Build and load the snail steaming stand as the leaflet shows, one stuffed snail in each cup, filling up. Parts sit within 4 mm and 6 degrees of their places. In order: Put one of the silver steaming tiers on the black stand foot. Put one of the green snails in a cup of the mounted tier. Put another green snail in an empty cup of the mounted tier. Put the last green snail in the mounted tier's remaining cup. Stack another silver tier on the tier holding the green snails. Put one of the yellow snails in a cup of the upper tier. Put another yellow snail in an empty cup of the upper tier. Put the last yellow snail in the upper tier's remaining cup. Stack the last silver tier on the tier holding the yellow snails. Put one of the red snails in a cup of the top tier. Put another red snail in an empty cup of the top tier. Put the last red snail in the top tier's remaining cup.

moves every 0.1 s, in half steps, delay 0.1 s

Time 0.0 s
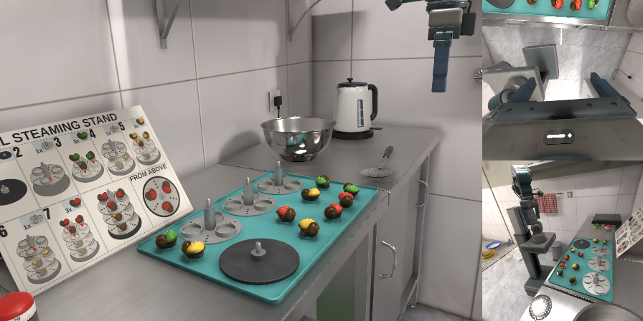C517 R590522425500600500546500589110e611470340

hold
B505500497
B518500490
B534499481
B546499473
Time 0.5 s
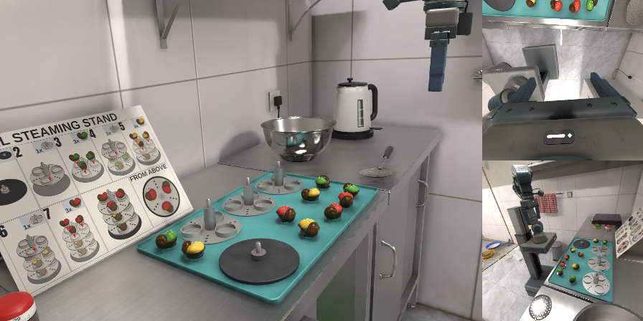C517 R588521427500600500547500588110e609470341

B550499472
B546499475
B535499480
B518500490
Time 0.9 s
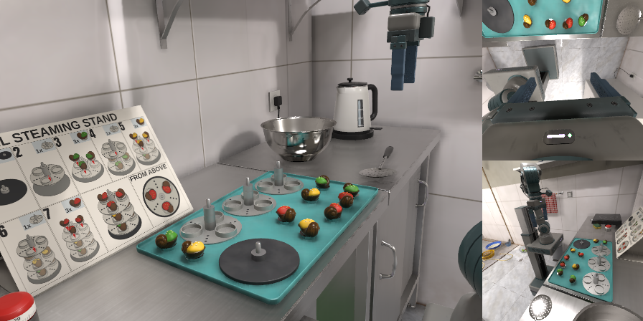C517 R577522440500600499555500584110e591470353

hold
hold
hold
hold
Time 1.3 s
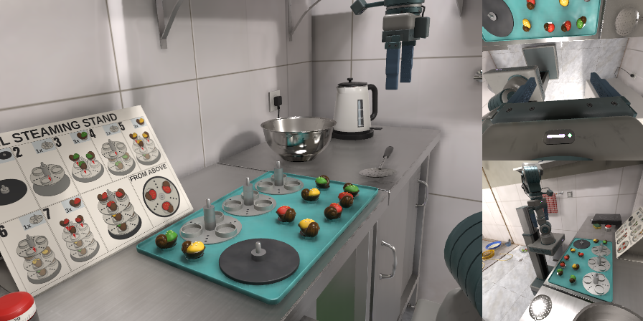C517 R578521440500600500555500584110e590470354

hold
hold
R496508499
R487518501
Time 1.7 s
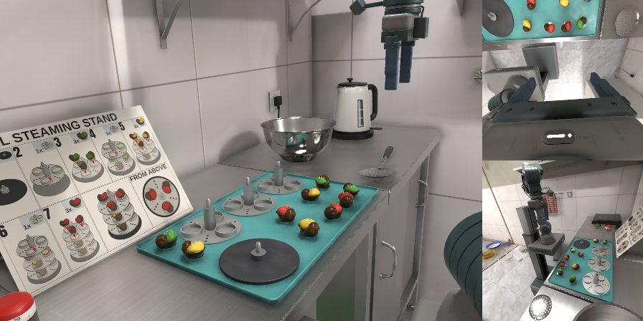C517 R577522440500600499555500584110e590470354

R473526501
R456532501500500500460
R434538500500500500460
R417540500500500500460
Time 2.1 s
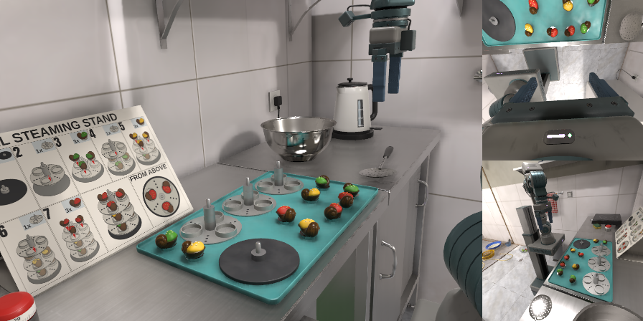C517 R568529440500600499555500584074e585470355

R400544501500500500464
R390548501
R384550499
R381552500502500501500
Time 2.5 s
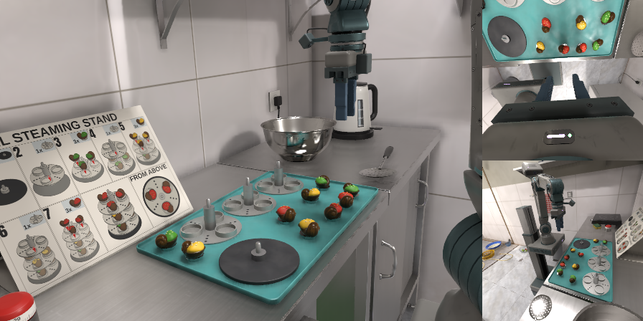C517 R545539441501600499555500583038e566470356

R382554501
R382554501
R380554501e401530509
R381552500e404534508
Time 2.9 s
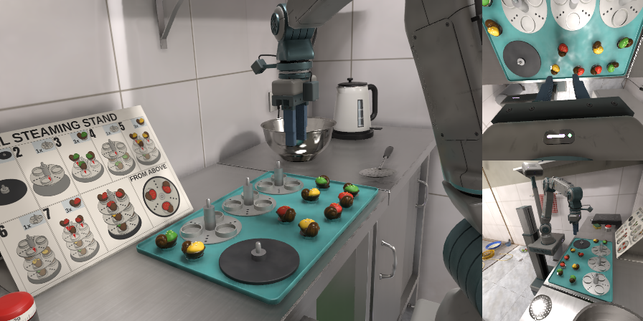C517 R523549441500600500555500583038e551473358

R381552500e410538510
R382552501e418542513
R388550503502498501500e425544513
R395548500e433544512
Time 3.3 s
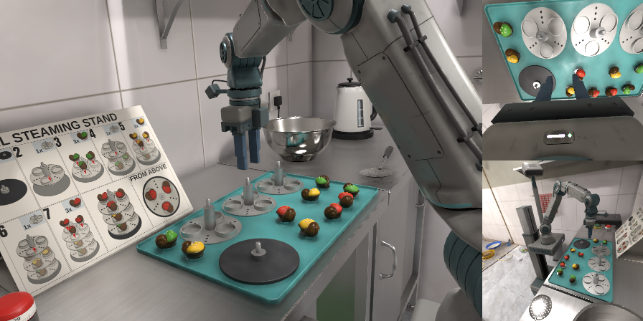C517 R496562441501600500555500584038e527484361

R411544499e443540512
R427540500e453536511
R446534501
R466530500
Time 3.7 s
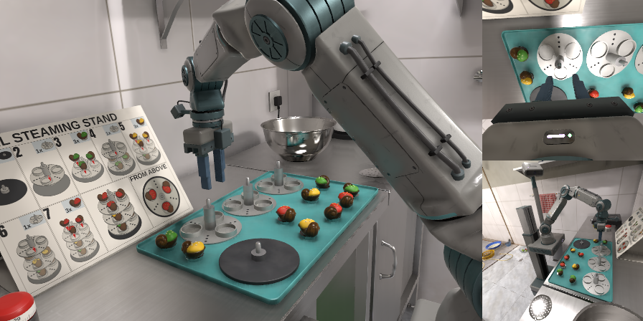C517 R479571441501600500555500584038e516492364

R483522500
R494516501
hold
hold
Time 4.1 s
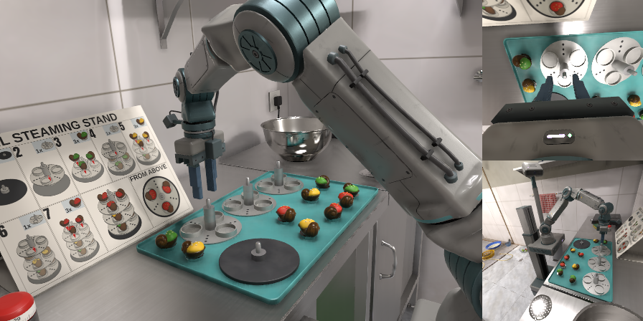C517 R477575441500600500555500584038e514494365

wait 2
R500500500
R502508501
R506520502
R507536505
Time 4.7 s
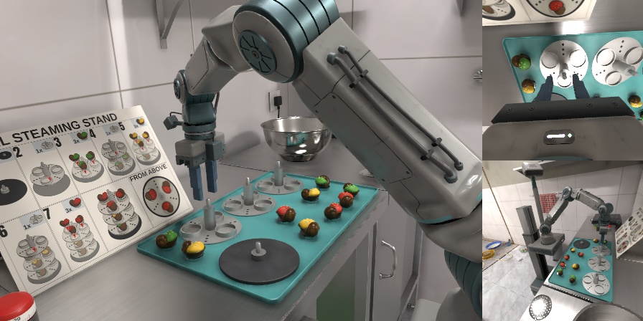C517 R478577442500600500554500584038e514494365

R503550502
R502554501
R500548500
R500536500e486514502
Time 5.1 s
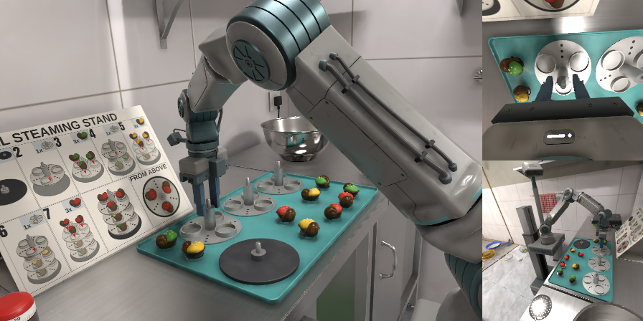C517 R478586442500600500555500584038e512496366

R500522500e488512499
R500510500
R500504500
hold
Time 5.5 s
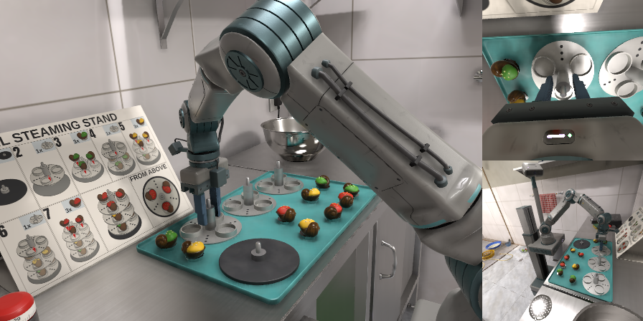C517 R478590442500600500555500584038e510498367

R500500500500500500462
hold
hold
hold
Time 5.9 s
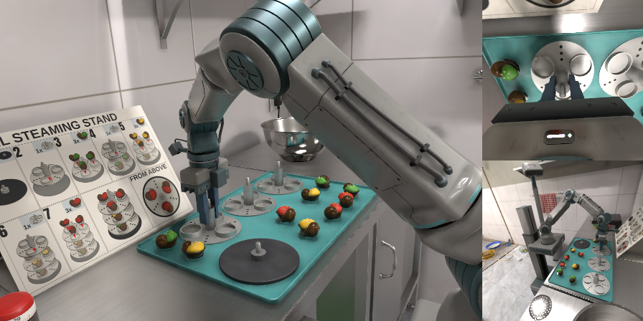C517 R478590442500600500555500584024e510498367

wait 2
R501484498
R502468497
R508452489
R518446478
R529450462
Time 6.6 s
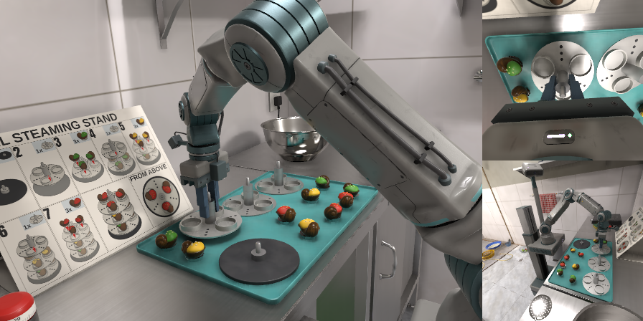C517 R479585441500600500555500584024e512496365

R539458447
R550472432e557450447
R558482424e566450444
R561492420e577450449
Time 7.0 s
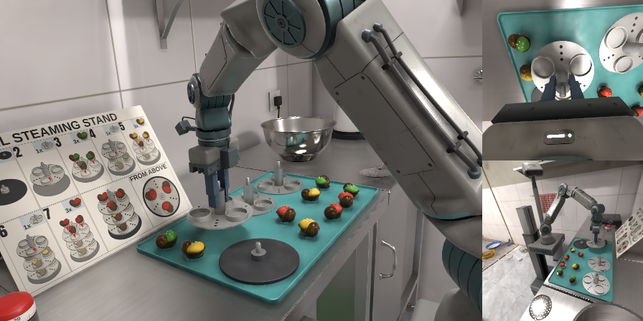C517 R488576428500600501555500584024e526483353

R558498421500500500500e583454458
R552504429e581462468
R545508439e573472480
R534510455
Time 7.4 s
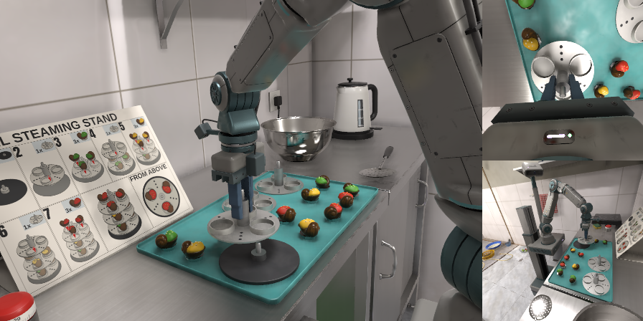C517 R498576414500600501554499584024e539476347

R521510470
R510510485
R503508495
hold
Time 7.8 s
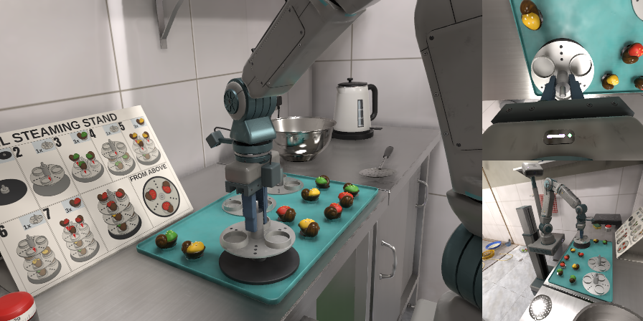C517 R504578407500600501554499584024e547473345

hold
hold
R500504500
R501508498499500502500
R501514498
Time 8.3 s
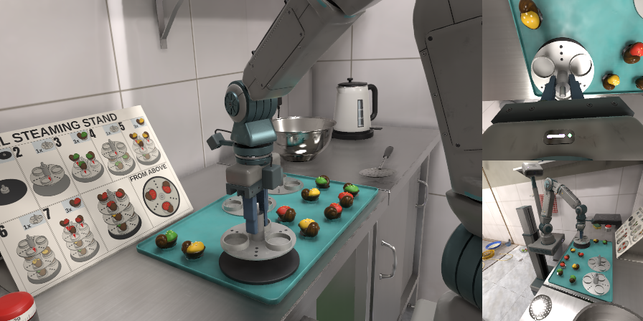C517 R504579407500600501554499584024e547473345

R500520500
R499522502
R500522500
R500516500
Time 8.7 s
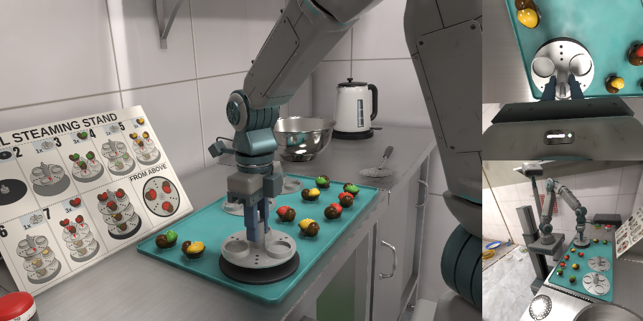C517 R504584406499600500554500584024e543475346

R500510500
hold
hold
R500504500500500500512
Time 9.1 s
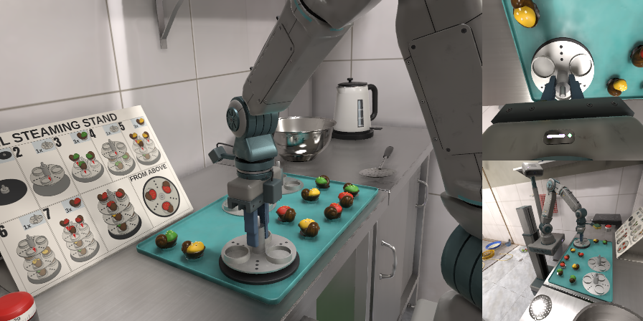C517 R504585406499600500555500584024e542475346

hold
hold
hold
hold
hold
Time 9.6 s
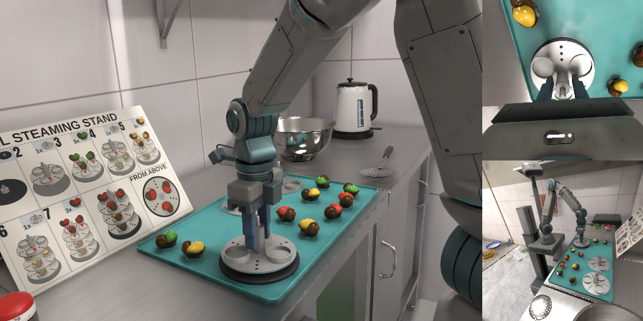C517 R504586406500600500555500584036e542475346

R500482500
R500464500
R500452500
R492454504
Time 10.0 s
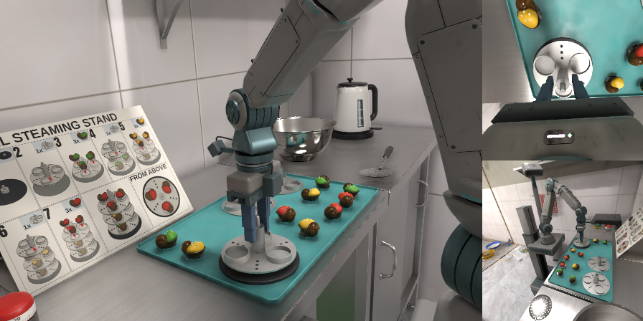C517 R504579406499600500555500584036e547473346

R468464512e483506493
R440478519500500500521e438520491
R411492530e405536497
R395504539
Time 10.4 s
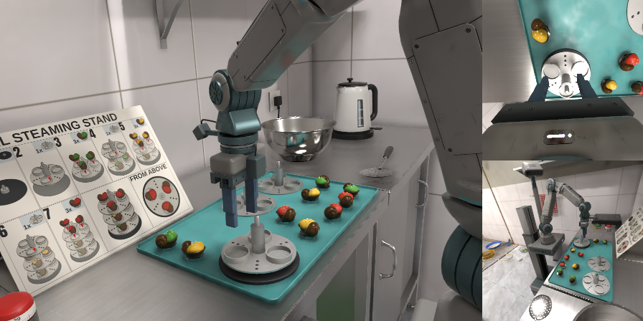C517 R495574409499600500555500584057e543475345

R388516541
R387522540500502500500
R389526540
R399528537e419568532
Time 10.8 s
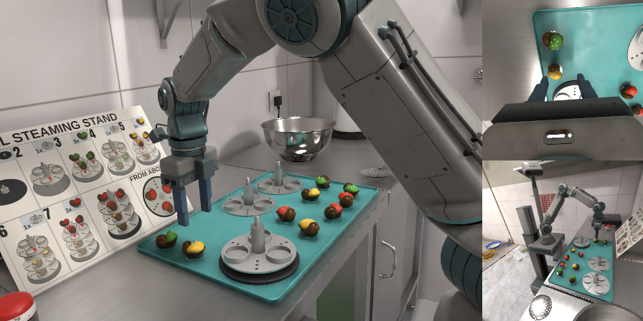C517 R471577418500600500555500583057e520486349

R426528526
R455526515
R481520506
R496514502
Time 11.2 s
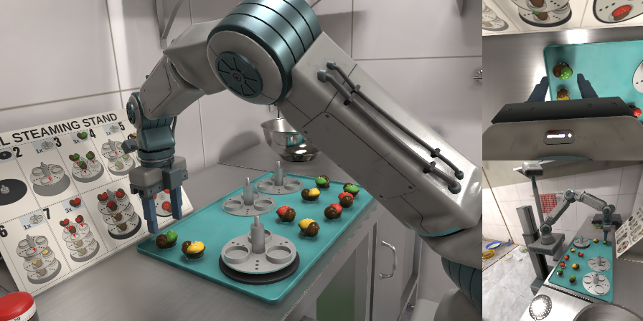C517 R458584423500600500555500583057e507499355

R500508500
hold
hold
hold
R502510501
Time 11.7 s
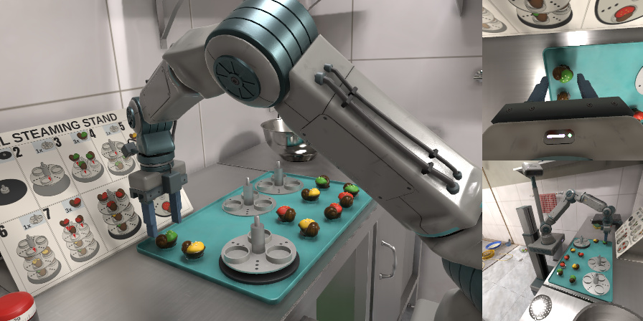C517 R457585423500600500555500583057e507499355

R500520503500500497497
R500530503
R499532502500500500497
R500526500
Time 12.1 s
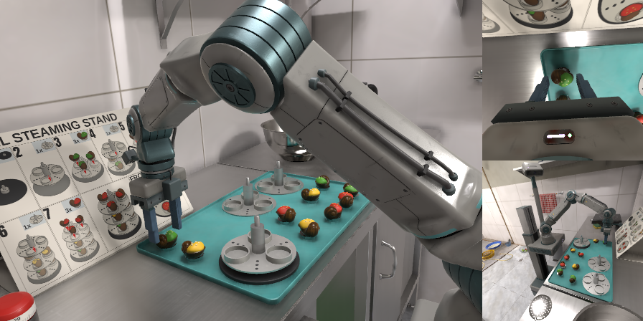C517 R458590424501600500555500583051e505501356

R500516500500500500497
R500508500
R500502500500500500497
hold
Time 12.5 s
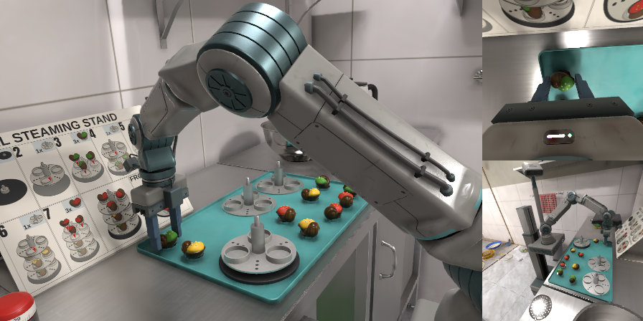C517 R458593424501600500555500583047e504502356

hold
R500500500500500500497
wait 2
R500484500
R504468498500498500500
R513452492500496500500
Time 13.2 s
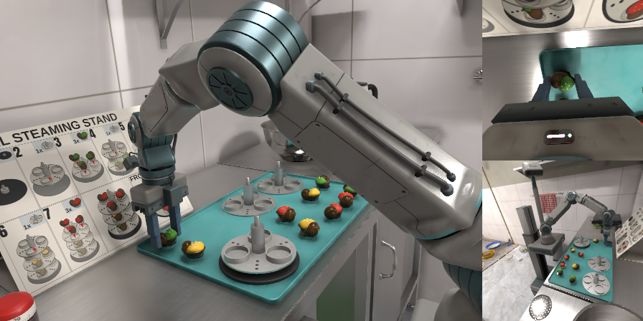C517 R457591424501600500555500583047e504501356

R525446486500492500500e530468482
R540448477500484500500e543456474
R556458468500478500500e556448473
R570472459500472500500e568442472
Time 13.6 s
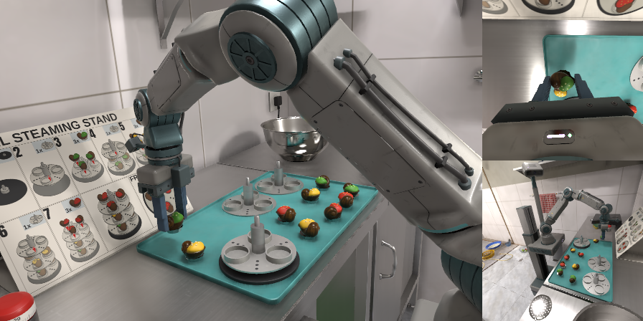C517 R466579419500600500546500589047e514491351

R579484453500470500500e577442473
R583496451500468500500e582446477
R583504451500468497500
R574510457500470497500
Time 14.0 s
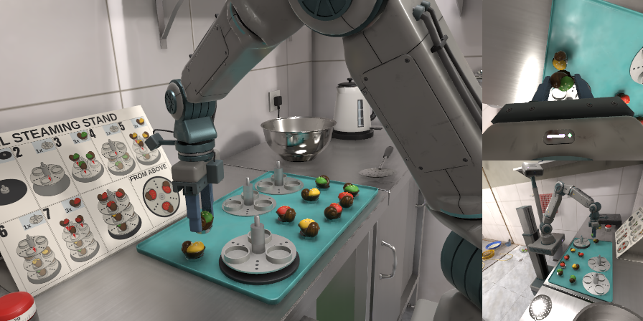C517 R483578409500600500524500597047e531480346

R562514463500476500500
R547516474500482500500
R533516481498488499500
R514514490
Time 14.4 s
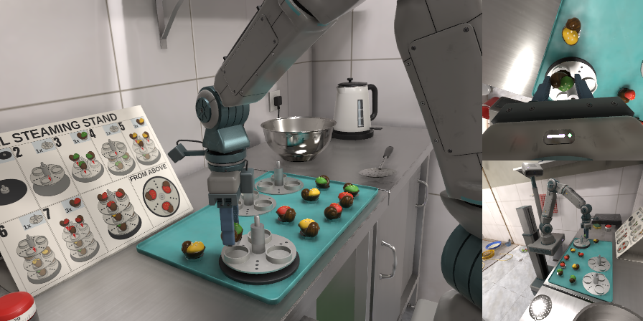C517 R493581402500600500510500600047e542475346

R505512496501498498500
hold
R500502500500500500500
hold
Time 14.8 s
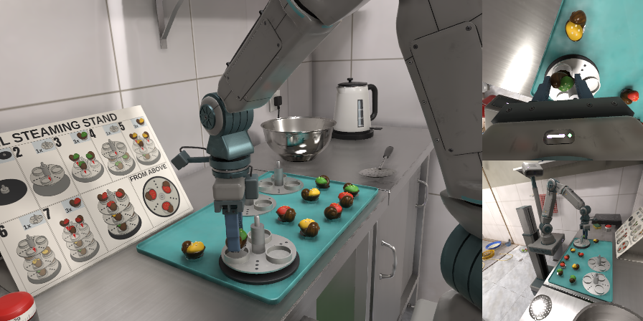C517 R494582402500600500509499600047e542475346

hold
R500506500
R501512498
R501516498
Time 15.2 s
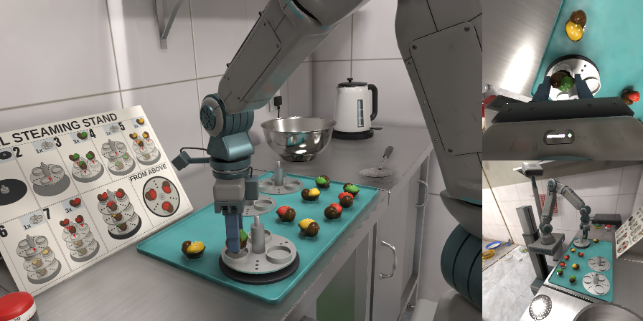C517 R494584402500600500509500600047e541475346

R500516500
R499512502
R500508500
hold
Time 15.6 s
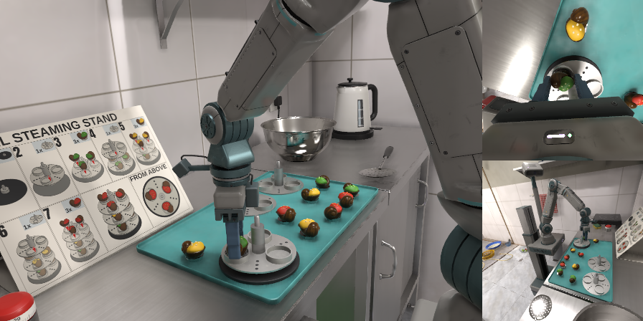C517 R494586402500600500509500600047e540476346

R500502500
hold
hold
R500502500500500500511
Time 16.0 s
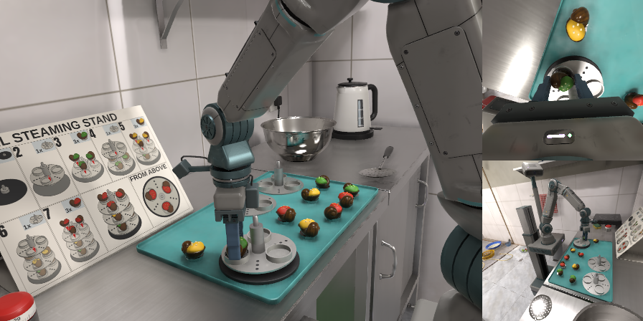C517 R494586402500600500509500600047e539476346

hold
hold
hold
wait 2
R500482500
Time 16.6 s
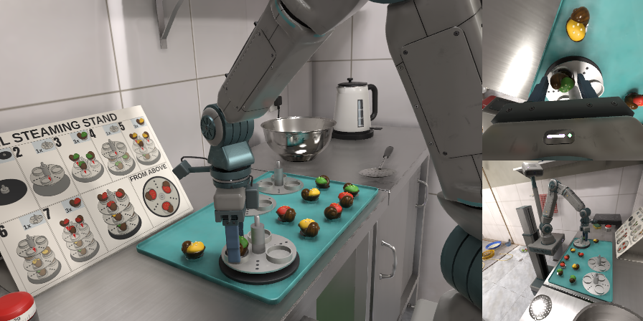C517 R494587402500600500509500600058e539476346

R502464501
R504452505
R508448510498502499500e530490499
R514444525e529490503
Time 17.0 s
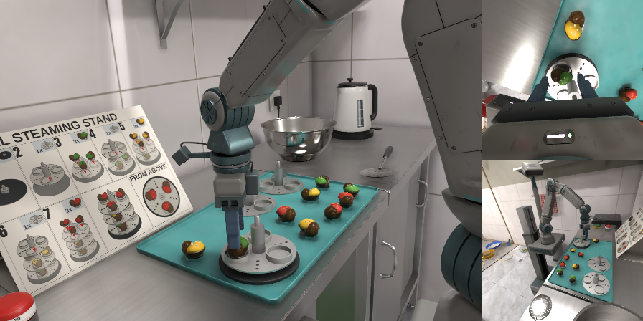C517 R495577403500600500509500600058e545474346

R526446540500502500500e528490509
R538456561500504500500
R549466576500504500500
R556478591500504500500
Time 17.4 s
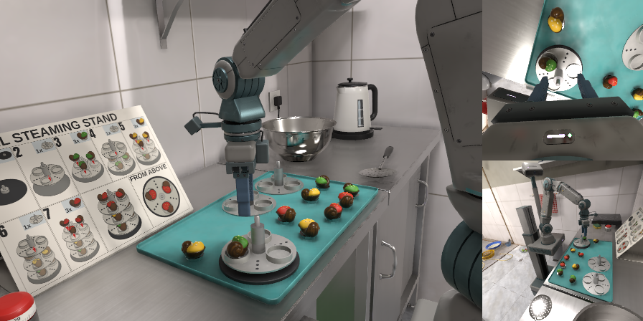C517 R502568414500600500512500599058e549473350

R562488600500504500500
R566500605501506498500
R566506607501506498500e451524549
R568512609e449530559
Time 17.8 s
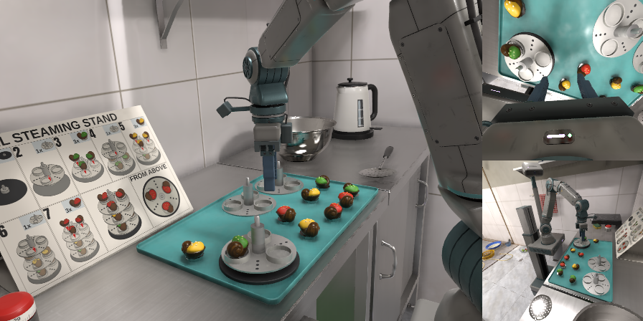C517 R516567436501600500515500599058e542476359

R568516609500504500500e454532573
R568522609502506501500e464536582
R568524609503506500500e473540591
R568526609501506498500e482546595
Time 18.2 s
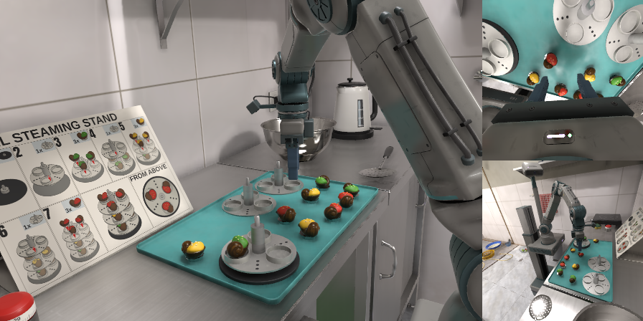C517 R530571459500600500519500598058e534484376

R568528606500506500500e492550599
R565530602500506500500e501552596
R560530596503506500500e507552591
R550528582e512548577
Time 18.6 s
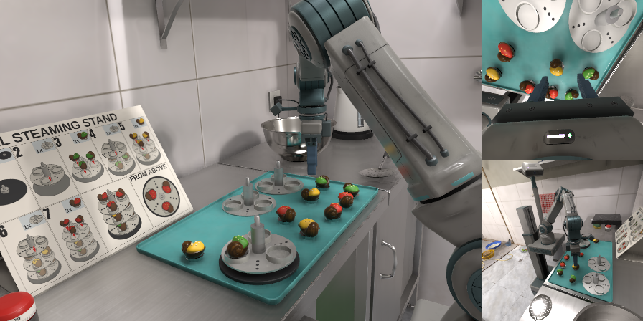C517 R543577478500600499523501597058e533492392

R543526567502502501500e514544564
R530524548500502500500e511534547
R519522533
R509518516
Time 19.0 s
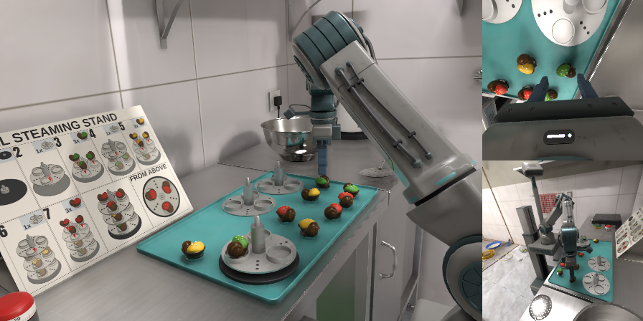C517 R552583492500600499525501597058e536503408

R504514505
hold
R500502500
hold
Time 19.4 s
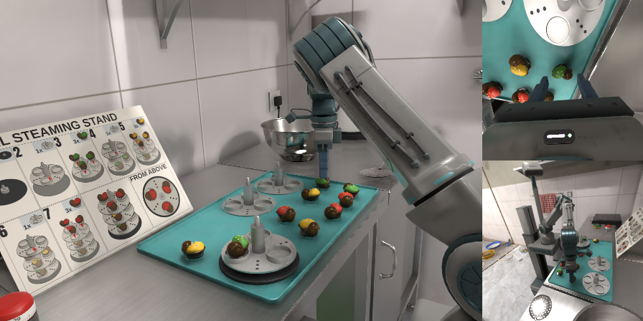C517 R552585493500600499524501597058e537504409

hold
R498510499502502501500
R496520499502504501497
R496530499502502501500
R497532500502500501497
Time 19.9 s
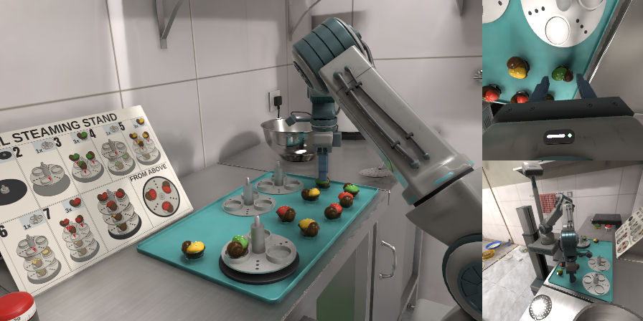C517 R552588492500600500526500597055e536504409

R500526500500500500500
R500518500500500500497
hold
R501502498500500500497
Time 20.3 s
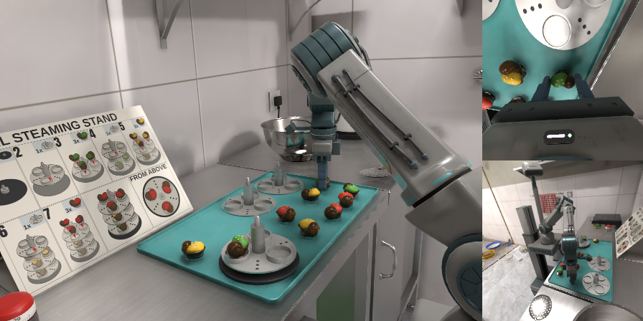C517 R551593493499600501526500597049e536506410

hold
R500500500500500500497
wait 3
R500488500
R501476498
R497466491500502500500
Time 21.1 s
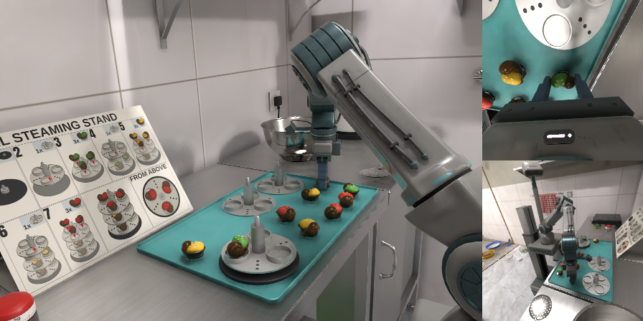C517 R551591493500600501526500597047e536505410

R490460479500506500500
R480454455500512500500e483466451
R472452429500520500500
R462452408500526500500
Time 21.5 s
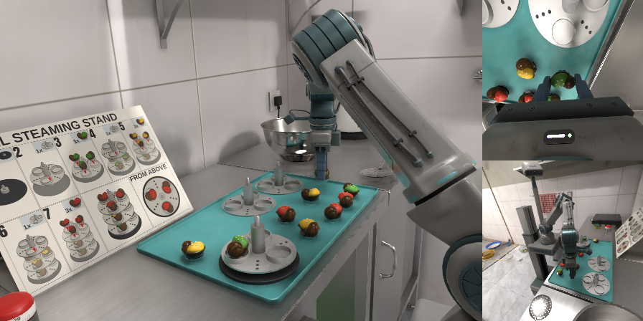C517 R549583486500600501532500595047e533497400

R458452395500528500500
R455452390500530500500e495444389
R454454387499530502500e503448387
R454458387497530500500
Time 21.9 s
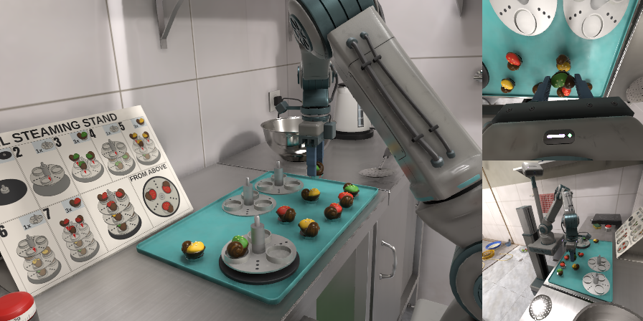C517 R541574467500600501549499587047e532488383

R454462387498530499500
R454466387498532499500
R453472386499532502500e575458411
R454484387499530502500e618454439
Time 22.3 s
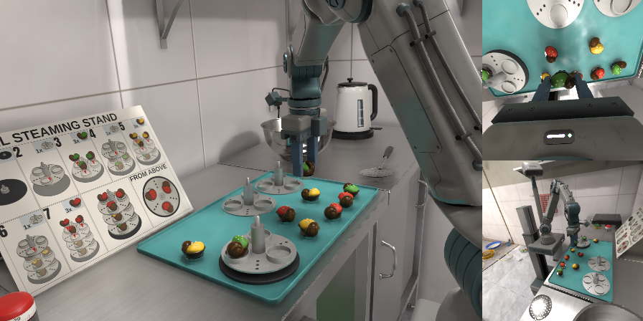C517 R529565440500600501569499572047e543475355

R456494389497530500500e657458481
R455506390497530500500
R452518394500530500500e622492531
R457538401500528500500e558500518
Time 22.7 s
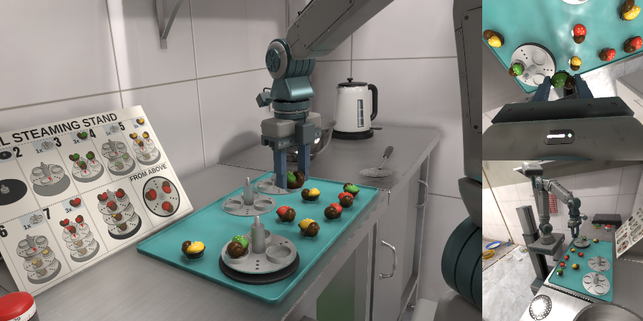C517 R520564417500600501583499556047e573469355

R465554417499524502500e501500498
R477570442497516500500
R486574468498510499500
R495554487500506500500
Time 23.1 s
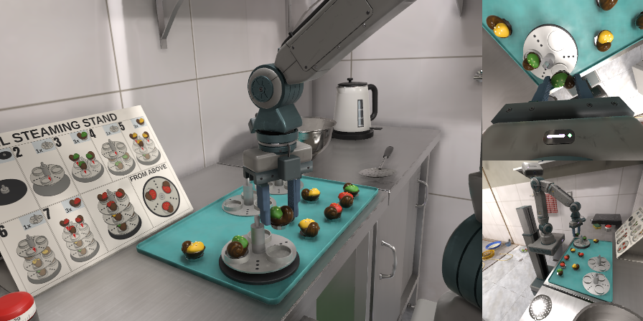C517 R513577401501600501590499543047e566470352

R500528497
hold
hold
R500500500
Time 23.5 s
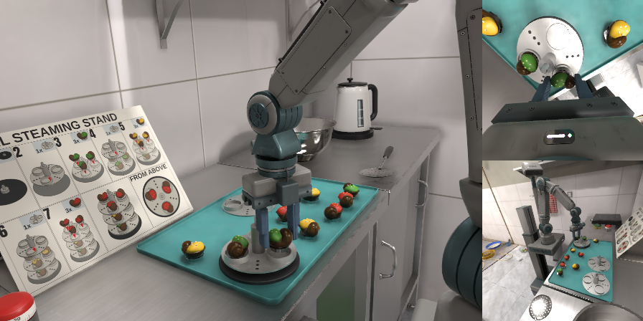C517 R513582400500600501591499542047e562470350

hold
hold
R499506502
R499510502499498502500
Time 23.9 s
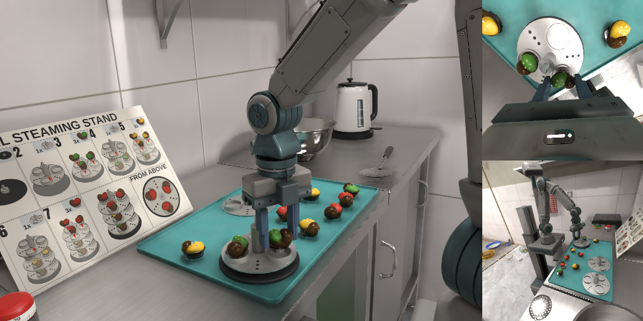C517 R513583400500600501591499542047e561470350

R500514500
R500516500
R500514500
R500508500
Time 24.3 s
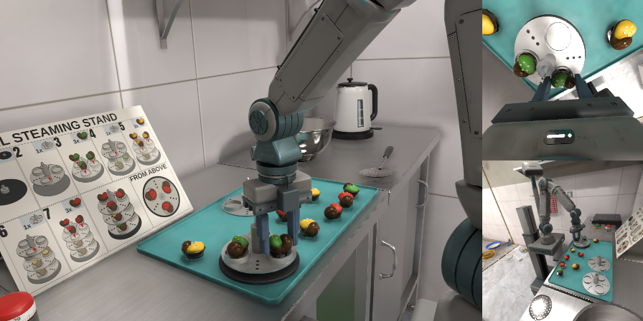C517 R513586400500600500591500543047e557471349

R500504500
R500502500
hold
hold
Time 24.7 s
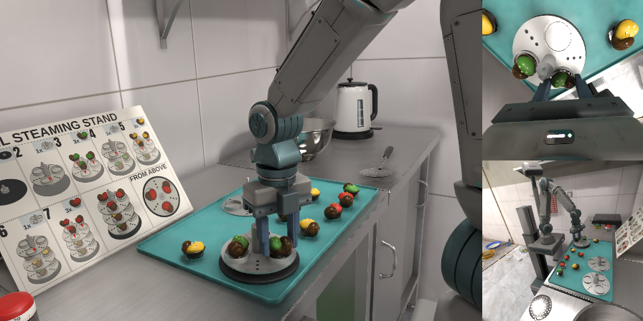C517 R513586400500600500590500543047e557471349

R500500500500500500510
hold
hold
hold
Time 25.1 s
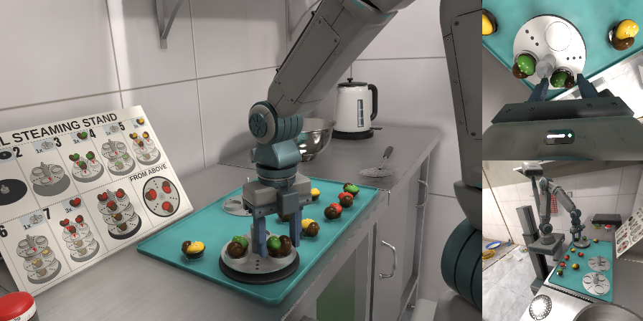C517 R513586400500600500590500543057e557471349

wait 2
R500482500
R500460500
R504444505
R509438511500502500500
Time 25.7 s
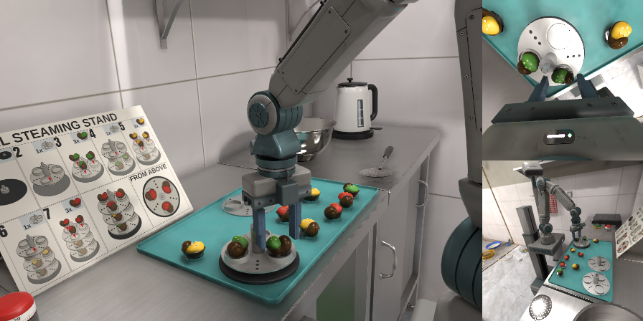C517 R513581400500600500590500543057e562470350

R519438525500506500500
R530444541500508500497e561502528
R541458560500510500500e536502518
R549472573501512498497e505502506
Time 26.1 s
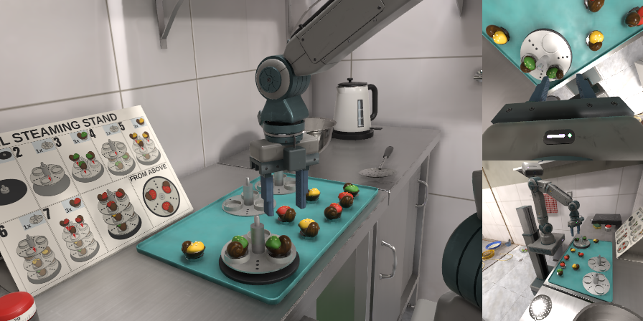C517 R519568409499600500593501538054e579470357

R556486581501512498500
R558496582500512500500
R561504587500514500500e371506471
R561510591501516498500e360518498
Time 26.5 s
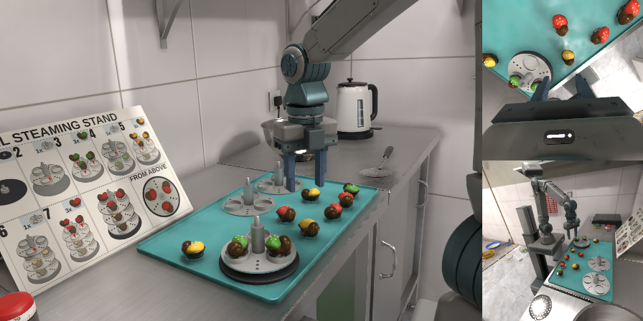C517 R530566424499600500595501530051e572469355

R565518596501516498500e380528536
R569522600501514498497
R571526598501516498500
R571530598501516498500
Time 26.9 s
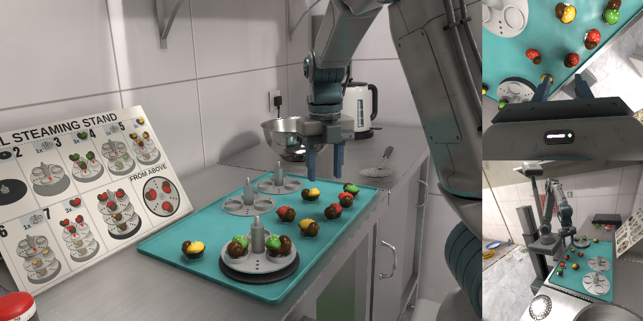C517 R545571447500600500598500517048e543477366

R569530597500516500500
R567530593502516501500e475548599
R561532584503514500500
R552530573501512498500
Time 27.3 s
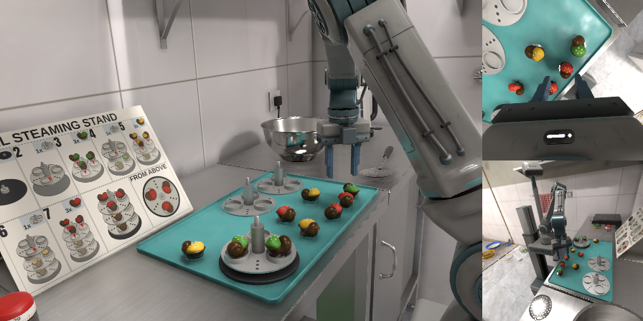C517 R559578466500600500600500506048e537487387

R540528555500510500500
R527526538502506501500
R514520522
R506516509501502498500
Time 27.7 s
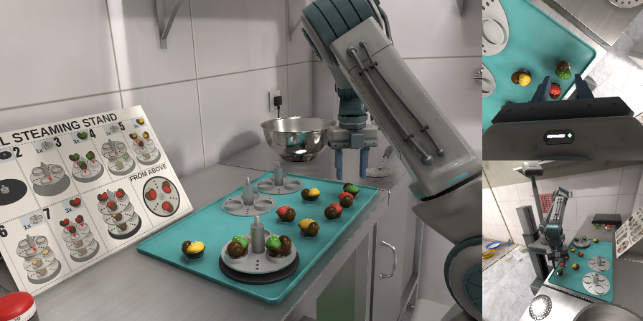C517 R566583475500600500600500502048e538493397

R502510504
R500504500
hold
hold
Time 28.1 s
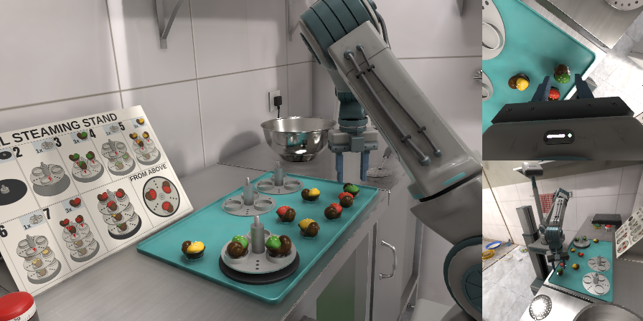C517 R566584475500600500600500501048e538494398

R500502500
R497510500
R497520500499500502497
R497530500
R500534500500500500497
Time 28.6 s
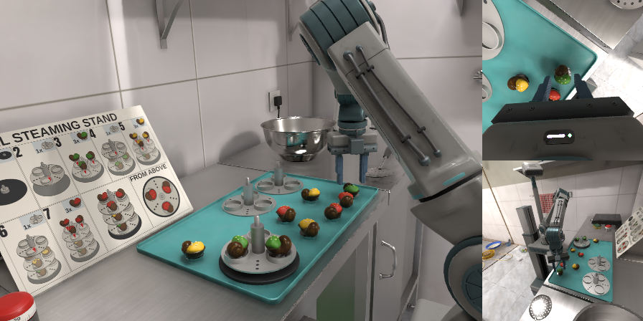C517 R565587476500600500600500501045e537495400

R500528500
R500518500500500500497
R500508500
R500502500502500501497
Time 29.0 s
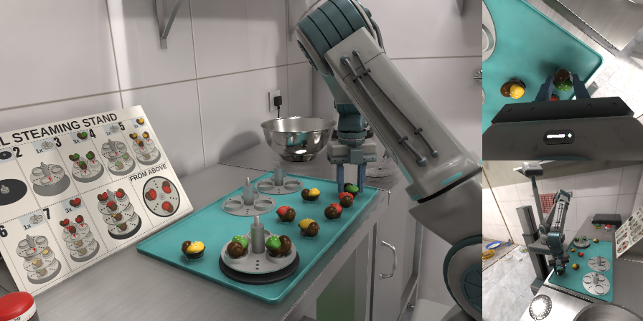C517 R565593476500600500600500501039e537496401

hold
R500500500500500500497
hold
hold
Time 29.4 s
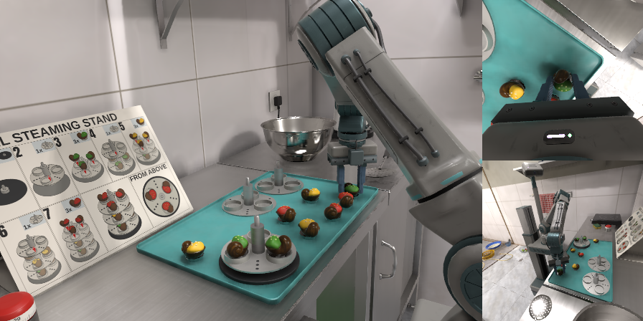C517 R565593476500600500600500501037e537496401

hold
R498484499e495498494
R497466498
R488444489500498500500
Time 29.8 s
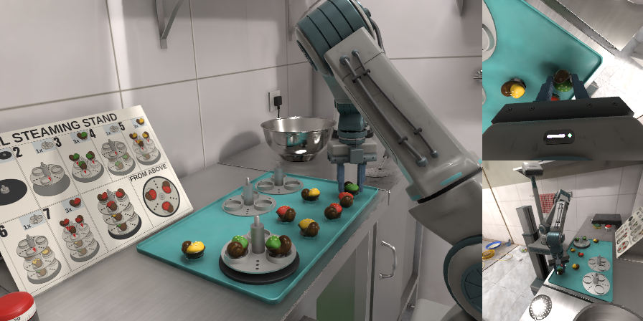C517 R565591476500600500600500501037e537496401

R479432478500494500500
R463434462500492500500
R449448450500490500500
R434462437500488500500e495464423
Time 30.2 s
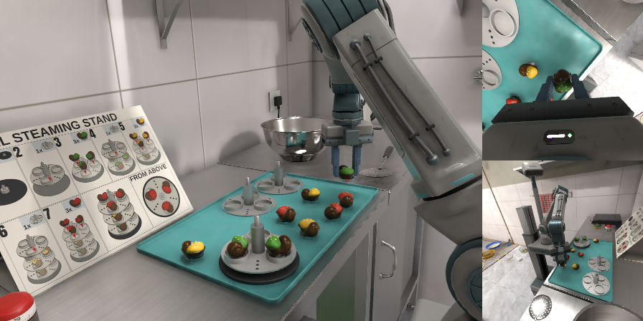C517 R559578470500600500600500505037e537490392

R427474427500486500500e496466419
R418486421500484500500
R418494421500482500500
R418502421497484500500
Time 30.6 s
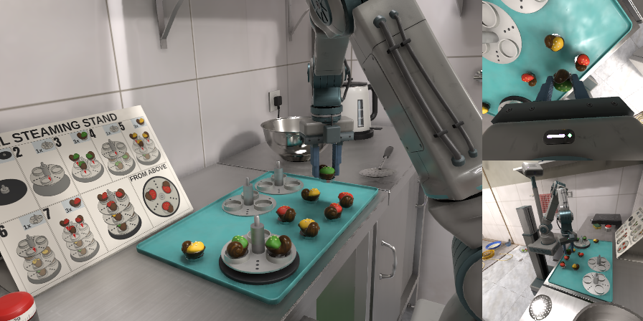C517 R543573454500600501599500516037e537482375

R417506420497484500500
R417512420500484500500e510484444
R418514418500484500500e508488447
R418518421500484500500e507492456
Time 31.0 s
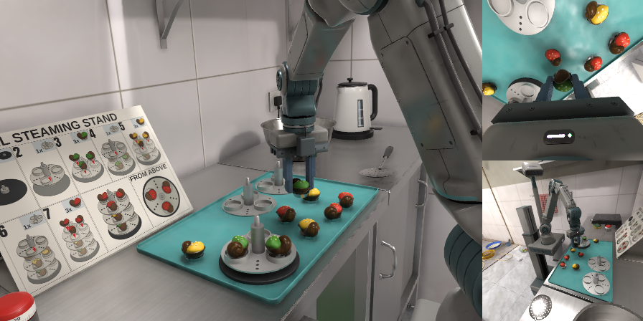C517 R523575435500600501596500529037e540476358

R421520425499484502500e504496463
R429518434499486502500
R442518443497488500500
R457518457500490500500
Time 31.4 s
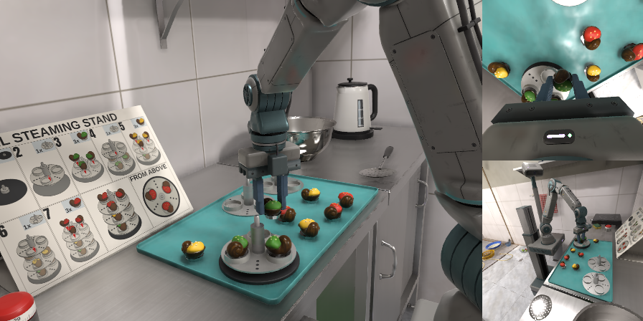C517 R510578422500600500592500538037e540476352

R471518472500494500500
R484514484
R493512495
R500506500
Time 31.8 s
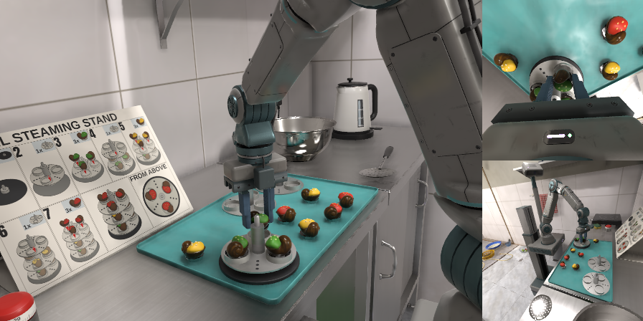C517 R504582417500600500591500542037e538477350

hold
hold
hold
R499506502500498500500
R499510502
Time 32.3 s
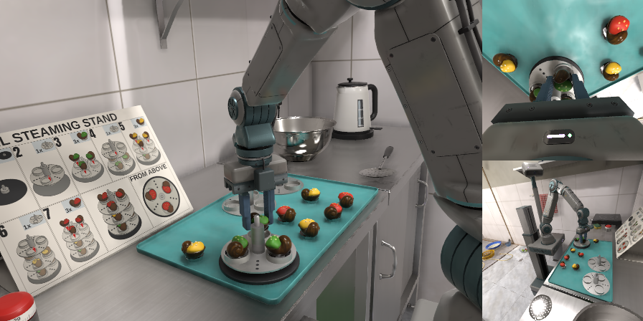C517 R504583417500600500591500542037e537477350

R499516502500498500500
R500516500
R500514500
R500508500
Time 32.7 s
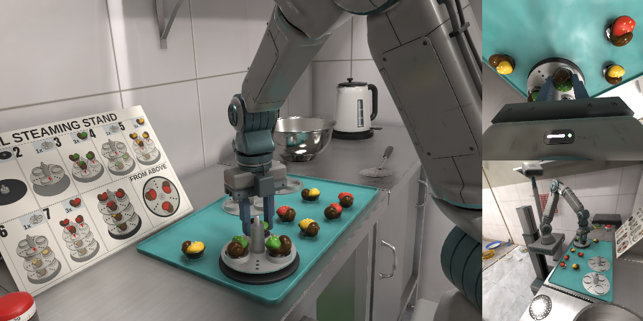C517 R504586417500600500590500543037e535478351

R500504500
hold
hold
R500502500500500500511
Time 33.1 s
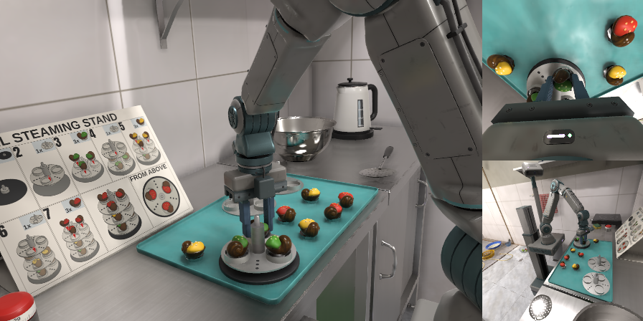C517 R504586417500600500590500543037e535478351

hold
hold
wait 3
R500480500
R500462500
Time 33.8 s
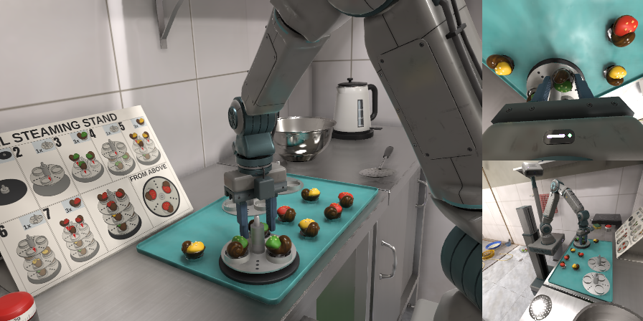C517 R504586417500600500590500543048e536478351

R501454506
R500458514
R497464532e494502505
R497472549500500500497e474512516
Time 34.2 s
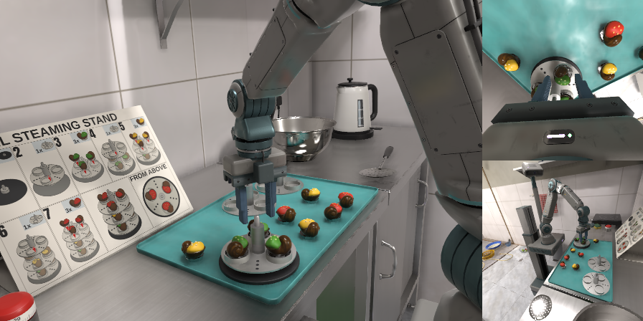C517 R504577419500600500590500543048e539476351

R495480574e455522532
R494486593500500500497
R492492609
R491496618500500500497
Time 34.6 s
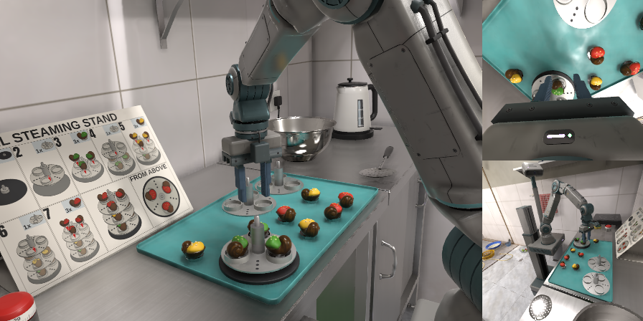C517 R503573433500600500590500543042e532480357

R491500618
R491502614
R492504599
R492504585
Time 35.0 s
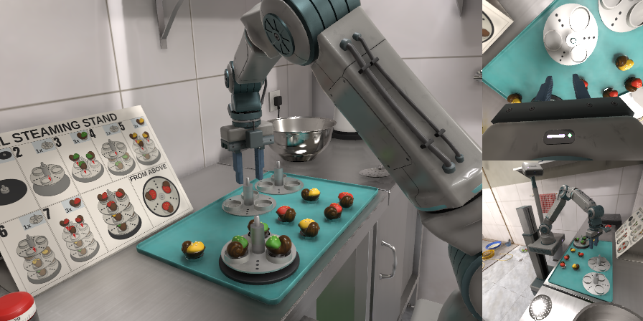C517 R501573458500600499590500543039e522491376

R494504561e483540549
R497504539e488528531
R499504519e494514515
R500504507e500504507
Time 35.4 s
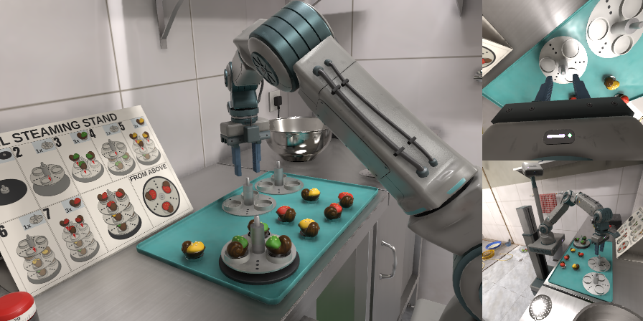C517 R500574472500600499590501543039e518500387

hold
R500500500501500498500
hold
R500500500
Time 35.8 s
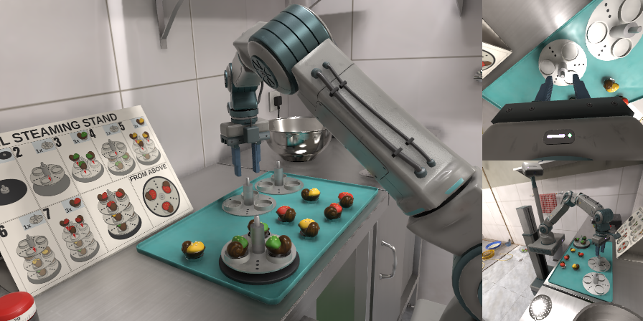C517 R500575473500600500590500543039e518500388

R500504500
R499514502
R499528502
R499544502
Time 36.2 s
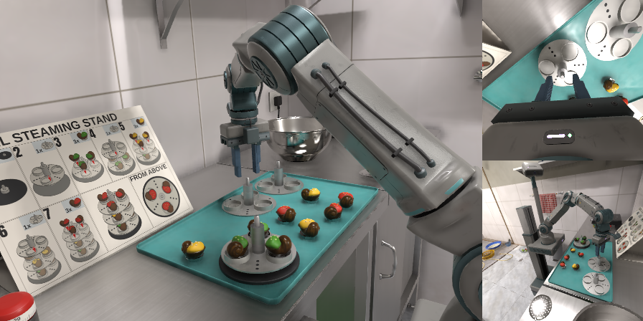C517 R500576473500600500590500543039e518501388

R500554500
R500552500
R500544500
R500530500
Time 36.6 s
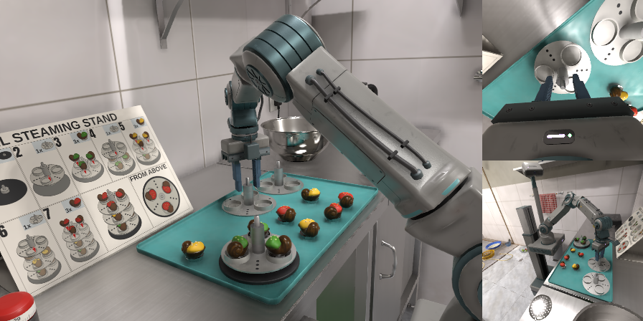C517 R500587473500600500590500543039e516504390

R500516500
R500506500
hold
R500500500500500500461
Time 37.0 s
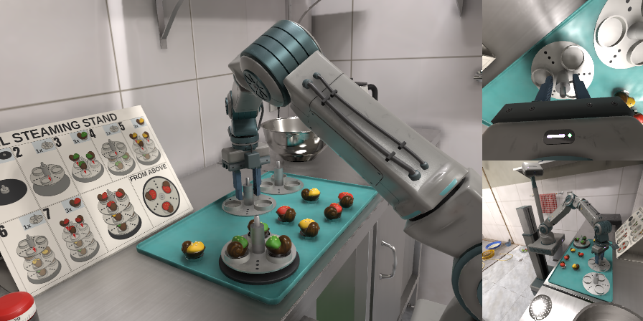C517 R500590473500600500590500543039e515505391

hold
hold
hold
hold
hold
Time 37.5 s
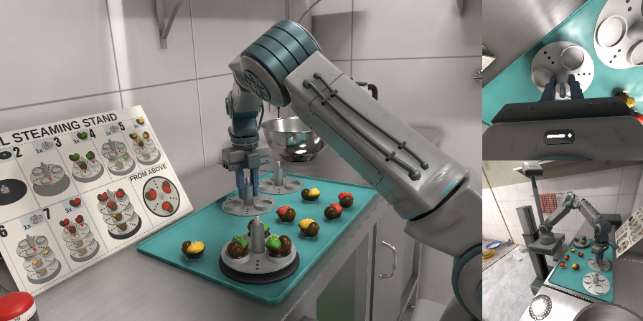C517 R500590473500600500590500543024e515505391

R501486498
R502470494
R502454477
R503446453
R505440426e518446429
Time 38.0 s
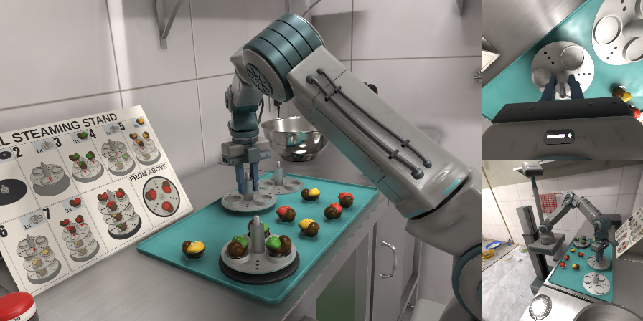C517 R500584470500600500590500543024e518499385

R506438404e526438411
R507438388
R508442381
R509448379
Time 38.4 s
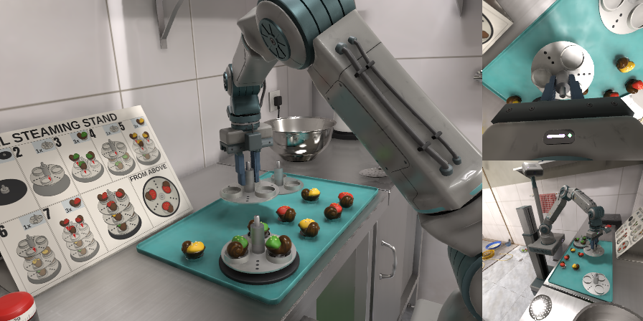C517 R501573452500600501590500543024e523489370

R509456379
R507466378
R506478383e599458445
R507490395
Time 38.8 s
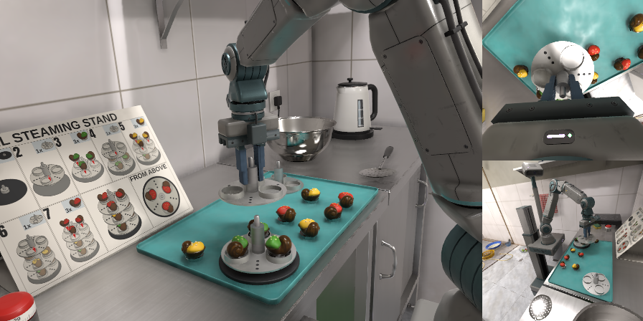C517 R503563424500600501590499543024e546474349

R505500413
R504506442
R503508468
R500508486
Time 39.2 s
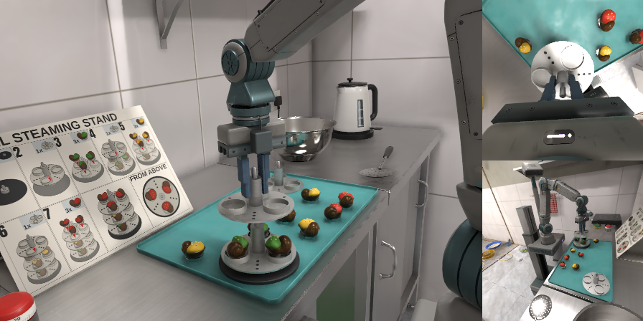C517 R504563408501600501590499543024e560470349

R499508494
hold
hold
hold
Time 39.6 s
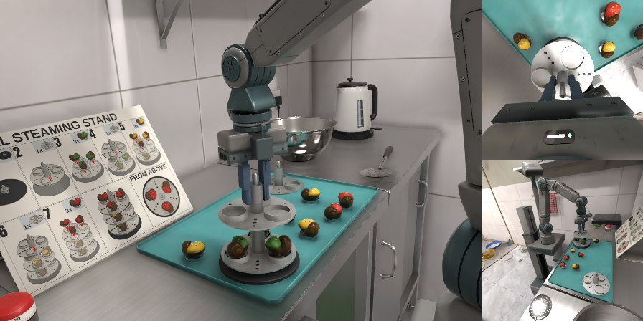C517 R504565407501600500590499543024e560470349

R499504502
R499508502
R499516502
R500520500
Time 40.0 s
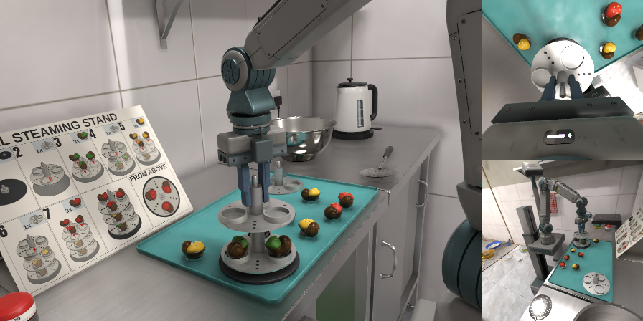C517 R504567407501600500590499543024e558471348

R500522500
R500520500
R500514500
R500510500
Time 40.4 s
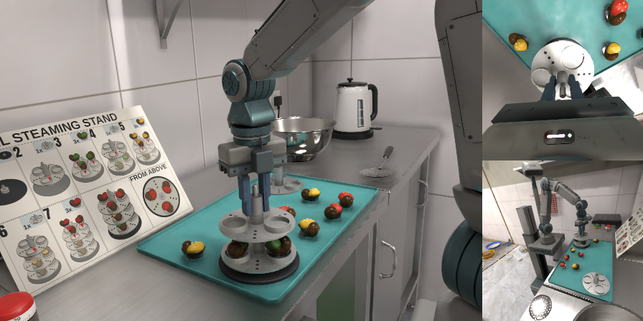C517 R504571407501600500590499543024e554471347

hold
hold
R500502500500500500513
hold
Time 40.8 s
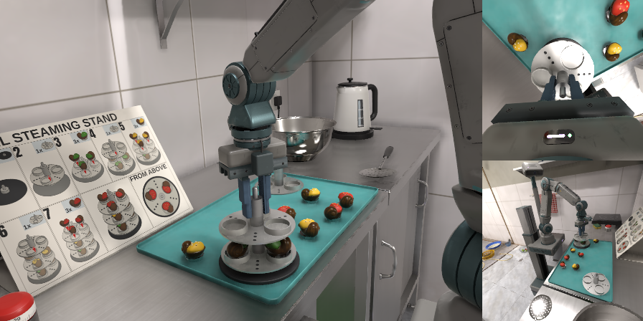C517 R504571407500600500590499543037e554471347

R500502500
hold
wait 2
R500480500
R500458500
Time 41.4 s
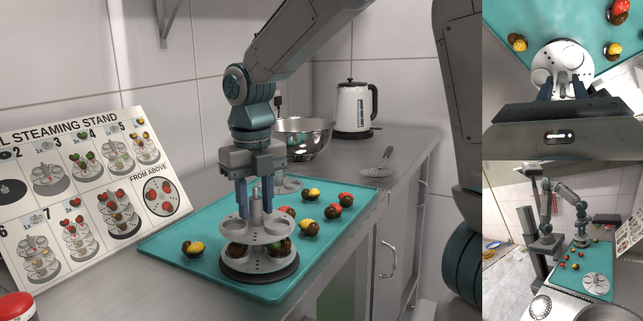C517 R504572407500600500590499543037e554472347

R503438502
R507430505500504500500
R520436517500512500500
R537454528500522500517
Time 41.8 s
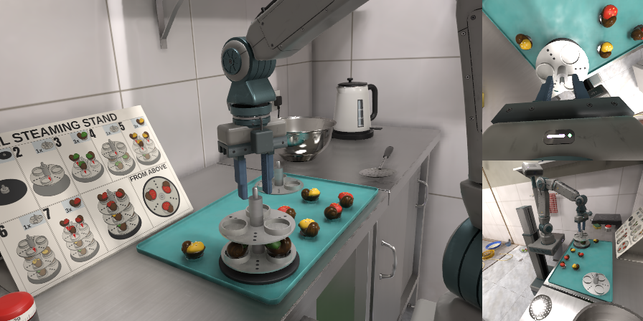C517 R504558407500600501591499541037e567469352

R551486538498532499500
R562516548497538500500
R567548551500542500500
R567570551500542500500e430504475
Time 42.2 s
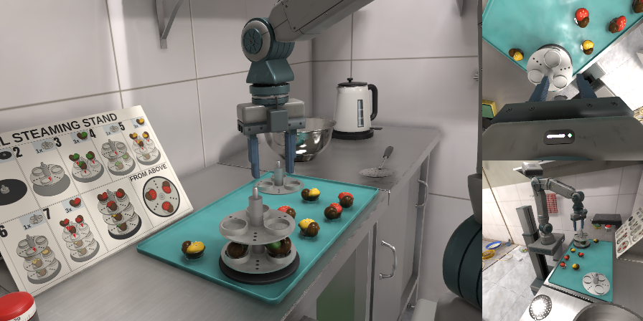C517 R514556415500600500598500522054e572469355

R563584549500540500500e386514474
R556590546503536500500
R544586535503528500500
R528574522500516500500
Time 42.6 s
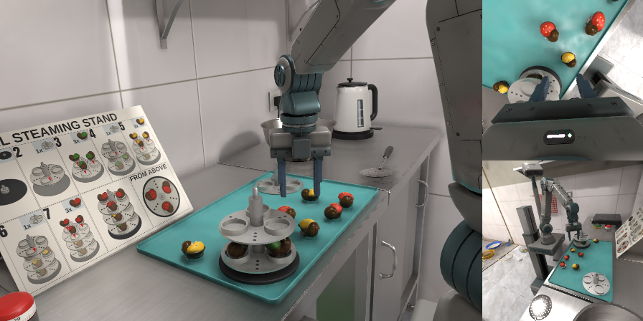C517 R527573425500600500600500493054e552472352

R511550508500508500500
R502526501
hold
R500500500
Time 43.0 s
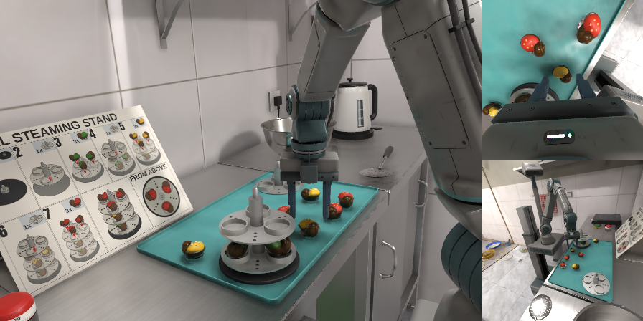C517 R531584428500600500599500484054e542476356

hold
R500500500
R500502500
R497510500
R497520500500500500497
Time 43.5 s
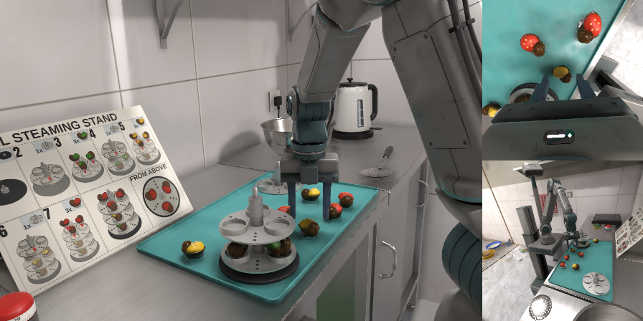C517 R531585428500600500599500484054e542476356

R497530500
R500532500500500500497
R500526500
R500516500500500500497
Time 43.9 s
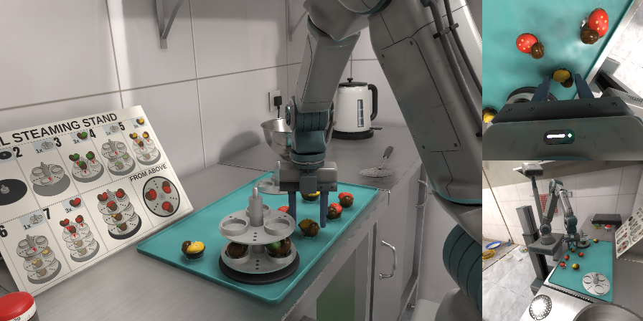C517 R531591428500600500599500484048e538478359

hold
R500502500500500500497
hold
R500500500500500500497
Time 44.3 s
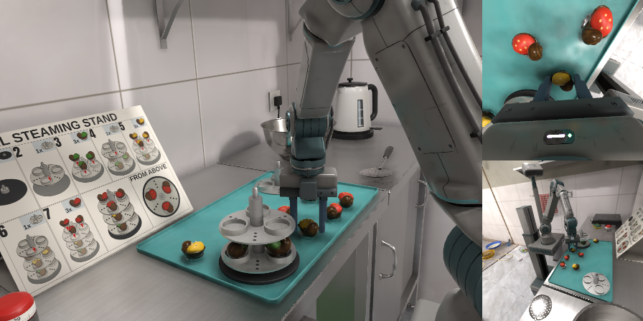C517 R531592428500600500599500484043e537478360

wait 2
R500486500
R500468500
R500450500500498500500e528484478
R500440497500496500500e538482473
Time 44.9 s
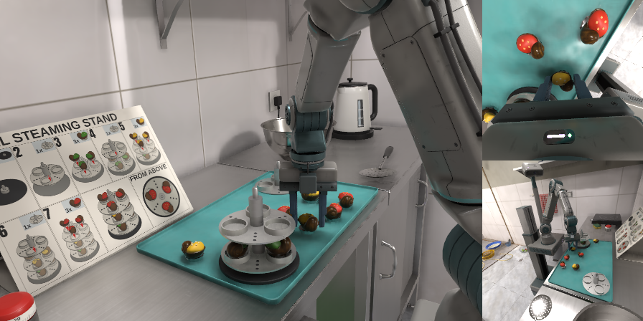C517 R531588428500600500599500485043e539477358

R492432487500486500500e558478472
R486430478500474500500
R478434465500460500500
R472442456500448500500
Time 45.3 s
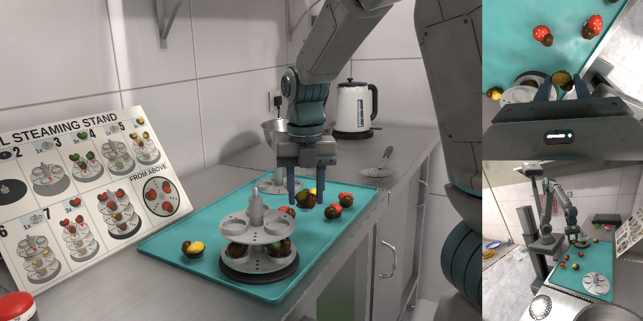C517 R527572423500600500600500503043e557471352

R469456449498440499500
R468470448498436499500
R465484446500436500500
R465494446500436500500
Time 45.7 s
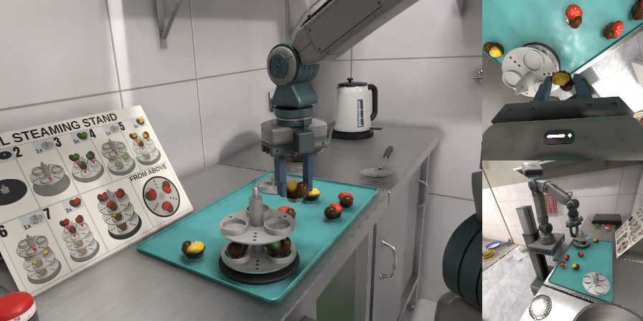C517 R521565414500600500591500542043e577470357

R468502448500438500500
R468508451500442500500
R474512460500452500500e502502511
R482514470500466500500
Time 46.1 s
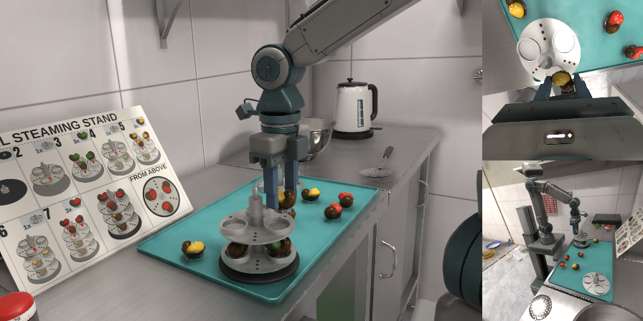C517 R515566403500600501564499577043e583470360

R489514485499482502500
R496512495499492502500
R500508500
hold
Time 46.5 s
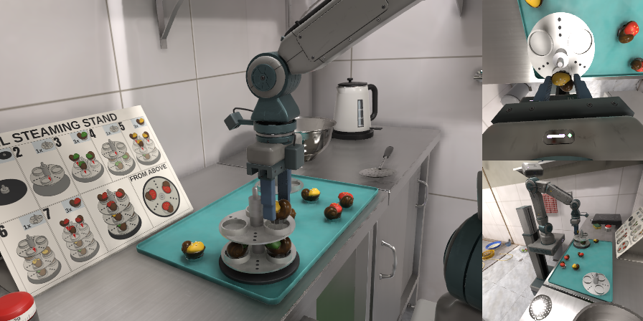C517 R513569401499600500554500584043e581470361

hold
hold
R500504500498502499500
R498510499500502497500
R498514499
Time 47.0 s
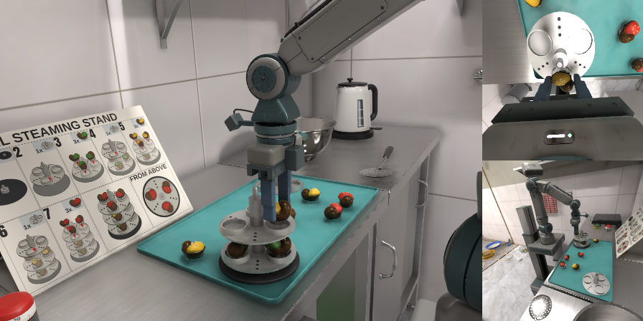C517 R513569401500600500555500584043e579470360

R500516500
R502512501
R500508500
hold
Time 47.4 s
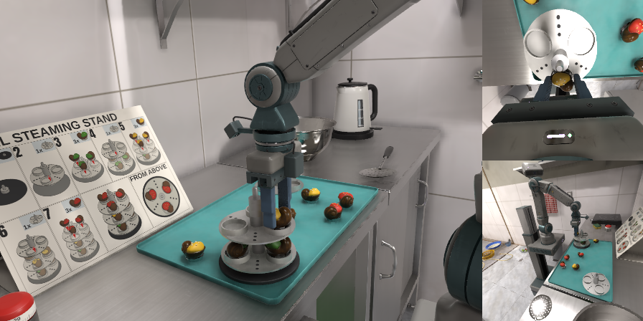C517 R513572401501600500555500584043e576470358

R500502500
hold
hold
R500502500500500500511
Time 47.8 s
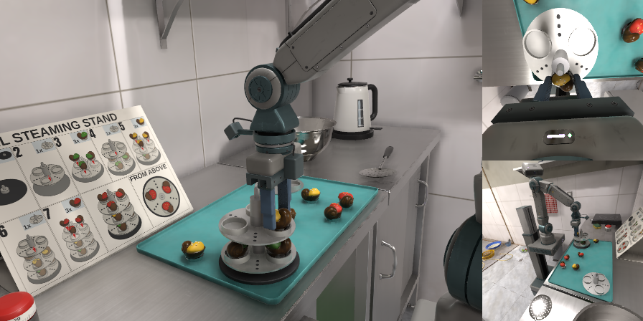C517 R513572400501600500555500584043e576470358

hold
R500500500
hold
hold
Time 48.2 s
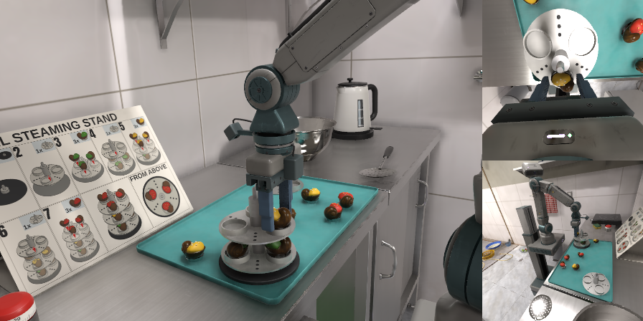C517 R513573400501600500555500584054e575470358

hold
R500482500
R499460502
R492440504
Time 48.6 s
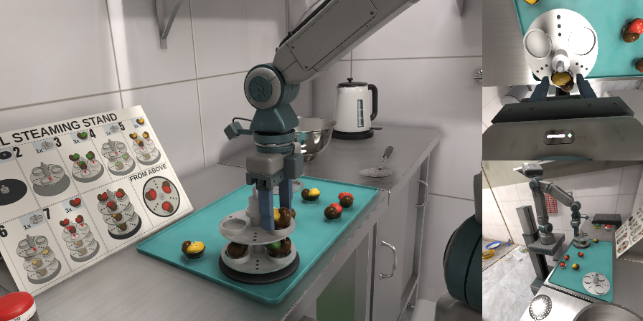C517 R513571400501600500555500584054e577470359

R479430505e520502514
R456434511500502500500
R439450518500502500497
R431476518e361498403
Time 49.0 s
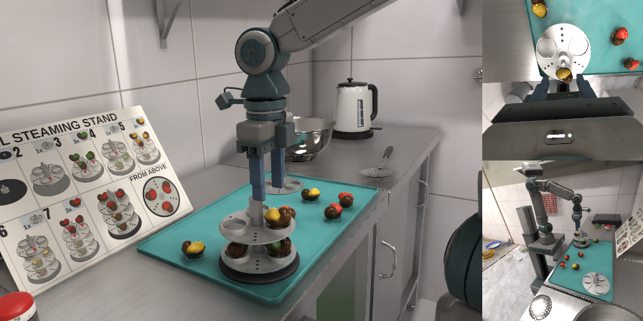C517 R507556403500600500556500583054e574469357

R433498516e356514409
R436518519502500501497e371526444
R425542523
R415566524502502501500
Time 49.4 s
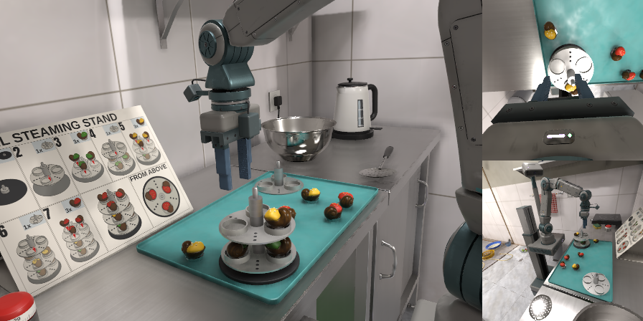C517 R492557406500600500556500583048e544474343

R414586525
R425592523
R447588517e420548513
R468576507e445538508
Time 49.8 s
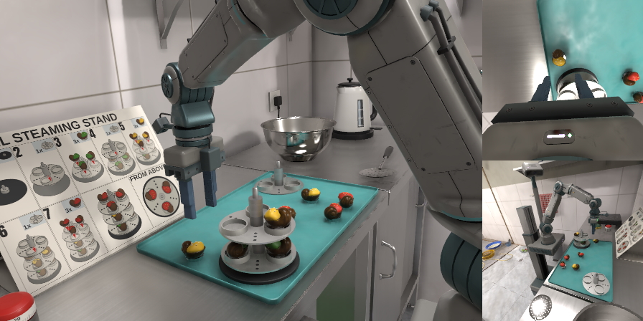C517 R477573411501600500556500583048e525483344

R486550502e471522504
R497524500
R500508500
hold
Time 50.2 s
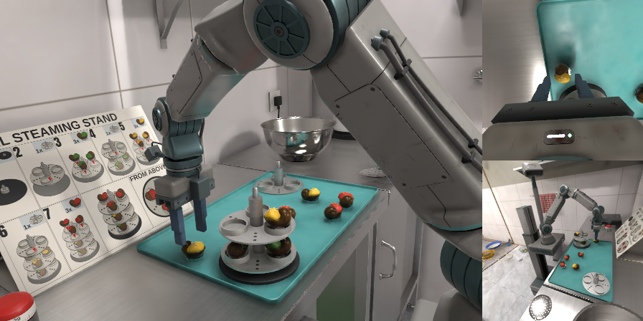C517 R472585412500600500556500583048e517489346

hold
hold
hold
hold
R501510498499502502500
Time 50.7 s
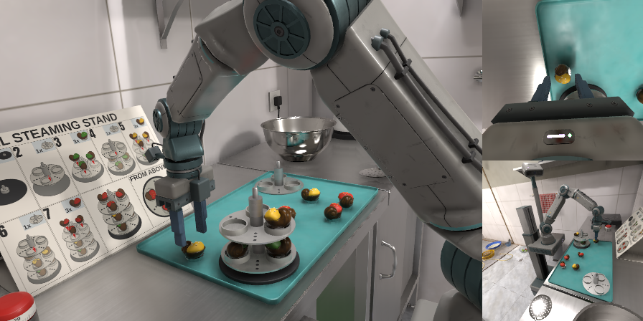C517 R472585412500600500556500583048e517489346

R501520498497502500497
R502530501
R499532502500500500497
R500526500
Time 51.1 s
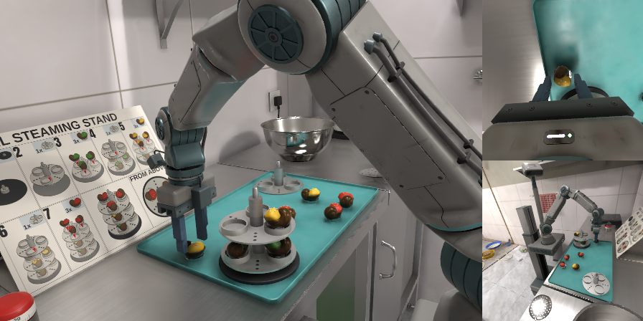C517 R473589412500600499557501582042e516490347

R501516498500500500497
R500508500
R500502500500500500497
hold
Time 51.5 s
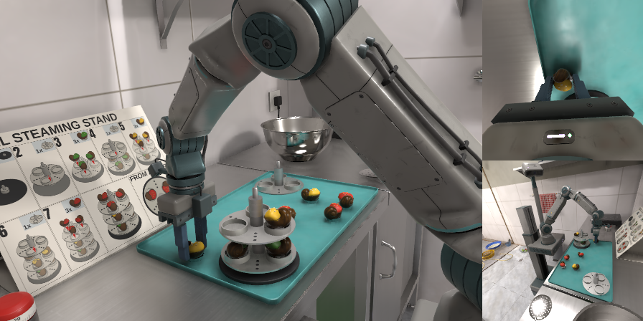C517 R472593412500600499557501582038e514491347

R500500500500500500497
hold
hold
hold
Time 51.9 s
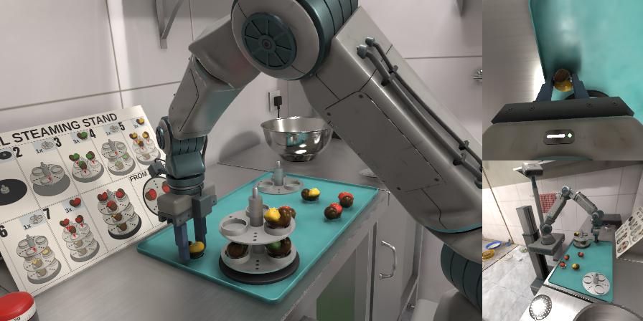C517 R472593412500600499557501582037e514491347

R502484501
R502466501
R503440500
R506422499500502500500e529476486
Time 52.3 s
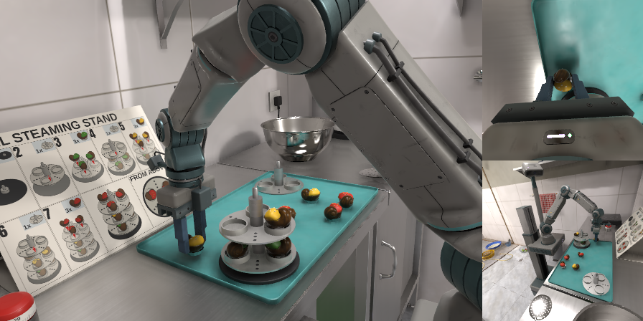C517 R473588412500600499557501582037e516490347

R518410503500508500500
R535412505500516500500
R558420511500526500500
R576434514500536500500
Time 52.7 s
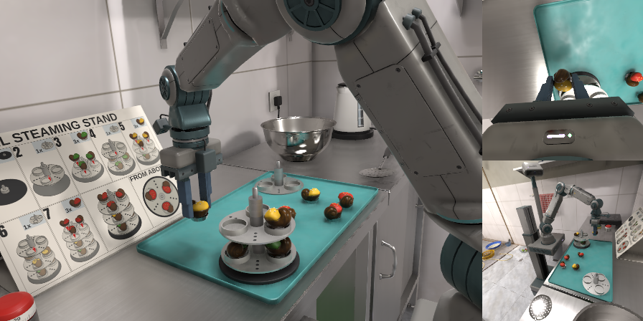C517 R480567413499600500566500575037e528482344

R586456516498542499500
R589476516498542499500e552476495
R582496516500538500500e541484494
R567512513500530500500
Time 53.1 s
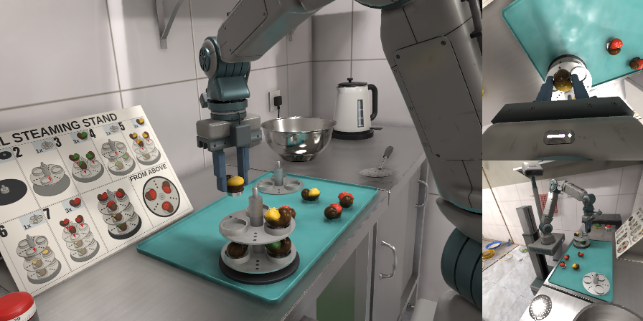C517 R496561416499600500583501555037e537477344

R545528509500520500500
R524534504500512500500
R509530501
R503518500
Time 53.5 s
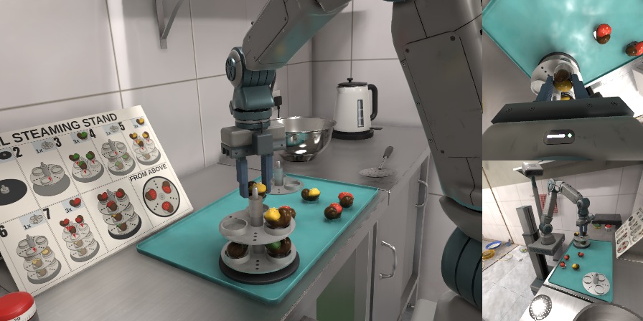C517 R504567417499600500590501543037e540476344

R500508500
R500502500
hold
hold
R500504500
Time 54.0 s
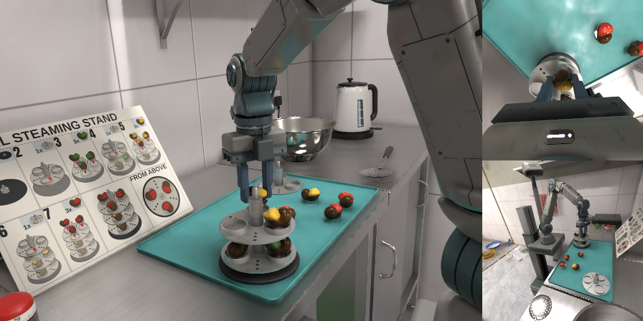C517 R504568417499600500590501543037e540476344

R498510499498500499500
R498516499
R498518499
R500514500
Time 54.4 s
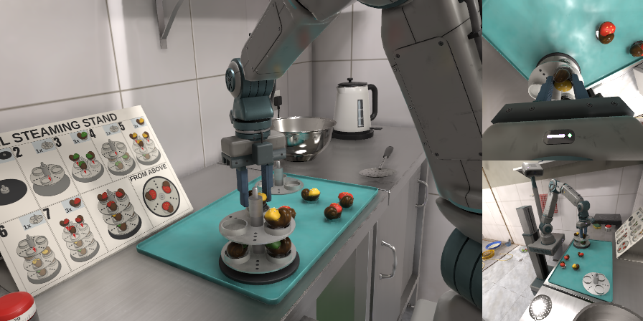C517 R504571417500600499590501543037e538477344

R500508500
hold
hold
R500502500500500500510
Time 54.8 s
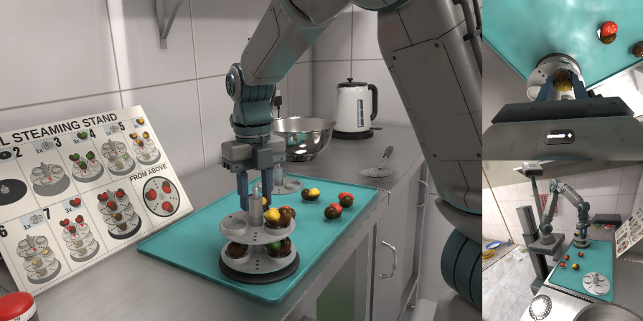C517 R504572417500600499590501543037e537477345

hold
hold
hold
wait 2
R502480501
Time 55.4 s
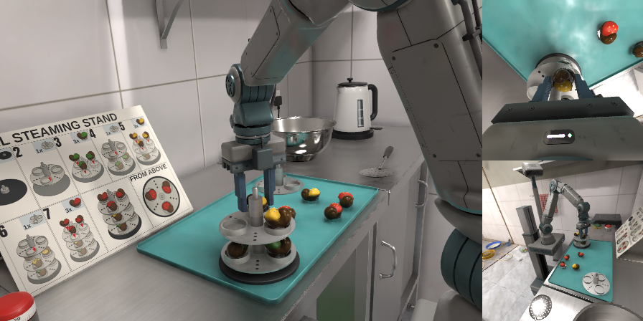C517 R504573417500600499590501543047e537477345

R503460502
R508454510
R511462520e508496503
R520476534501502498500e495502511
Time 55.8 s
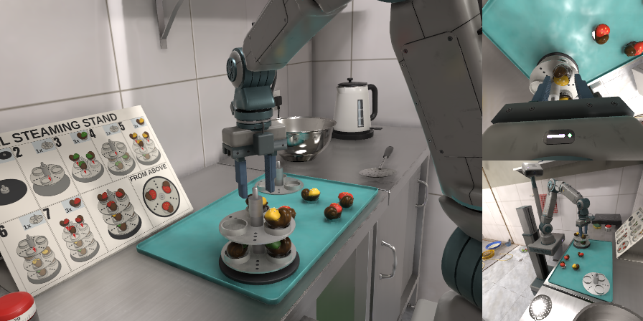C517 R505565419500600499590501543047e540476345

R532488549501502498510e490504522
R543500567e481508538
R552510580e470514550
R557520589e464522562
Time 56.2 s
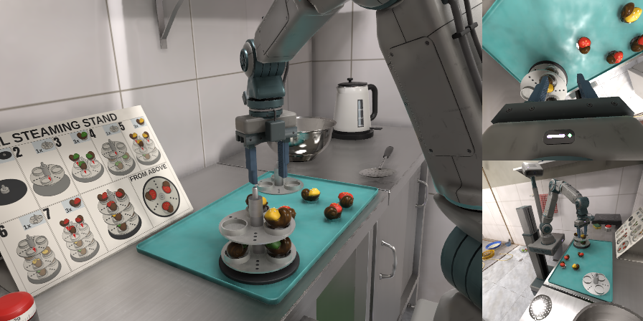C517 R514564432500600500591500542057e536477352

R562526597e463528574
R565532602e466532584
R567536600e471536590
R561538594503500500500
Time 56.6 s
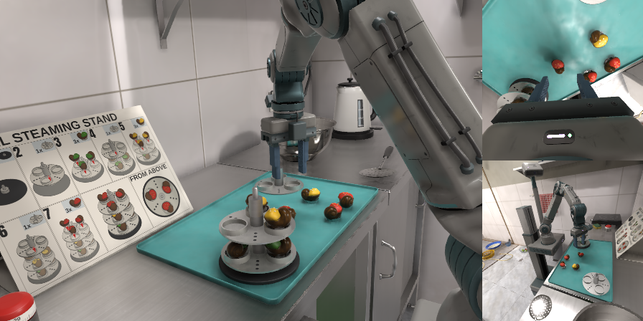C517 R525569451500600499591500542057e531482365

R555540585
R547540572
R538538558
R526534540
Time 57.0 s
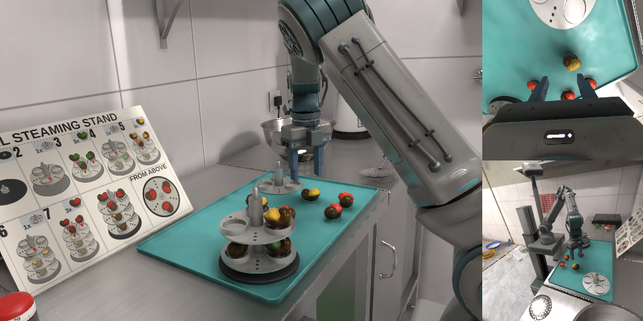C517 R538579469500600500591500542057e528492386

R516530526
R508522513
R504516505
hold
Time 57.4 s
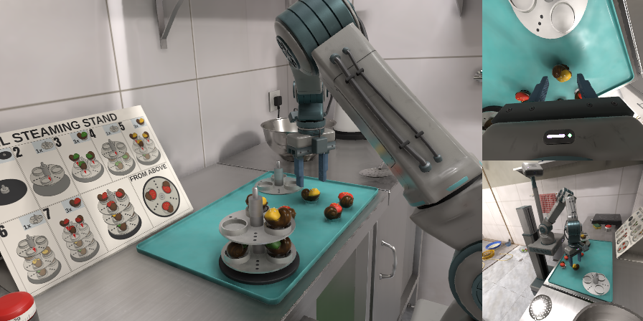C517 R540584473500600500591500542057e528495391

hold
hold
hold
R497510500500502500500e489508502
R496522499498502499497
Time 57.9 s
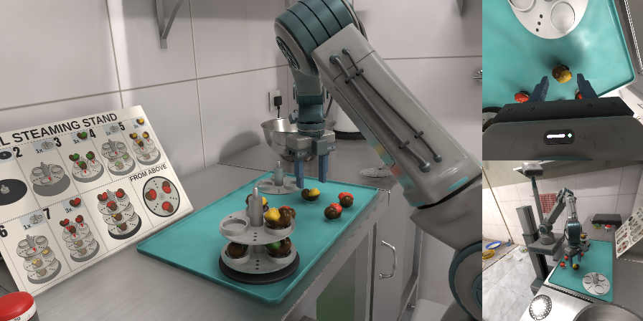C517 R540584472500600500591500542057e528495391

R497532500
R500534500500500500497
R500528500
R500518500500500500497
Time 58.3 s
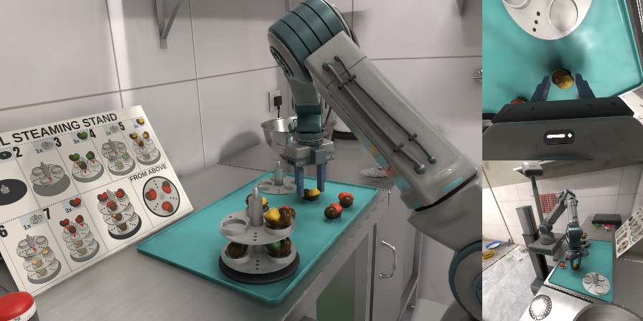C517 R539591472500600500591500542051e526497392

hold
R500502500500500500497
hold
R500500500500500500497
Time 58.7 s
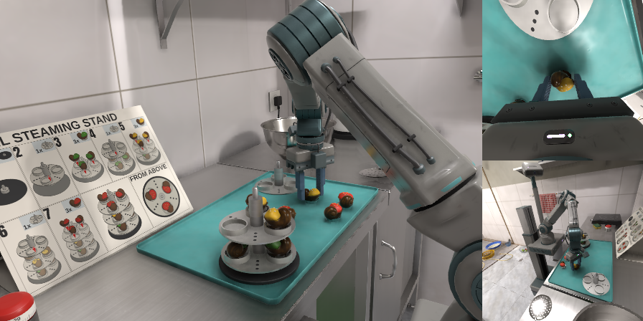C517 R539593472500600500591500542046e525498393

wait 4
R501486498
R498472496500498500500
R492458487500494500500
R484450474500486500500
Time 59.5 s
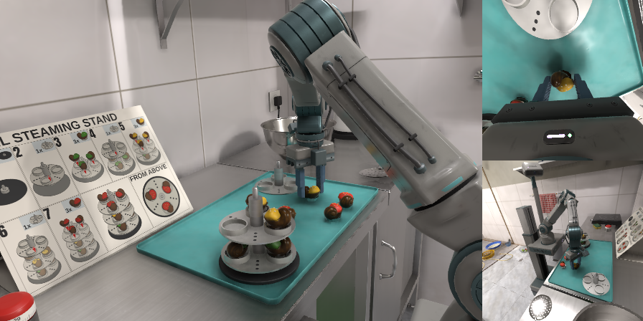C517 R539589472500600500591500543045e526496391

R472442456500476500500
R460436438500468500500e514454427
R450432421500460500500
R444432412500454500500
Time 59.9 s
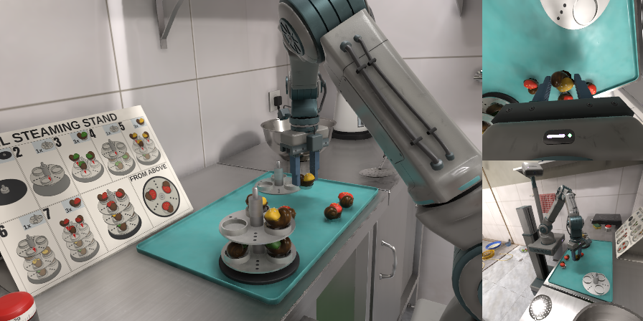C517 R532576462500600500581500559045e530486376

R442432406500450500500
R438434403498448499500
R438438403498448499500
R437442405498448499500e571468444
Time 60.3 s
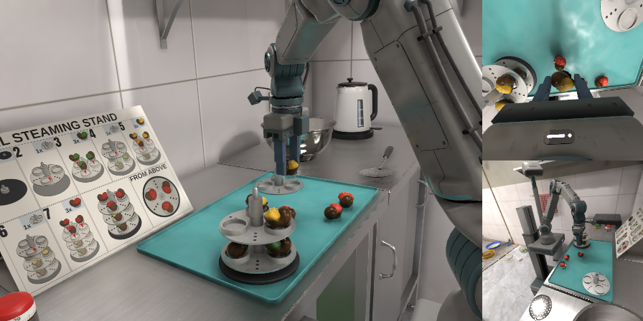C517 R519562442500600501554499584045e544475359

R438450403498448499500e569476458
R437458402500450500500e567482471
R439470406500450500500
R441482410498452499500
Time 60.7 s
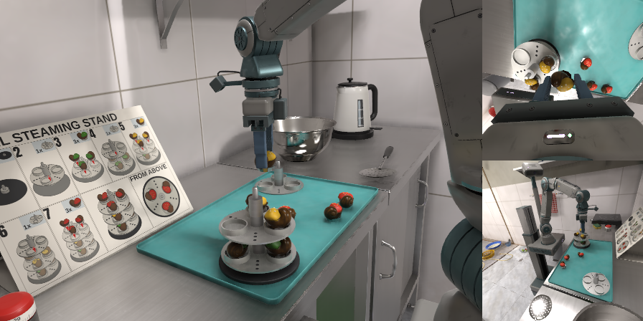C517 R506552421501600501519499598045e558471352

R447502419498456499500
R456522430497462500500
R468544448499472502500
R477560467500482500500
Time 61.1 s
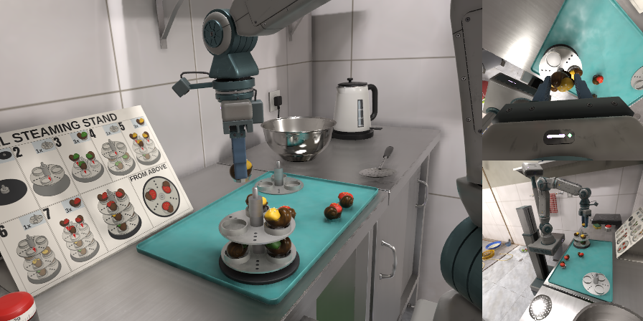C517 R496553405501600500488500599045e560470350

R487568484500492500500
R496564495
R500544500
R500524500
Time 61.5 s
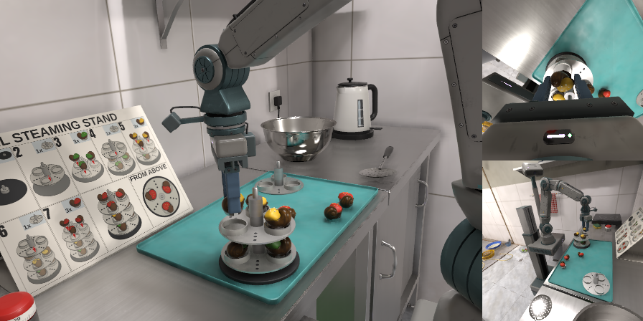C517 R494567402501600501482500598045e553472349

hold
hold
hold
R502504501499498502500
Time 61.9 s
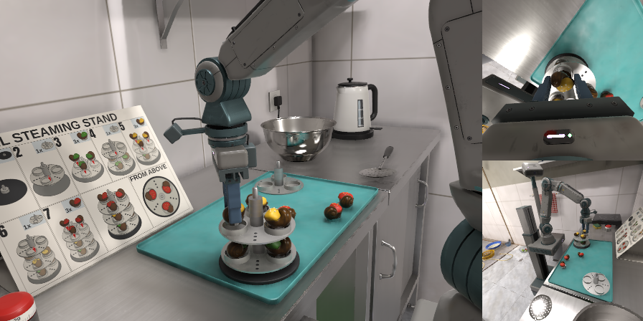C517 R493569402501600501482500598045e553472349

R504510501
R504514501
R500514500
R498512499
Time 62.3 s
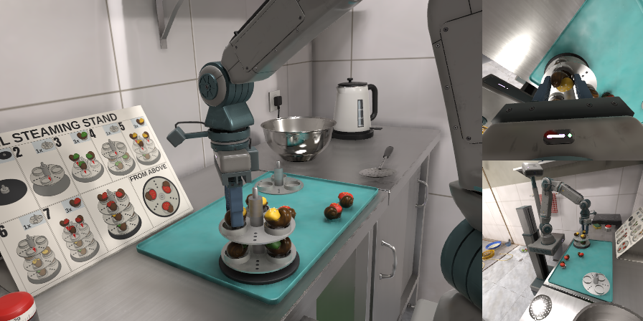C517 R494571402500600500482500598045e552472349

R500508500
hold
R500502500
hold
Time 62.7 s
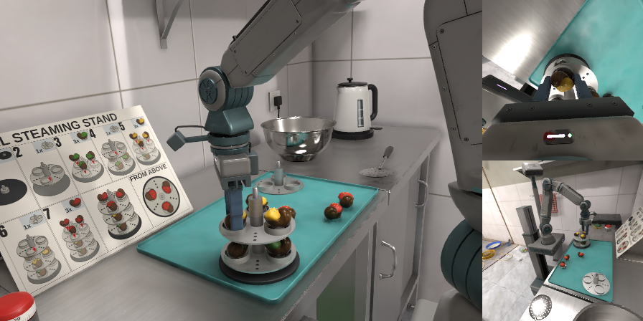C517 R494572402500600500482500598045e551472349

hold
R500502500500498500510
hold
R500502500500500500500
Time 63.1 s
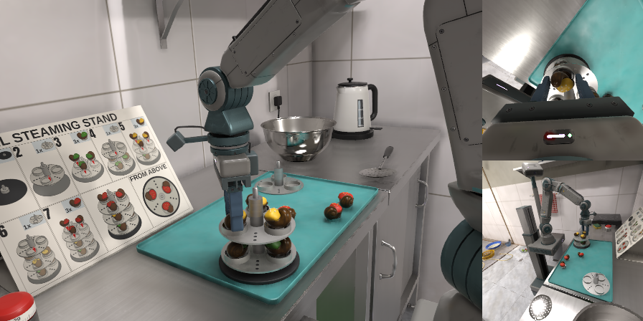C517 R494573402500600500481500598055e551472349

hold
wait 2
R500480500
R502462501
R504448505
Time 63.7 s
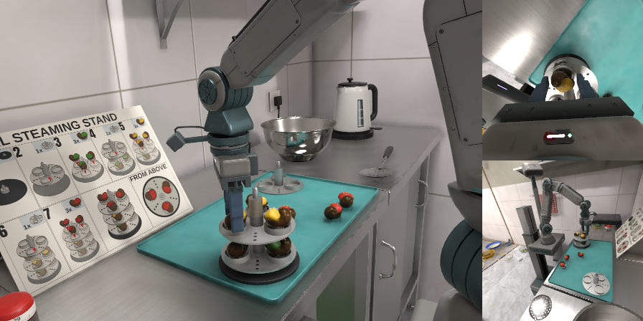C517 R494570402500600500481500598055e554472350

R504442512
R506442526
R512446545500500500497
R519458567
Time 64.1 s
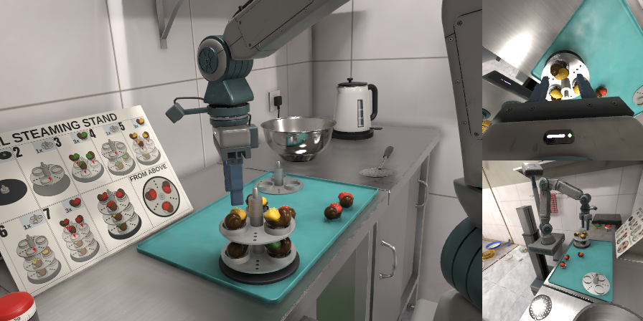C517 R495558406500600500481500598055e558471351

R524470585e458510507
R527482602501500498497
R530492611
R534504619500500500497
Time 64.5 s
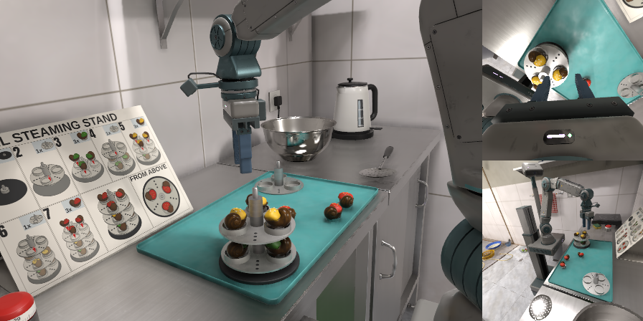C517 R500552424500600500481500598049e547474355

R535512622500500500500
R532518622500500500497
R532522622
R533528621503500500497e453550589
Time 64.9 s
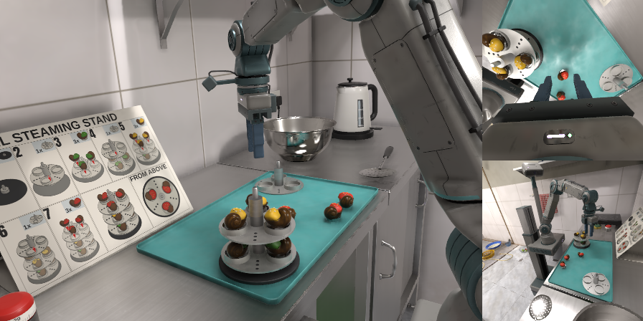C517 R507555450500600499481501598043e534482371

R533530621e461556595
R531532619e475562602
R533534621e490566608
R532534615e502570606
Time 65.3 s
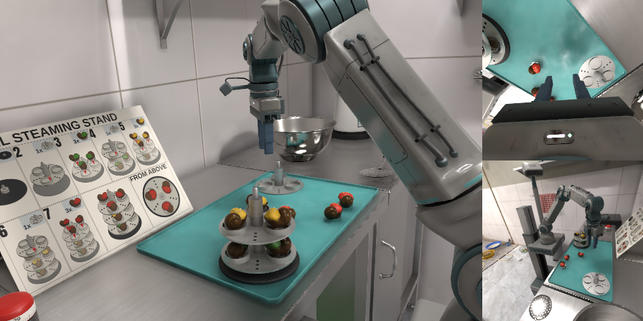C517 R513561473500600500481500598040e528492387

R528534607e511572600
R522534591500500500497
R521532575
R514528554
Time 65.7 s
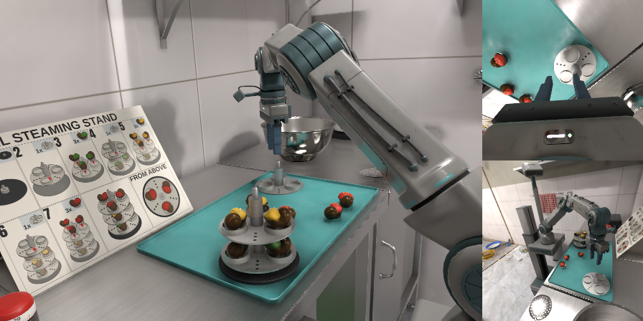C517 R520568495500600499481501598039e531507408

R509524536
R503518517
R501514506
hold
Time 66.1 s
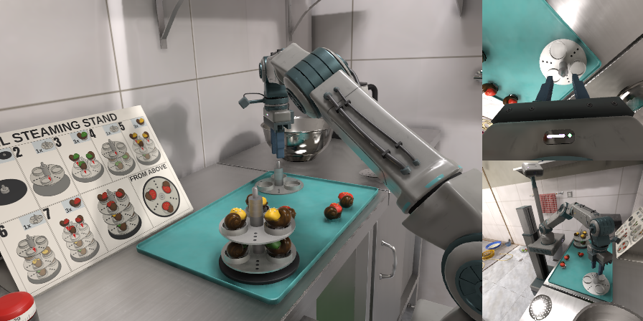C517 R522574504500600499481501598037e534515417

R500502500
hold
R500500500
R500502500
R500514500
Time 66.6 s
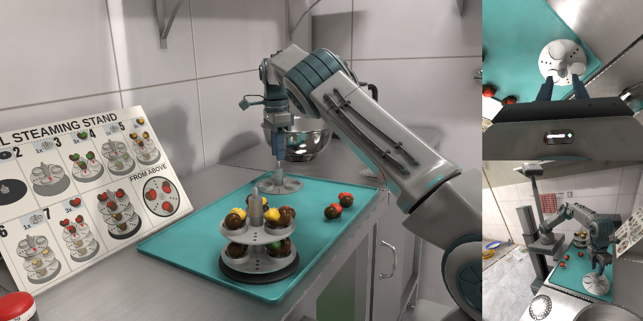C517 R522575504500600500481500598037e533515417

R500528500503500500500
R498544499
R498552499
R500552500
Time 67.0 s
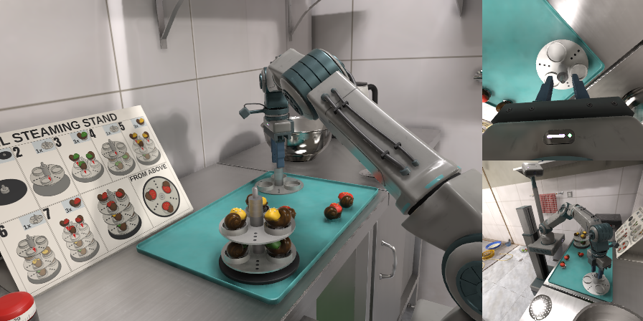C517 R522583504500600501481499598037e532516416

R500544500
R500528500
R500516500e492508501
hold
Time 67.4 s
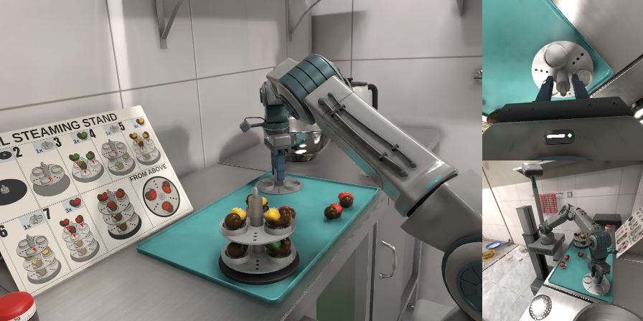C517 R522590504500600501481499598037e531518416

R500502500
hold
R500500500500500500463
hold
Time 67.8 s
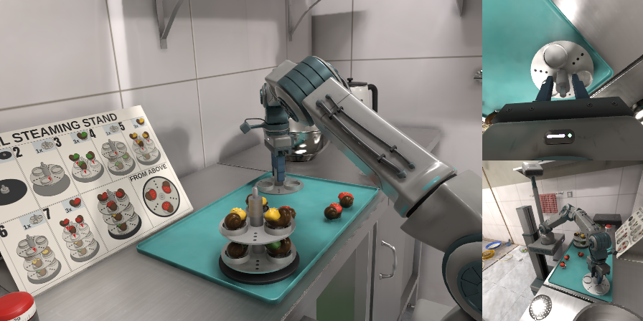C517 R522590504500600501481499598036e530518416

hold
hold
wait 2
R501484498
R499468494
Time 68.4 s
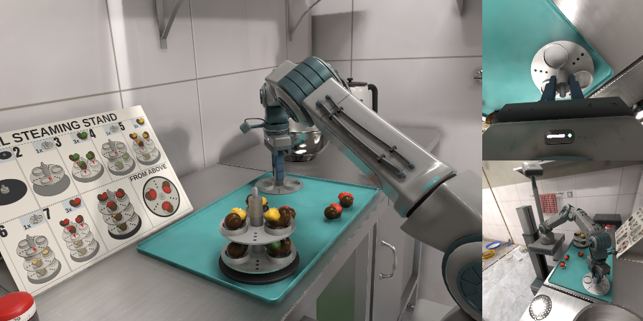C517 R522590504500600500481500598024e530518416

R496454478
R493448458
R488444430
R484442411e484426415
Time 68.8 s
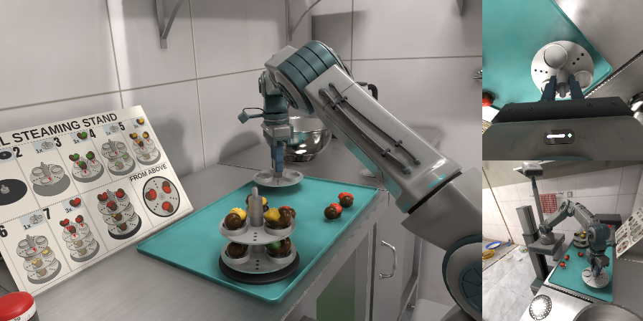C517 R521579495500600501481499598024e529508408

R480442396e487424403
R479442390e498424398
R481442387e511428398
R480442386497502500500e521432400
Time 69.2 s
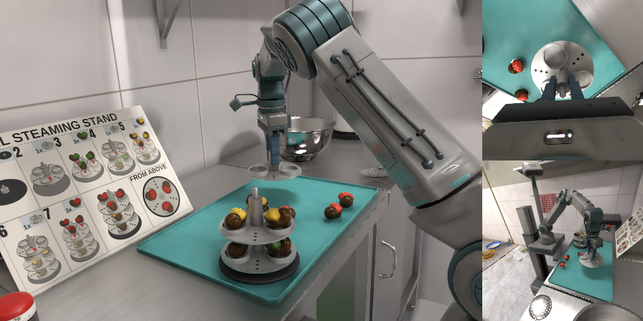C517 R517569476500600501481499598024e527496392

R480444386e532438402
R480446389
R479452387
R479456387
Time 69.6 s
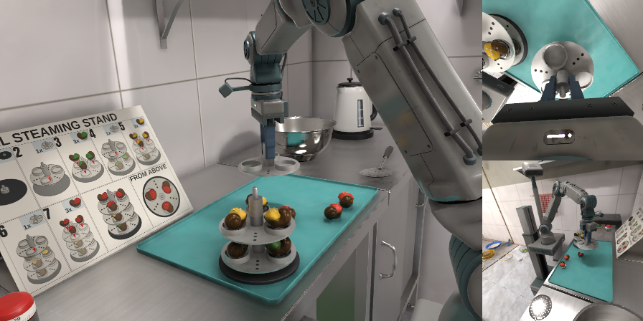C517 R512558452500600501482499598024e534482371

R479462387
R479466387
R480476389
R480484393
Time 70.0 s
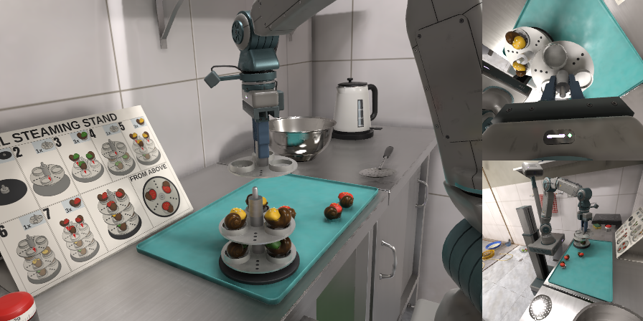C517 R507550425500600501482499598024e555471354

R482492404
R483498420
R489502446497500500500
R493504468
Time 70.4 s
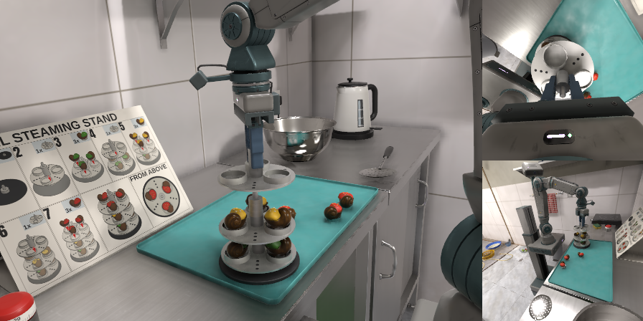C517 R504549408501600501481500598024e569469353

R496506488
R500506497
hold
hold
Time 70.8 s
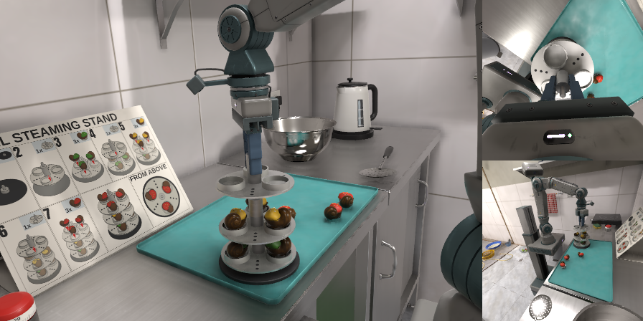C517 R504551407501600500482500598024e569469353

hold
hold
R500504500
R500508500
R500514500500498500500
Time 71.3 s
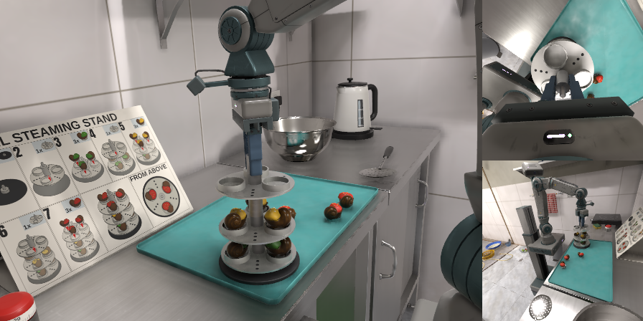C517 R504552407500600500482500598024e569469353

R501520498
R501522498
R500520500
R500516500
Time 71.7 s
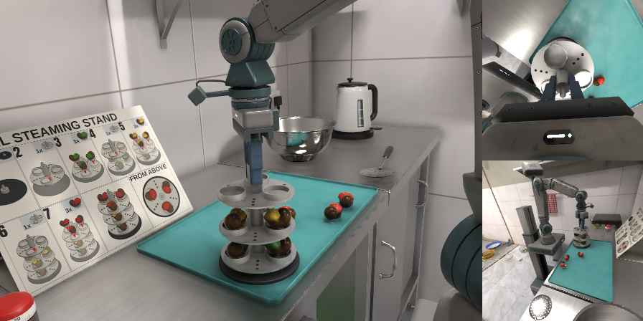C517 R504556407500600500481500598024e568469353

R500510500
R500504500
hold
hold
R500502500500500500513
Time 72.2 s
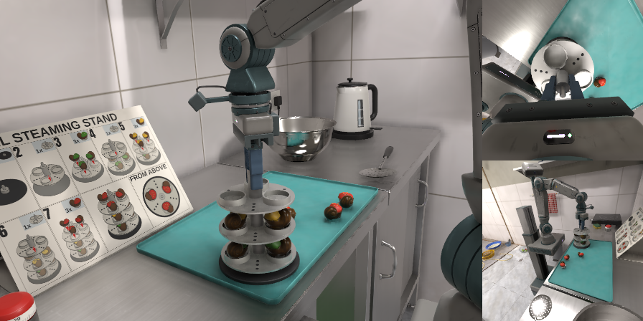C517 R504557407501600500481500598024e566470352

hold
hold
hold
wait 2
R500480500
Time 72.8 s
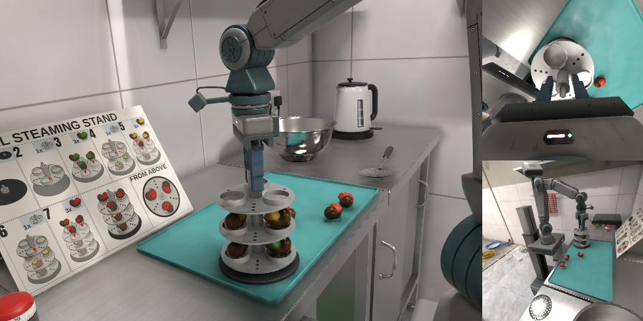C517 R504558407501600500481500598037e566470352

R500460500
R502446501
R503442502
R510448510
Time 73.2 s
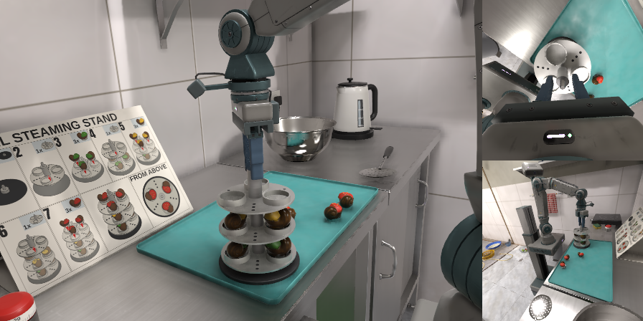C517 R504549407500600500481500598037e571469353

R520458521500500500520
R532476535
R546496546500498500500
R559516558
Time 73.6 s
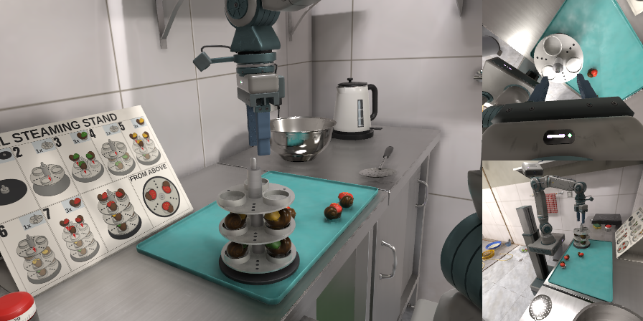C517 R509542412500600500480500598057e574469354

R568528567501496498500
R572540572
R572550575500496500500
R574558576e425508506
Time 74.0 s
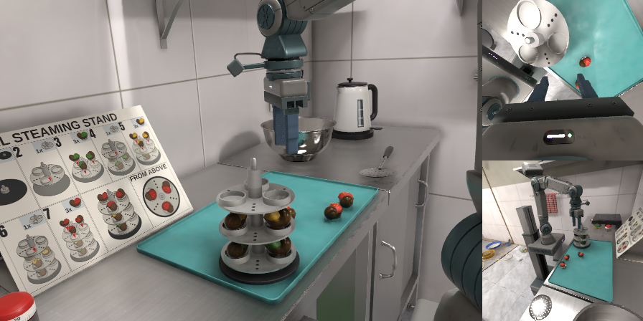C517 R523548426501600500478500598057e568470355

R574562576501498498500e409514515
R575564574503496500500e410522535
R577566575
R575566574501496498500
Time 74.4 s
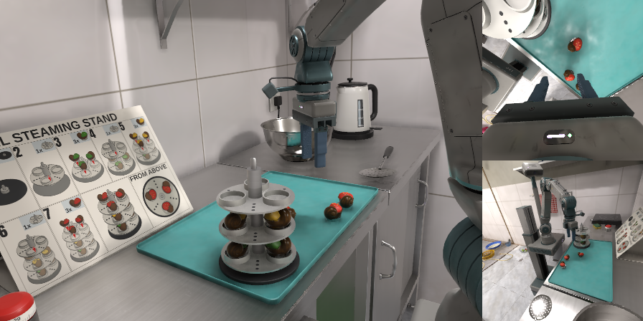C517 R537560440500600500476500597057e554472359

R570566571501496498500
R561564562
R553558554502498501500
R539550539
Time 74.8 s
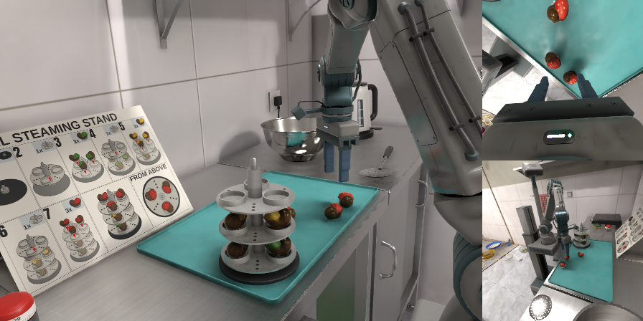C517 R554576456500600500474500597057e542481379

R526540526e484524540
R512528514e486516524
R504518505
hold
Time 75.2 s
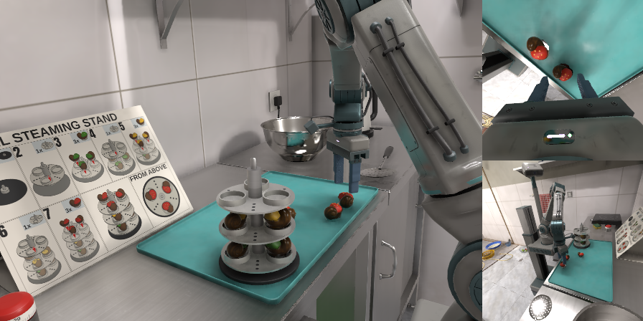C517 R558583461500600500474500596057e540484384

hold
hold
R500500500
R500502500
R498510499498498499500
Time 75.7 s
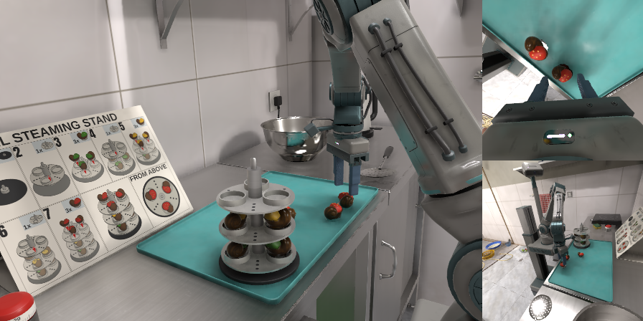C517 R558584461500600500474500597057e540485385

R497520498498496499497
R498530499
R500534500500500500497
R500528500
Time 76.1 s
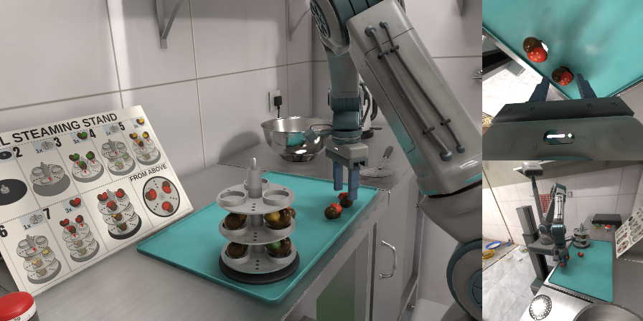C517 R558589461500600499472501596051e539486388

R500518500500500500497
R500508500
R500502500500500500497
hold
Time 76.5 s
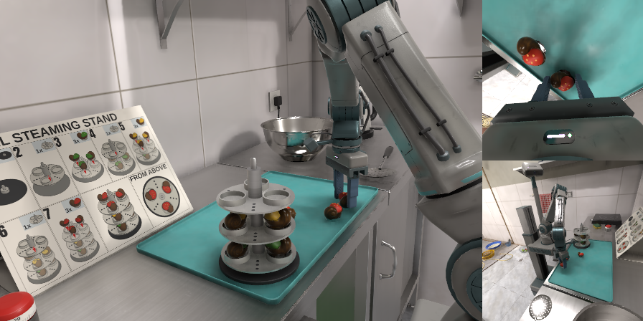C517 R558592461500600499472501596048e539487389

hold
R500500500500500500497
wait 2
R498484499
R496466495
R486446485500502500500
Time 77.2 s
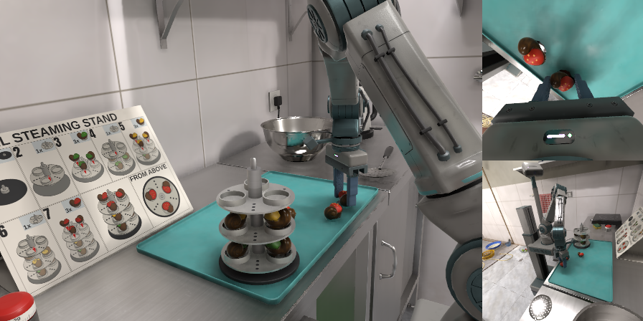C517 R558589460500600499472501596047e539486387

R472434473500504500500e507472444
R455426459500508500500e510466426
R441422444500510500500e520464416
R433422436500512500500e533462414
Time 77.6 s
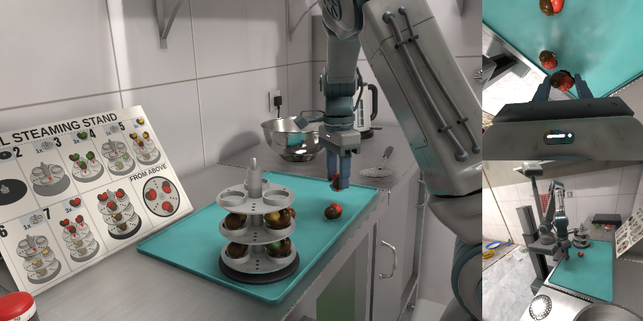C517 R551576454501600500476500597047e541481377

R428422432500512500500e544466419
R428424432499512502500e555470429
R426426431499512502500
R426428431497512500500
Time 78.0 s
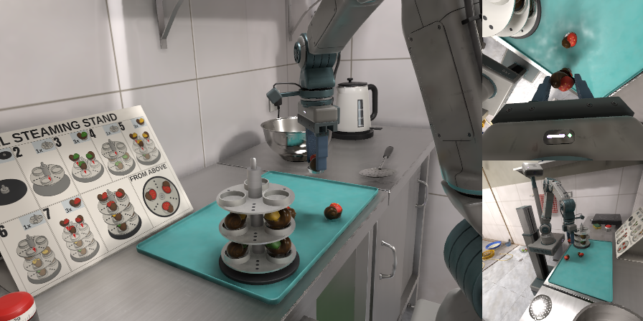C517 R533558438500600500486500599047e554472356

R426432431497512500500
R426438431500512500500
R427444430500512500500
R426450431499512502500
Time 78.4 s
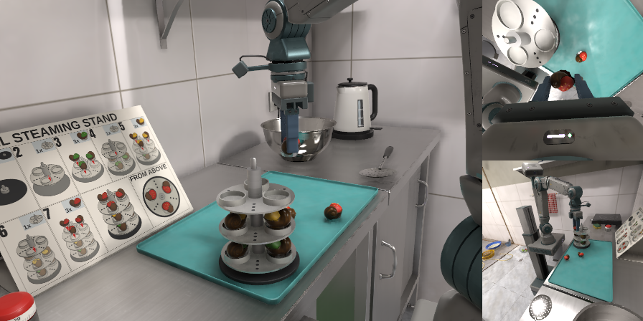C517 R520545425501600501493499600047e567470354

R424460430497512500500
R426474431497512500500
R428488432500512500500
R436506441500510500500
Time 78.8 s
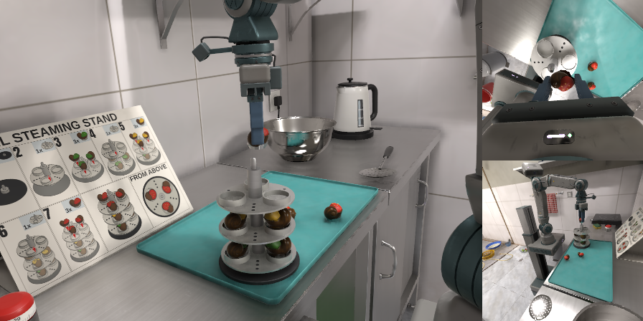C517 R504538411500600500502500600047e570469354

R448524452499508502500
R466542469499506502500
R481556482
R490560493
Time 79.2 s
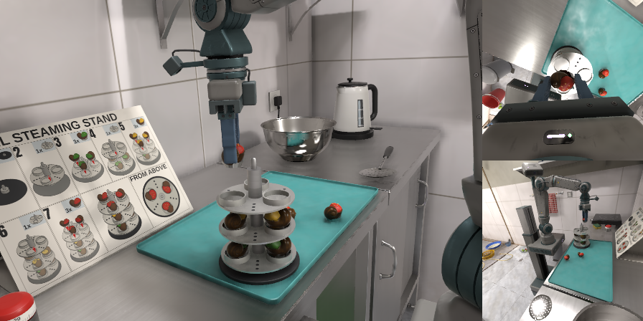C517 R494544402500600500508500600047e565470351

R498558499
R502540501
R502522501e485502490
Re490500493
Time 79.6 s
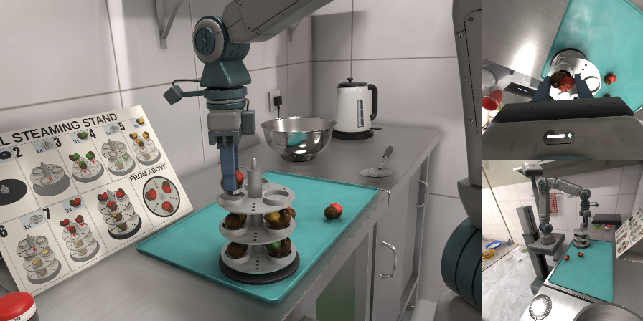C517 R494555401500600500508500600047e560470349

R498502499
hold
hold
R500504500500502500500
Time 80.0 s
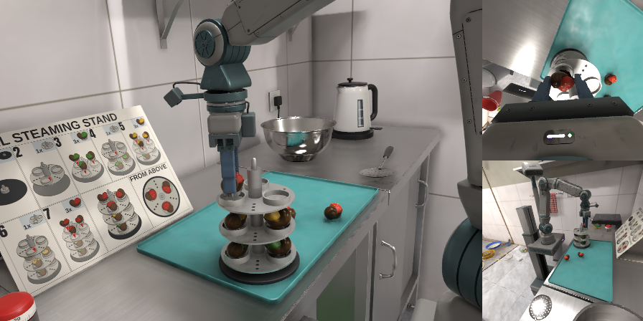C517 R494555401500600500508500600047e559470348

R500508503
R500514503
R499516502498500499500
R500512500
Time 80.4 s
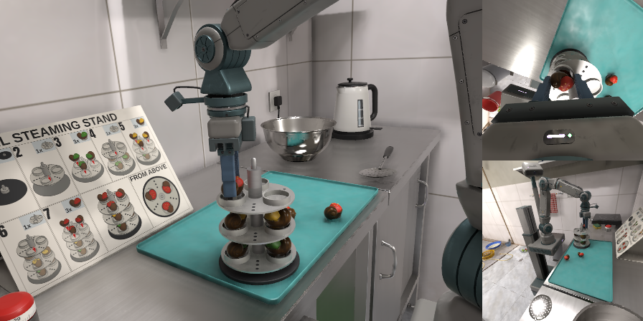C517 R494558402501600499509501600047e557471348

R500506500
R500502500
R500502500
hold
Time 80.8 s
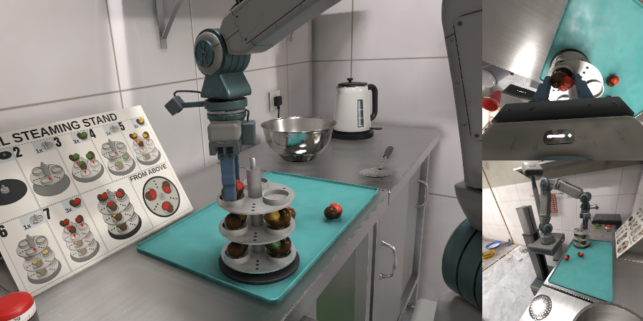C517 R494559402501600499509501600047e556471348

hold
R500502500500500500511
hold
hold
hold
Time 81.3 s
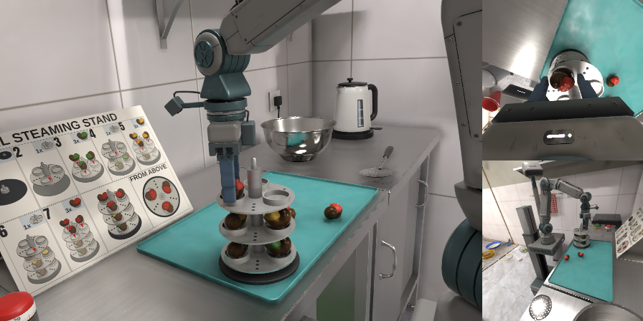C517 R494559402501600499509501600058e556471348

hold
hold
R500482500
R502464501
R505452503
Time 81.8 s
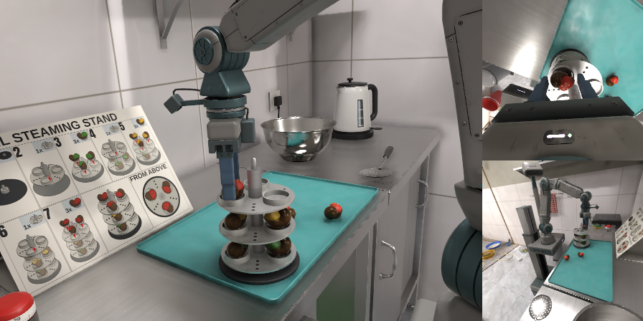C517 R494557402501600499509501600058e557471348

R511448508
R523446519500498500500
R537450531500496500497
R551462543500496500500
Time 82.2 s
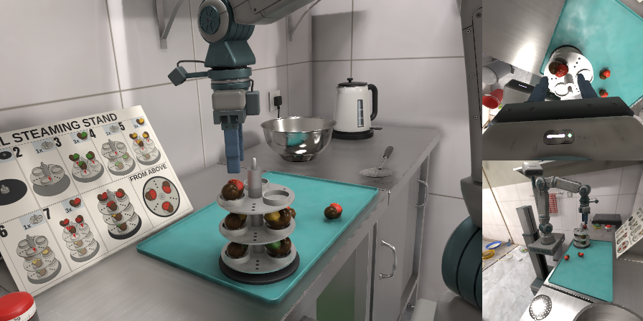C517 R498544406500600499507501600054e565469351

R561476552500494500500
R571496559500494500500
R576516563500494500500
R577538564501492498500
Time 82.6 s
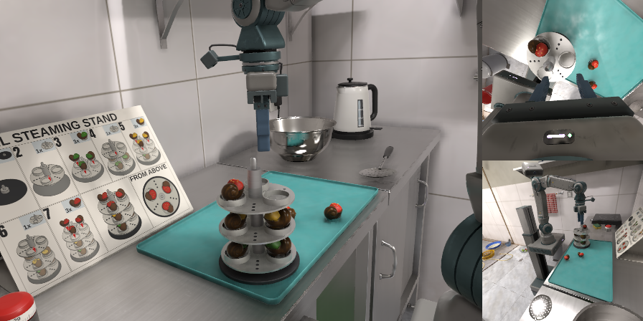C517 R511542416500600499503501600055e571469354

R576554565503492500500
R576570565502492501500
R577578564500492500500e410512496
R576584563501494498500
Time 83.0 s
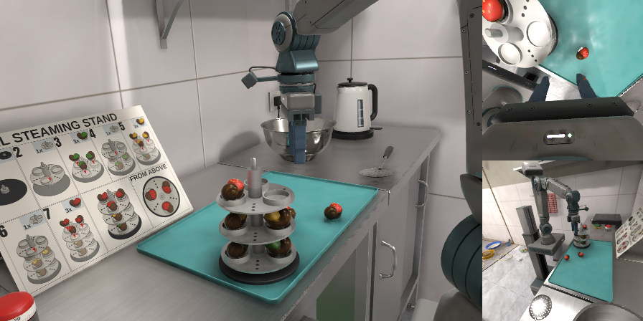C517 R527555429499600499498501600055e567470354

R571586562503494500500
R566586559503492500500
R558582550
R542570534501496498500
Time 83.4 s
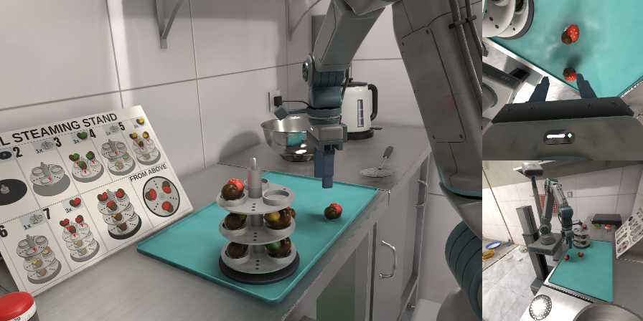C517 R542573442500600500493500600055e548474361

R527556524500496500500
R515538513e478514528
R505522506
R500508500
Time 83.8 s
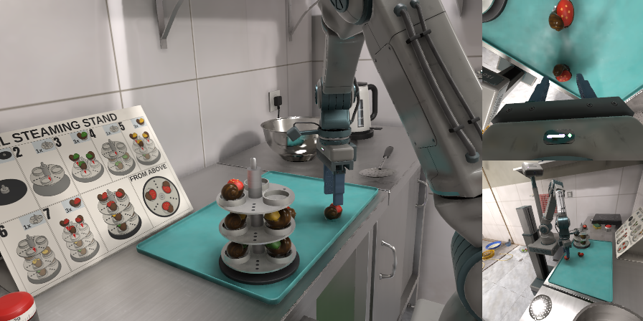C517 R547584446500600499491500600055e540479372

hold
hold
R500510497
R500520497501500498497
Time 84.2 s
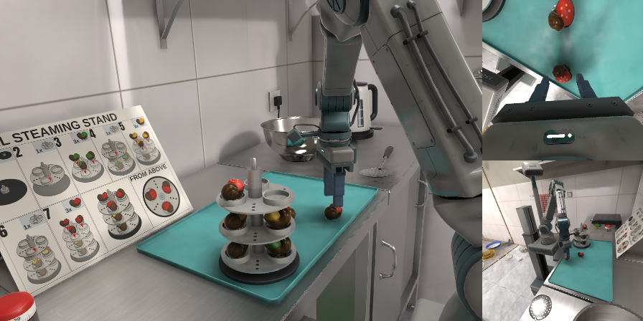C517 R547584446500600500491500600055e540479372

R501530498
R500534500500500500497
R500528500
R500516500502500501497
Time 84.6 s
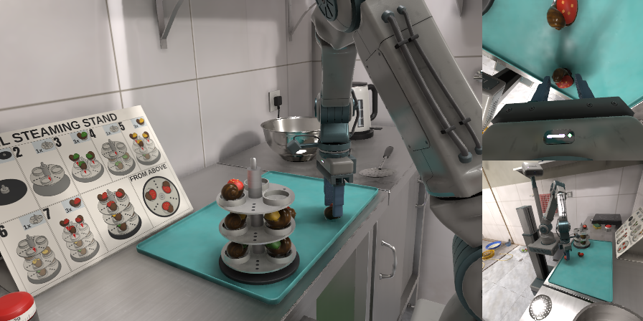C517 R548591446500600500491500600049e538481375

R500506500
R500502500500498500497
hold
R500500500500500500497
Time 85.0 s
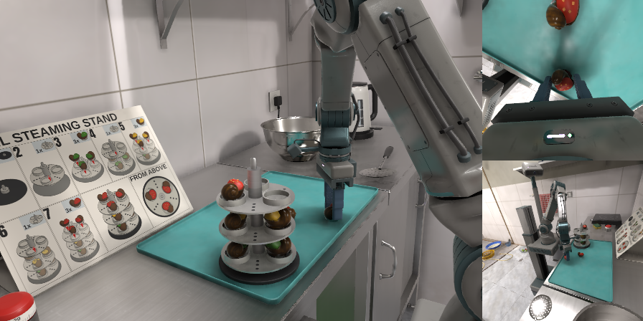C517 R548592446500600500490500600044e538481375

hold
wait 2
R500488500
R497474498500504500500
R489458492500514500500e503490471
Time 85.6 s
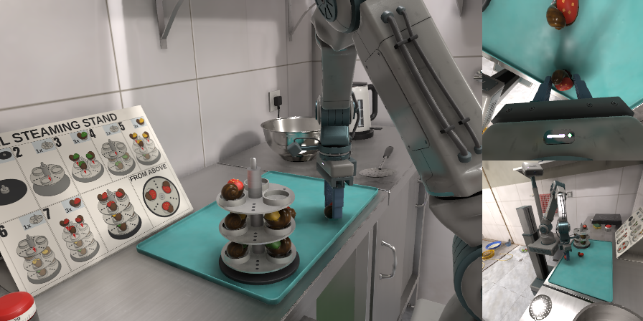C517 R547590446500600500492500600044e539480374

R480450486500524500500
R467444477500538500500
R457440470500548500500
R450436467500556500500e500490441
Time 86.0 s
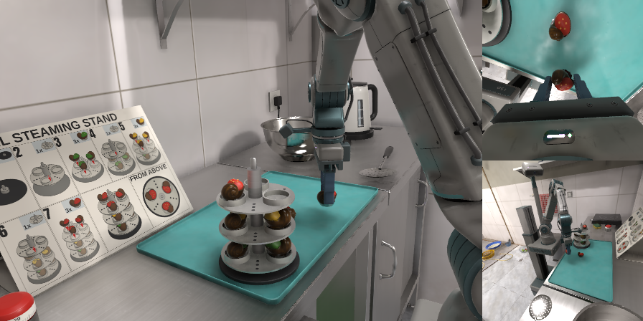C517 R541578441500600501517499598044e540477363

R448434466499560502500e494494442
R448434466499562502500
R449436465500560500500
R448442463498560499500
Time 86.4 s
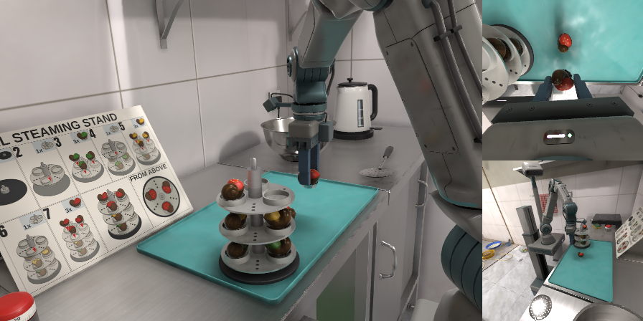C517 R530564434500600501558499582044e538476351

R446446465499562502500e461518451
R448454466499562502500e451526451
R448464466500560500500
R448476466500560500500
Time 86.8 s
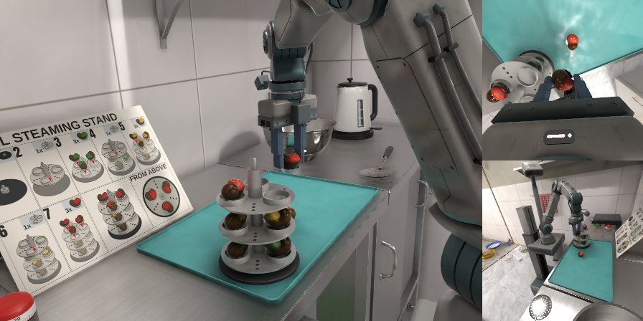C517 R520555428501600501585499553044e532480343

R449486465499560502500
R451494466499558502500
R453502470499554502500
R463508476500544500500e458534476
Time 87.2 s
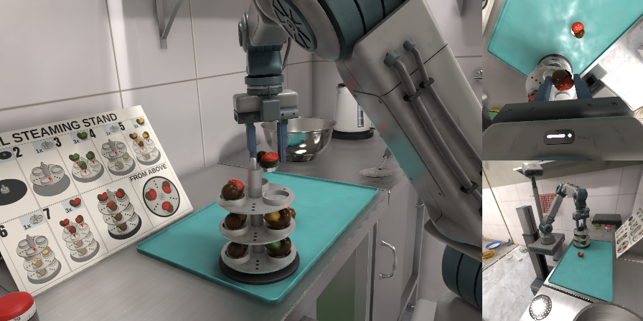C517 R508552420500600500600500508044e519489333

R475510483500532500500e468528483
R485510490500518500500
R493510495
hold
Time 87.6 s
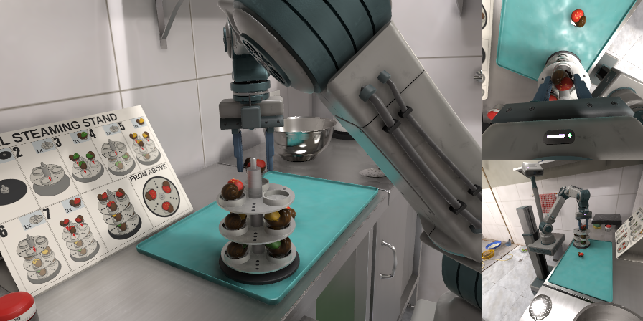C517 R504554417501600501600499492044e515493330

hold
hold
R502506501499500502500
R502510501
R502514501
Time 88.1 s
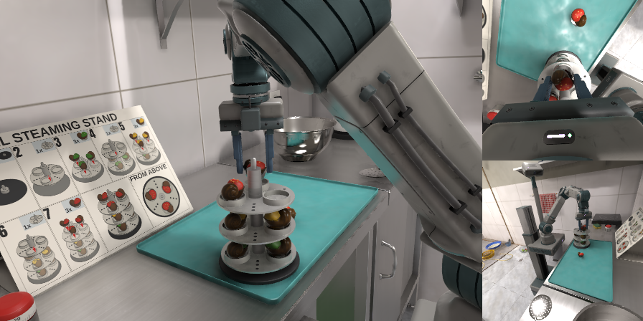C517 R504556417500600500600500492044e515493330

R500516500
R500514500
R500510500
hold
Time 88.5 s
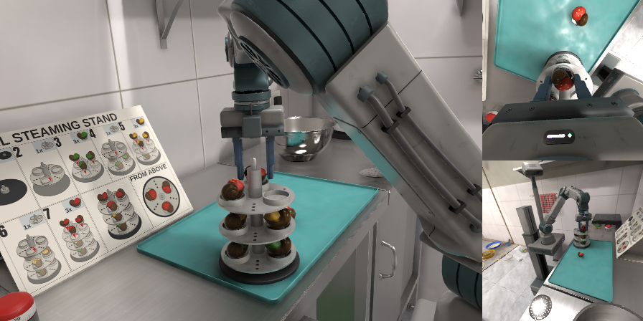C517 R504558417500600500600500492044e514493330

hold
hold
R500500500498500499510
hold
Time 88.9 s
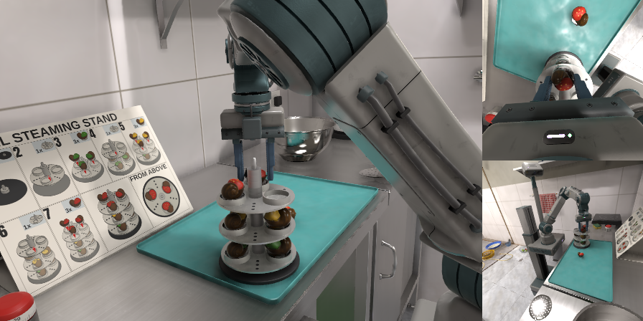C517 R504559417500600500600500492043e514493331

hold
hold
hold
hold
R500482500
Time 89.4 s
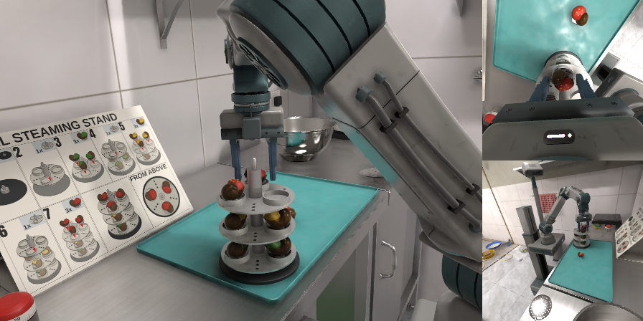C517 R504559417501600499600499492054e514493331

R502462501
R505450506500498500500
R510450514500494500500e512488514
R519464533500490500500e511486530
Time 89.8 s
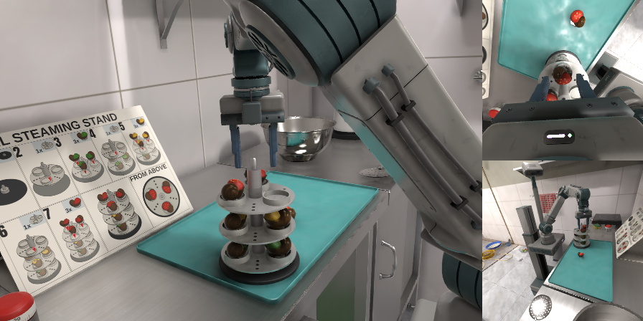C517 R505549419501600500600499494054e517491332

R527484548500484500497e511484544
R533512557499480502500e509484553
R536536564502478501500e506490558
R537566565502478501500e497500564
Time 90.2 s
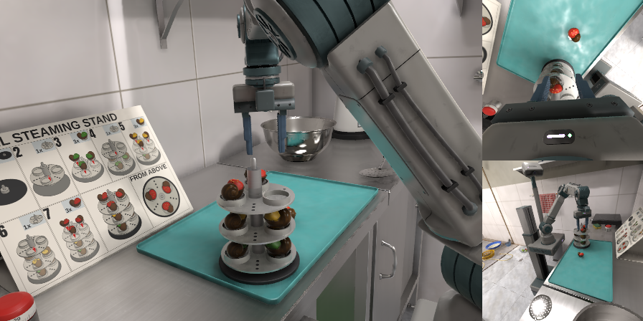C517 R512551430500600499600500508051e519488343

R536588564502478501500e489510568
R534602560502480501500e482518571
R530608555503482500500e479524568
R521602539501486498500e477526557
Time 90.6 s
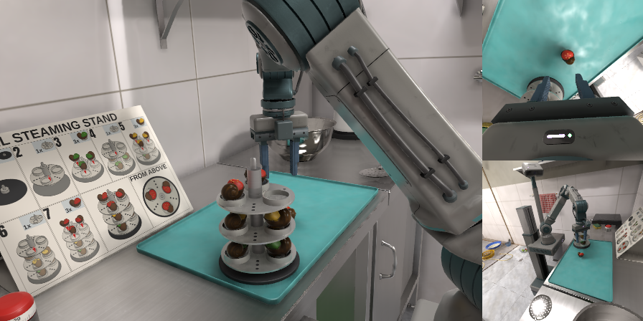C517 R519571443499600500597501522051e516491358

R511586522500492500500e479526541
R506556509
R503528502
hold
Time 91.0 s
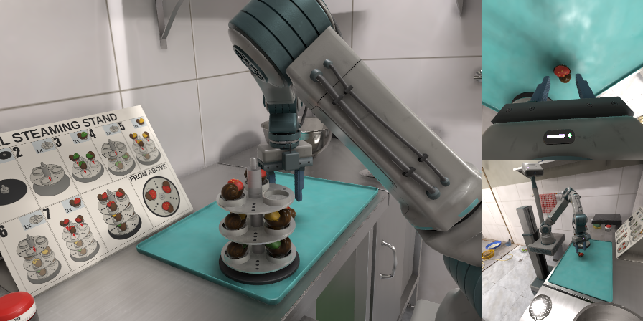C517 R521584446499600499597501526051e513495364

R498502499
hold
R500500500
hold
R500510500501500498500
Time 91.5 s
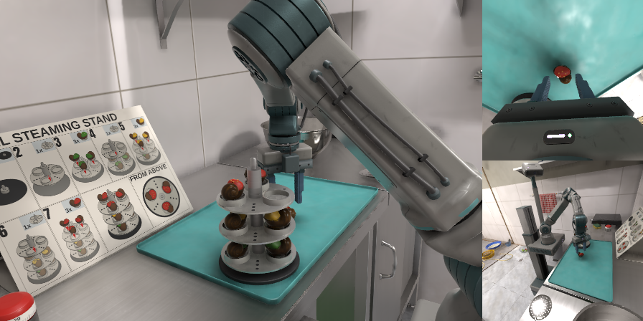C517 R521585446499600500597501526051e513495364

R499520502501500498497
R497530500501500498500
R500532500500500500497
R500526500
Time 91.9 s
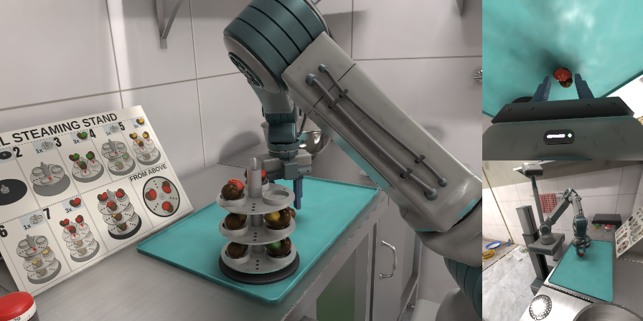C517 R521589446500600500597500526044e511496365

R500516500500500500497
R500508500
R500502500500500500497
hold
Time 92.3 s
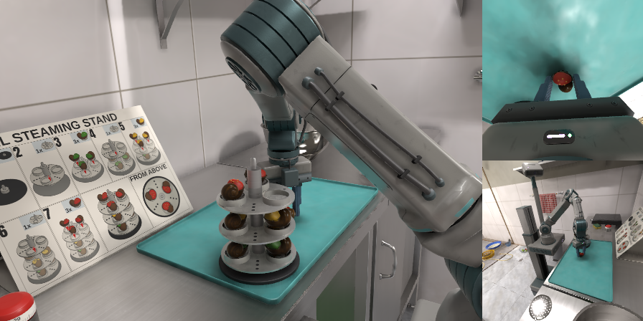C517 R521593446500600500597500526039e510498366

R500500500500500500497
hold
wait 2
R501484498
R501464498500498500500e508488486
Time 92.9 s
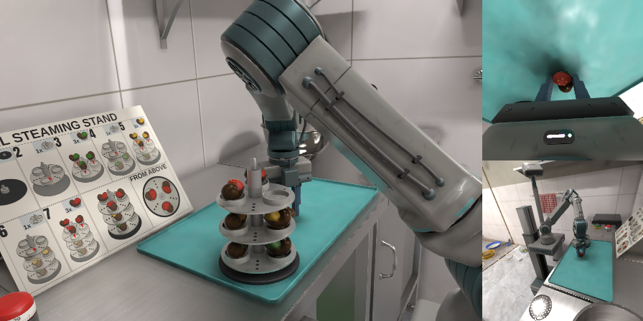C517 R521592446500600500597500526039e510498366

R499440492500494500500e516478474
R497420483500490500500e525468464
R496402471500482500500e540456450
R494392459500476500500e553450442
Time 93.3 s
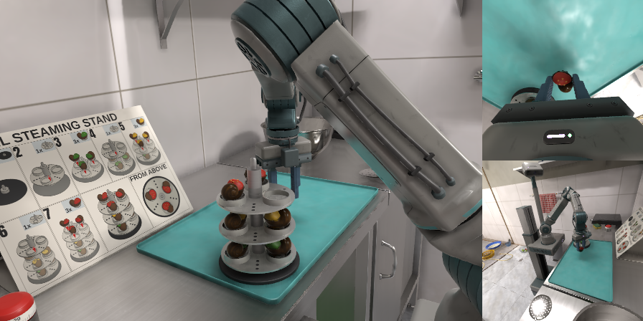C517 R520575442500600501594500533039e516491358

R492390445500466500500e564448433
R489390436500460500500e574450429
R488398426498454499500e579456428
R487410420498450499500e580464431
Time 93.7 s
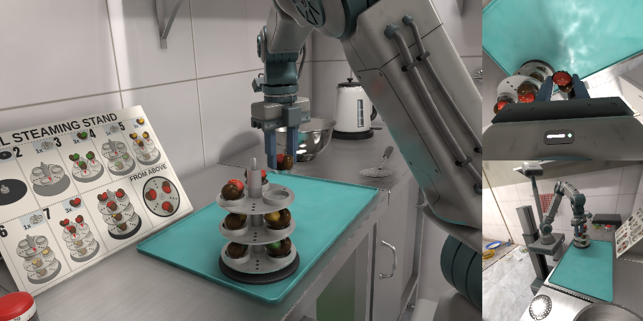C517 R518555431500600501584500554039e527482347

R487430418498448499500e570474434
R485452416498448499500e555484436
R486476422498450499500
R486496429500454500500
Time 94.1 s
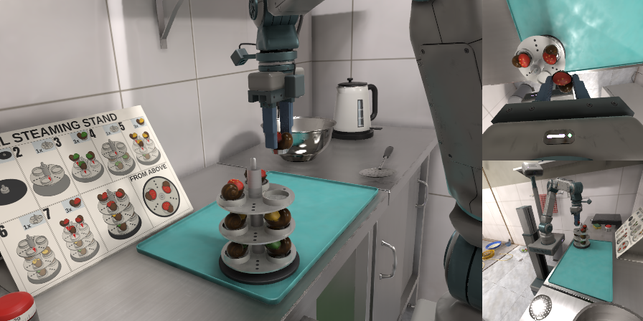C517 R515541414500600501558499582039e541476332

R490522442500462500500
R492544453498470499500
R493556468498480499500
R495556479500486500500
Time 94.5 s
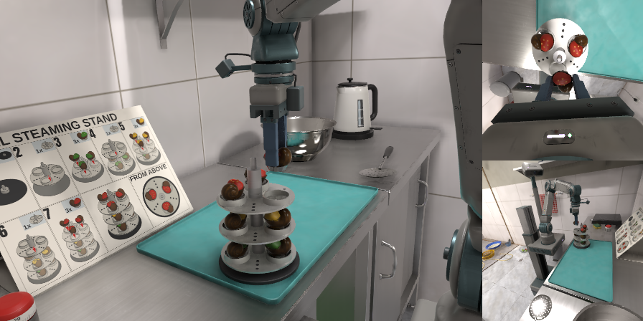C517 R513547403500600500535500594039e546477322

R498542489
R499524494
hold
R500502500
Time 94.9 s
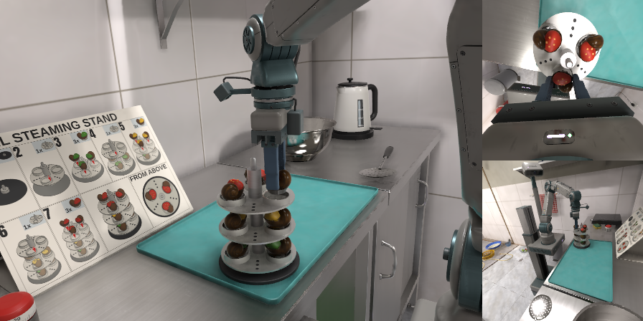C517 R513555400500600501531499595039e546477321

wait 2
R499504502500498500500
R499510502
R499514502
R499516502499500502500
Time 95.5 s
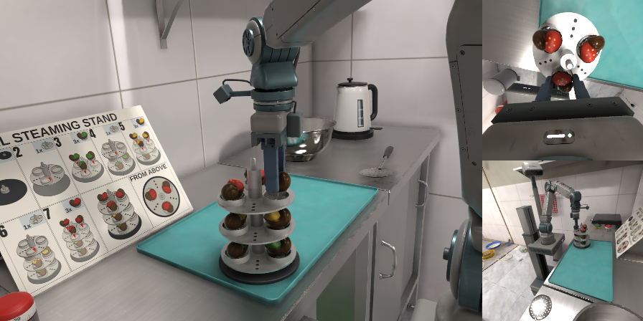C517 R512556401500600501530499595039e546477322

R500514500
R502508501
R500504500
hold
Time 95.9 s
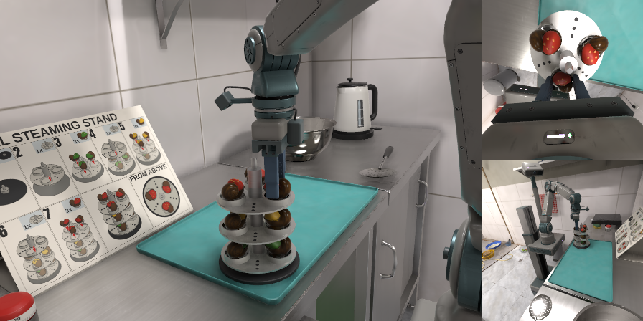C517 R512559401499600500530500595039e546477323

hold
R500502500500500500510
hold
hold
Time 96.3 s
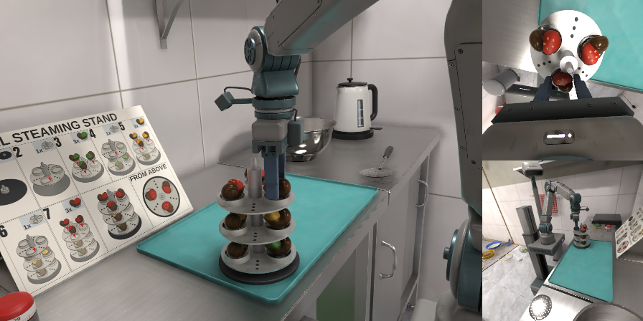C517 R512559401499600500530500595049e546477323

hold
R500480500
R499460502
R501446506
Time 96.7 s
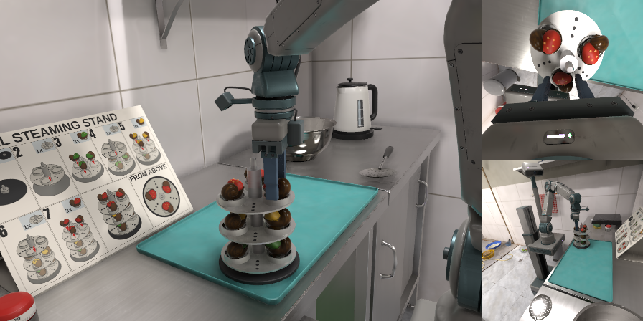C517 R512556401499600500530500595049e547477322

R507444515
R514448532
R521458551498500499531
R529468574
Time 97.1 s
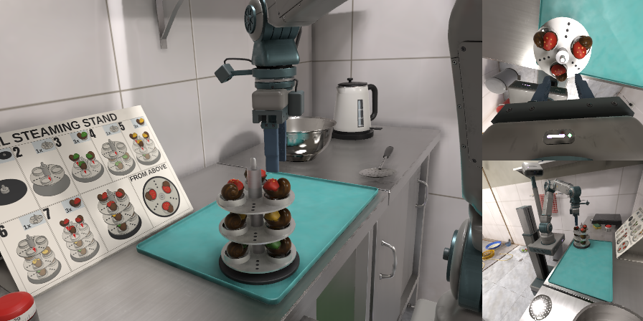C517 R514546404499600500530500595049e548476323

R534476585
R532482581
R527488570501500498500
R524492563
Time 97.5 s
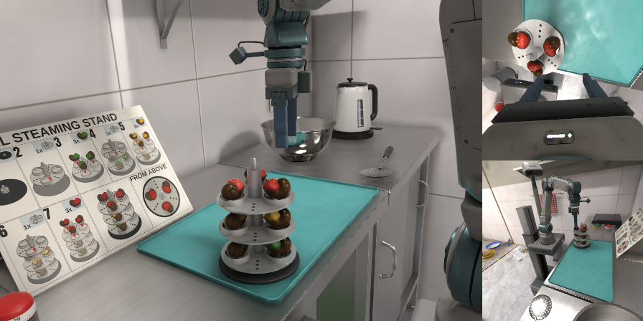C517 R521540422500600499530501595080e555471343

R525492559e510498548
R523492558e468508529
R520494555e447514524
R517498549e462512527
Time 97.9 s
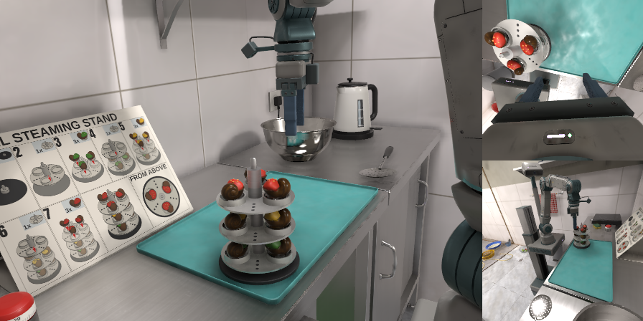C517 R526539434500600499530500596080e552472352

R517498539
R511496522
R503498509
hold
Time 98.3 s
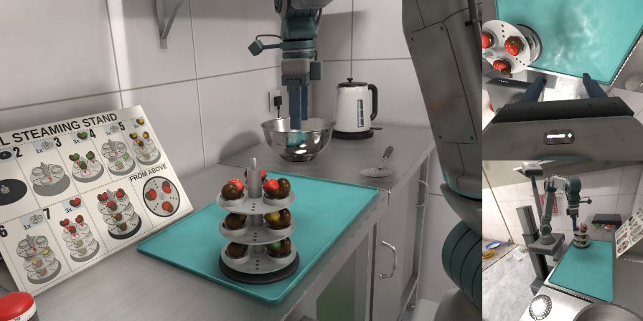C517 R528538441500600499530501595080e548473356

hold
hold
hold
hold
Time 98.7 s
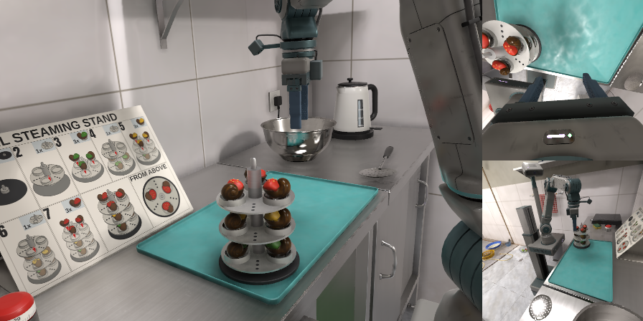C517 R529538441500600499530500596080e548474356

hold
hold
hold
hold
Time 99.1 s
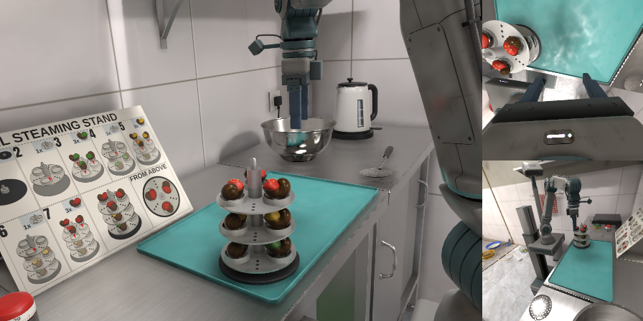C517 R529538441500600499530500595080e548474356

done
